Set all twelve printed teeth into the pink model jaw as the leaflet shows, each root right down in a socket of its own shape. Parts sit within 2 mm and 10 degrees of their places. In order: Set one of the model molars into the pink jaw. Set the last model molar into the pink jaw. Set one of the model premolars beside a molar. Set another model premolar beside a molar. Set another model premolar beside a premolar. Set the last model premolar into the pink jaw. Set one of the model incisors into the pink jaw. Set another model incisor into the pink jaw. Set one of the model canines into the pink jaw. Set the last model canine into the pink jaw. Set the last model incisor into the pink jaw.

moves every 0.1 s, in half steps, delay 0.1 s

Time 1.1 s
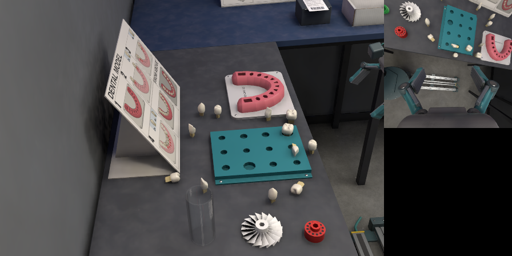C538 R591655465445583509478475594096e632617438

hold
R494500509
R486502521
R469506549500502500500
R451508578498506498500
R435510601498512498500
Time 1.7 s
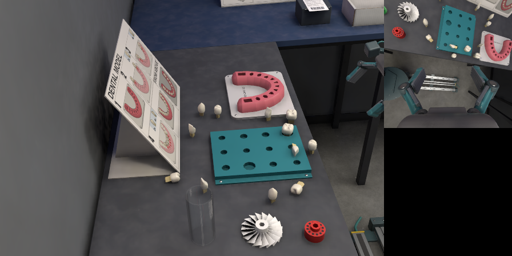C538 R589656468445583509479475594096e630617441

R426510616496518499500
R425512618496522499500
R425512620495526497500
R425512620495526497500
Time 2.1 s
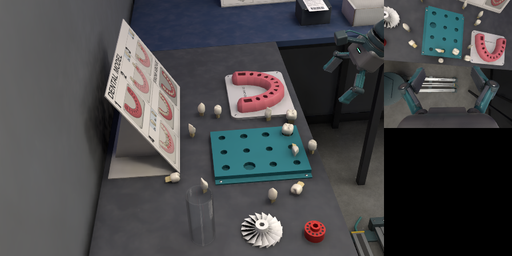C538 R578657486446583512487478597096e618617458

R423512622495528497500
R423512622496528499500
R423512622496528499500
R425514620494526499500
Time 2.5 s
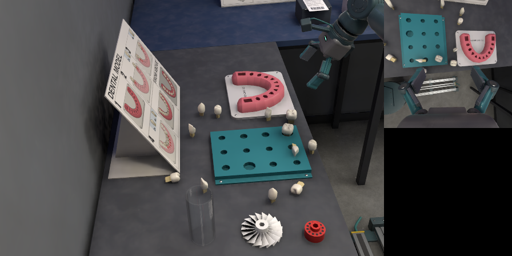C538 R565659506450585517502481598096e604617475

R425512622494526499500
R425512620494526499500
R425512618496526499500
R431510608496522501500
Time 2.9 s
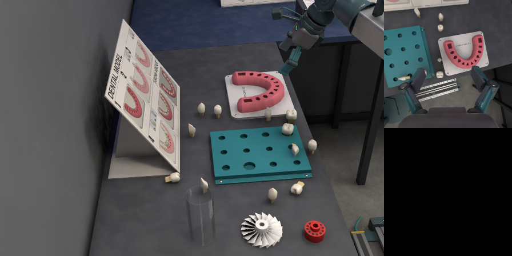C538 R552662527454586521516485597096e590618493

R438508597498518500500
R449508580498512500500
R460506564500508500500
R469506549
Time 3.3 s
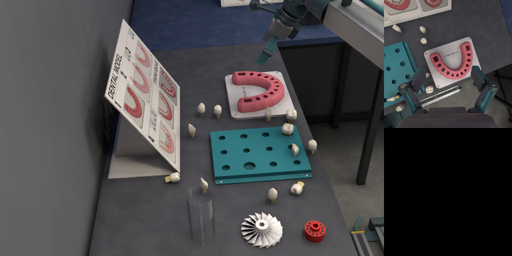C538 R541663543456587524527487595096e578619508

R477504537
R483502528
R488502519
R492500512
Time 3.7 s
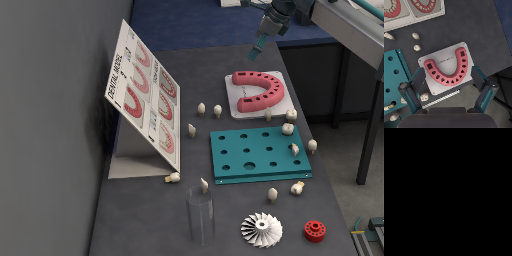C538 R537664551457587525529487595096e574619515

R495500507
hold
R498500502
hold
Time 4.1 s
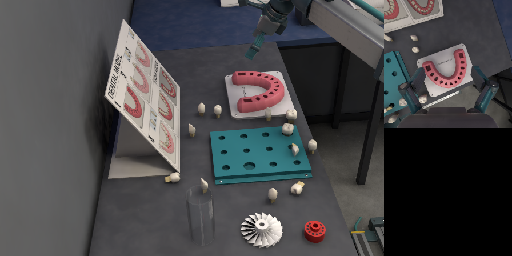C538 R536664552457586525529487595096e573619517

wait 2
R508508488498498498460
R515518474497492495460
R527530453494474483460
R533538442492454473500
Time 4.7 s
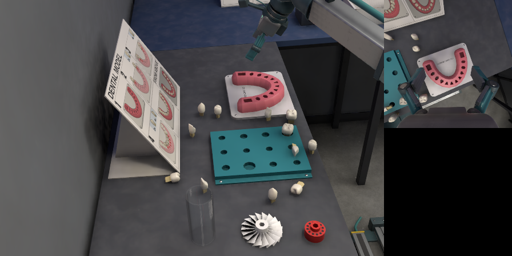C538 R536665551457587524528487595095e573620516

R536540439492438461460
R533538444493432457470
R532536448498428453500
R531534451502428453500
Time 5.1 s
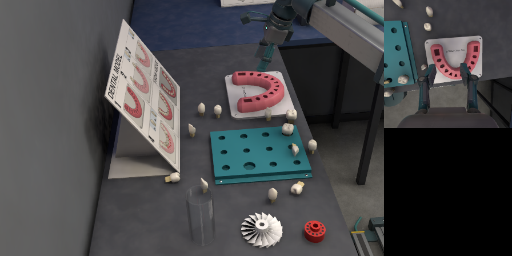C538 R542672542469595510496488599047e572622515

R533534450507428454500
R533532452511428455500
R533532452518428457500
R531532453522428459500
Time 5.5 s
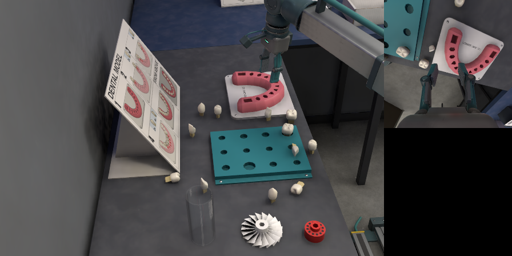C538 R547677533492600505453492588046e565625510

R529532455527428462500
R527530455531428465500
R528530457534430468500
R527530455535432474500
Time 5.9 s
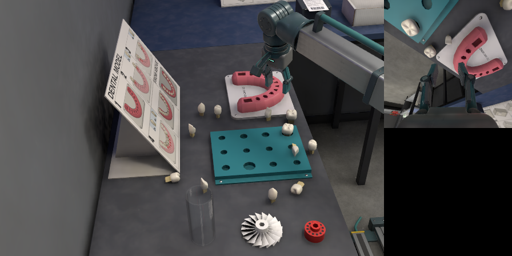C538 R552683526510598520420496560046e562630495

R527530455532440479500
R526528458530450486500
R524526460523464491500
R521524465515476495500
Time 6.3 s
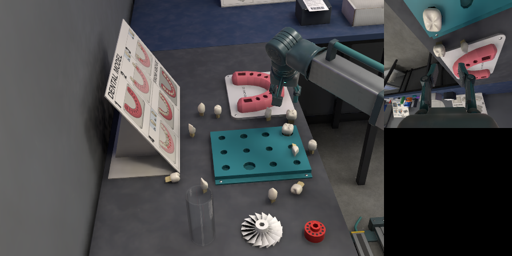C538 R557688518511590542404499527046e566639475

R515518472507486496500
R510512481
hold
R503504495
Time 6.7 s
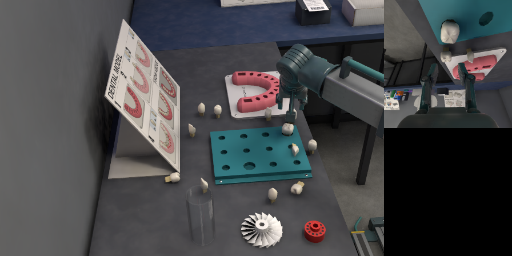C538 R560691513508587549401500516046e571644466

hold
hold
hold
R501514506
R503528514500500502500
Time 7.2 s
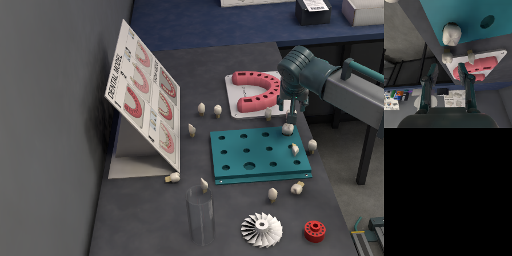C538 R560692513508587549401500516046e572644466

R505540522
R505542523
R505538522500502500500
R504532518
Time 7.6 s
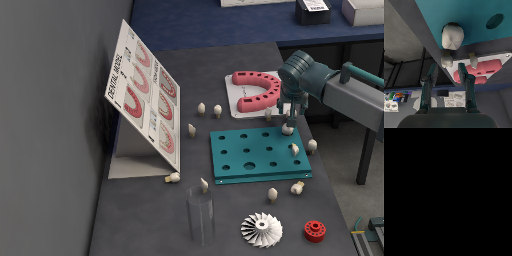C538 R561697516508587549401500516046e572649468

R502520512
R501510506
R500504502
R500502500500500500482
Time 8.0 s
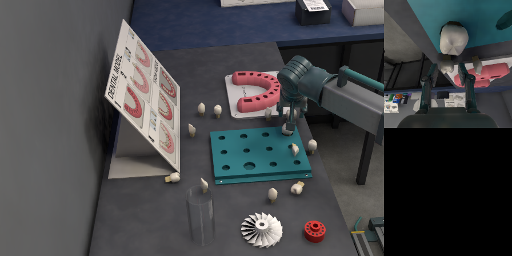C538 R561701518508587549401500517046e572652470

hold
R500500500
hold
hold
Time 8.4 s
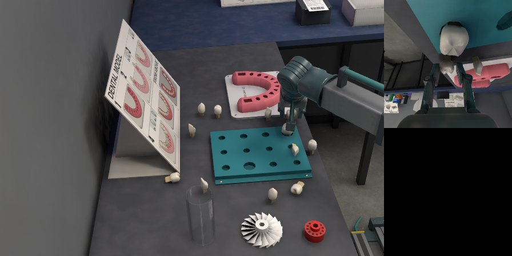C538 R561701518508587549401500517031e572652471

hold
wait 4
R500484500
R499466504500496500500
R492436518500484500500
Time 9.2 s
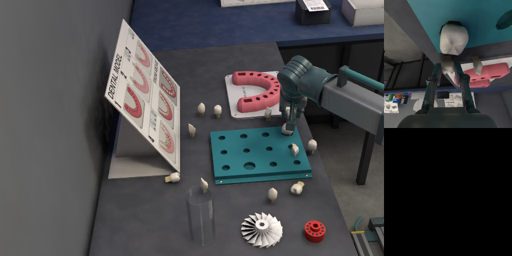C538 R561700518508587549401500517029e572652471

R481416535500470500500
R469420556500448500500
R460436572500432500500
R456460581500422500500
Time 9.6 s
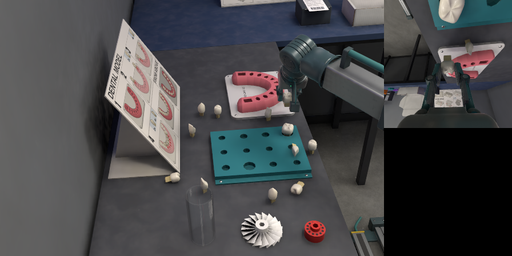C538 R558688524499587550400500498029e573642475

R453476586502418502500
R452488584502416502500
R452494584502414502500
R454498583500414500500
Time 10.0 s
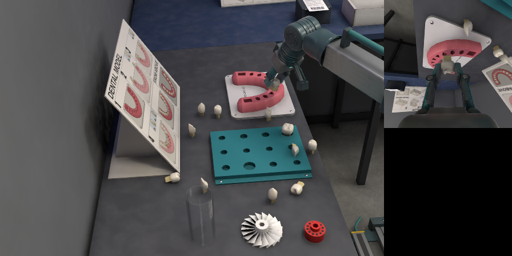C538 R550684538476587544412500452029e577637490

R452500584500414500500
R454502583500416500500
R454502583500416500500
R454502583500416500500
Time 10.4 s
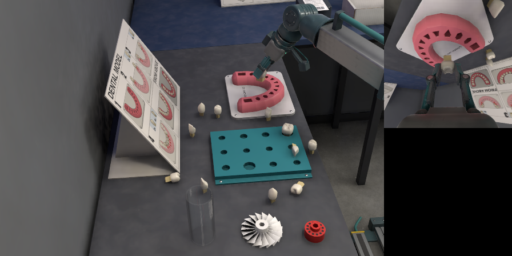C538 R542684552458587527445500417029e578637512

R454502583500420502500
R458502580500432502500
R461500576500448502500
R468500562500466500500
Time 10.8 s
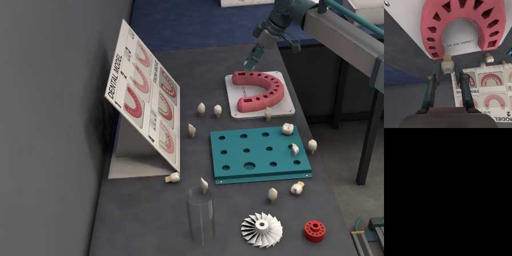C538 R535684566450587507486499401029e575637537

R475500548500480500500
R483500534
R488500523
hold
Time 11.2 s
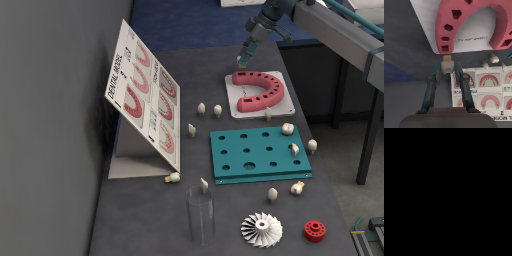C538 R530684574450587501498499400029e570637550

R497500507
hold
hold
R500500500
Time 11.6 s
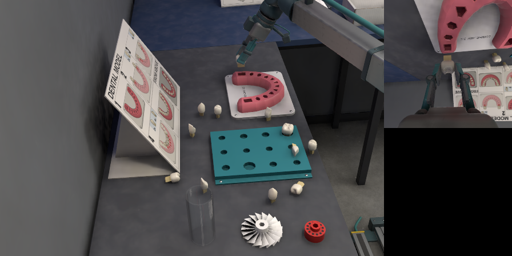C538 R530684575450587501498499400029e570637552

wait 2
R500512500
R502522498500500502500
R502532498
R502534498500502502500
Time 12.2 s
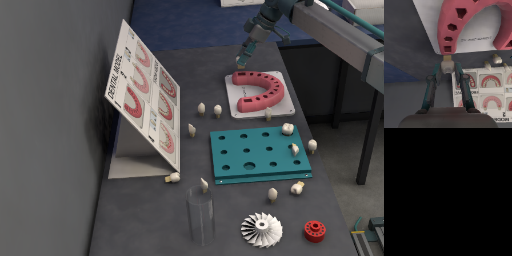C538 R530686575449586501498499400029e570638552

R500532500
R500528500
R500522500
R500518500
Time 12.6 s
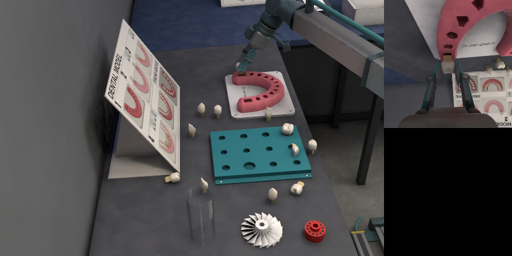C538 R530692575449586501497500400029e570643552

R500514500
R498514500
hold
hold
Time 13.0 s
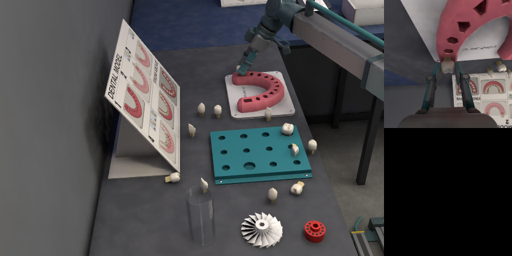C538 R530694575449586501497500400029e570646552

hold
R500508500
R500514500
R500514500
R500510500500500500508
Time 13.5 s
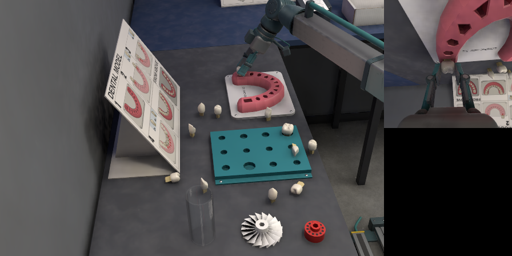C538 R530695575449586501497500400029e570647551

hold
hold
hold
hold
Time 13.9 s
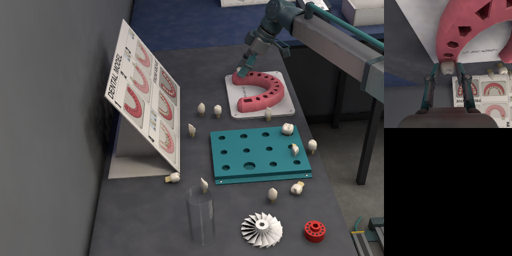C538 R530696575449586501497500400038e570648551

hold
R500498500
R500484500
R501466494500500500508
R508448470500508500500
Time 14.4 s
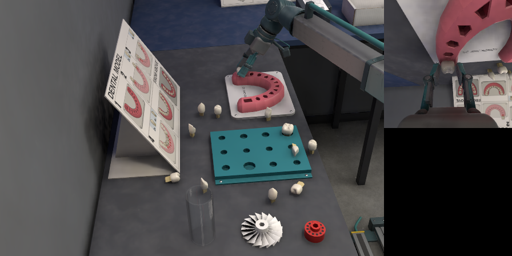C538 R530695575449586501497500400038e570648551

R516442437500520500500
R525450407500542500500
R530466391500562500500
R530484390500578500500
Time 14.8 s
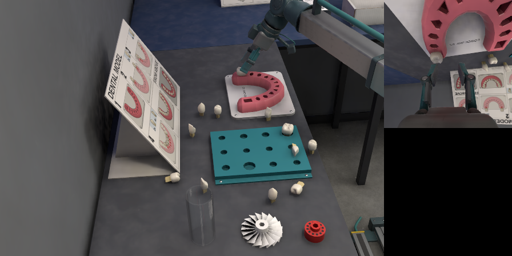C538 R533686564450586509483500402045e572640541

R529494394500586500500
R528496400500588500500
R530498400500588500500
R530500400500588500500
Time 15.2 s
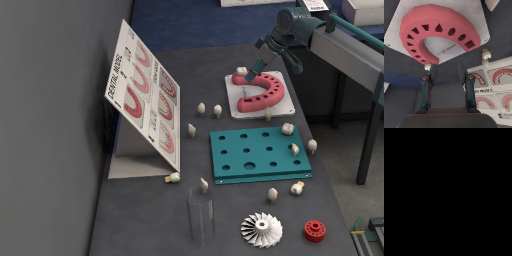C538 R538685547460586531439500421045e574638511

R530500400500588500500
R530500400500588500500
R530500400500588498500
R530500400500588498500
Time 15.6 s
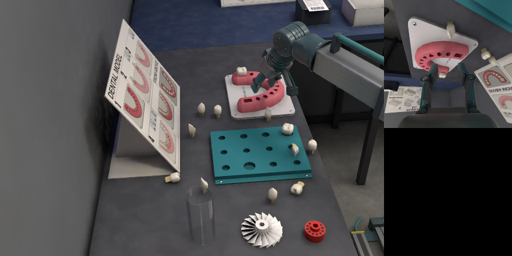C538 R543685530480586546408500461045e570638486

R530502398500588498500
R531504395500588500500
R531506393500584500500
R530510398500568500500
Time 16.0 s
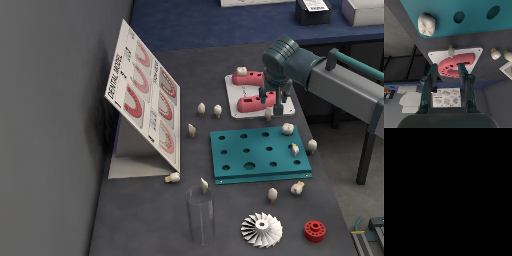C538 R548685513505586550400500510045e563638468

R526514409498550500500
R522518428498532500500
R514520448498518500500
R508520468
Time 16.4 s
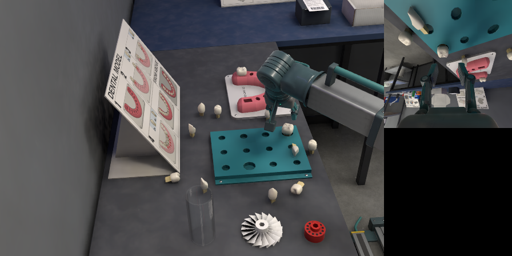C538 R553688498519587546407500538045e560640455

R505518483500504498500
hold
R502506498
hold
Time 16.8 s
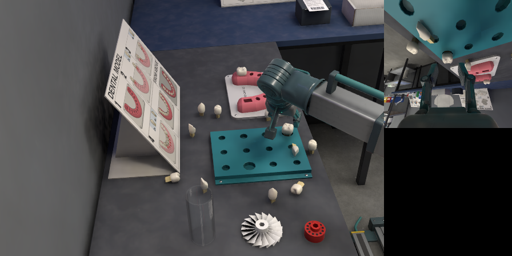C538 R553690495521586546408500540045e560643452

hold
hold
R501514506
R505528513
R508542519498500502500
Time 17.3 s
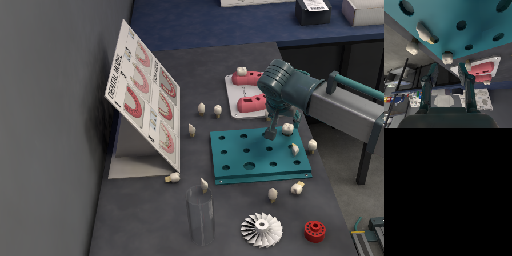C538 R554691495521586546408500540045e560643452

R511544522
R510538520
R508530517
R504520509
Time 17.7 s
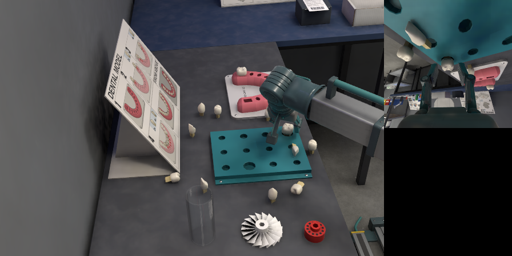C538 R555698499520587545408500540046e562649455

R501512506
hold
hold
R500500500500500500482
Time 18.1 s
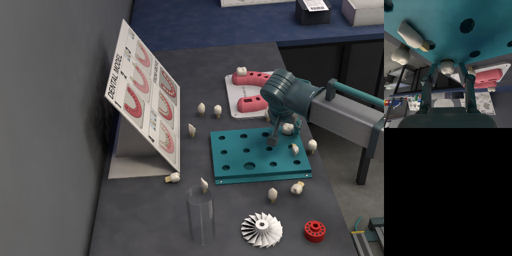C538 R555700500520587545408500540046e562651456

hold
hold
hold
hold
hold
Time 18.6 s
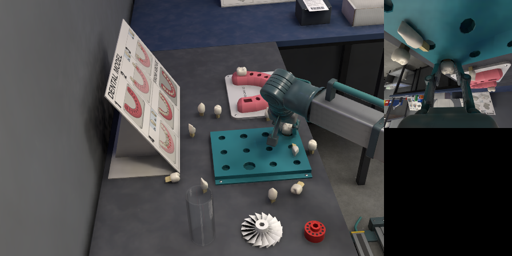C538 R555700500520587545408500540030e562651456

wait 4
R500484500
R500466502500496500500
R494440509502480500500
R488426521502460500500
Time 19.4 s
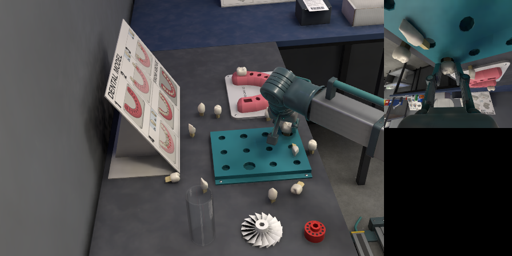C538 R555698500519587545408500540029e562649456

R480432533500440500500
R475448538500426500500
R472468543500418500500
R470478543500416500500
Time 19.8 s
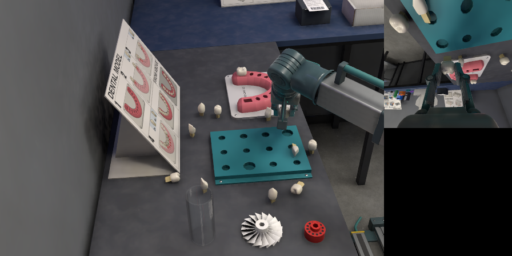C538 R553687504506587549401500512029e567640458

R471486545500416500500
R469490545500416500500
R469494547502416502500
R469496545502414502500
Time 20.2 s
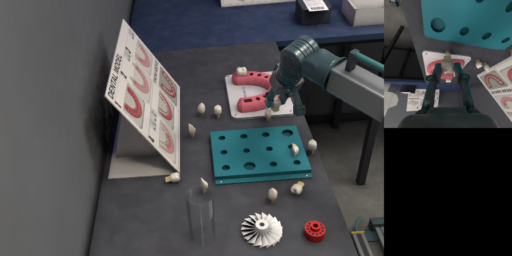C538 R548684511483587546406500465029e573637466

R471498545500414502500
R471500545500414500500
R469500545500416500500
R471502545500416500500
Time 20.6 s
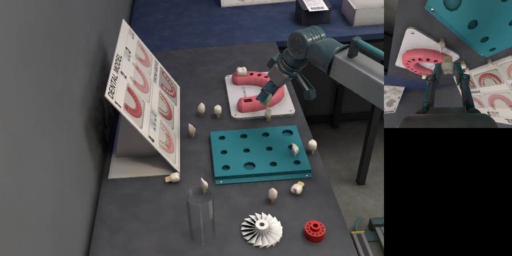C538 R543684519462587532434500425029e578637480

R470502543500416500500
R472502543500420500500
R472502543500428500500
R474502542500440500500
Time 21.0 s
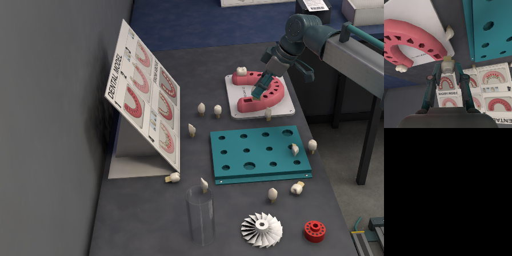C538 R538684526452587511477500403029e578637499

R476502540500454500500
R479502535500468502500
R483500528
R488500521500492500500
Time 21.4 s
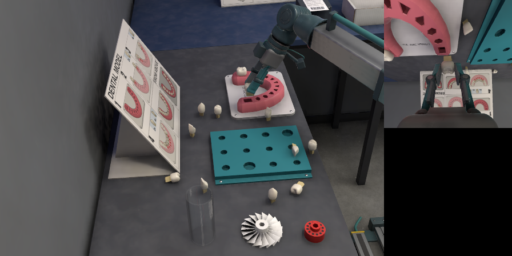C538 R533685533451587497507500400029e574637513

hold
R497500507
hold
hold
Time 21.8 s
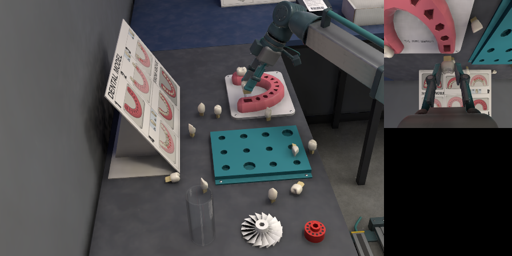C538 R532685536451587495510500401029e572637517

hold
R500510500500502502500
R500522500
R500532500498504502500
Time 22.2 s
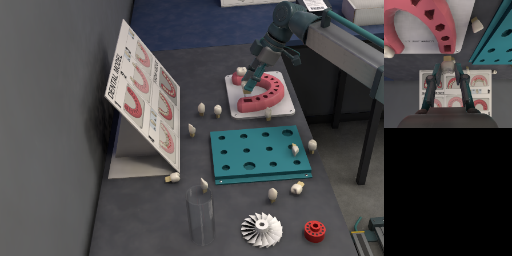C538 R532685536450587495510500400029e572638517

R500534502498504502500
R500530502
R500526500
R500522500
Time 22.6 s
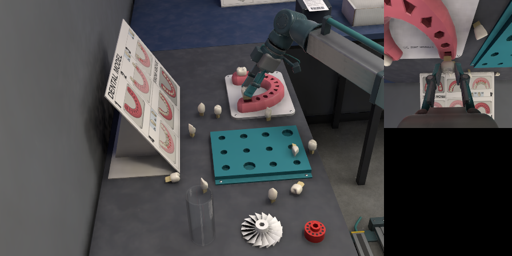C538 R532691536449586495508499400029e573643517

R500520500
R500516500
R500516500
R496514501
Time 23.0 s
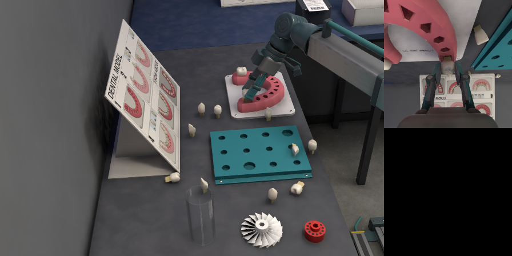C538 R532693536449586496508499400030e574645517

hold
hold
R494502499
R494498499
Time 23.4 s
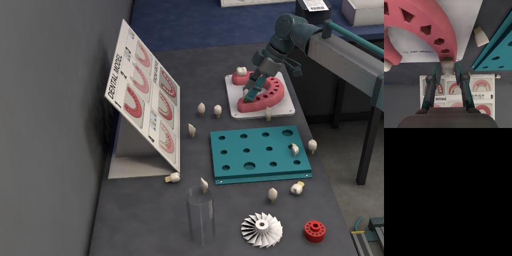C538 R533693536449586496508499400030e574646517

R494496499500496500500
R496496501500492500500
R498498500500490500500
R500502500500490500500
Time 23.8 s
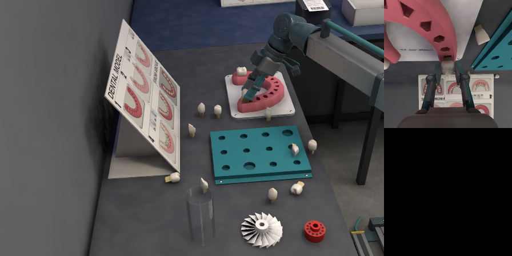C538 R532693536449586494510499401029e573645517

R500506500
R500510500
hold
hold
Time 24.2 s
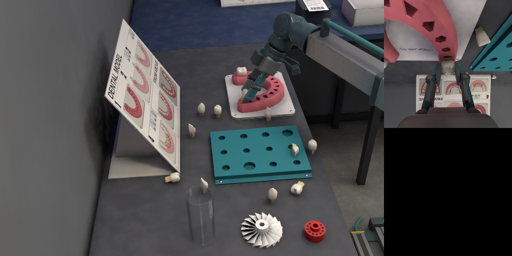C538 R532693536450586493514500401030e573645519

hold
hold
R496502501
R496496501
R496496501500508500500
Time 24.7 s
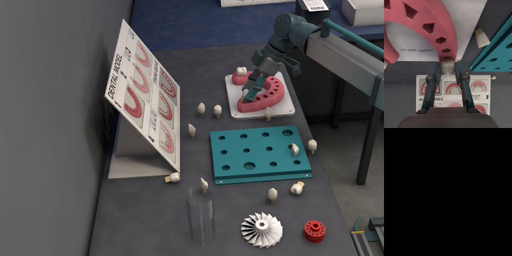C538 R532693536450586493514499401029e573646519

R498496498500516500500
R500498500500520500500
R500500500500518500500
R500506500500512500500
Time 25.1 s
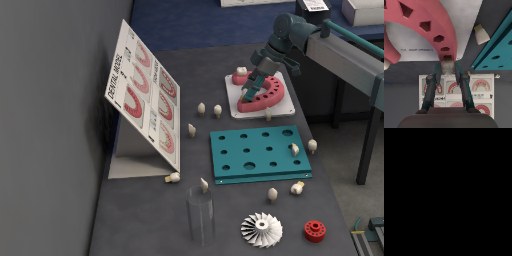C538 R532693536449586496507499400029e573645517

R500510500
hold
hold
hold
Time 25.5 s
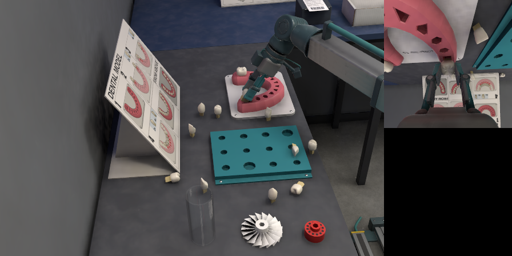C538 R532693536449586498502499400030e574645515

R498498500
R498488500
R496476501
R498466500
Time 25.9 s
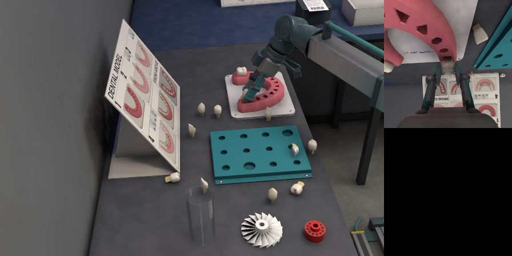C538 R532693536449586498502499400029e573645515

R500466500
R500474500
R500484500
hold
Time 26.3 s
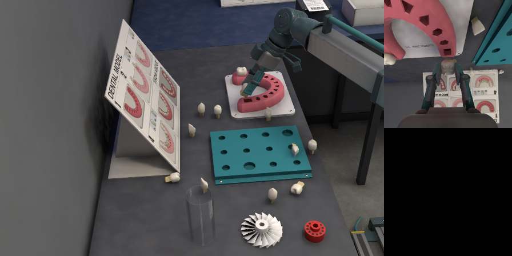C538 R532688536449586498502499400029e573640515

hold
hold
R500500500501500494500
R500500500501498485500
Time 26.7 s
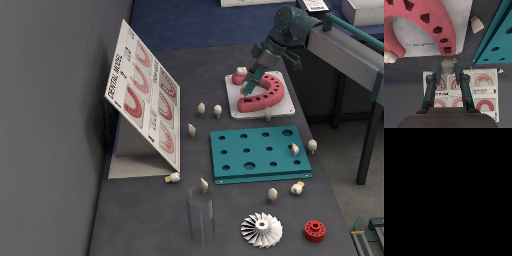C538 R532687536449586498502499400029e573639515

R498500500501498477500
R498500500501498475500
R498500500503498475500
R500500498501498475500
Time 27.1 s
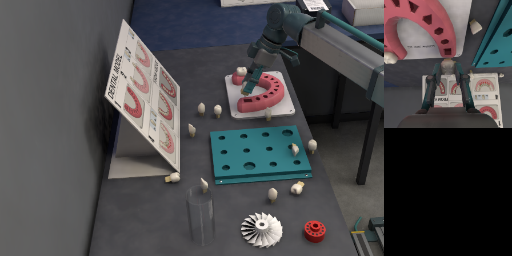C538 R532687536460591498503500400029e568637516

R500500500501498473500
R500500500501498473500
R498500500501498475500
R498500498501498475500
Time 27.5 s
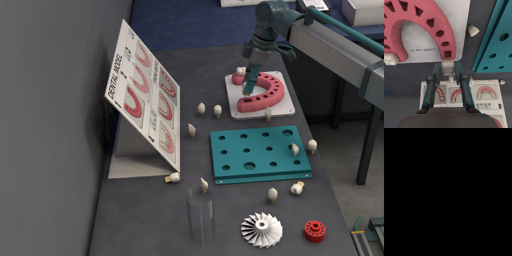C538 R532687536474596499504500400029e561634516

R498500500501498475500
R498502500501498475500
R498506500501498475500
R500510498501498475500
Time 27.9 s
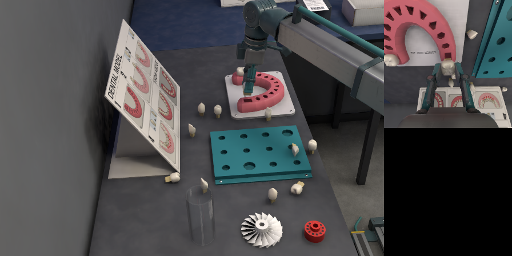C538 R531687536487599499505500400029e554633516

R500518500502498479500
R500522500501498484500
R500524500502498489500
R500522500
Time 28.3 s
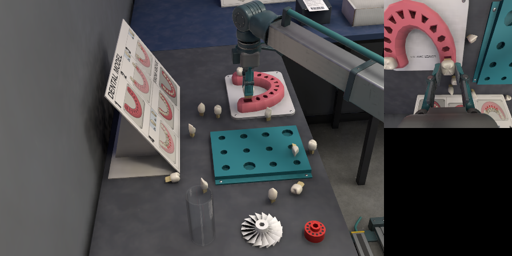C538 R531690536499600500506500400029e547635516

R500520498
R500516500
R500514500
R500510500
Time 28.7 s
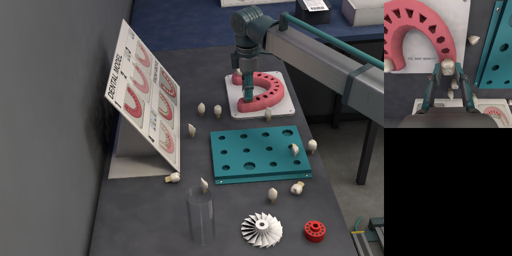C538 R531693536501600500507500400029e546638516

hold
hold
hold
R500508500
R500514500
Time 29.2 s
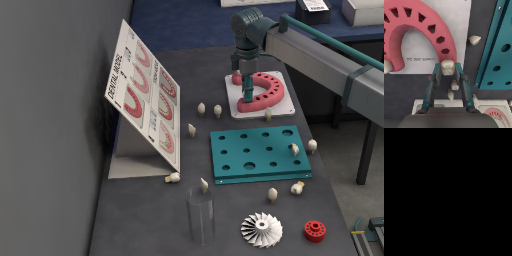C538 R531694536500600500507500400029e546639516

R500516500
R500510500500500500508
hold
hold
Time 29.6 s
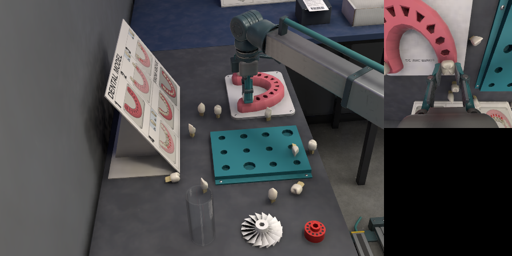C538 R531696536501600500507500400030e546641516

hold
R500498500
R500486500
R501470496500500500504
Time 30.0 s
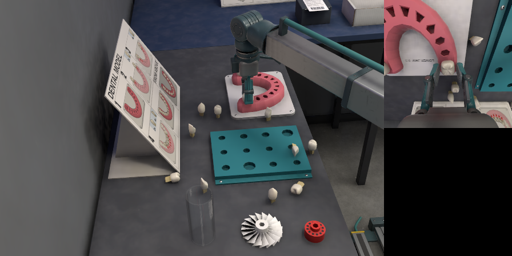C538 R531696536500600500507500400037e546641516

R504452473500498498500
R511442445499494496500
R516448411500488492500
R522464389501480485500
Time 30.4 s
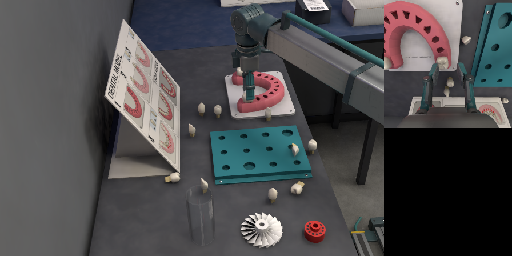C538 R532688531502600500509500400041e546635512

R522484379504474481500
R521492377505468476500
R522496381505464474500
R522498383507462474500
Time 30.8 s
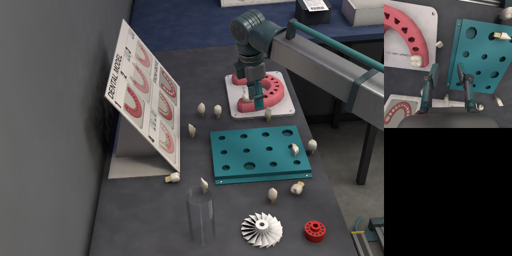C538 R536685511512599504524501403041e545631493

R522500383507462476500
R522500383509464476500
R523498385512464477500
R523498385514464477500
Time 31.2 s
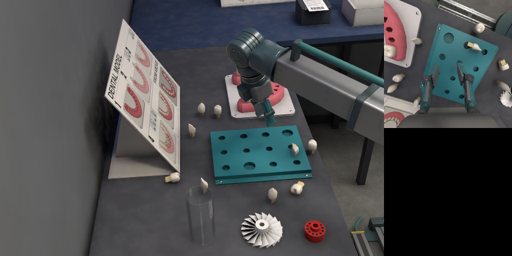C538 R539685491524596512544500410041e544633470

R523500385514462479500
R522500383514464479500
R521500385516464478500
R521502385516464480500
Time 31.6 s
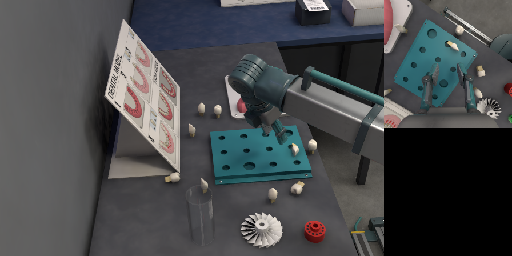C538 R543685472532591526562501422041e545635445

R521506383517466482500
R521510385515470485500
R517516396512476489500
R515522413509484492500
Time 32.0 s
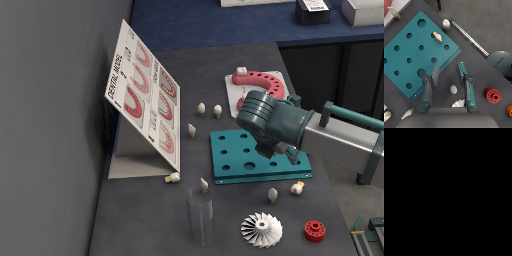C538 R547686453534584541576501436041e548640420

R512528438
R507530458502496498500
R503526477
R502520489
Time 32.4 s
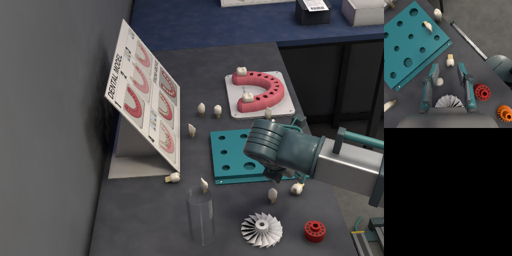C538 R548690442534582546580500440041e551645406

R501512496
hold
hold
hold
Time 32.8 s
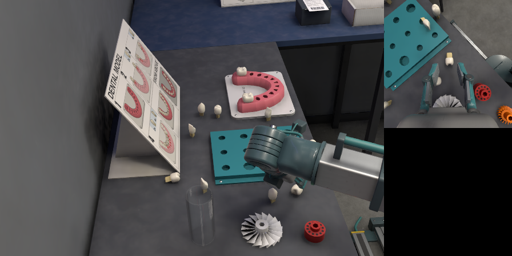C538 R549692441534582546580500440041e552647404

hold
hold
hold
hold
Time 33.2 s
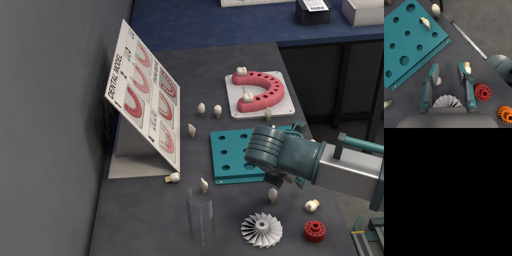C538 R549692441534582546580500440041e552647404

R500504500
R505520505
R508538509500498500500
R513552514
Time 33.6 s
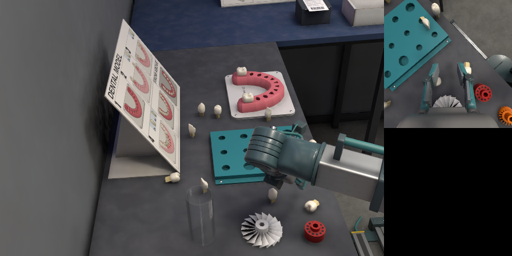C538 R549694441534582546580500440041e552647404

R513556514
R511552512
R508542511
R506528507
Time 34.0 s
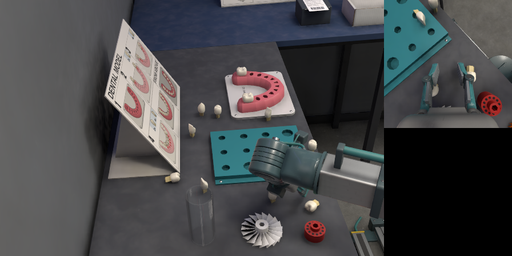C538 R551703444534582546581500441042e554655406

R503514504
hold
R500502500
R500502500500498500481
hold
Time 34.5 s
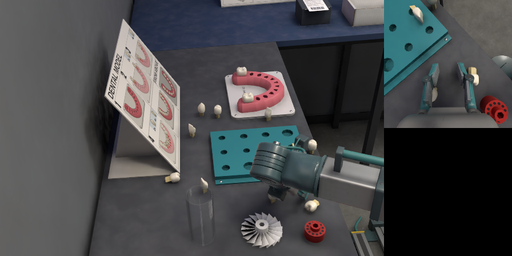C538 R551705444534582546581500441042e555658407

R500500500
hold
hold
hold
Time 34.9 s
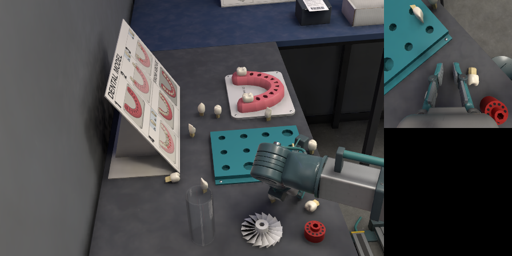C538 R551705444533582546581500441023e555658407

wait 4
R500484500
R501468496498502502518
R504444481493510506500
R509432463486518511500
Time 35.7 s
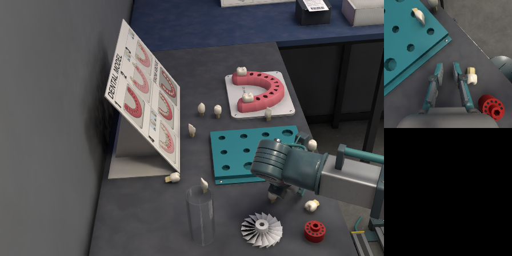C538 R551702444533582546581500441022e555656407

R513442446482522514500
R516462437482520514500
R516482439486516511500
R512492449489512508500
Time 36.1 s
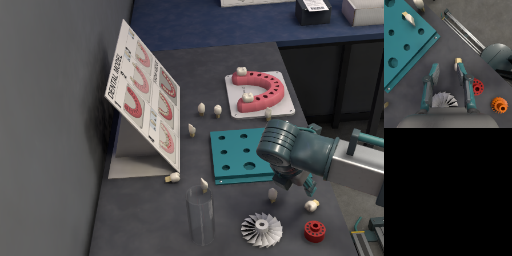C538 R554693435531589534574500432040e558645405

R509496463
R505496476
R503498487
hold
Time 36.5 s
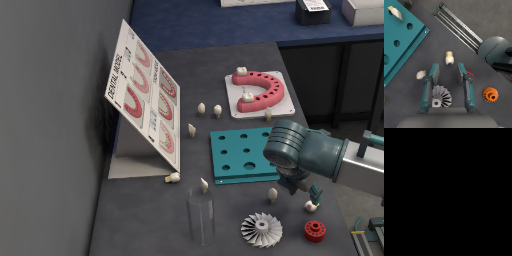C538 R555693429530591530571500429040e560643401

hold
hold
R504518501
R507536505
R511552506500498500500
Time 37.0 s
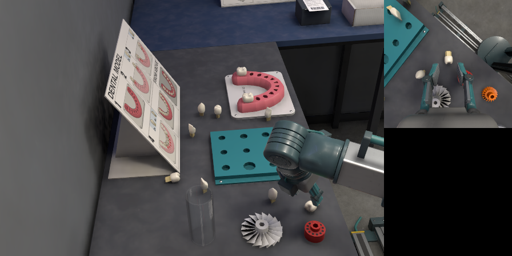C538 R555693429530591530571500429040e561643401

R512556508
R510550508
R508540507
R503528505
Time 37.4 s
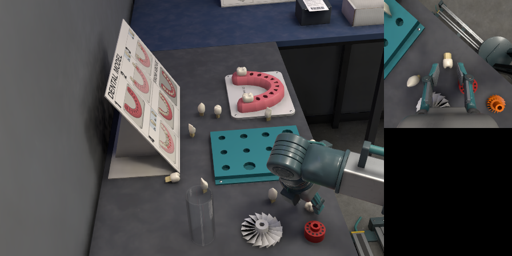C538 R557702430530591530571500430040e562651402

R502516502
hold
hold
hold
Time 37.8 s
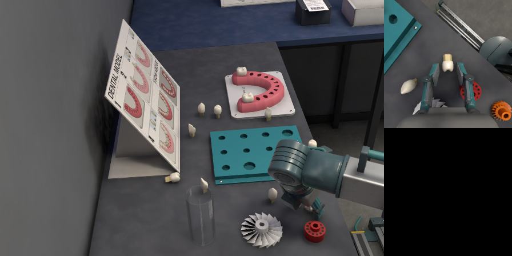C538 R558705431530591530571500430041e563654402

R500500500500500500481
hold
hold
hold
hold
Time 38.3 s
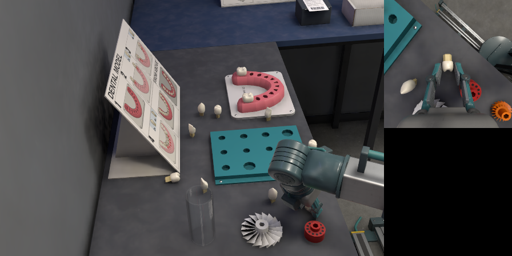C538 R558705431530591530571500430025e563654402

hold
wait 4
R500484500
R498464502
R497430515496502503500
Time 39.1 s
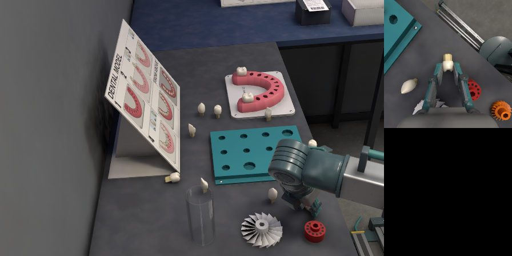C538 R558704431530591530571500430024e563654402

R495408534491504508500
R491406565485508515500
R487420595478510523500
R482446618470514533500
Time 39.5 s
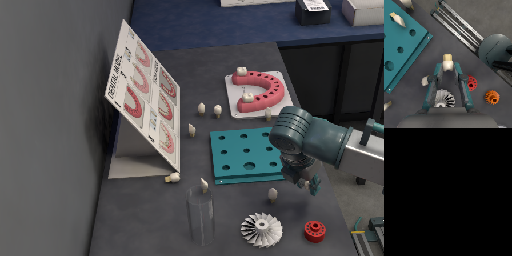C538 R557690437525594525569500428024e563642408

R478466631465516538500
R478484637464518544500
R478494639465518546500
R478500639465518548500
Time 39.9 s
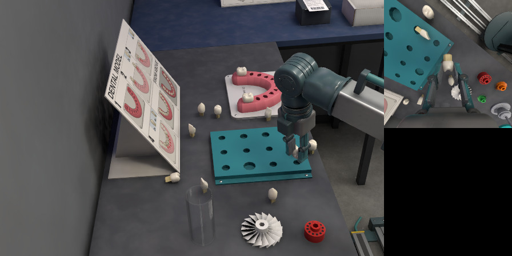C538 R553685458505600504563500422024e567632436

R478502639465518548500
R476502640467518550500
R476500640469518549500
R476498640470518551500
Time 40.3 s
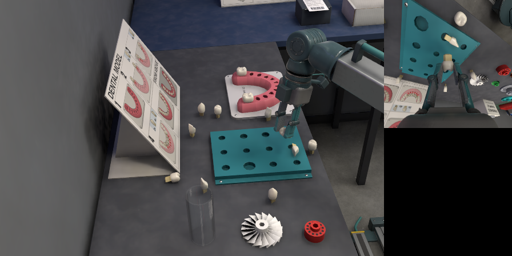C538 R549685482477596485554500416024e576633467

R478500639472518551500
R479500641472518553500
R479498641474520552500
R478498639477518548500
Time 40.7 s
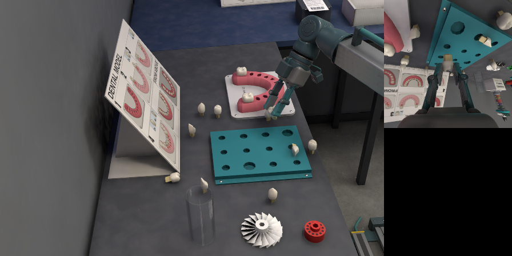C538 R545685505448581473545500411024e585639495

R479498633482516543500
R482500618488510531500
R486500601492508522500
R490500578
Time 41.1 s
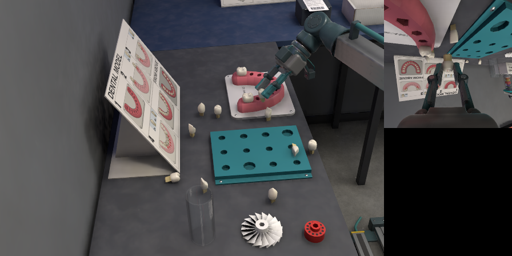C538 R542684527429564471538500407024e592648518

R492500559
R494500538
R495500526500500502500
R497500515
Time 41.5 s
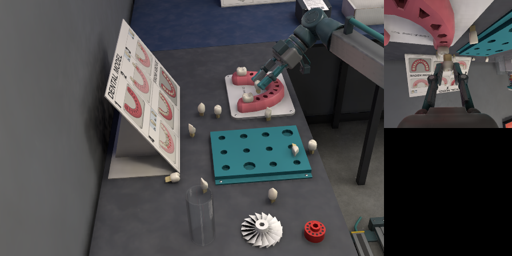C538 R540685537427562471537500407024e592650530

hold
hold
hold
R500508500504500491500
R500518500507500484500
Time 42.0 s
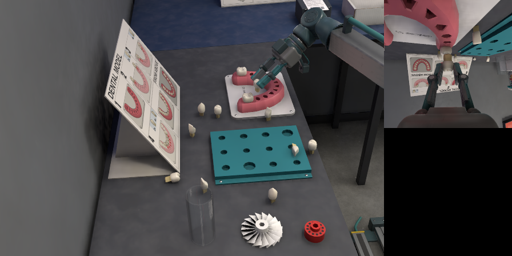C538 R540685538426561471537500407024e592650532

R498528498508500482500
R498532498507500486500
R498532498504500491500
R500528500503500495500
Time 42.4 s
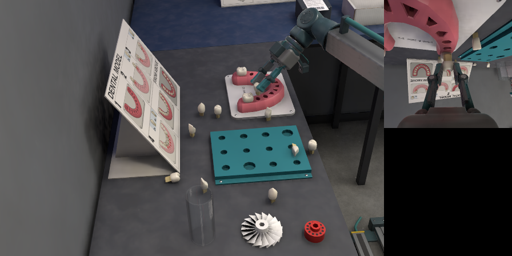C538 R540688538432568473537501407024e589650530

R500522500
R500520500
R500516500
hold
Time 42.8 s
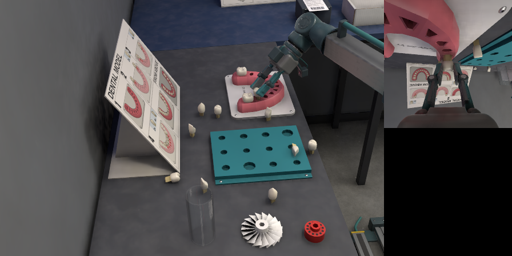C538 R540692538433570474537501407024e588653530

R500506500
hold
hold
hold
R500508500
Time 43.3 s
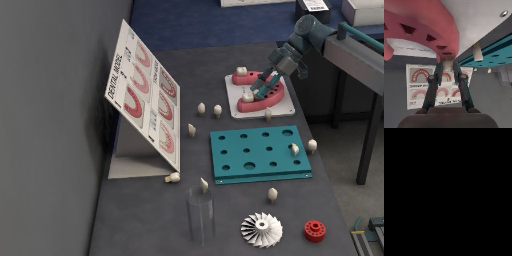C538 R540694538433570474537501407024e588654530

R500514500
R500516500
R500514500500500500508
hold
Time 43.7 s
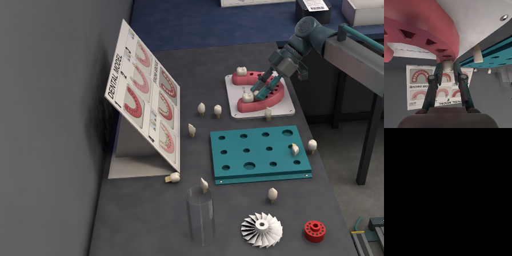C538 R540695538433570475537501407024e588655530

hold
hold
hold
hold
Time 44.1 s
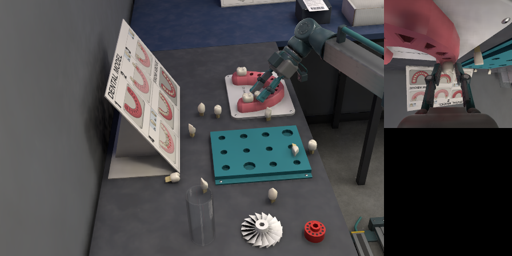C538 R540696538433569474537501407032e588656529

R500498500
R500484500
R503466495500500498508
R517448474500504498500
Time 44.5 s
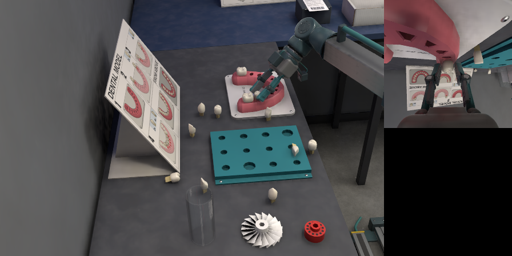C538 R540695538433570475537501407032e588656529

R535442444501508496500
R555452413502516491500
R568468394503526487500
R574486384505532483500
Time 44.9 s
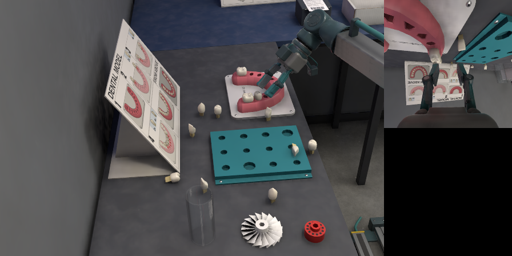C538 R546686528434572479531501405040e593647521

R577494380504536481500
R577498380504536479500
R577502380502536479500
R575506382500534480500
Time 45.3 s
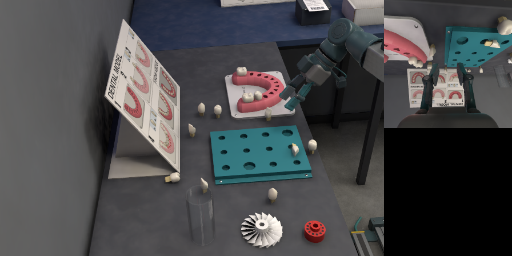C538 R559685508440579494511501401040e603642493

R574508386498532480500
R565514399499526484500
R554518415499520488500
R540524436498512492500
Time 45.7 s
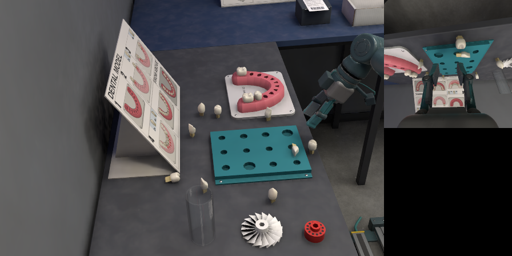C538 R571686490448585503494500400040e611640468

R527524455499508496500
R517524474
R507520486
R503512495
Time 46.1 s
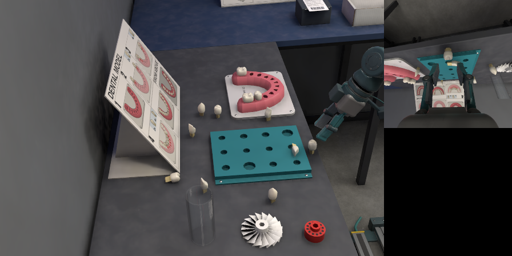C538 R575690483450586506489500401040e615643457

hold
R500502500
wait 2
R492514502
R484528503500498500500
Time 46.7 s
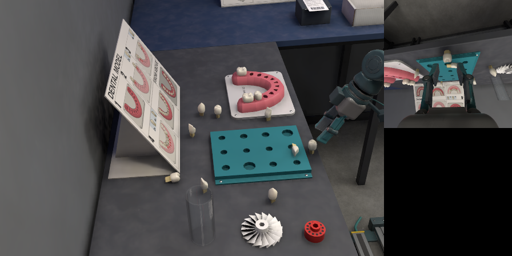C538 R575692482450586506489500401040e615644457

R478540503
R476544503
R480538502
R482530502
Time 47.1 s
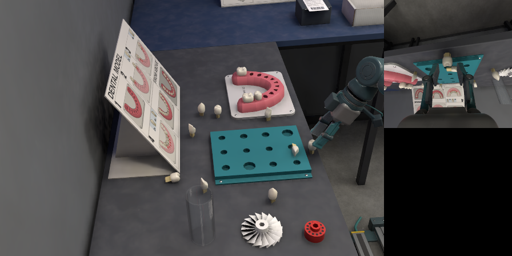C538 R572697483450587505490500401040e613649458

R488522501
hold
hold
hold
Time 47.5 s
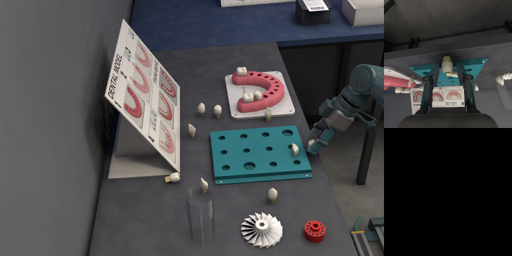C538 R570701483450586505490500401040e610652458

R500500500500500498482
hold
hold
hold
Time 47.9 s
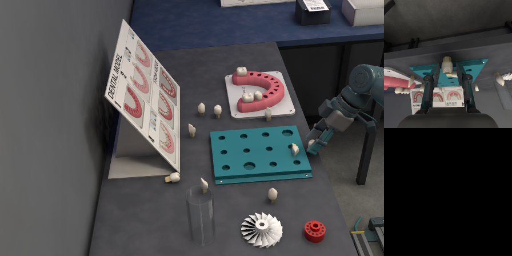C538 R570701483451587505490500401033e610652458

hold
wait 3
R500486500
R499468504
R495438517
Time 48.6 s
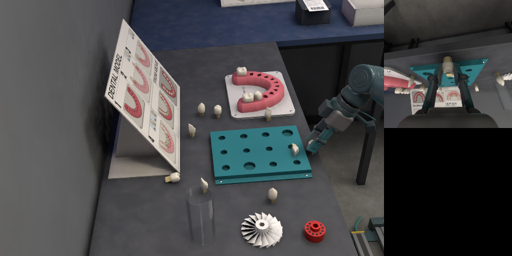C538 R570701483451587505490500401024e610652458

R489418537500502500500
R481418565500506500500
R472432592500510500500
R466456613500512502500
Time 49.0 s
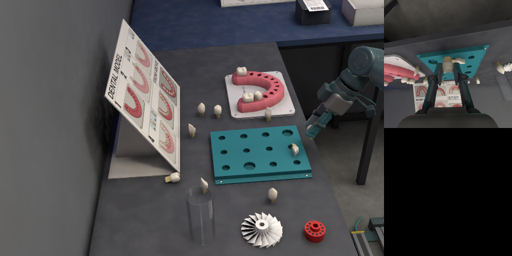C538 R569690488451587506489500401024e608642463

R465476624500514502500
R463488626500516502500
R461496627500516500500
R461500627500516500500
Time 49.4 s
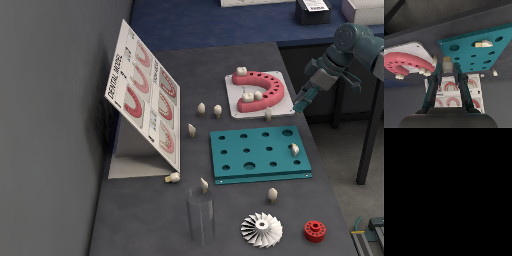C538 R563684507451587509481500402024e602637480

R462502629500516500500
R463502628500516500500
R463502628502516500500
R463502628502516500500
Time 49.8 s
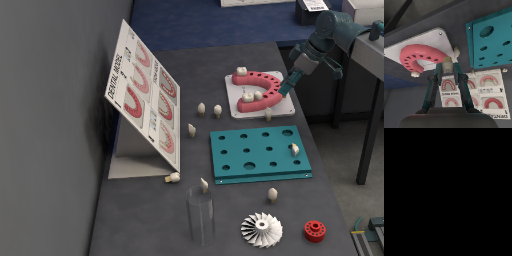C538 R556684529452587513472499404024e595637499

R463502626500516500500
R463502626500516500500
R464502622500514500500
R469502607
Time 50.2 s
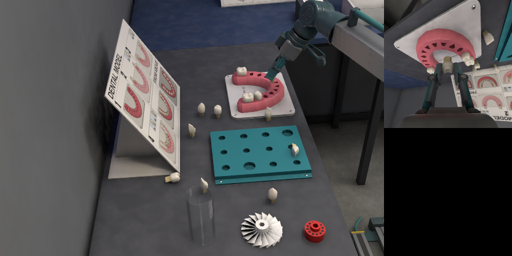C538 R550684550454587518464499407024e587637517

R474502589502506500500
R480500570
R484500552
R489500535500502502500
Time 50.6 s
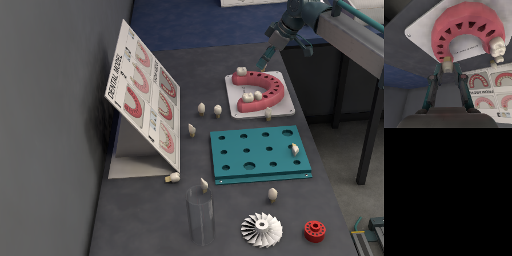C538 R545685566455587520459500409024e582637532

R492500522
R495500513
hold
hold
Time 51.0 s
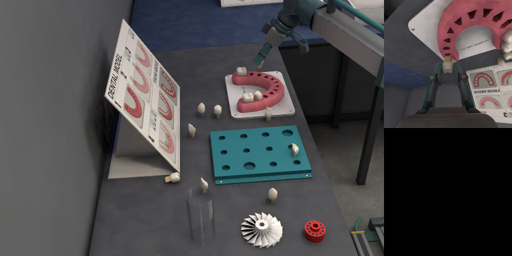C538 R544685571454587520459500409024e581637537

hold
hold
R500510500
R500520500
R500530500
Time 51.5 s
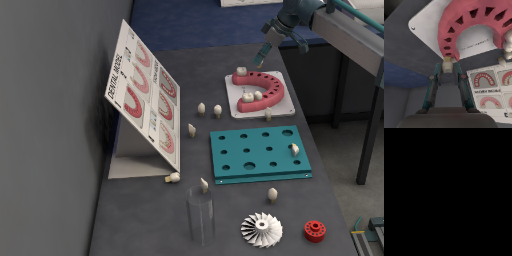C538 R544685572454587521459500409024e580638537

R500532500
R500532498
R500528500
R500522500
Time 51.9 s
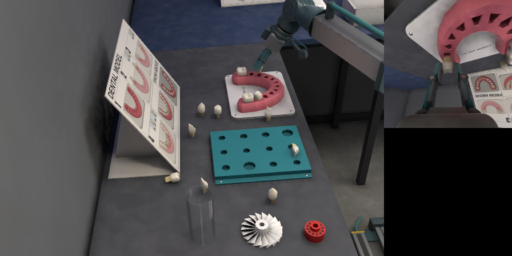C538 R544690571454587520459500409024e581642537

R500518500
R500514500
R500510500
R500506500
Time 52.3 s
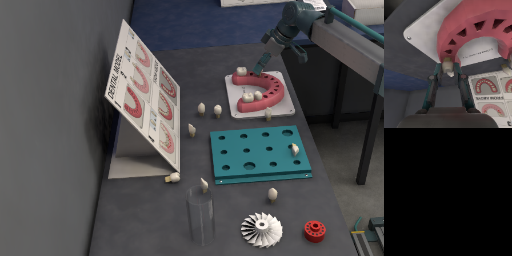C538 R544694572454587521459500409024e581645537

hold
hold
R500508500
R500514500
R500514500
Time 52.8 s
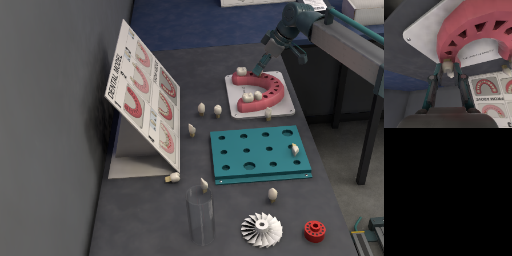C538 R544694572454587521459500409024e581646537

R500510500498500500508
hold
hold
hold
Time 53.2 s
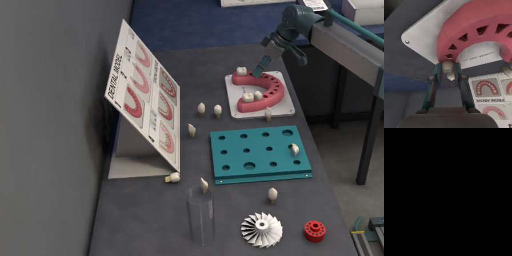C538 R544696572454587520459499409029e581648538

R500498500
R500484500
R497468495500500500508
R483450475500496498500
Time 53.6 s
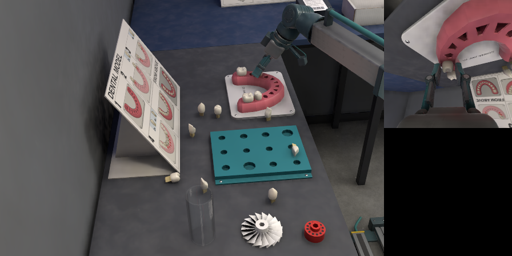C538 R544695572454587520459499409034e581647538

R463442449499492496500
R440450421498482492500
R426466401498472488500
R418484392497466486500
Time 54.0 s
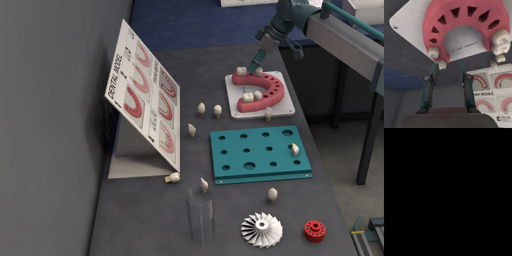C538 R537686563455588517464499407040e576639533

R416494391497464484500
R418502391497464484500
R421506394497464484500
R429512406497470486500
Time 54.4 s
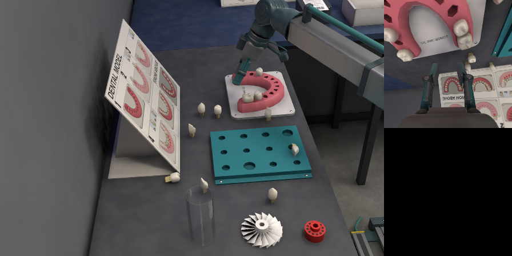C538 R524685545461592507484500401040e561635521

R440516421498478490500
R455520440499486494500
R469522458500492498500
R481520475
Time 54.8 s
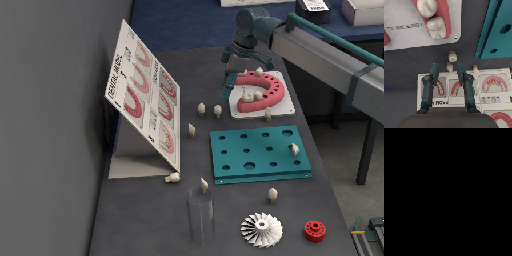C538 R514688532466594501497500400040e549636512

R491518488500498500500
hold
R500506498
hold
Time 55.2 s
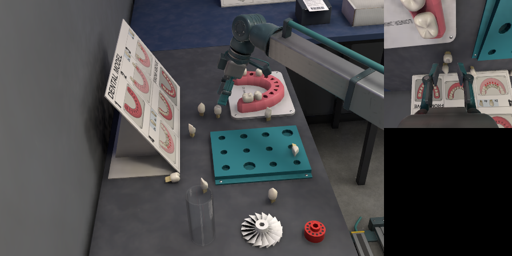C538 R512691529466594501498500400040e547639509

hold
hold
R494516501
R488532501
R484546501
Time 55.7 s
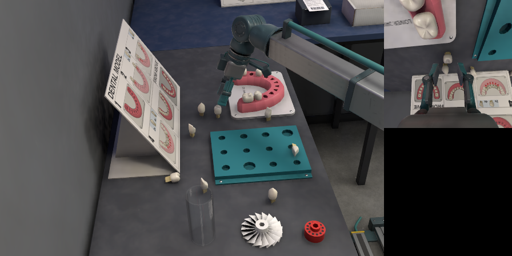C538 R512692529466594501498500400040e547640509

R482548502
R486542501
R488532501
R492522500
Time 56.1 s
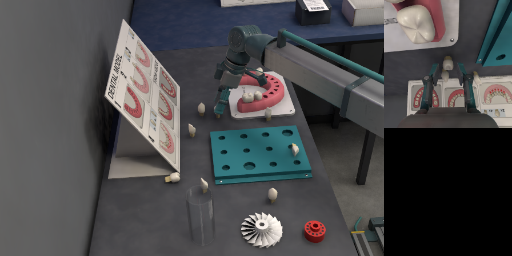C538 R509699529466594501498500400040e544646509

R494514499
hold
hold
R500500500500498500482
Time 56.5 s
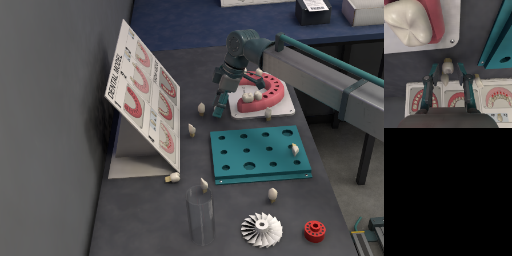C538 R508702529466594501498500400040e543649509

hold
hold
hold
hold
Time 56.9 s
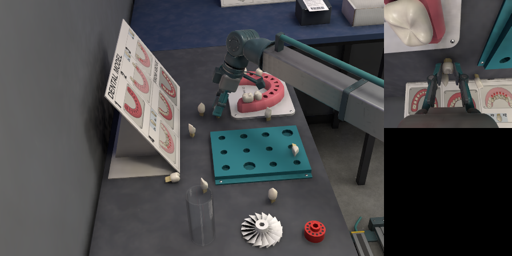C538 R508702529466594501499500400024e543649509

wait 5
R500484500
R503464504500502500500
R512432518500504500500
R526414537500506500500
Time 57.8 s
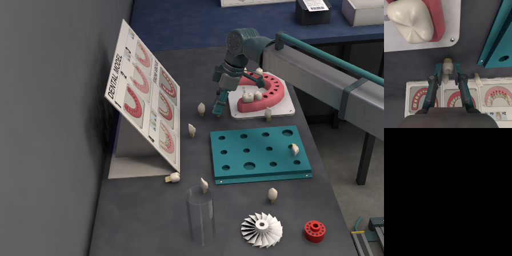C538 R508700529466594501499500400024e543647510

R545416566500510500500
R562434591500516500500
R574460609500518500500
R578480617500518500500
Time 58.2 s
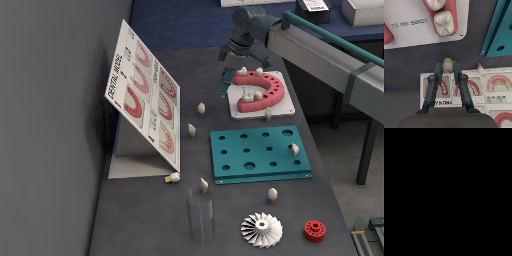C538 R514687538466594502493500400024e548635517

R580496618500518500500
R577502615500518500500
R568504602500516500500
R557502586500512500500
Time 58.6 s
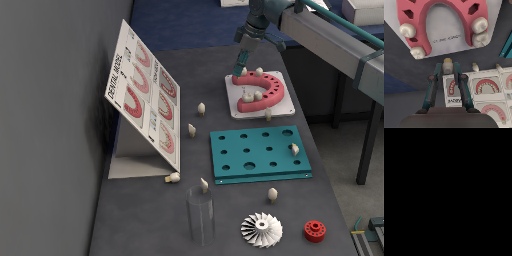C538 R527684558466594506483500401024e559633533

R545502566
R533502548
R523502534
R515500521
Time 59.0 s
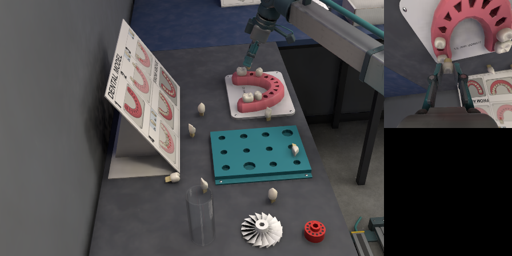C538 R536685570467594507478500402024e566633544

R509500512
hold
hold
hold
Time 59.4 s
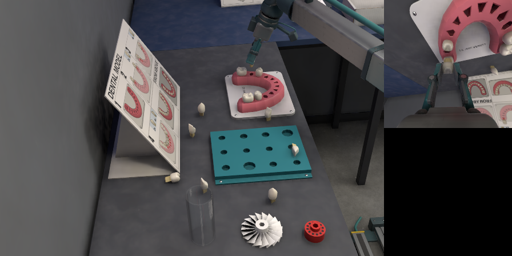C538 R538685573467594507478500403024e568634547

R500512500502502500500
R498522500
R498532500
R498532502
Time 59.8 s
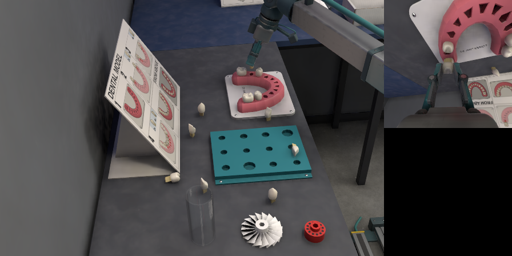C538 R538687573467594508477501403024e568635547

R500530502
R500526500
R500524500
R500520500
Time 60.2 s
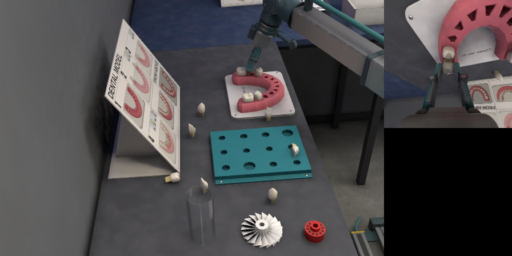C538 R538692574467594509477501403024e568639547

R500516500
R500510500
hold
hold
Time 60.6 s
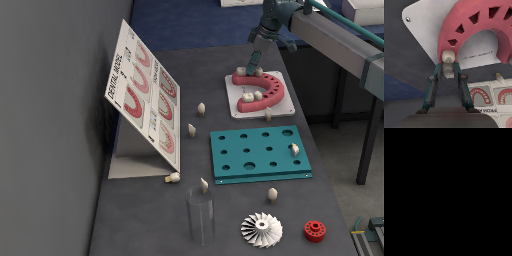C538 R538694574467594508477501403024e568642547

hold
R500506500
R500512500
R500514500
R500510500500500500508
hold
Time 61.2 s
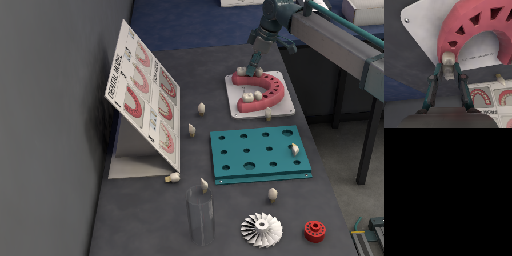C538 R538696574467594509477501403024e568644547

R500502500
hold
R500498500
R500486500
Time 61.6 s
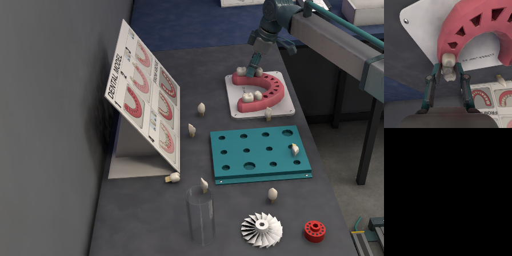C538 R538696574467594509477501403032e568644547

R497468496500498500523
R486450474500496498500
R472442445499492496500
R455452413498482492500
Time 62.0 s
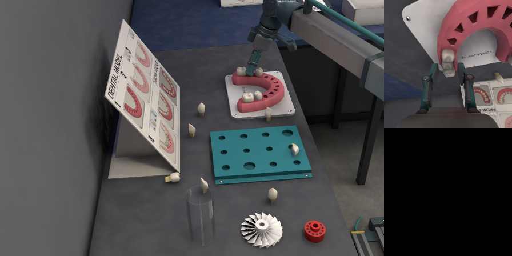C538 R537692573467594508478501403049e567640546

R447468393499472488500
R441482382498458482500
R440492378499448476500
R437498376500438471500
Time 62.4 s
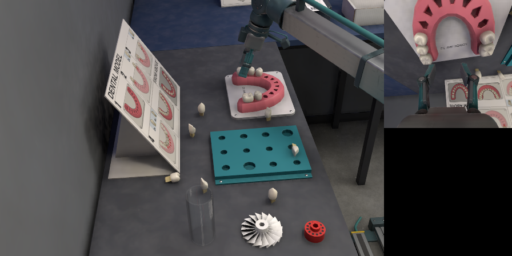C538 R529686557472596504492501400055e558634533

R440500378504432469500
R440502378508430468500
R440500378510430469500
R440500378514430470500
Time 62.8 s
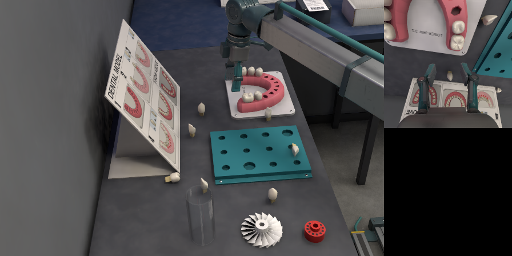C538 R519685536489599498529501404055e540632518

R438500380517430472500
R440500380519428474500
R438498380521428475500
R438498380524430479500
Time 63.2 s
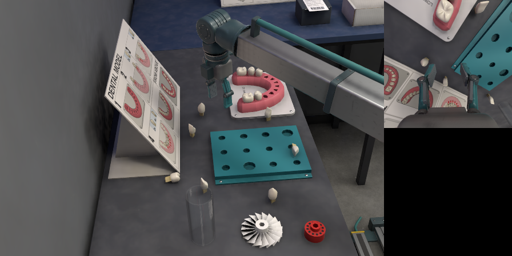C538 R509686516505600506565501424055e524632495

R436498381526430480500
R436500381529430484500
R436500381530430488500
R436500381531430491500
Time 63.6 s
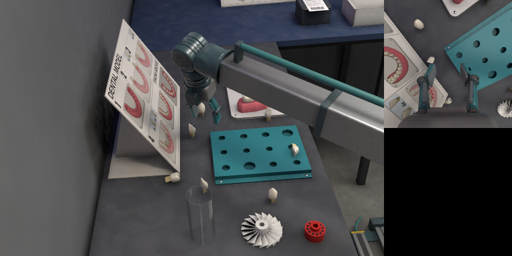C538 R498685496511596524590501457055e512633467

R436500381529434494500
R437506382526442497500
R437510386522452497500
R447518401516466501500
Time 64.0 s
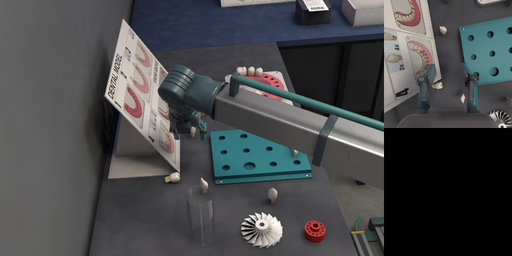C538 R487685476502590543600501494055e508636440

R454522418510478500500
R467528441504488501500
R477528460
R489526476
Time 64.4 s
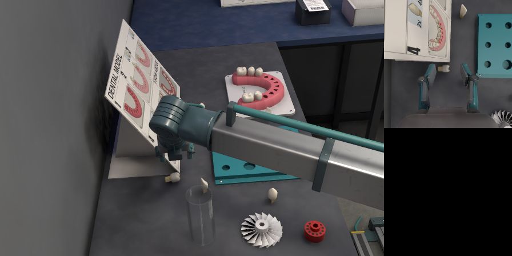C538 R479689461495587549599500510055e505641423

R496520489
R499514496
hold
hold
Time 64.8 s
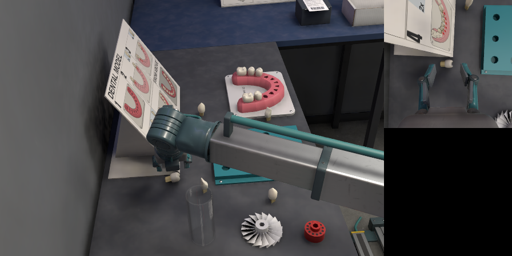C538 R478693458494587549599500511055e504644420

hold
R497518505
R496536511502502500500
R495554515
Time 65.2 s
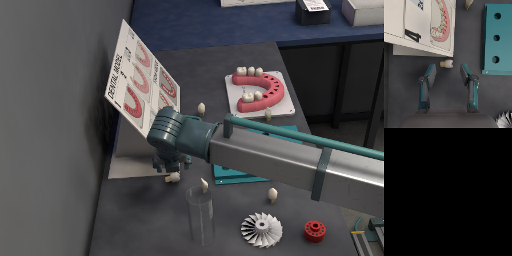C538 R478694458494587549599501511055e504645420

R497558517
R499552515
R498540511
R499526506
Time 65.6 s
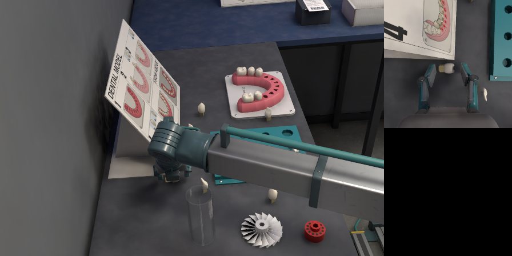C538 R477703461495586550599500510055e503653422

R501516504
hold
R504502501
R511500502
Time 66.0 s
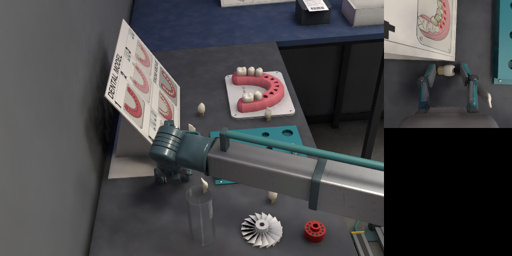C538 R477706462495586550599500510055e503656423

R515500501
R519500502
R521500502
R519500502
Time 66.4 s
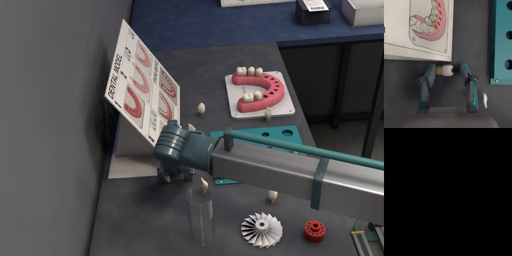C538 R480706462495586550599500510055e505656423

R513500501
R504500499
R498496498
R496488499
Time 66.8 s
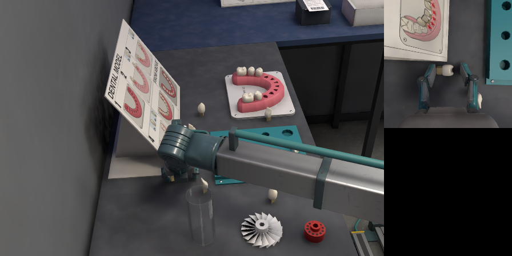C538 R482706462494586550599500510055e507656423

R496476501
R498464500
R500456500
R500454500
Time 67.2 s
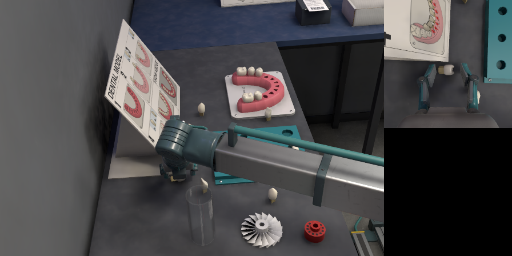C538 R481702462494586550599500510055e507654423

R500460500
R500470500
R500482500
hold
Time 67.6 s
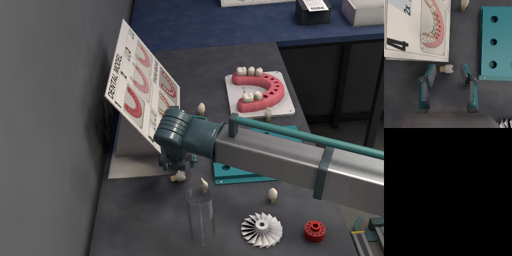C538 R481695462494586550599500510055e507647423

hold
hold
R506498501496508499486
R511498502487518499500
R515498501475534499500
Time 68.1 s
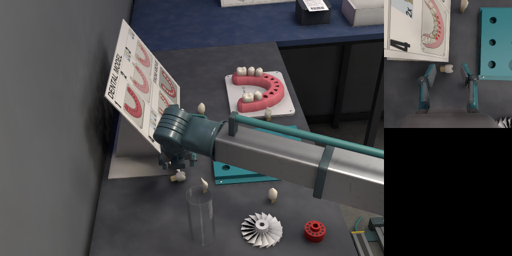C538 R481695462495587550600500510055e507646424

R515498501465546501500
R512498499458556505500
R512498499455562509500
R512500499453564512500
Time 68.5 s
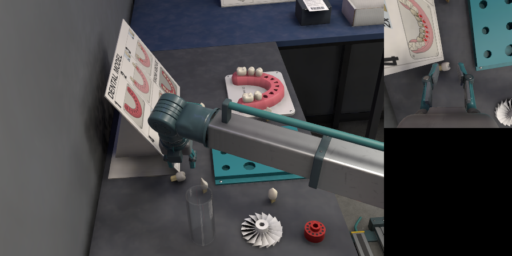C538 R484694462504594535599501486041e504642432

R510498500454566516500
R510498500457566519500
R508496498460566525500
R508496498461564529500
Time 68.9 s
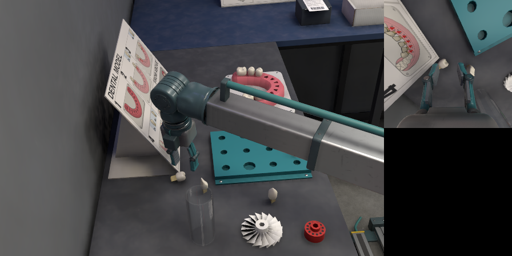C538 R485694462504600507587500451041e505639445

R508496500464564532500
R508496500467564536500
R509496502471564539500
R507496503476564542500
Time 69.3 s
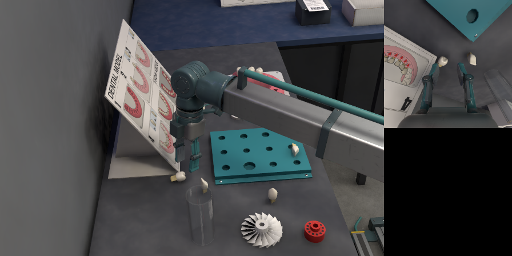C538 R487694462485598488563500422041e516640455

R507496503480562541500
R505496503485556538500
R507496505490546533500
R507496503493536526500
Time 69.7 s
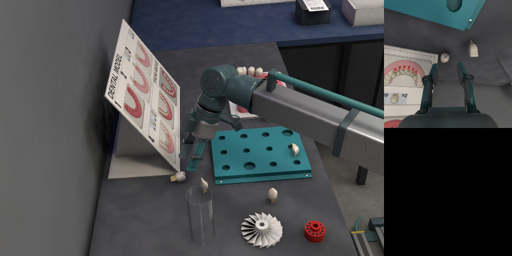C538 R488693463458590486531500405041e531643455

R507498503496528519500
R505498503497518515500
R505498503500512508500
R505498503499506506500
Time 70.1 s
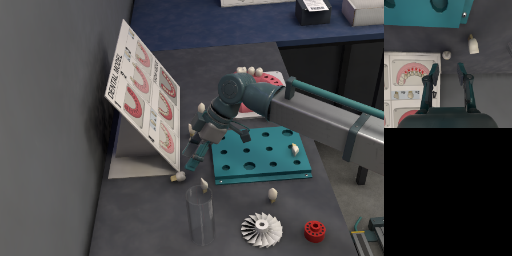C538 R489692463445583492513499401041e539646452

R504498501500504502500
hold
hold
hold
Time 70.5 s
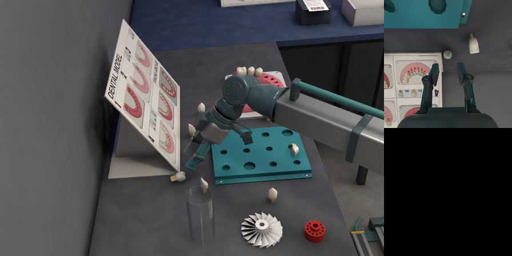C538 R489692463443582494510500400041e541647451

R494520499
R487538499
R484556499
R482558500
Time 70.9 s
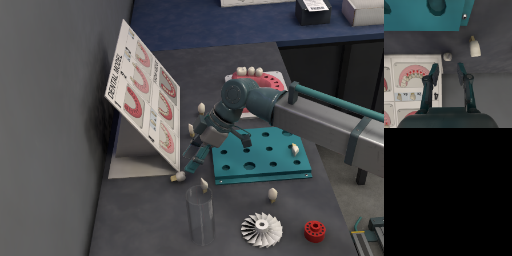C538 R488696463443582494510500400041e541649451

R484550499
R487540499
R491528498
R496516499
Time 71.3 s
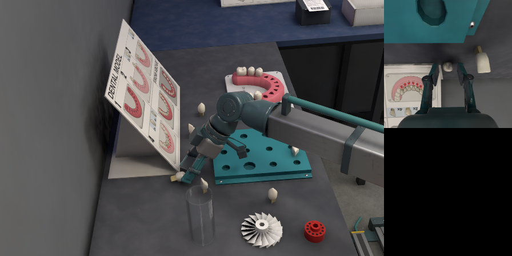C538 R486704463443582494510500400041e538656451

hold
hold
R500502500500498500481
hold
R500500500
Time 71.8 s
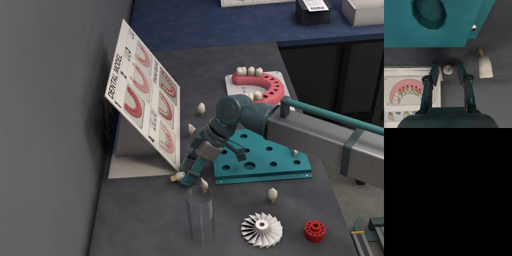C538 R485705463443582494510500401041e537658451

hold
hold
hold
hold
hold
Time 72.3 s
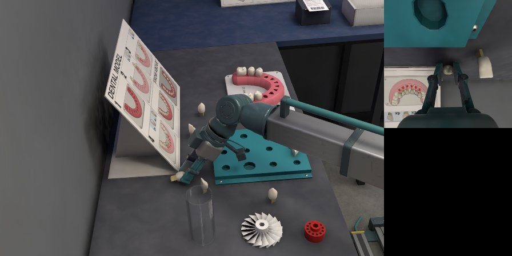C538 R485705463443582494511500401024e537658451

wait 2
R500484500
R500462502
R506426507501498496500
R514400518503496487500
R530388537505490474500
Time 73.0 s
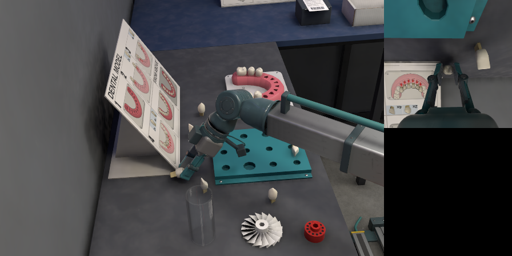C538 R485700463443582494511500401024e537653452

R547392560506486462500
R565414585508482451500
R579440602510478443500
R586466611514476438500
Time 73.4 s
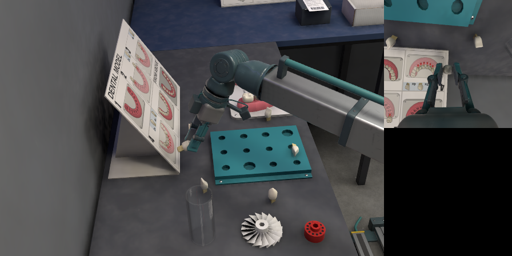C538 R492683471460591493518501402024e534634460

R590484616516476437500
R592494620519476437500
R593498622521476436500
R593500622524474438500
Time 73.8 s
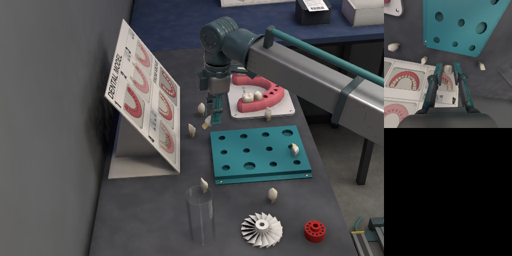C538 R507678490494600499531501405024e529625475

R593500622526474439500
R593500622529474441500
R593500622530476441500
R590502620530478447500
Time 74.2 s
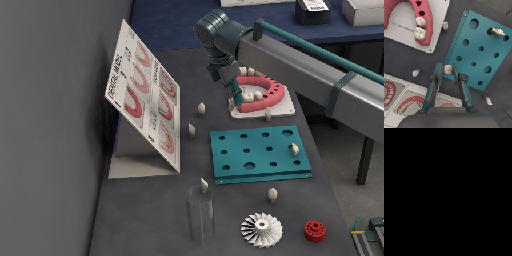C538 R522678510527595514545500411024e525627485

R587506615527480453500
R577510602521484465500
R563514585515488476500
R546518566509492486500
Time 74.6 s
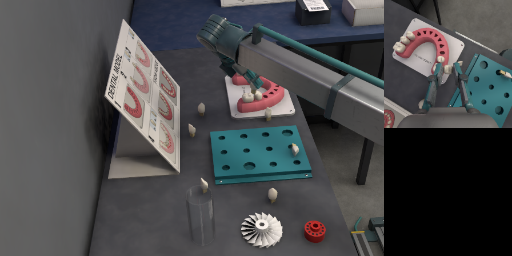C538 R536678529549581532555500416024e526634493

R535520548
R522518528503498495500
R511518514
R506512507
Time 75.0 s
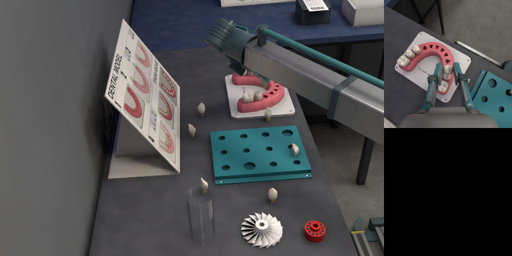C538 R543681539552577537558500418024e530639499

R503508504
hold
hold
hold
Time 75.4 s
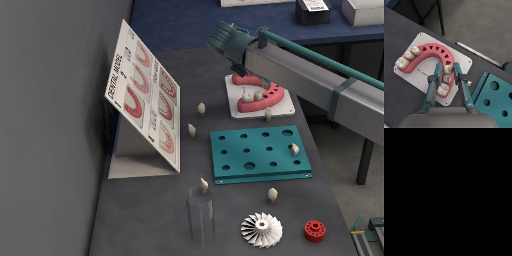C538 R544683539553576537558500418024e531641500

R500510500
R500522500502502502500
R498532500502504502500
R498534498
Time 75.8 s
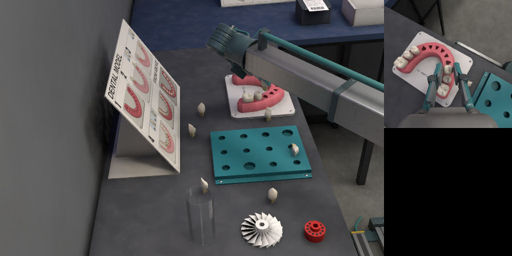C538 R544685539553576537557500418024e531642500

R498530498
R500526498
R500522500
R500520500
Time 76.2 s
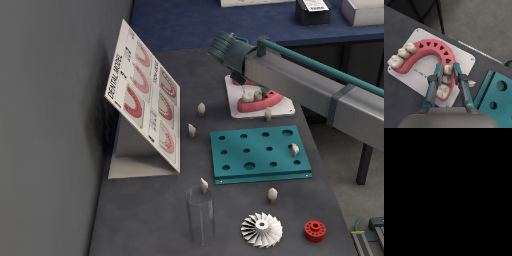C538 R544690539553576537556501417024e530647500

R500516500
R500518500
hold
hold
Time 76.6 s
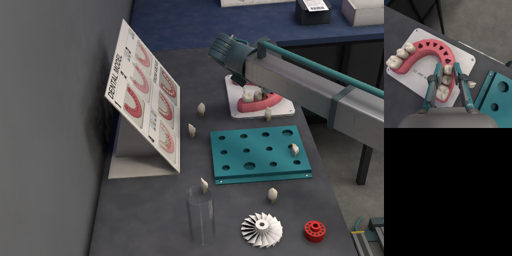C538 R544690539554576538556501417025e530648500

hold
hold
R496508501
R496502501
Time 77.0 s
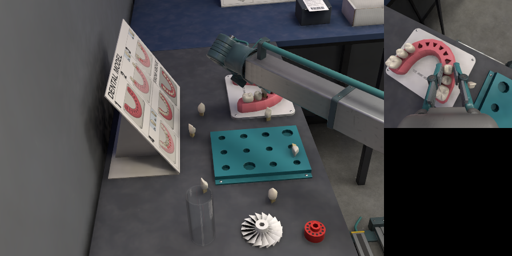C538 R544691539554576538556501417024e530649500

R496500501496496503500
R498500500498492502500
R498502500498490502500
R500504500500490500500
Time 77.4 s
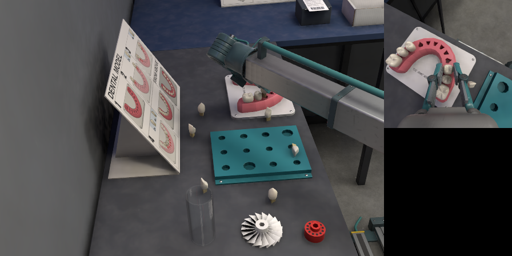C538 R544691539552576538558501419024e531648500

R500508500
R500512500
hold
hold
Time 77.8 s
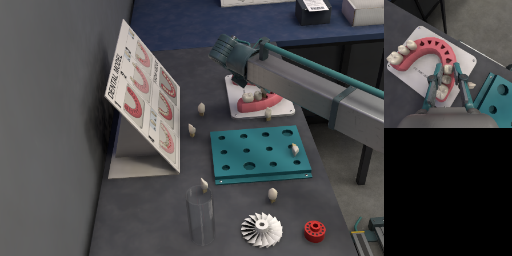C538 R544691539551576540561501421024e532648498

hold
R500506500
R500502500
R498500500498508502500
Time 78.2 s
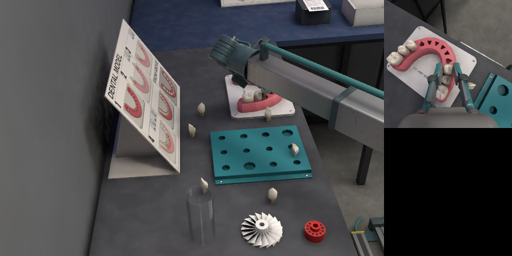C538 R544691539551576540561501421024e532648498

R498500500498516502500
R498502500498520500500
R498504500500518500500
R500508500500512500500
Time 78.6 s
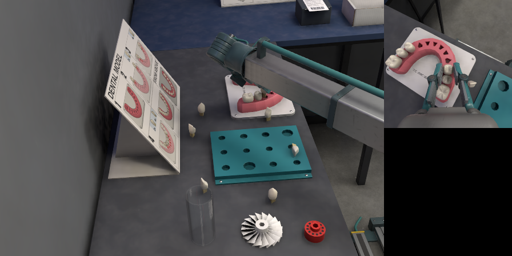C538 R544691539554576536555501416024e530648500

R500512500
hold
hold
hold
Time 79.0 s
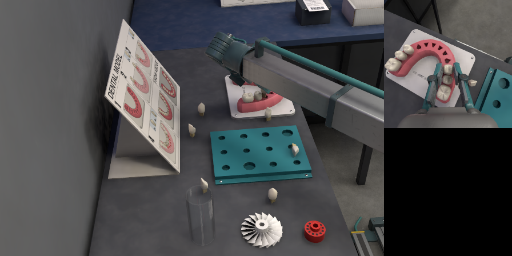C538 R544691539555576534551501414024e529648502

R500504500
R500494500
R500480500
R500468498
R500464498
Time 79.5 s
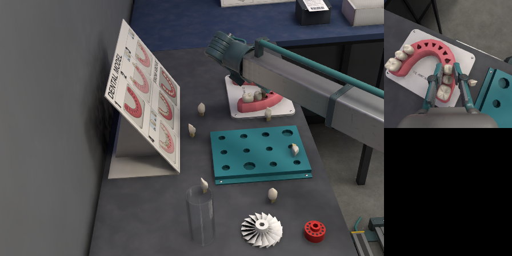C538 R544690539555576534551501414024e529647502

R500472500
hold
R500492500
hold
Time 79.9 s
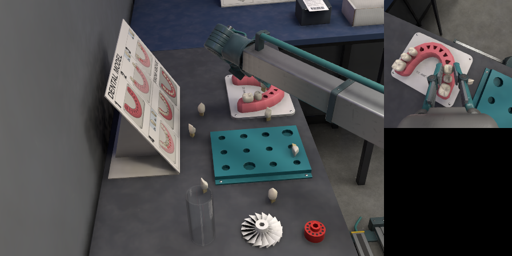C538 R544685539555576534551501414024e529643502

hold
hold
R500502500503500493500
R500506500505498487500
R498510500508498480500
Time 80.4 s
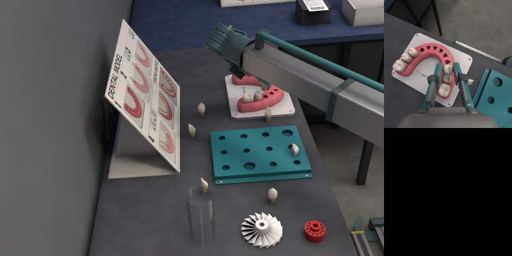C538 R544685539555576534551501414024e529643502

R498514500508498478500
R498518500508498482500
R500522500505498485500
R500522500
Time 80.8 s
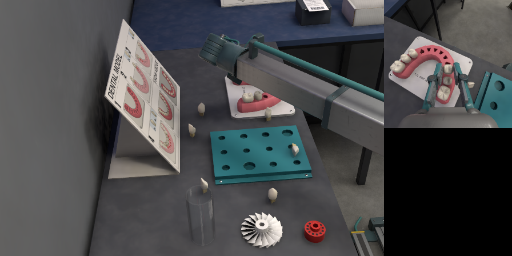C538 R543687539563568538552499415024e525649500

R500520500
R500520500
R500520500
R500516500
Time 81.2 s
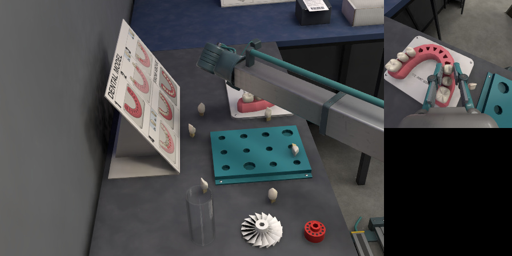C538 R543690539566565539553498415024e524653499

R500512500
hold
hold
hold
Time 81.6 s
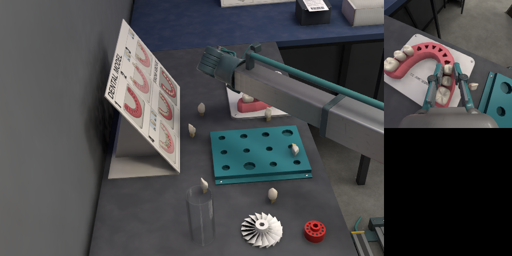C538 R544693539566565539553498415024e524656499

R500506500
R500512500
R500514500
R500510500500500500508
hold
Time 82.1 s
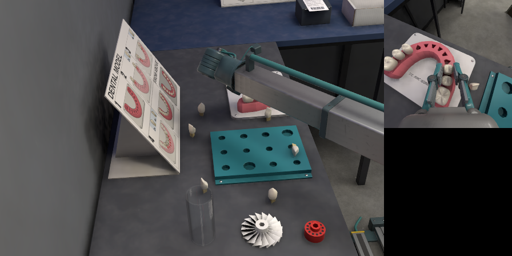C538 R544694539566565539553498415024e524657499

hold
hold
R500498500
R500484500
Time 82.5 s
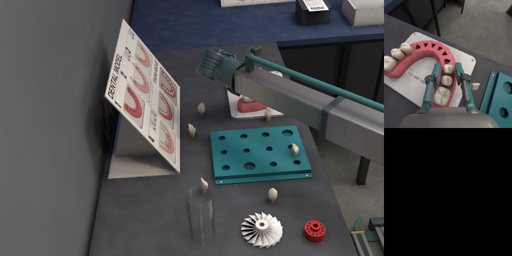C538 R544695539566565539553498415032e524657499

R501466496500498502500
R508448470498492502500
R515442436497484507500
R522454401492466512500
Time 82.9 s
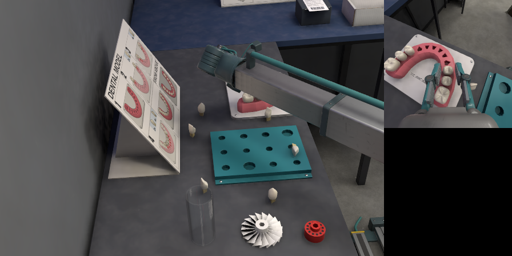C538 R544690538565565540554498416032e524653498

R528470378487448517500
R529486365480432521500
R530494361478426521500
R530498361474424520500
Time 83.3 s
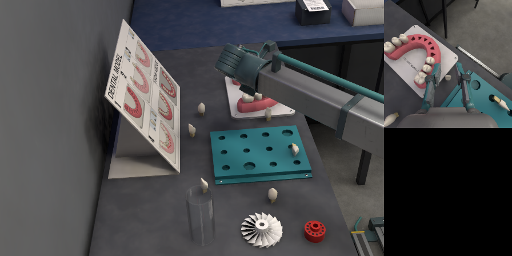C538 R548684520548573549573498432032e539644475

R530502361473424516500
R529504363470426512500
R527506366471430510500
R524508381475442507500
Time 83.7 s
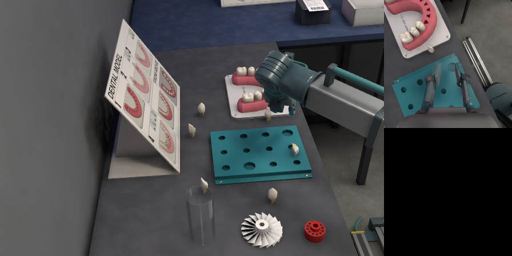C538 R553684497517584551595499470032e561639451

R522510399482458504500
R517512425488474502500
R513516444494486499500
R509516465
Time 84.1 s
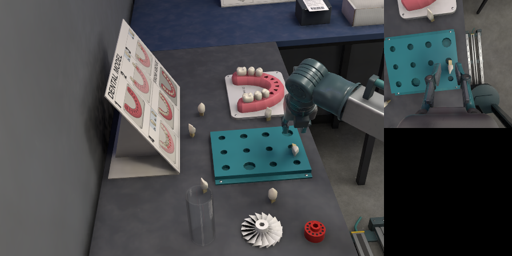C538 R557685479501590544600500498032e574637437

R506514478
R502510491498500500500
hold
R500502500
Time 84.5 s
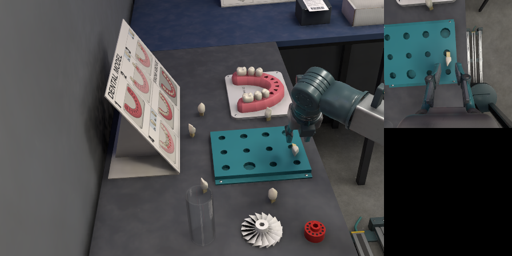C538 R558688474500590543600500501032e576639433

hold
hold
R501518504500500500493
R502536508
R501554512
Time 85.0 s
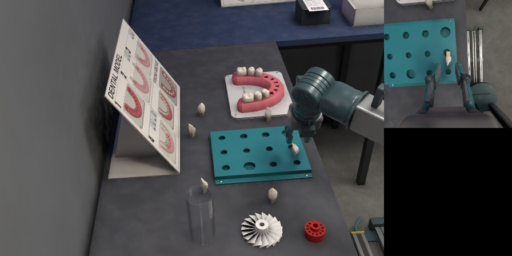C538 R558688474500591542600500501032e576640433

R501558512
R501552512
R500540508
R499526506
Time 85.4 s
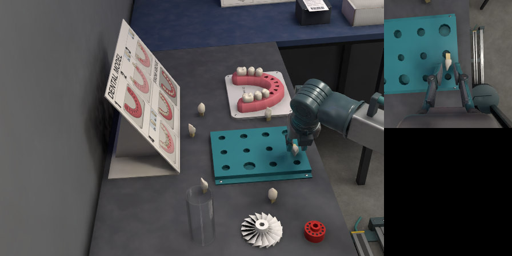C538 R558698476500591542600500501025e576647435

R499516504
R500508502
hold
hold
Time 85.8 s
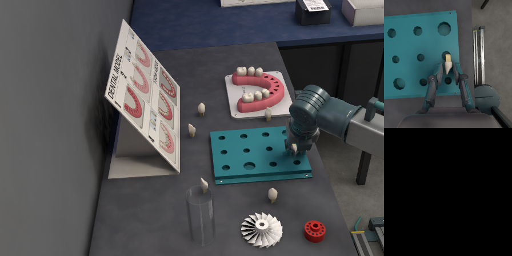C538 R558701477500591542600500501025e576650436

R500500500500500500489
hold
hold
hold
hold
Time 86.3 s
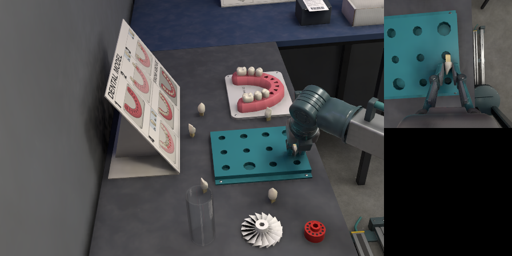C538 R558701477500591542600500501016e576650436

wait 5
R500484500
R501464504498504500500
R501436522492516500500
R501420545482532502500
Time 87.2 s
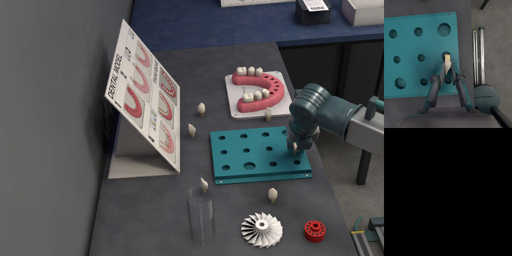C538 R558699477500591542600500500016e576648436

R500428567470550504500
R498448580463564508500
R498470580460572513500
R498482576459574517500
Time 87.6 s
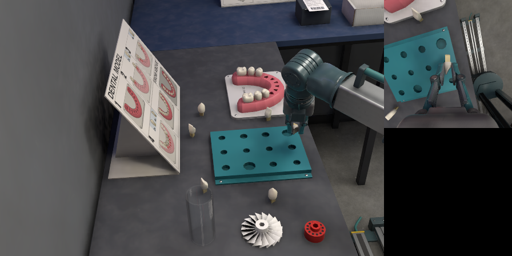C538 R558688486506596528597501477016e572636452

R499490572460576523500
R497494572463576526500
R497498574465576530500
R495500575468574533500
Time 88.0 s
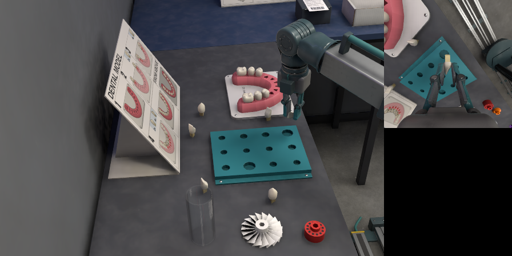C538 R558685499501600503578501437016e572632477

R495500575473574536500
R495500575478576539500
R495500575482576543500
R496500577487576544500
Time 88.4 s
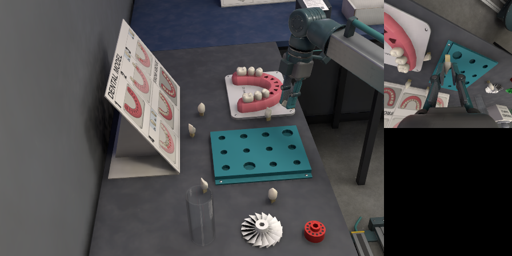C538 R557685511480597490544500410016e581633495

R494500579493576546500
R494500579497576546500
R496500578504576546500
R496498580507576545500
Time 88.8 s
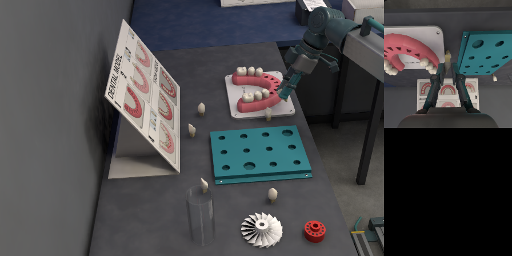C538 R556685524453588499501500400016e594637502

R498498580513576544500
R497496582517576543500
R499498584523576540500
R500498588526572537500
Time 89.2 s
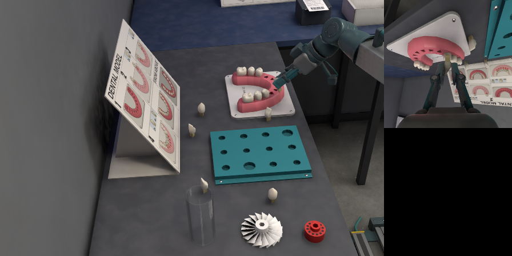C538 R555685538438573528459500409016e601645499

R500498590527562529500
R500498586523550522500
R498498576517534513500
R498500560510520508500
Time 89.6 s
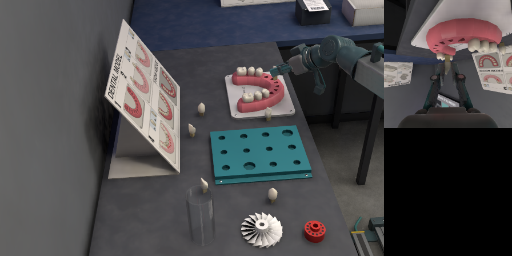C538 R555685552442556559428499431016e599653496

R498500541
R499500527502504502500
R499500515502502500500
hold
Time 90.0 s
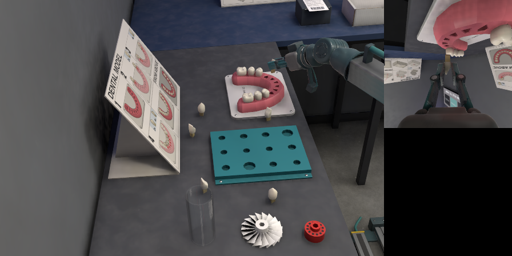C538 R555685561446551566422499437016e597655501

hold
hold
R500508500504496497500
R498518502505492495500
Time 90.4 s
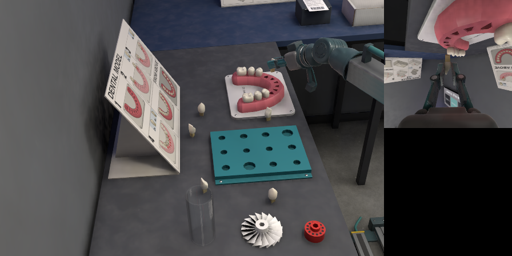C538 R555685562446551567422500438016e596656501

R498528502507490494500
R498532502505492495500
R500530500
R500528500
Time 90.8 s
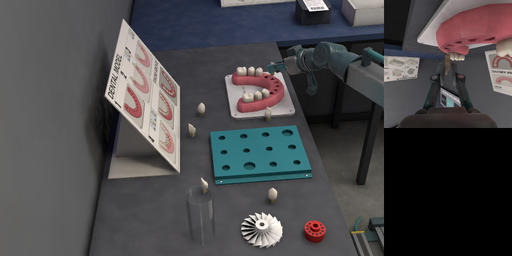C538 R555689562445550566425504434016e597659502

R500522500
R500520500
R500514500
R500512500
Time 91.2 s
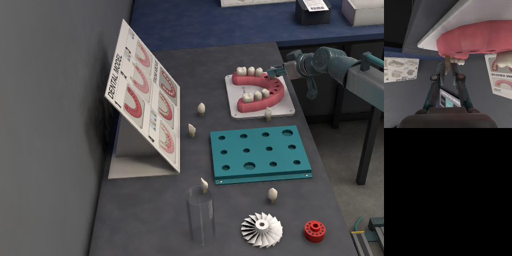C538 R555693562445550566425505434016e597662502

R498512500
hold
hold
hold
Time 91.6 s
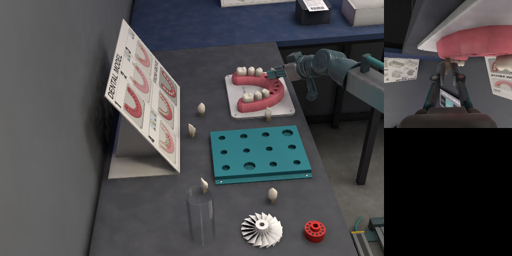C538 R555694562445550566425505434016e597664502

hold
R500508500
R500514500
R500514500
R500512500500500500508
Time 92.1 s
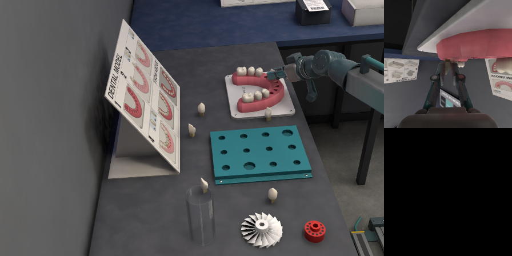C538 R555695562445550566425505434016e597664502

hold
hold
hold
R500496500
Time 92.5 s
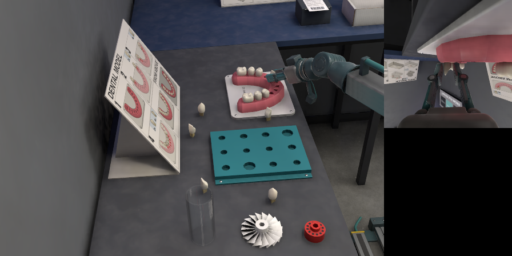C538 R555696562445550566425505434024e597666502

R500486500
R499470496500500500509
R497452476496500499500
R494442450491500494500
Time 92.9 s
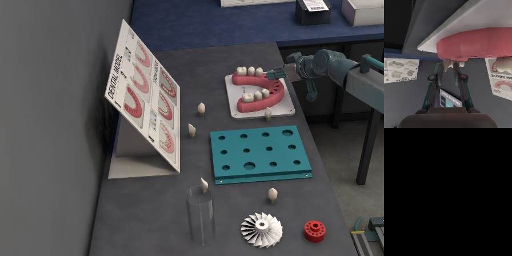C538 R555693562445551566425505434024e597664502

R489450419483502487500
R487466397476502481500
R486486382471504478500
R484496377466504476500
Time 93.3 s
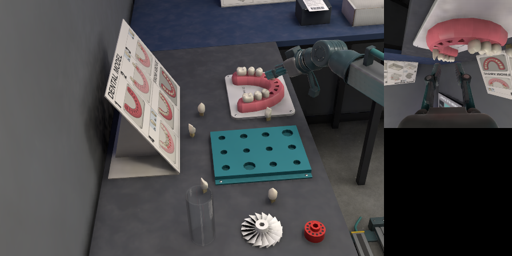C538 R553686548449561561425503434033e594653493

R487504378466504476500
R486510382466504476500
R488514396471502479500
R490518412478502484500
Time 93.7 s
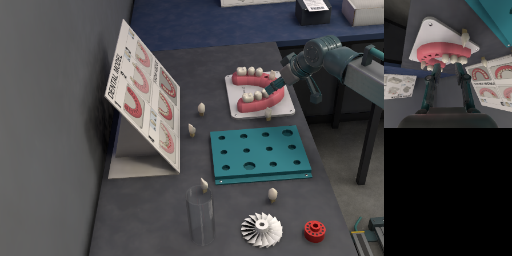C538 R551686528460577549424501435033e588645480

R493522436485500489500
R493524457
R495522475495500497500
R497520486
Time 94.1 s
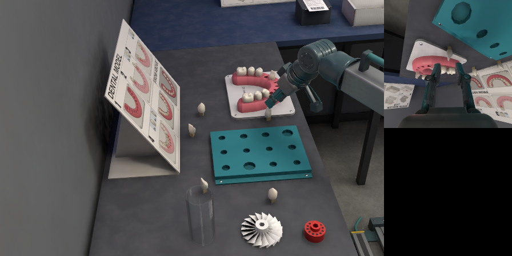C538 R549690517465583543423501436033e584644473

hold
hold
R500502500
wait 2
R495514507500502500500
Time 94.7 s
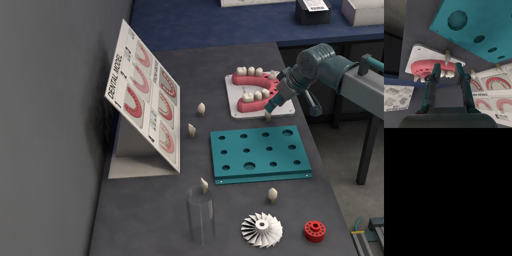C538 R549692516465584542423500436033e583646472

R488528513
R483540518500504500500
R482542520
R485538517
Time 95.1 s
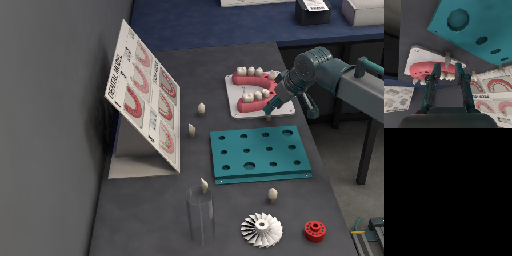C538 R548695518466584542423501437033e582649473

R489530515
R492518510
R495510505
R498506502
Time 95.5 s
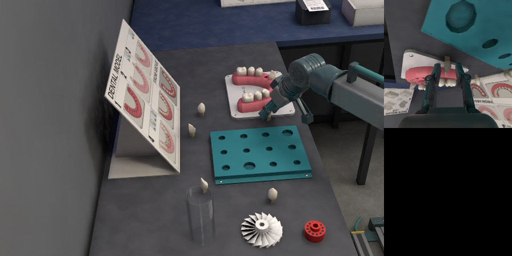C538 R546701520466584543422501437033e579653476

hold
R500502500498500500482
R500500500
hold
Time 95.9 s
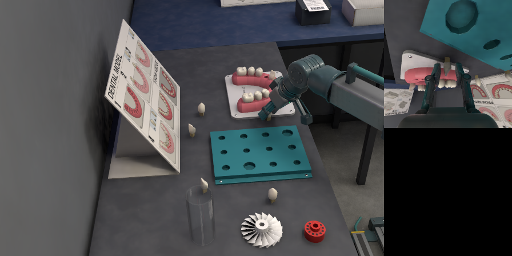C538 R545702521466584543422500437033e579654476

hold
hold
hold
hold
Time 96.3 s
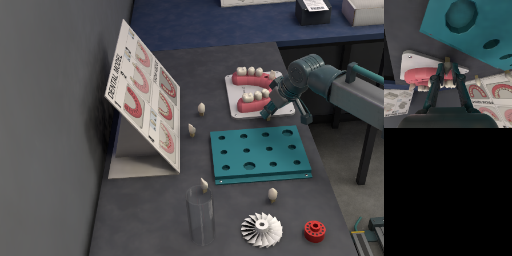C538 R545701521466584542422500437016e579654477

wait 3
R500484500
R500464502500504500500
R505432513500520502500
R510412529502540502500
R518414556502560500500
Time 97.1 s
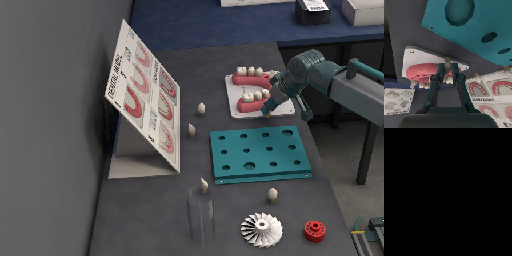C538 R545697521467584543420500440016e579650476

R525434581500574500500
R531462598500582500500
R532482606500582500500
R530496596502572500500
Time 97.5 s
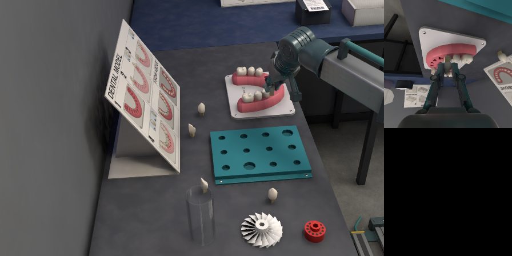C538 R549685533485584552404499474016e572639483

R526502584502560500500
R522504567500542500500
R517502554500526500500
R514500538
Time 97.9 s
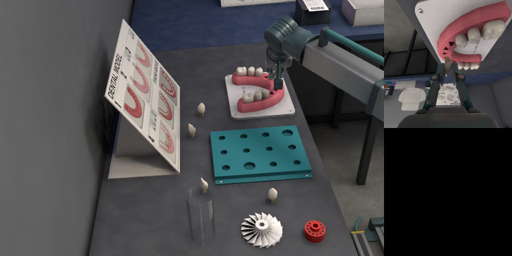C538 R554684547505584554401499510016e565639496

R507500525
R503500514500502500500
hold
R500500502
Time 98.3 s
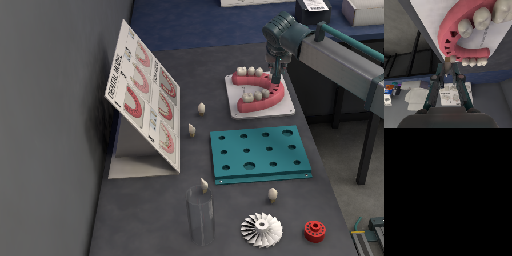C538 R556684553508584554401499516016e565639502

hold
hold
R500512500
R500522500500498498500
R500532500
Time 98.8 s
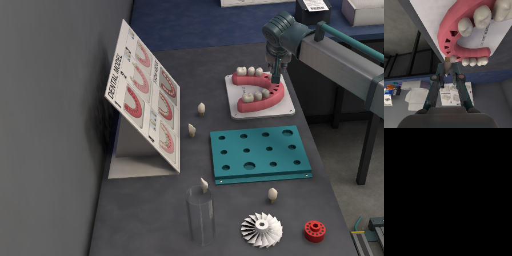C538 R556685553508584554401499516016e565639502

R500534500
R500532498
R500528498
R500522500
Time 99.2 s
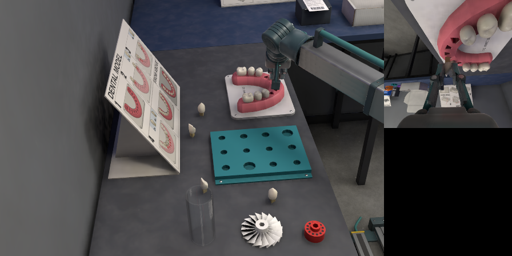C538 R556690553509584554401500515016e565644502

R500518500
R500514500
R500512500
hold
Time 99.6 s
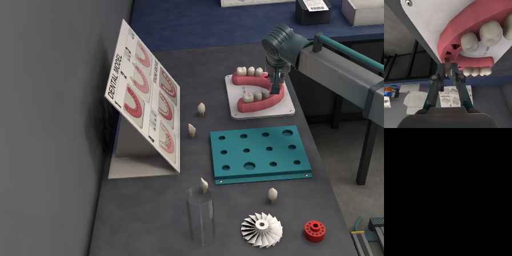C538 R556693553509584554401500516016e565647502

hold
hold
hold
R500508500
R500512500
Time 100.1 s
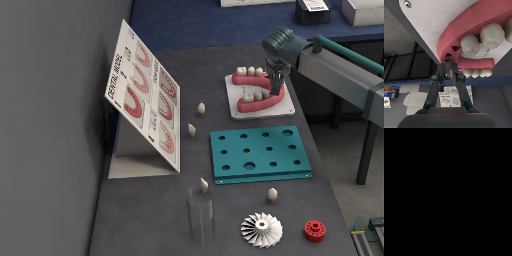C538 R556694553509584554401500515016e565647502

R500514500
R500510500500500500507
hold
hold
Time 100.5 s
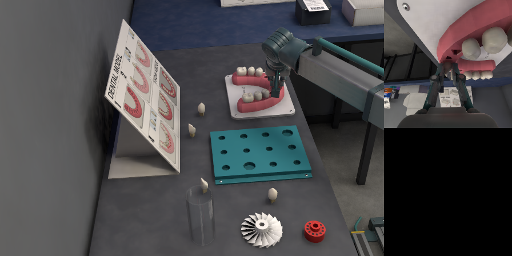C538 R556696553509584554401500515019e565649502

hold
R498500500
R500486500
R495466497500500500510
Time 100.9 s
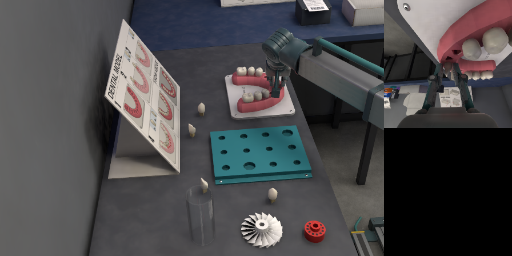C538 R556696553509584554401500516023e565649502

R481440486500496500500
R460424467500490500500
R431430445500478500500
R412450429500468500500
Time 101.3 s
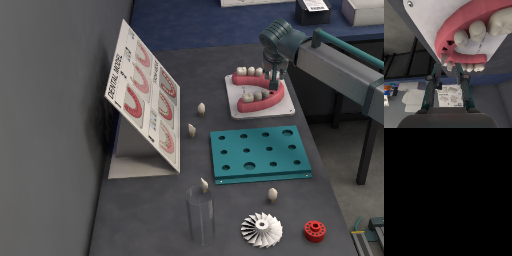C538 R552687550507584554401500512034e563642500

R400472421500460500500
R397486419500454500500
R397494417500452500500
R399498417500450500500
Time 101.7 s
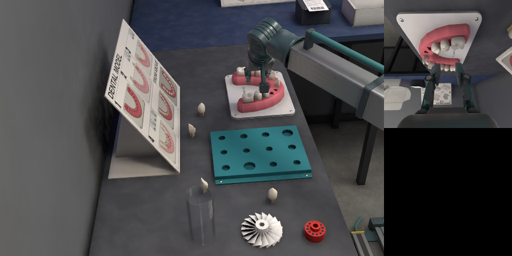C538 R536682537495584554401501489033e555636489

R397500417500450500500
R399502419500450500500
R399502419500450502500
R399504417500452502500
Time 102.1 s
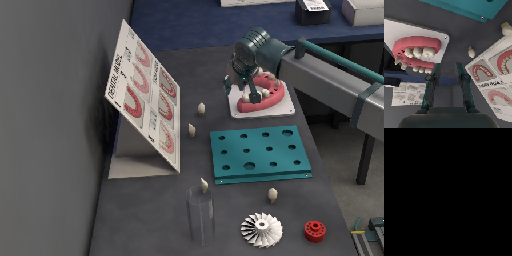C538 R519681523480584550408501462033e548636478

R399510417500452502500
R401516419500456500500
R414526430500464500500
R428534441498474500500
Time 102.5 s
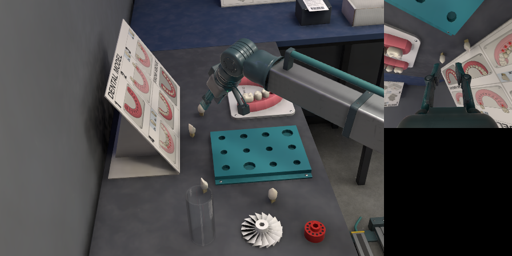C538 R502683510467584544421501439033e540637469

R451540459
R468538474498492500500
R483532487
R493524495500498500500
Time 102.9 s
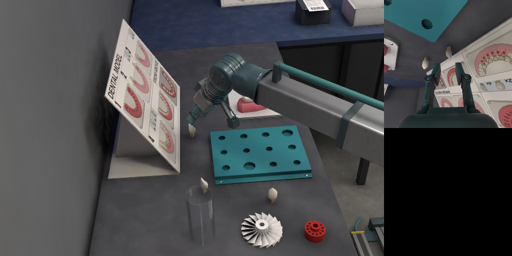C538 R493689503463584540427501432033e534642464

R498514498
hold
R500502500
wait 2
R495514507500502500500
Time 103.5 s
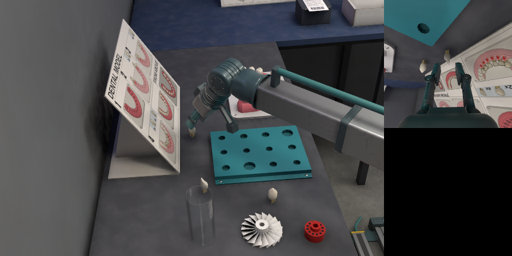C538 R493692502463584540427501431033e533645464

R490526512500504502500
R483540518
R482542520500504500500
R483538518
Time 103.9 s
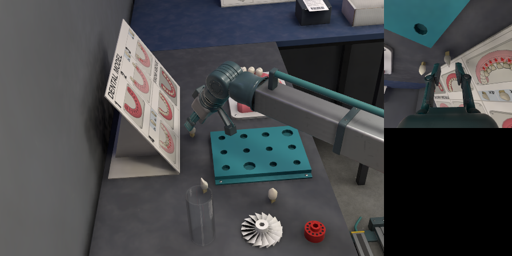C538 R491695504463584541426500432033e532648465

R487530515500502500500
R491520508
R497512505
hold
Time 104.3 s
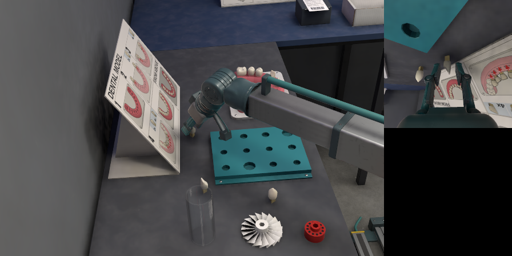C538 R489701506464584541426500433033e529653467

hold
R500500500500500500481
hold
hold
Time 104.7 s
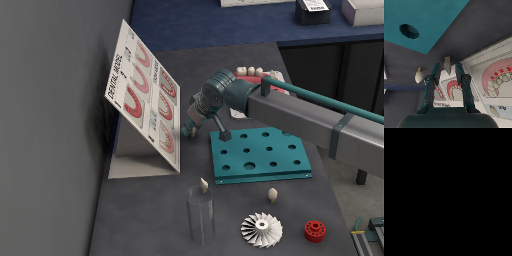C538 R489701507463584541425500433033e529654467

hold
hold
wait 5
R500484500
R500464502500498500500
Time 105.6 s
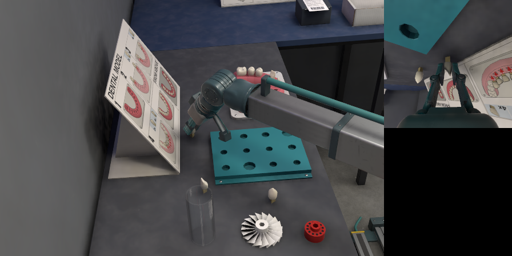C538 R489701507464584541425500433016e529654467

R510432508500490500500
R524408515500478500500
R545404531500456500500
R564416542498436500500
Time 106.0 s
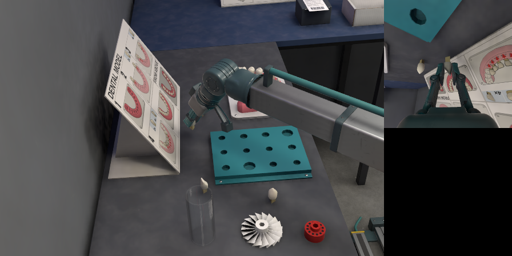C538 R490693508462584539429500430016e531646469

R579440553500422500500
R583460556500418500500
R588478557500416500500
R590488559500414500500
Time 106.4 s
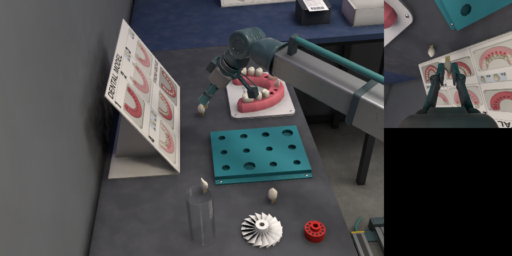C538 R502681515450584521461500408016e547636485

R590494559500414500500
R592498558500414502500
R592500558500414500500
R594502560498414500500
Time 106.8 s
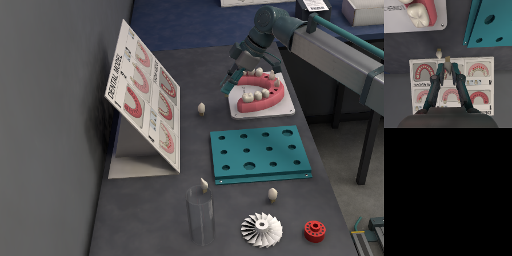C538 R517679525446584495509500400016e562634507

R594500560498414500500
R594502560500414500500
R595504562500416500500
R597506562500422498500
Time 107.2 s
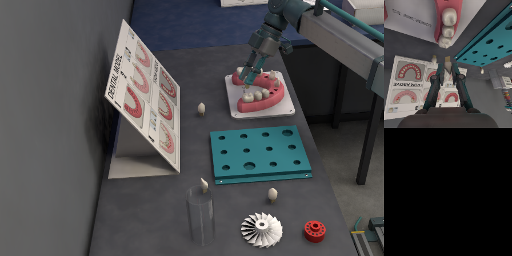C538 R533679535454584470555500417016e571634530

R590510559500436498500
R578514551500454500500
R562518540500472500500
R543520528500486500500
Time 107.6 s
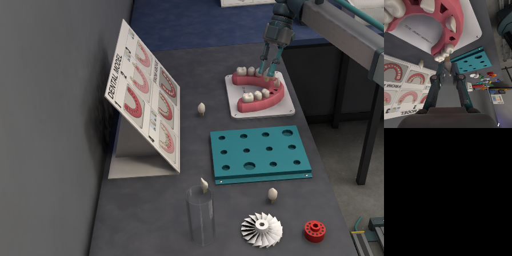C538 R548681545469584455583500444016e576635548

R528518517500494498500
R514516509
R507510505
hold
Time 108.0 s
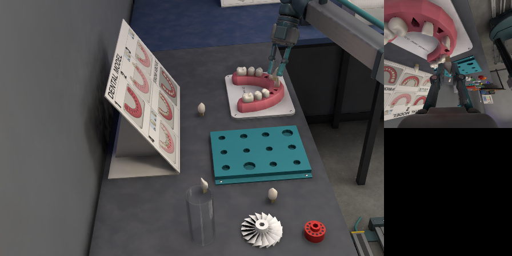C538 R554684549472584452586500450016e580638553

hold
R500502500
hold
hold
hold
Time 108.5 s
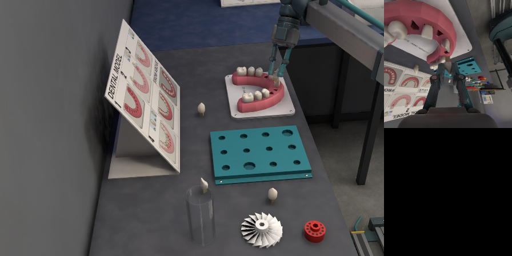C538 R554684549473584452586500450016e580639553

R498510500
R498520500
R498530500
R500534500
R500530500
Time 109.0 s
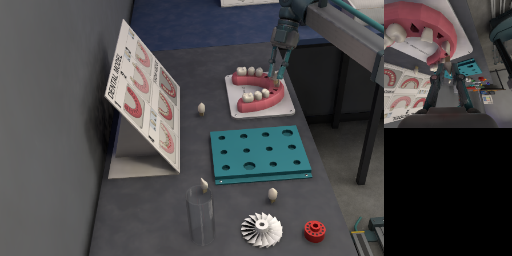C538 R554687549473584452586500450016e580641553

R500526500
R500522500
R500520500
R500516500
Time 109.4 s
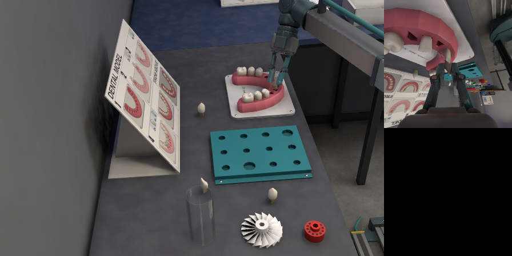C538 R554692549473584452586500450016e580645553

R500512500
R498508500
hold
hold
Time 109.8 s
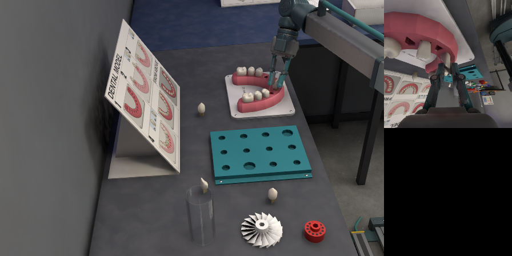C538 R554694549473584452586499450016e580647553

R498508500
R500514500
R500514500
R500510500498500502508
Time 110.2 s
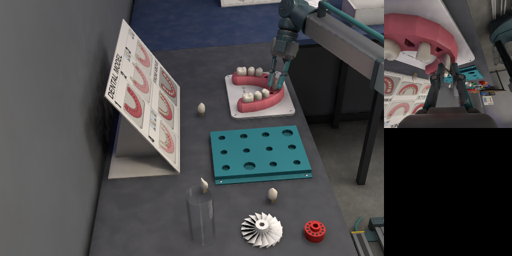C538 R554695549473584452586499450016e580648553

hold
hold
R498502500500500500500
R500498500
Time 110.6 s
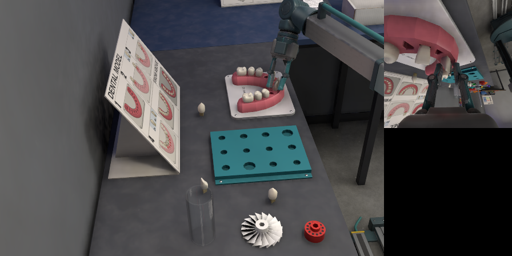C538 R554696549472583452586500450024e580649553

R500486500
R496468499500502500514
R480442494502504500500
R457426489502510500500
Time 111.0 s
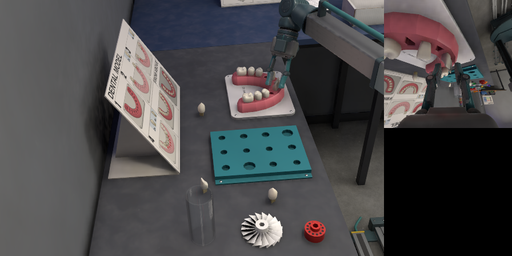C538 R554693549472583452586500449035e580648553

R426432479504520497500
R401448474505530497500
R385472469505538495500
R377484469505544495500
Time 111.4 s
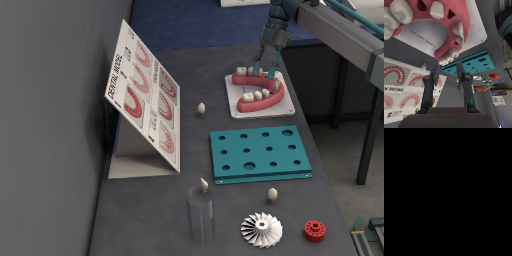C538 R541683545468585458580500439038e573637548

R375494469507546494500
R375500469507546494500
R378510466507544494500
R383518469505540495500
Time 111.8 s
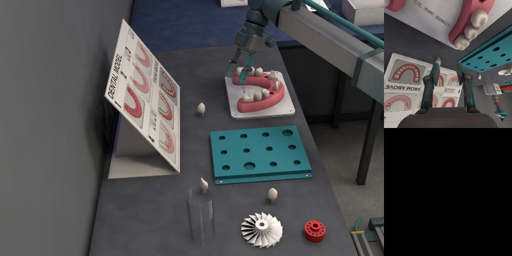C538 R521682540462587470561500421038e557634537

R400528472503534495500
R418534478504524497500
R444536485502516498500
R465534491
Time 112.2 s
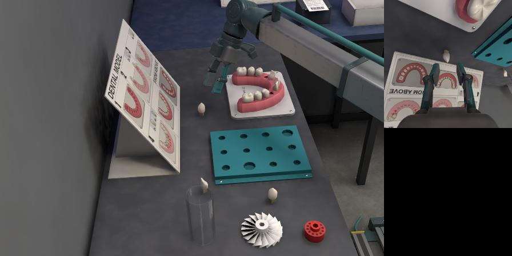C538 R504686536460589479546500411038e543637528

R483528495500504500500
R491522498
R496514499
hold
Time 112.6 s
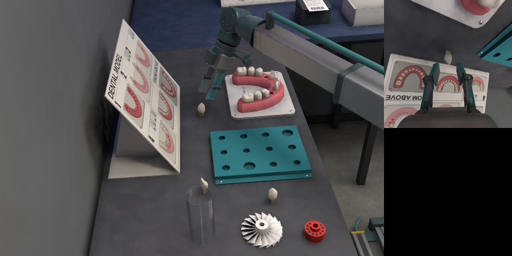C538 R501691535459589480543500410038e539641526

hold
hold
R495514497
R491530494500502500500
R484542491
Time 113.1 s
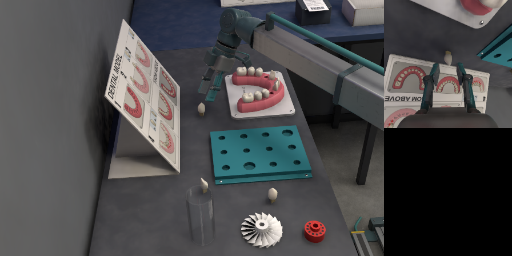C538 R501692535459589481543500410038e539642526

R481544490
R482540492
R486532493
R491522496
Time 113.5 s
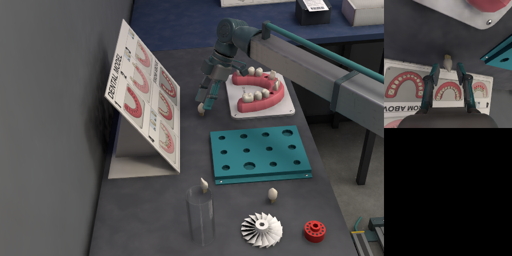C538 R498699533459589481543500409038e536649524

hold
R498504498
R498502500
R500502500500500500481
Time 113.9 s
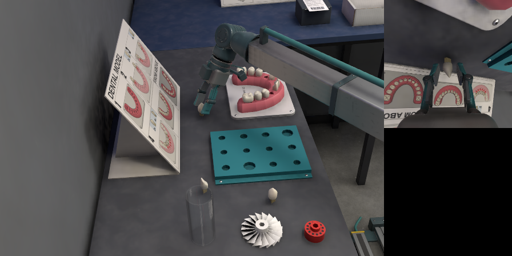C538 R497701533459589481542500409038e535651524

hold
R500500500
hold
hold
hold
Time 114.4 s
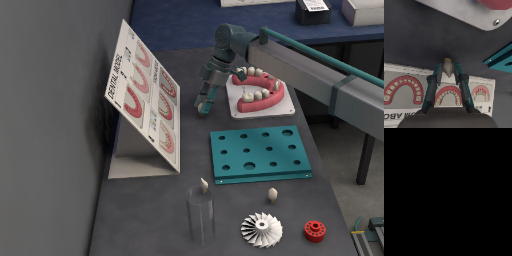C538 R496702533459589481542500409021e535651524

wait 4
R500484500
R502466502
R513432503500498500500
R528410506500494500500
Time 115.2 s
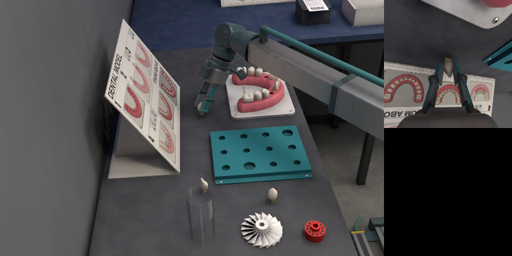C538 R496700533459589481542500409021e535649524

R555404511500488500500
R581414518500482500500
R607438523500480500500
R620458526500478500500
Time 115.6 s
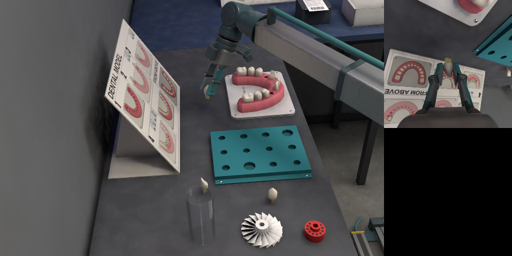C538 R504685534460589479547500412021e541636526

R629478528500478500500
R630490528498476500500
R629500528498478500500
R624506527500478500500
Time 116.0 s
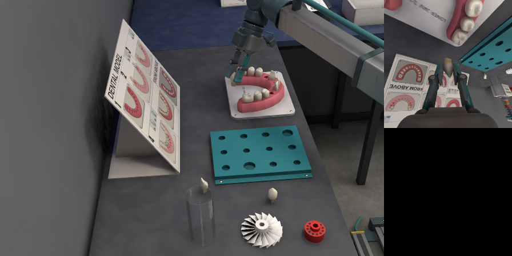C538 R524679539463589474558501419021e559631532

R609510524500484500500
R592514520500488498500
R571516516500492498500
R549520510
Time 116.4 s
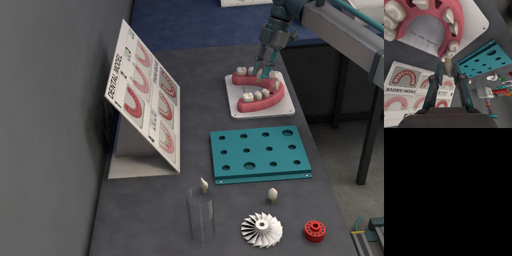C538 R544681543465589470566500425021e575633538

R532518508
R517516503
R506512501
hold
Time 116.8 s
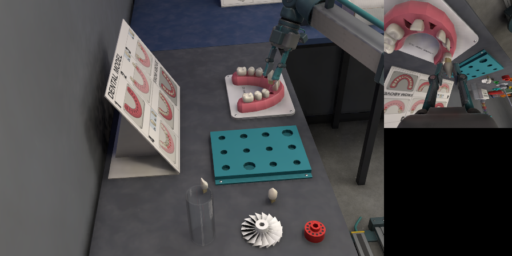C538 R551684544467589469568500427021e580635539

hold
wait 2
R500510502
R500522502500500502500
R502532502
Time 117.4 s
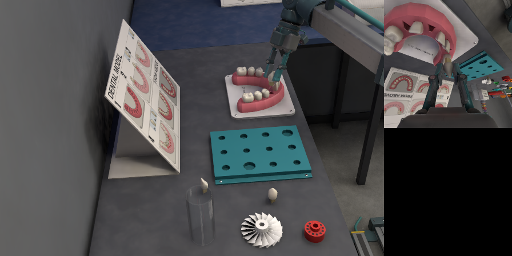C538 R551685544467589469568500426021e580636539

R502534500
R500530500
R500528500
R500524500
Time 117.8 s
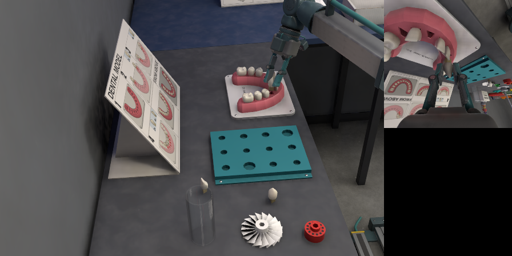C538 R551690544466589469568501426021e581641539

R500520500
R500514500
R500510502
hold
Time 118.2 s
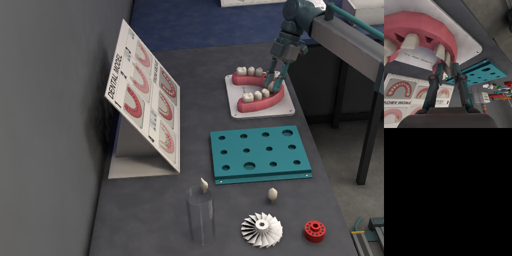C538 R551694544466589469568501427021e581644539

hold
hold
R500508500
R500514500
R500516500
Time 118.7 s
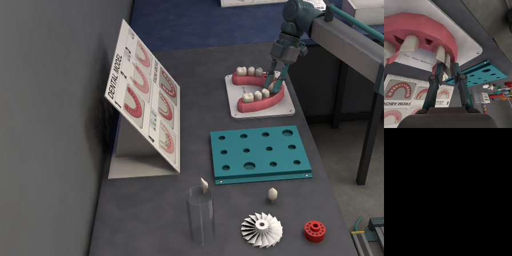C538 R551695545466589469568501427021e581645539

R500510500500500500507
hold
hold
hold
hold
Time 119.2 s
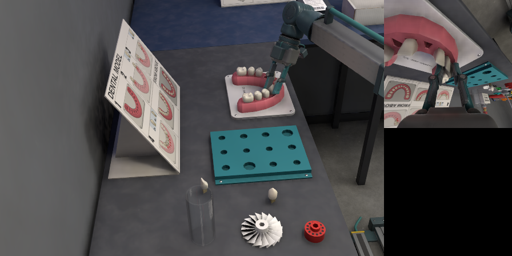C538 R551696545466589469568501427021e581646539

hold
hold
hold
R500498500
R500486500
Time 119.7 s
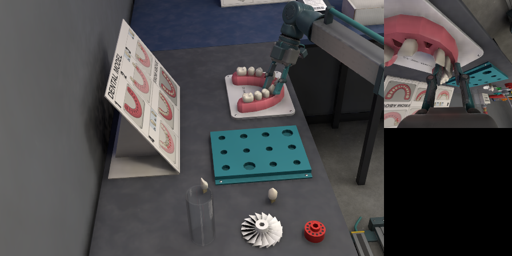C538 R551696545466589469568501427028e581647539

R499468496500500500510
R497442478500504500500
R494424452502508500500
R489430417503516495500
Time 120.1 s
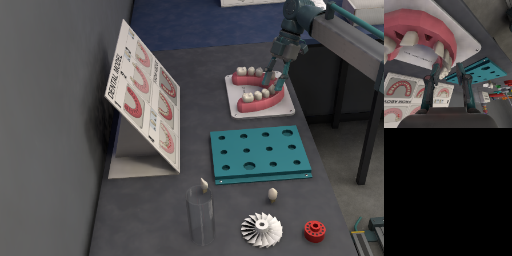C538 R551690543466589470567501426038e581643539

R485448391507524492500
R483472379508532488500
R484486377509538486500
R485494380507542486500
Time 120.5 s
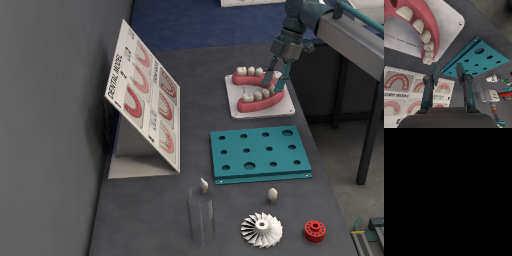C538 R548682526466592478556501417038e580633520

R484498383507544484500
R484500385507544484500
R484500383507542482500
R486500382505542483500
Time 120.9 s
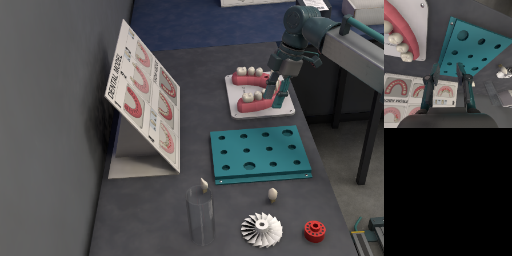C538 R546682506471595490533500406038e577631494

R486500384505544483500
R486500384503544483500
R486500384500544482500
R486500382498544482500
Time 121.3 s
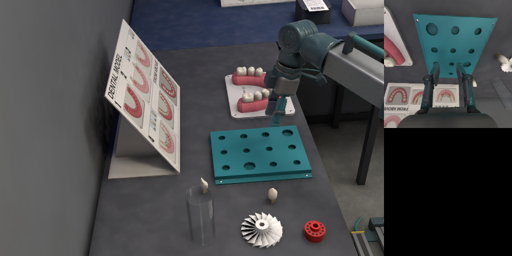C538 R543682486479598499509501400038e572630471

R486502382498544482500
R485502380498544482500
R485504380496542482500
R485508379496540482500
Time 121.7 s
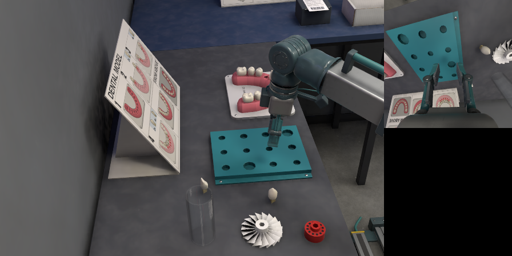C538 R541682467490599502483500401038e566629451

R485514379495536485500
R487522390496528489500
R489530408496518493500
R493534436497510496500
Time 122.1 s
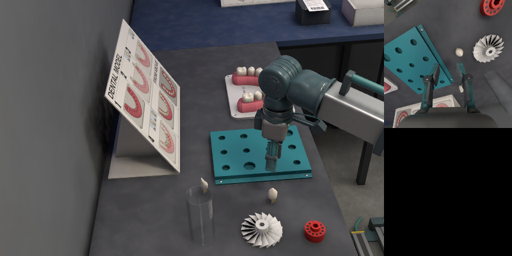C538 R539684447499600501464501407038e560631433

R496536460
R497530478
R498522490
R499514496
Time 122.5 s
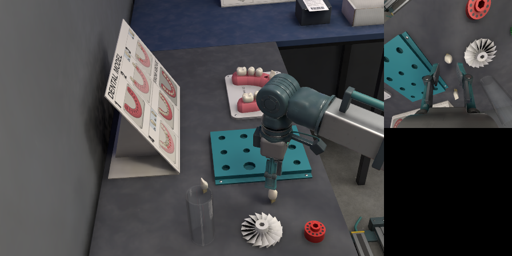C538 R538690440500600501461500408038e558636426

hold
hold
hold
R500516500
R500532500500502498500
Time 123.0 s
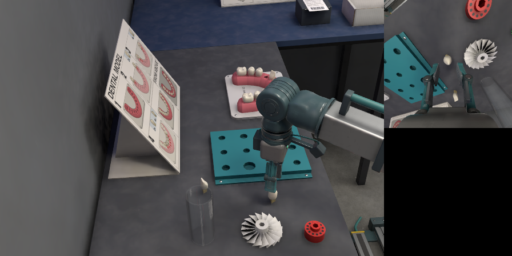C538 R538691440500600500461500408038e558637426

R500546500
R498548500
R500544500
R500536500
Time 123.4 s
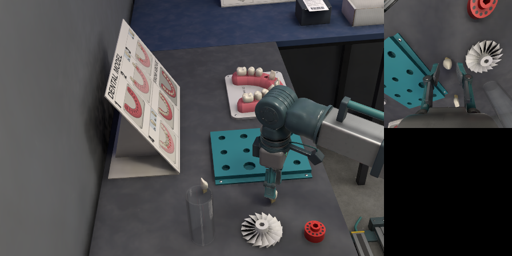C538 R538697440500600500461500408038e558642426

R500524500
R500514500
hold
hold
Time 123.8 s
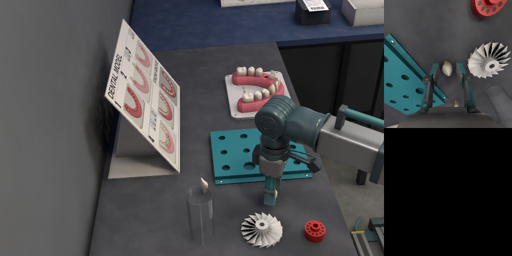C538 R538702440501600500461500408038e558647426

R500500500500500500481
hold
hold
hold
hold
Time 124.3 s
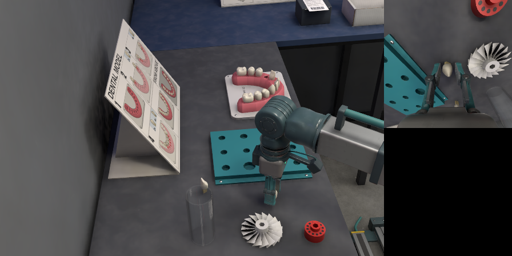C538 R538702440500600500461500408027e558647426

hold
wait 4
R500484500
R500462502
R501428514500508500500
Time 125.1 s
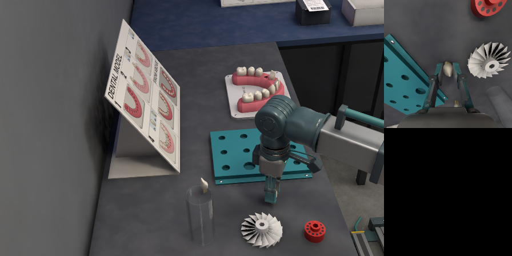C538 R538701440501600500461500408021e558647426

R503406534500520500500
R505402564500540500500
R509416592500558500500
R510442606500574500500
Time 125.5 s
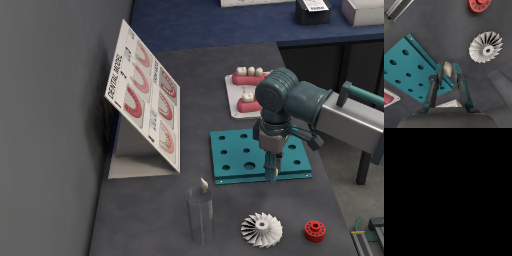C538 R538687446500600500449500414021e558635430

R511464610500582500500
R510482606500586500500
R509490602500588500500
R509496600500588500500
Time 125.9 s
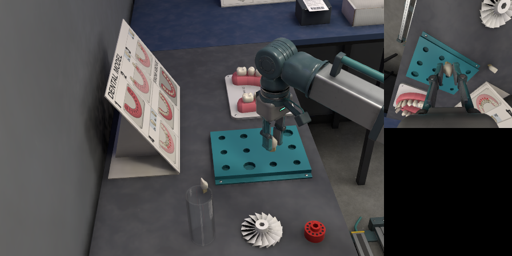C538 R540680464500600500415500447021e558628446

R508500598500588500500
R508500598500588500500
R508500598500588500500
R508500598502590500500
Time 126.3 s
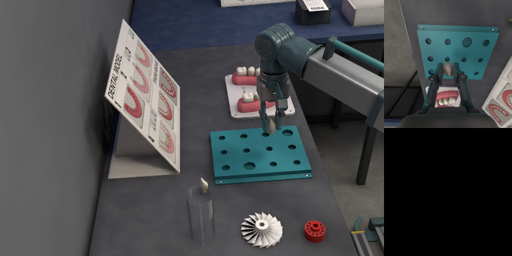C538 R541680481500600499400500495021e559627462

R508500598502590500500
R511500600502590500500
R511500600500588500500
R511500600500588500500
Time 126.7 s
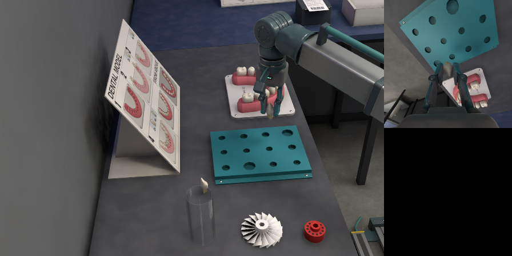C538 R543680497500600500411500545021e559627477

R508500598500588500500
R508500598502588500500
R508500598502588500500
R508500598502588500500
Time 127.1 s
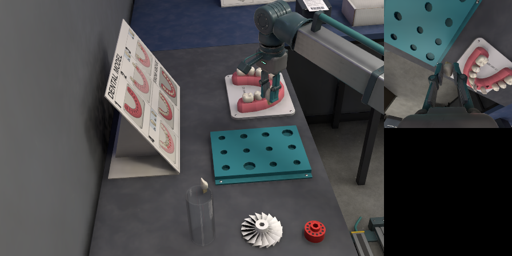C538 R544680514500600499444500583021e560627493

R508500598500588500500
R508500598500588500500
R511500600500590500500
R511500602502590500500
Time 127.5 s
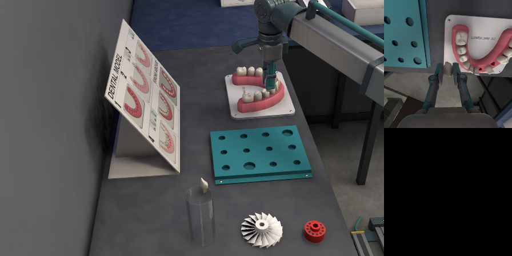C538 R546680531500600499492500600021e560627508

R510500606502588500500
R510502616502582500500
R509506623500574502500
R510510616500558502500
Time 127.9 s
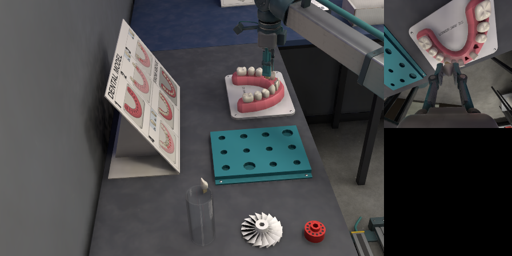C538 R547680549500600500541500591021e560627525

R511514600500540500500
R507516574500524500500
R505518554
R503518534
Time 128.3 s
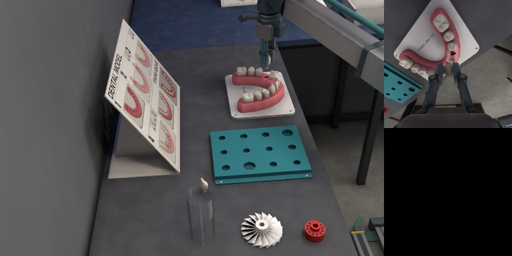C538 R549683565500600500561500579021e561628542

R502516518502502500500
R500512508
hold
hold
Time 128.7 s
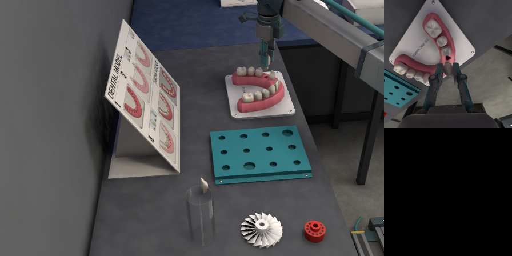C538 R549685568500600500563500578021e562631546

hold
R500512500
R500522500498502498500
R500532500
R500534500
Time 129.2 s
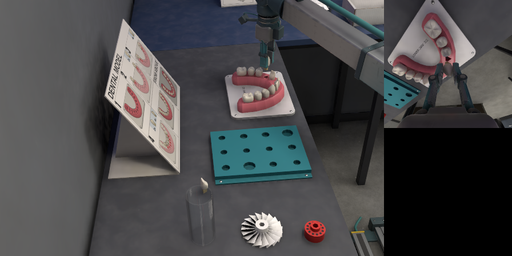C538 R549687568500600500563500578021e561632546

R500532498
R500526498
R500522498
R500518500
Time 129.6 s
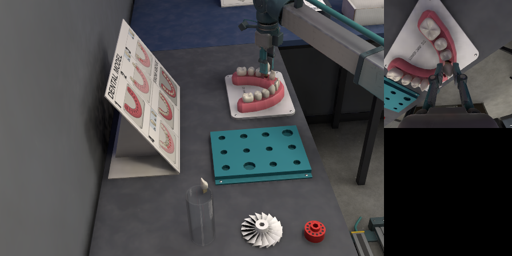C538 R549692568500600499563500577021e561637547

R500516500
R500512500
hold
hold
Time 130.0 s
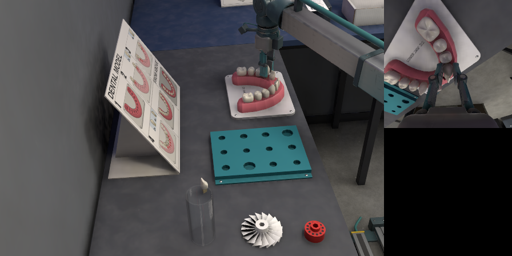C538 R549695568500600500563500577021e561640547

hold
R500508500
R500514500
R500516500
R500510500500500500508
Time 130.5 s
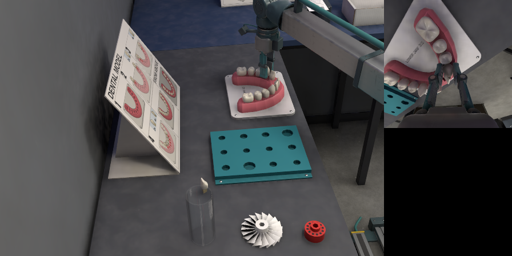C538 R549696568500600500563500577021e561641547

hold
hold
hold
hold
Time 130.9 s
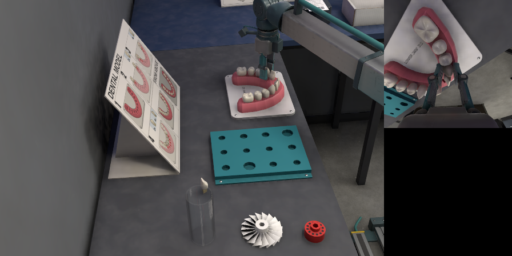C538 R549697568500600500563500577027e561642547

hold
R500498500
R500486500
R500466498500500500504
R493434485500492500500
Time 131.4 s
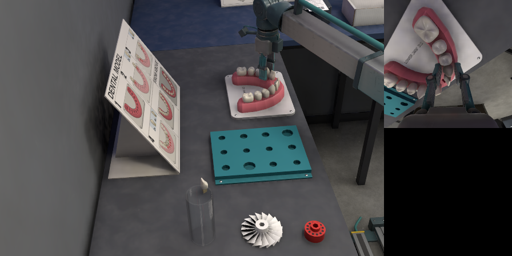C538 R549697568500600500563500577029e561641547

R485412466500478500500
R473416440500456500500
R465432421500436500500
R464460416500422500500
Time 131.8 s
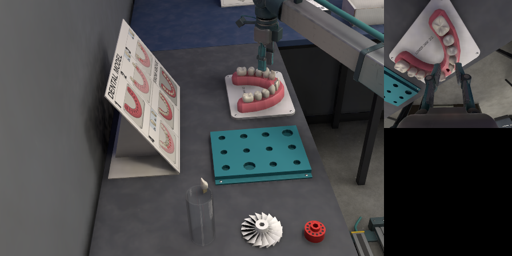C538 R547685564500600500555500584033e559630542

R465476421500416500500
R469488431500414498500
R473494440500414498500
R474498444498414500500
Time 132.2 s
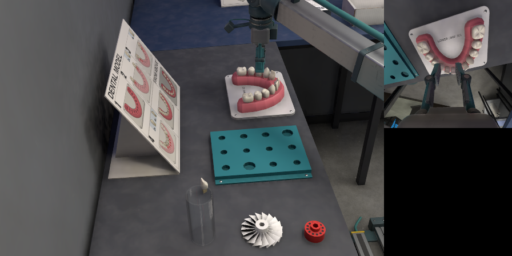C538 R542679550501600500512500599033e555625529

R474498446498414500500
R477500448498414500500
R477500448500412500500
R476500446500412500500
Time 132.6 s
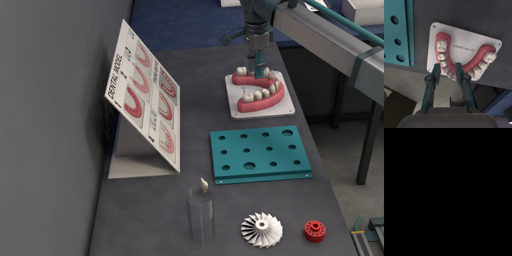C538 R537679541501600500463500593033e551625521

R477500448500412500500
R477500448500414500500
R475500448500414500500
R477500448500414500500
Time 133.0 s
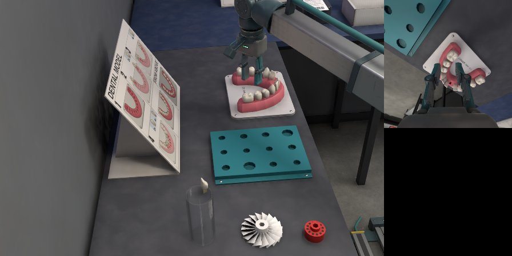C538 R533679532501600500422500563033e548625512

R477500448500414500500
R477500448500414500500
R474500446498414500500
R477500448498414500500
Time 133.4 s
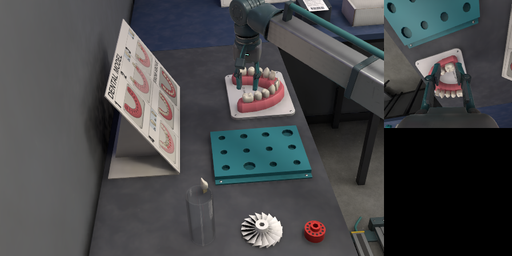C538 R529679524500600501402500518033e545625504

R477500448500412500500
R477500448500412500500
R477500448500412500500
R477500448500414498500
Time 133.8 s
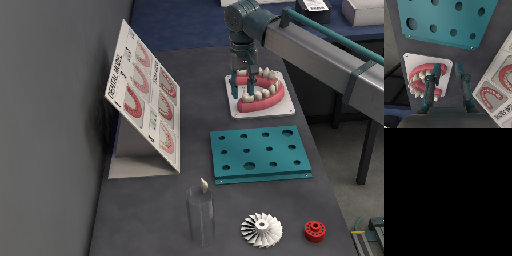C538 R525679515500600501405500468033e542625496

R476500446500414500500
R476500446500414500500
R477500448500414500500
R477500448500414500500
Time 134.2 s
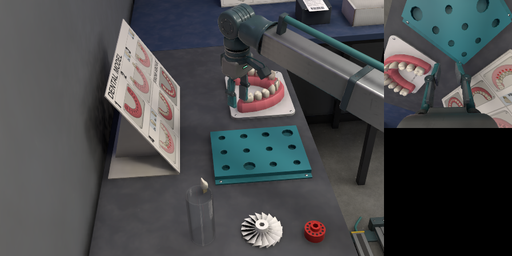C538 R522679506500600501432500426033e539626487

R475500448500414500500
R477500448500414500500
R477500448500412498500
R476500446500412498500
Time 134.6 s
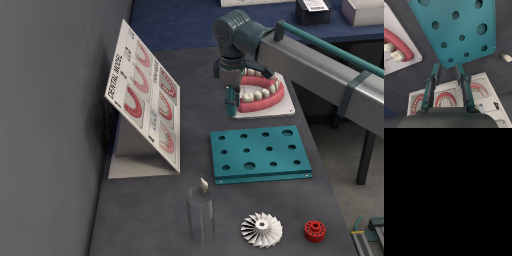C538 R518679497499600501476501403033e536626479

R477500448500412498500
R477500448498414500500
R477500448498414500500
R477500448500414500500
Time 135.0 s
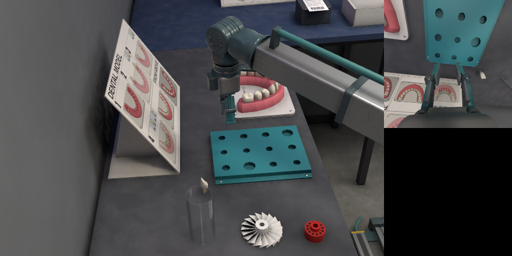C538 R514679488500600501526501404033e532626472

R476500446500414500500
R476500446500414500500
R478500452500418500500
R484500464500440500500
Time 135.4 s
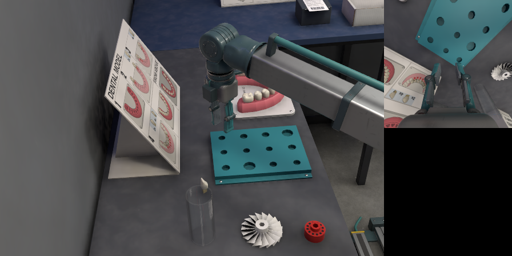C538 R510679479500600500569500428033e529626464

hold
hold
hold
hold
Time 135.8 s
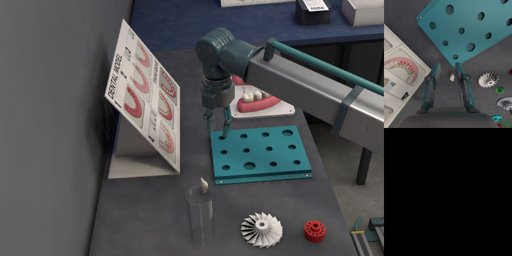C538 R508679475500600500586500448033e527626460

R490500482500472500500
R482502463500444500500
R474504444500422500500
R472508434500416500500
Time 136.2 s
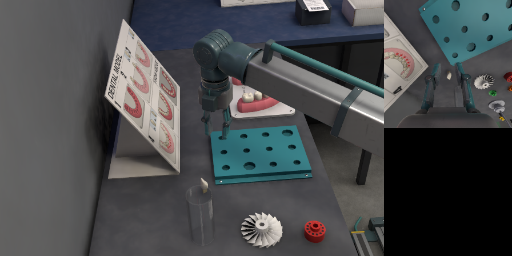C538 R506679472500600500594500465033e526626458

R468514427500416500500
R465522420500418500500
R466534423500432500500
R470542433500448500500
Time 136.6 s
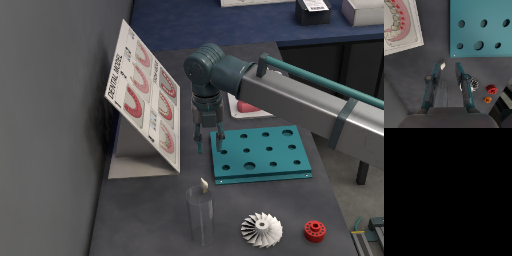C538 R501681459500600500599500512033e522628447

R478546454500468500500
R485544468500482500500
R493534485498492500500
R499524494
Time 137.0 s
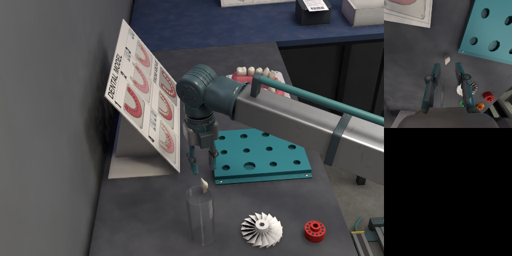C538 R497689451500600500595500531033e519634439

R500514498
R500508500500500500500
hold
hold
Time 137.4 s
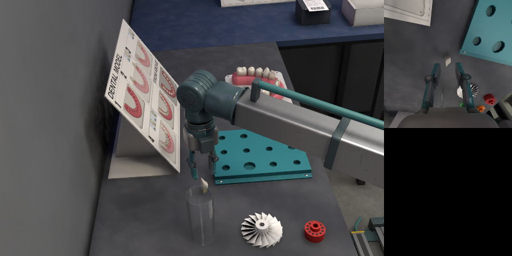C538 R497691451500600500595500532033e518637438

hold
R500516498
R500532498
R500546498
R500548498
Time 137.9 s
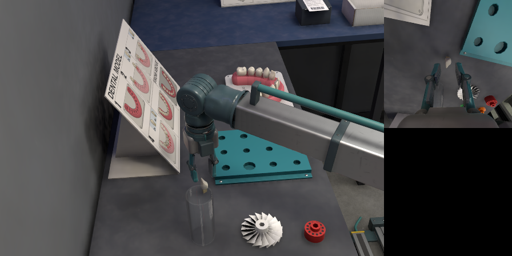C538 R497694451500600500595500532033e518639438

R500542498
R500536500
R500524500
R500514500
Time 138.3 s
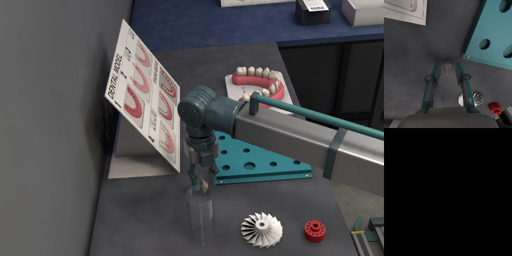C538 R497701451500600500595500532033e518645438

hold
hold
R500500500502500500481
hold
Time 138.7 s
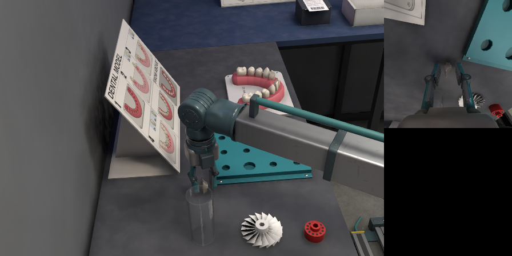C538 R497703450500600500595500532033e518647438

hold
hold
hold
hold
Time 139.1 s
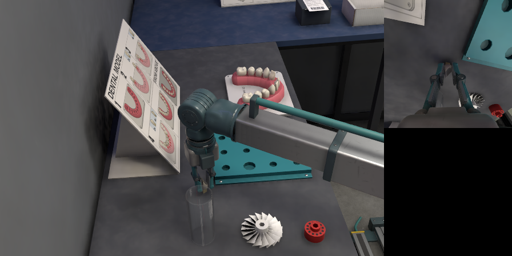C538 R497702451500600501595500532016e518647438

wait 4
R500484500
R500464502
R504432511500508500500
R514410526498518500500
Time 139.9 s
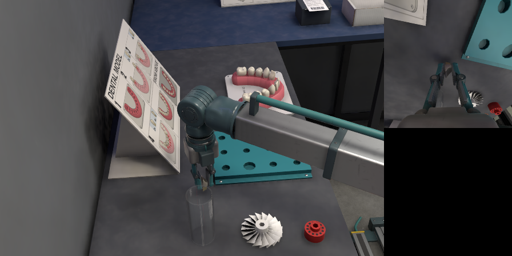C538 R497699451500600501595500532016e518645438

R527404552498536500500
R540414575500552500500
R549438590500568500500
R550460592500578498500
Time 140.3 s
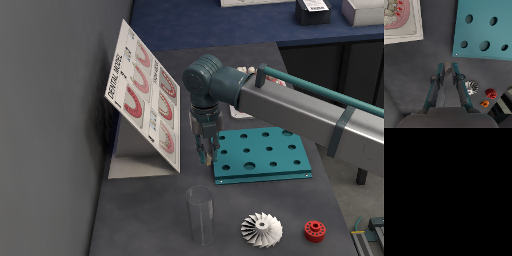C538 R501684459500600500599500511016e521632444

R549480590500582500500
R547490586500584500500
R546496584500584500500
R544498585500584500500
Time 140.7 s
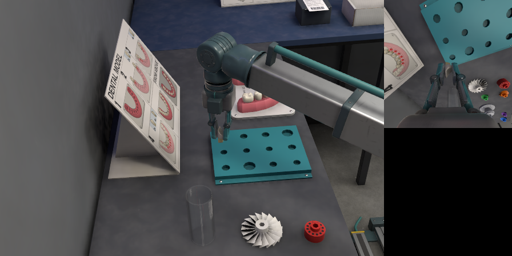C538 R510680474500600500593500464016e528627458

R544500585500584498500
R546500584500584500500
R546500584502584500500
R546500584502584500500
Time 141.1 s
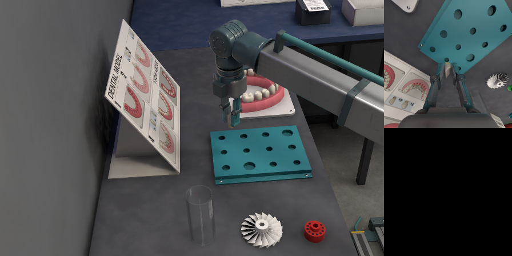C538 R517680488500600499566500425016e534627470

R544500585502584500500
R546500584500584500500
R546500584500584500500
R546500584500584500500
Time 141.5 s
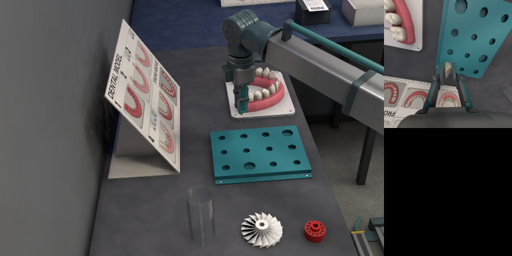C538 R525680503500600500523500403016e541627483

R544500585500584500500
R544500585500584500500
R546500584500584500500
R546500584500584500500
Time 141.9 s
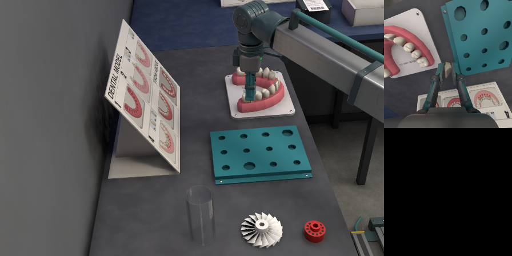C538 R532680517500600500474500403016e547627496

R546500584502584500500
R544500585502584500500
R547500588500584500500
R550502592500582500500
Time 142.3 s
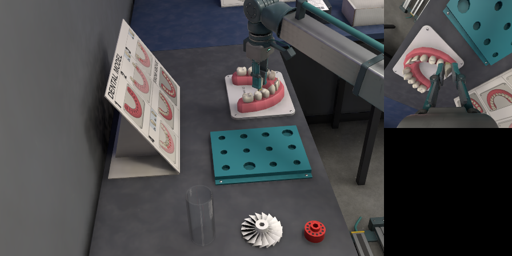C538 R540680531500600500432500427016e554627509

R553504599500578500500
R556506603500570500500
R553510597500554500500
R546514584500538500500
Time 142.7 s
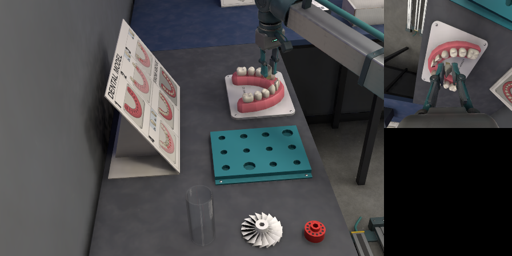C538 R549681547500600500407500463016e561627524

R534518564
R524518546502510500500
R516518527
R509516514
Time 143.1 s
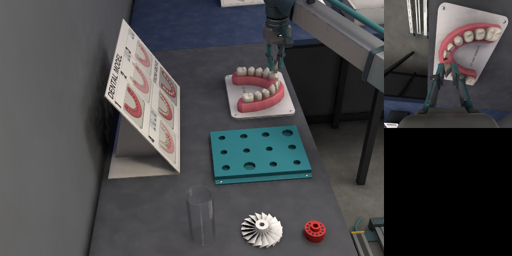C538 R555684558500600500403500475016e566629536

R503510505500502500500
R501506504
hold
hold
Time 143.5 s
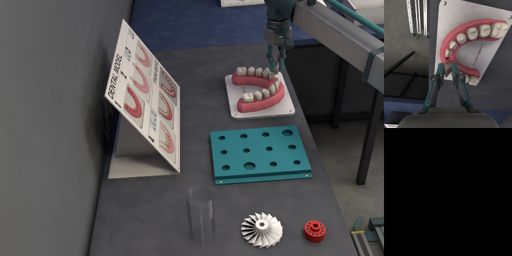C538 R555685559500600500403500476016e567631537

hold
R502510498500500498500
R502520498
R502532498
R500534498500500498500
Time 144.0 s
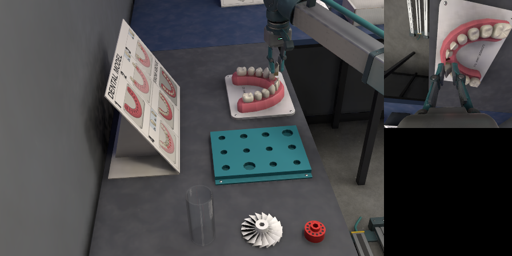C538 R556687559500600500403500476016e567632538

R500532498
R500526500
R500522500
R500518500
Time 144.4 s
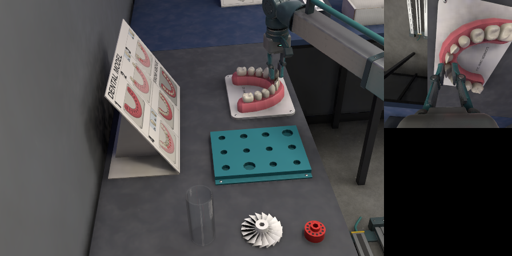C538 R555693559501600500403501476016e567637537

R500516500
hold
R500506500
hold
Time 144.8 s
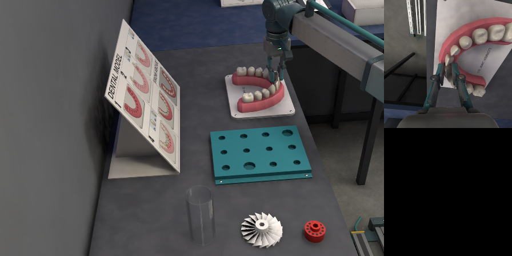C538 R556695559501600500403501476016e567640537

hold
R500508500
R500514500
R500514500
R500510500500500500508
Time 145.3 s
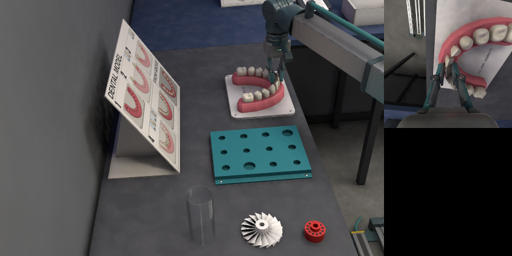C538 R556696559501600500403501476016e567641537

hold
hold
hold
R500498500
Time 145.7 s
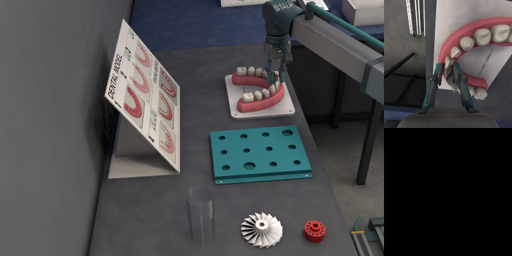C538 R556697559501600500403501476024e567642537

R500486500
R500466498500500500540
R503432493500500500540
R509406484500500500540
R519392465500500500540
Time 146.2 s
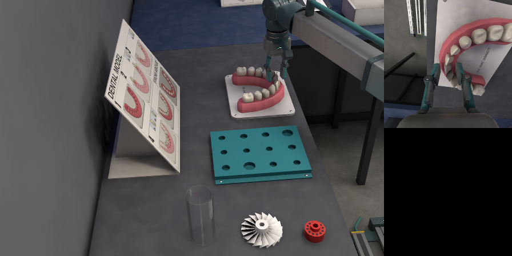C538 R556692559501600500403501476041e567638537

R530396447500500500540
R534412438500500500528
R533428442
R525446454
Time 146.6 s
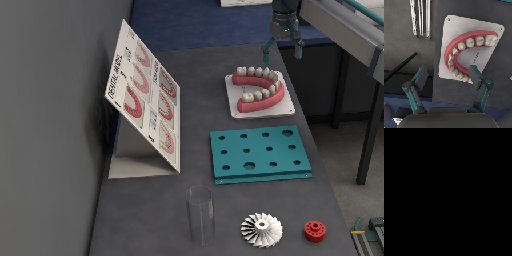C538 R560675552501600500403501476095e571622530

R519460465
R514472477
R509482484
hold
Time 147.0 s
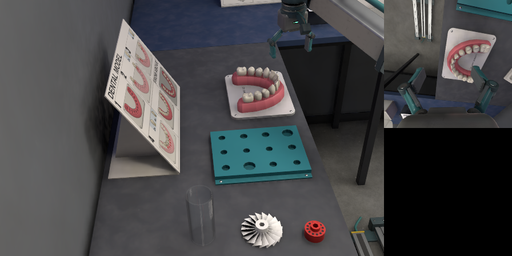C538 R563667545501600500403501476096e575615523

R501496496
hold
hold
hold
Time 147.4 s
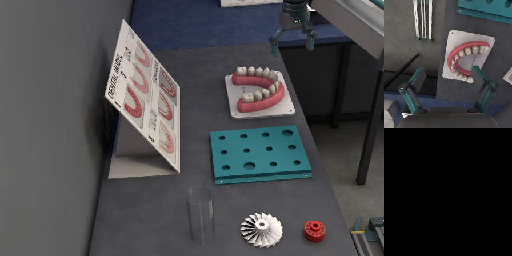C538 R564666544501600500403501476096e575614522

hold
hold
hold
hold
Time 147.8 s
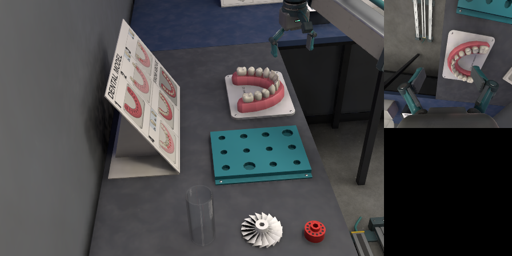C538 R564666544501600500403501476096e575614522

hold
hold
hold
hold
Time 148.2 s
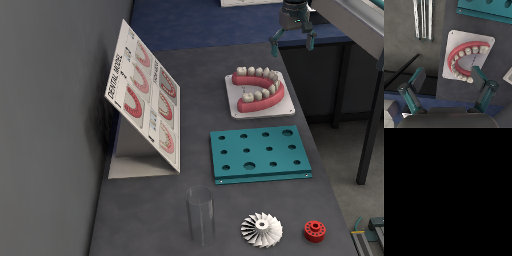C538 R564666544501600500403501476096e575614522

done
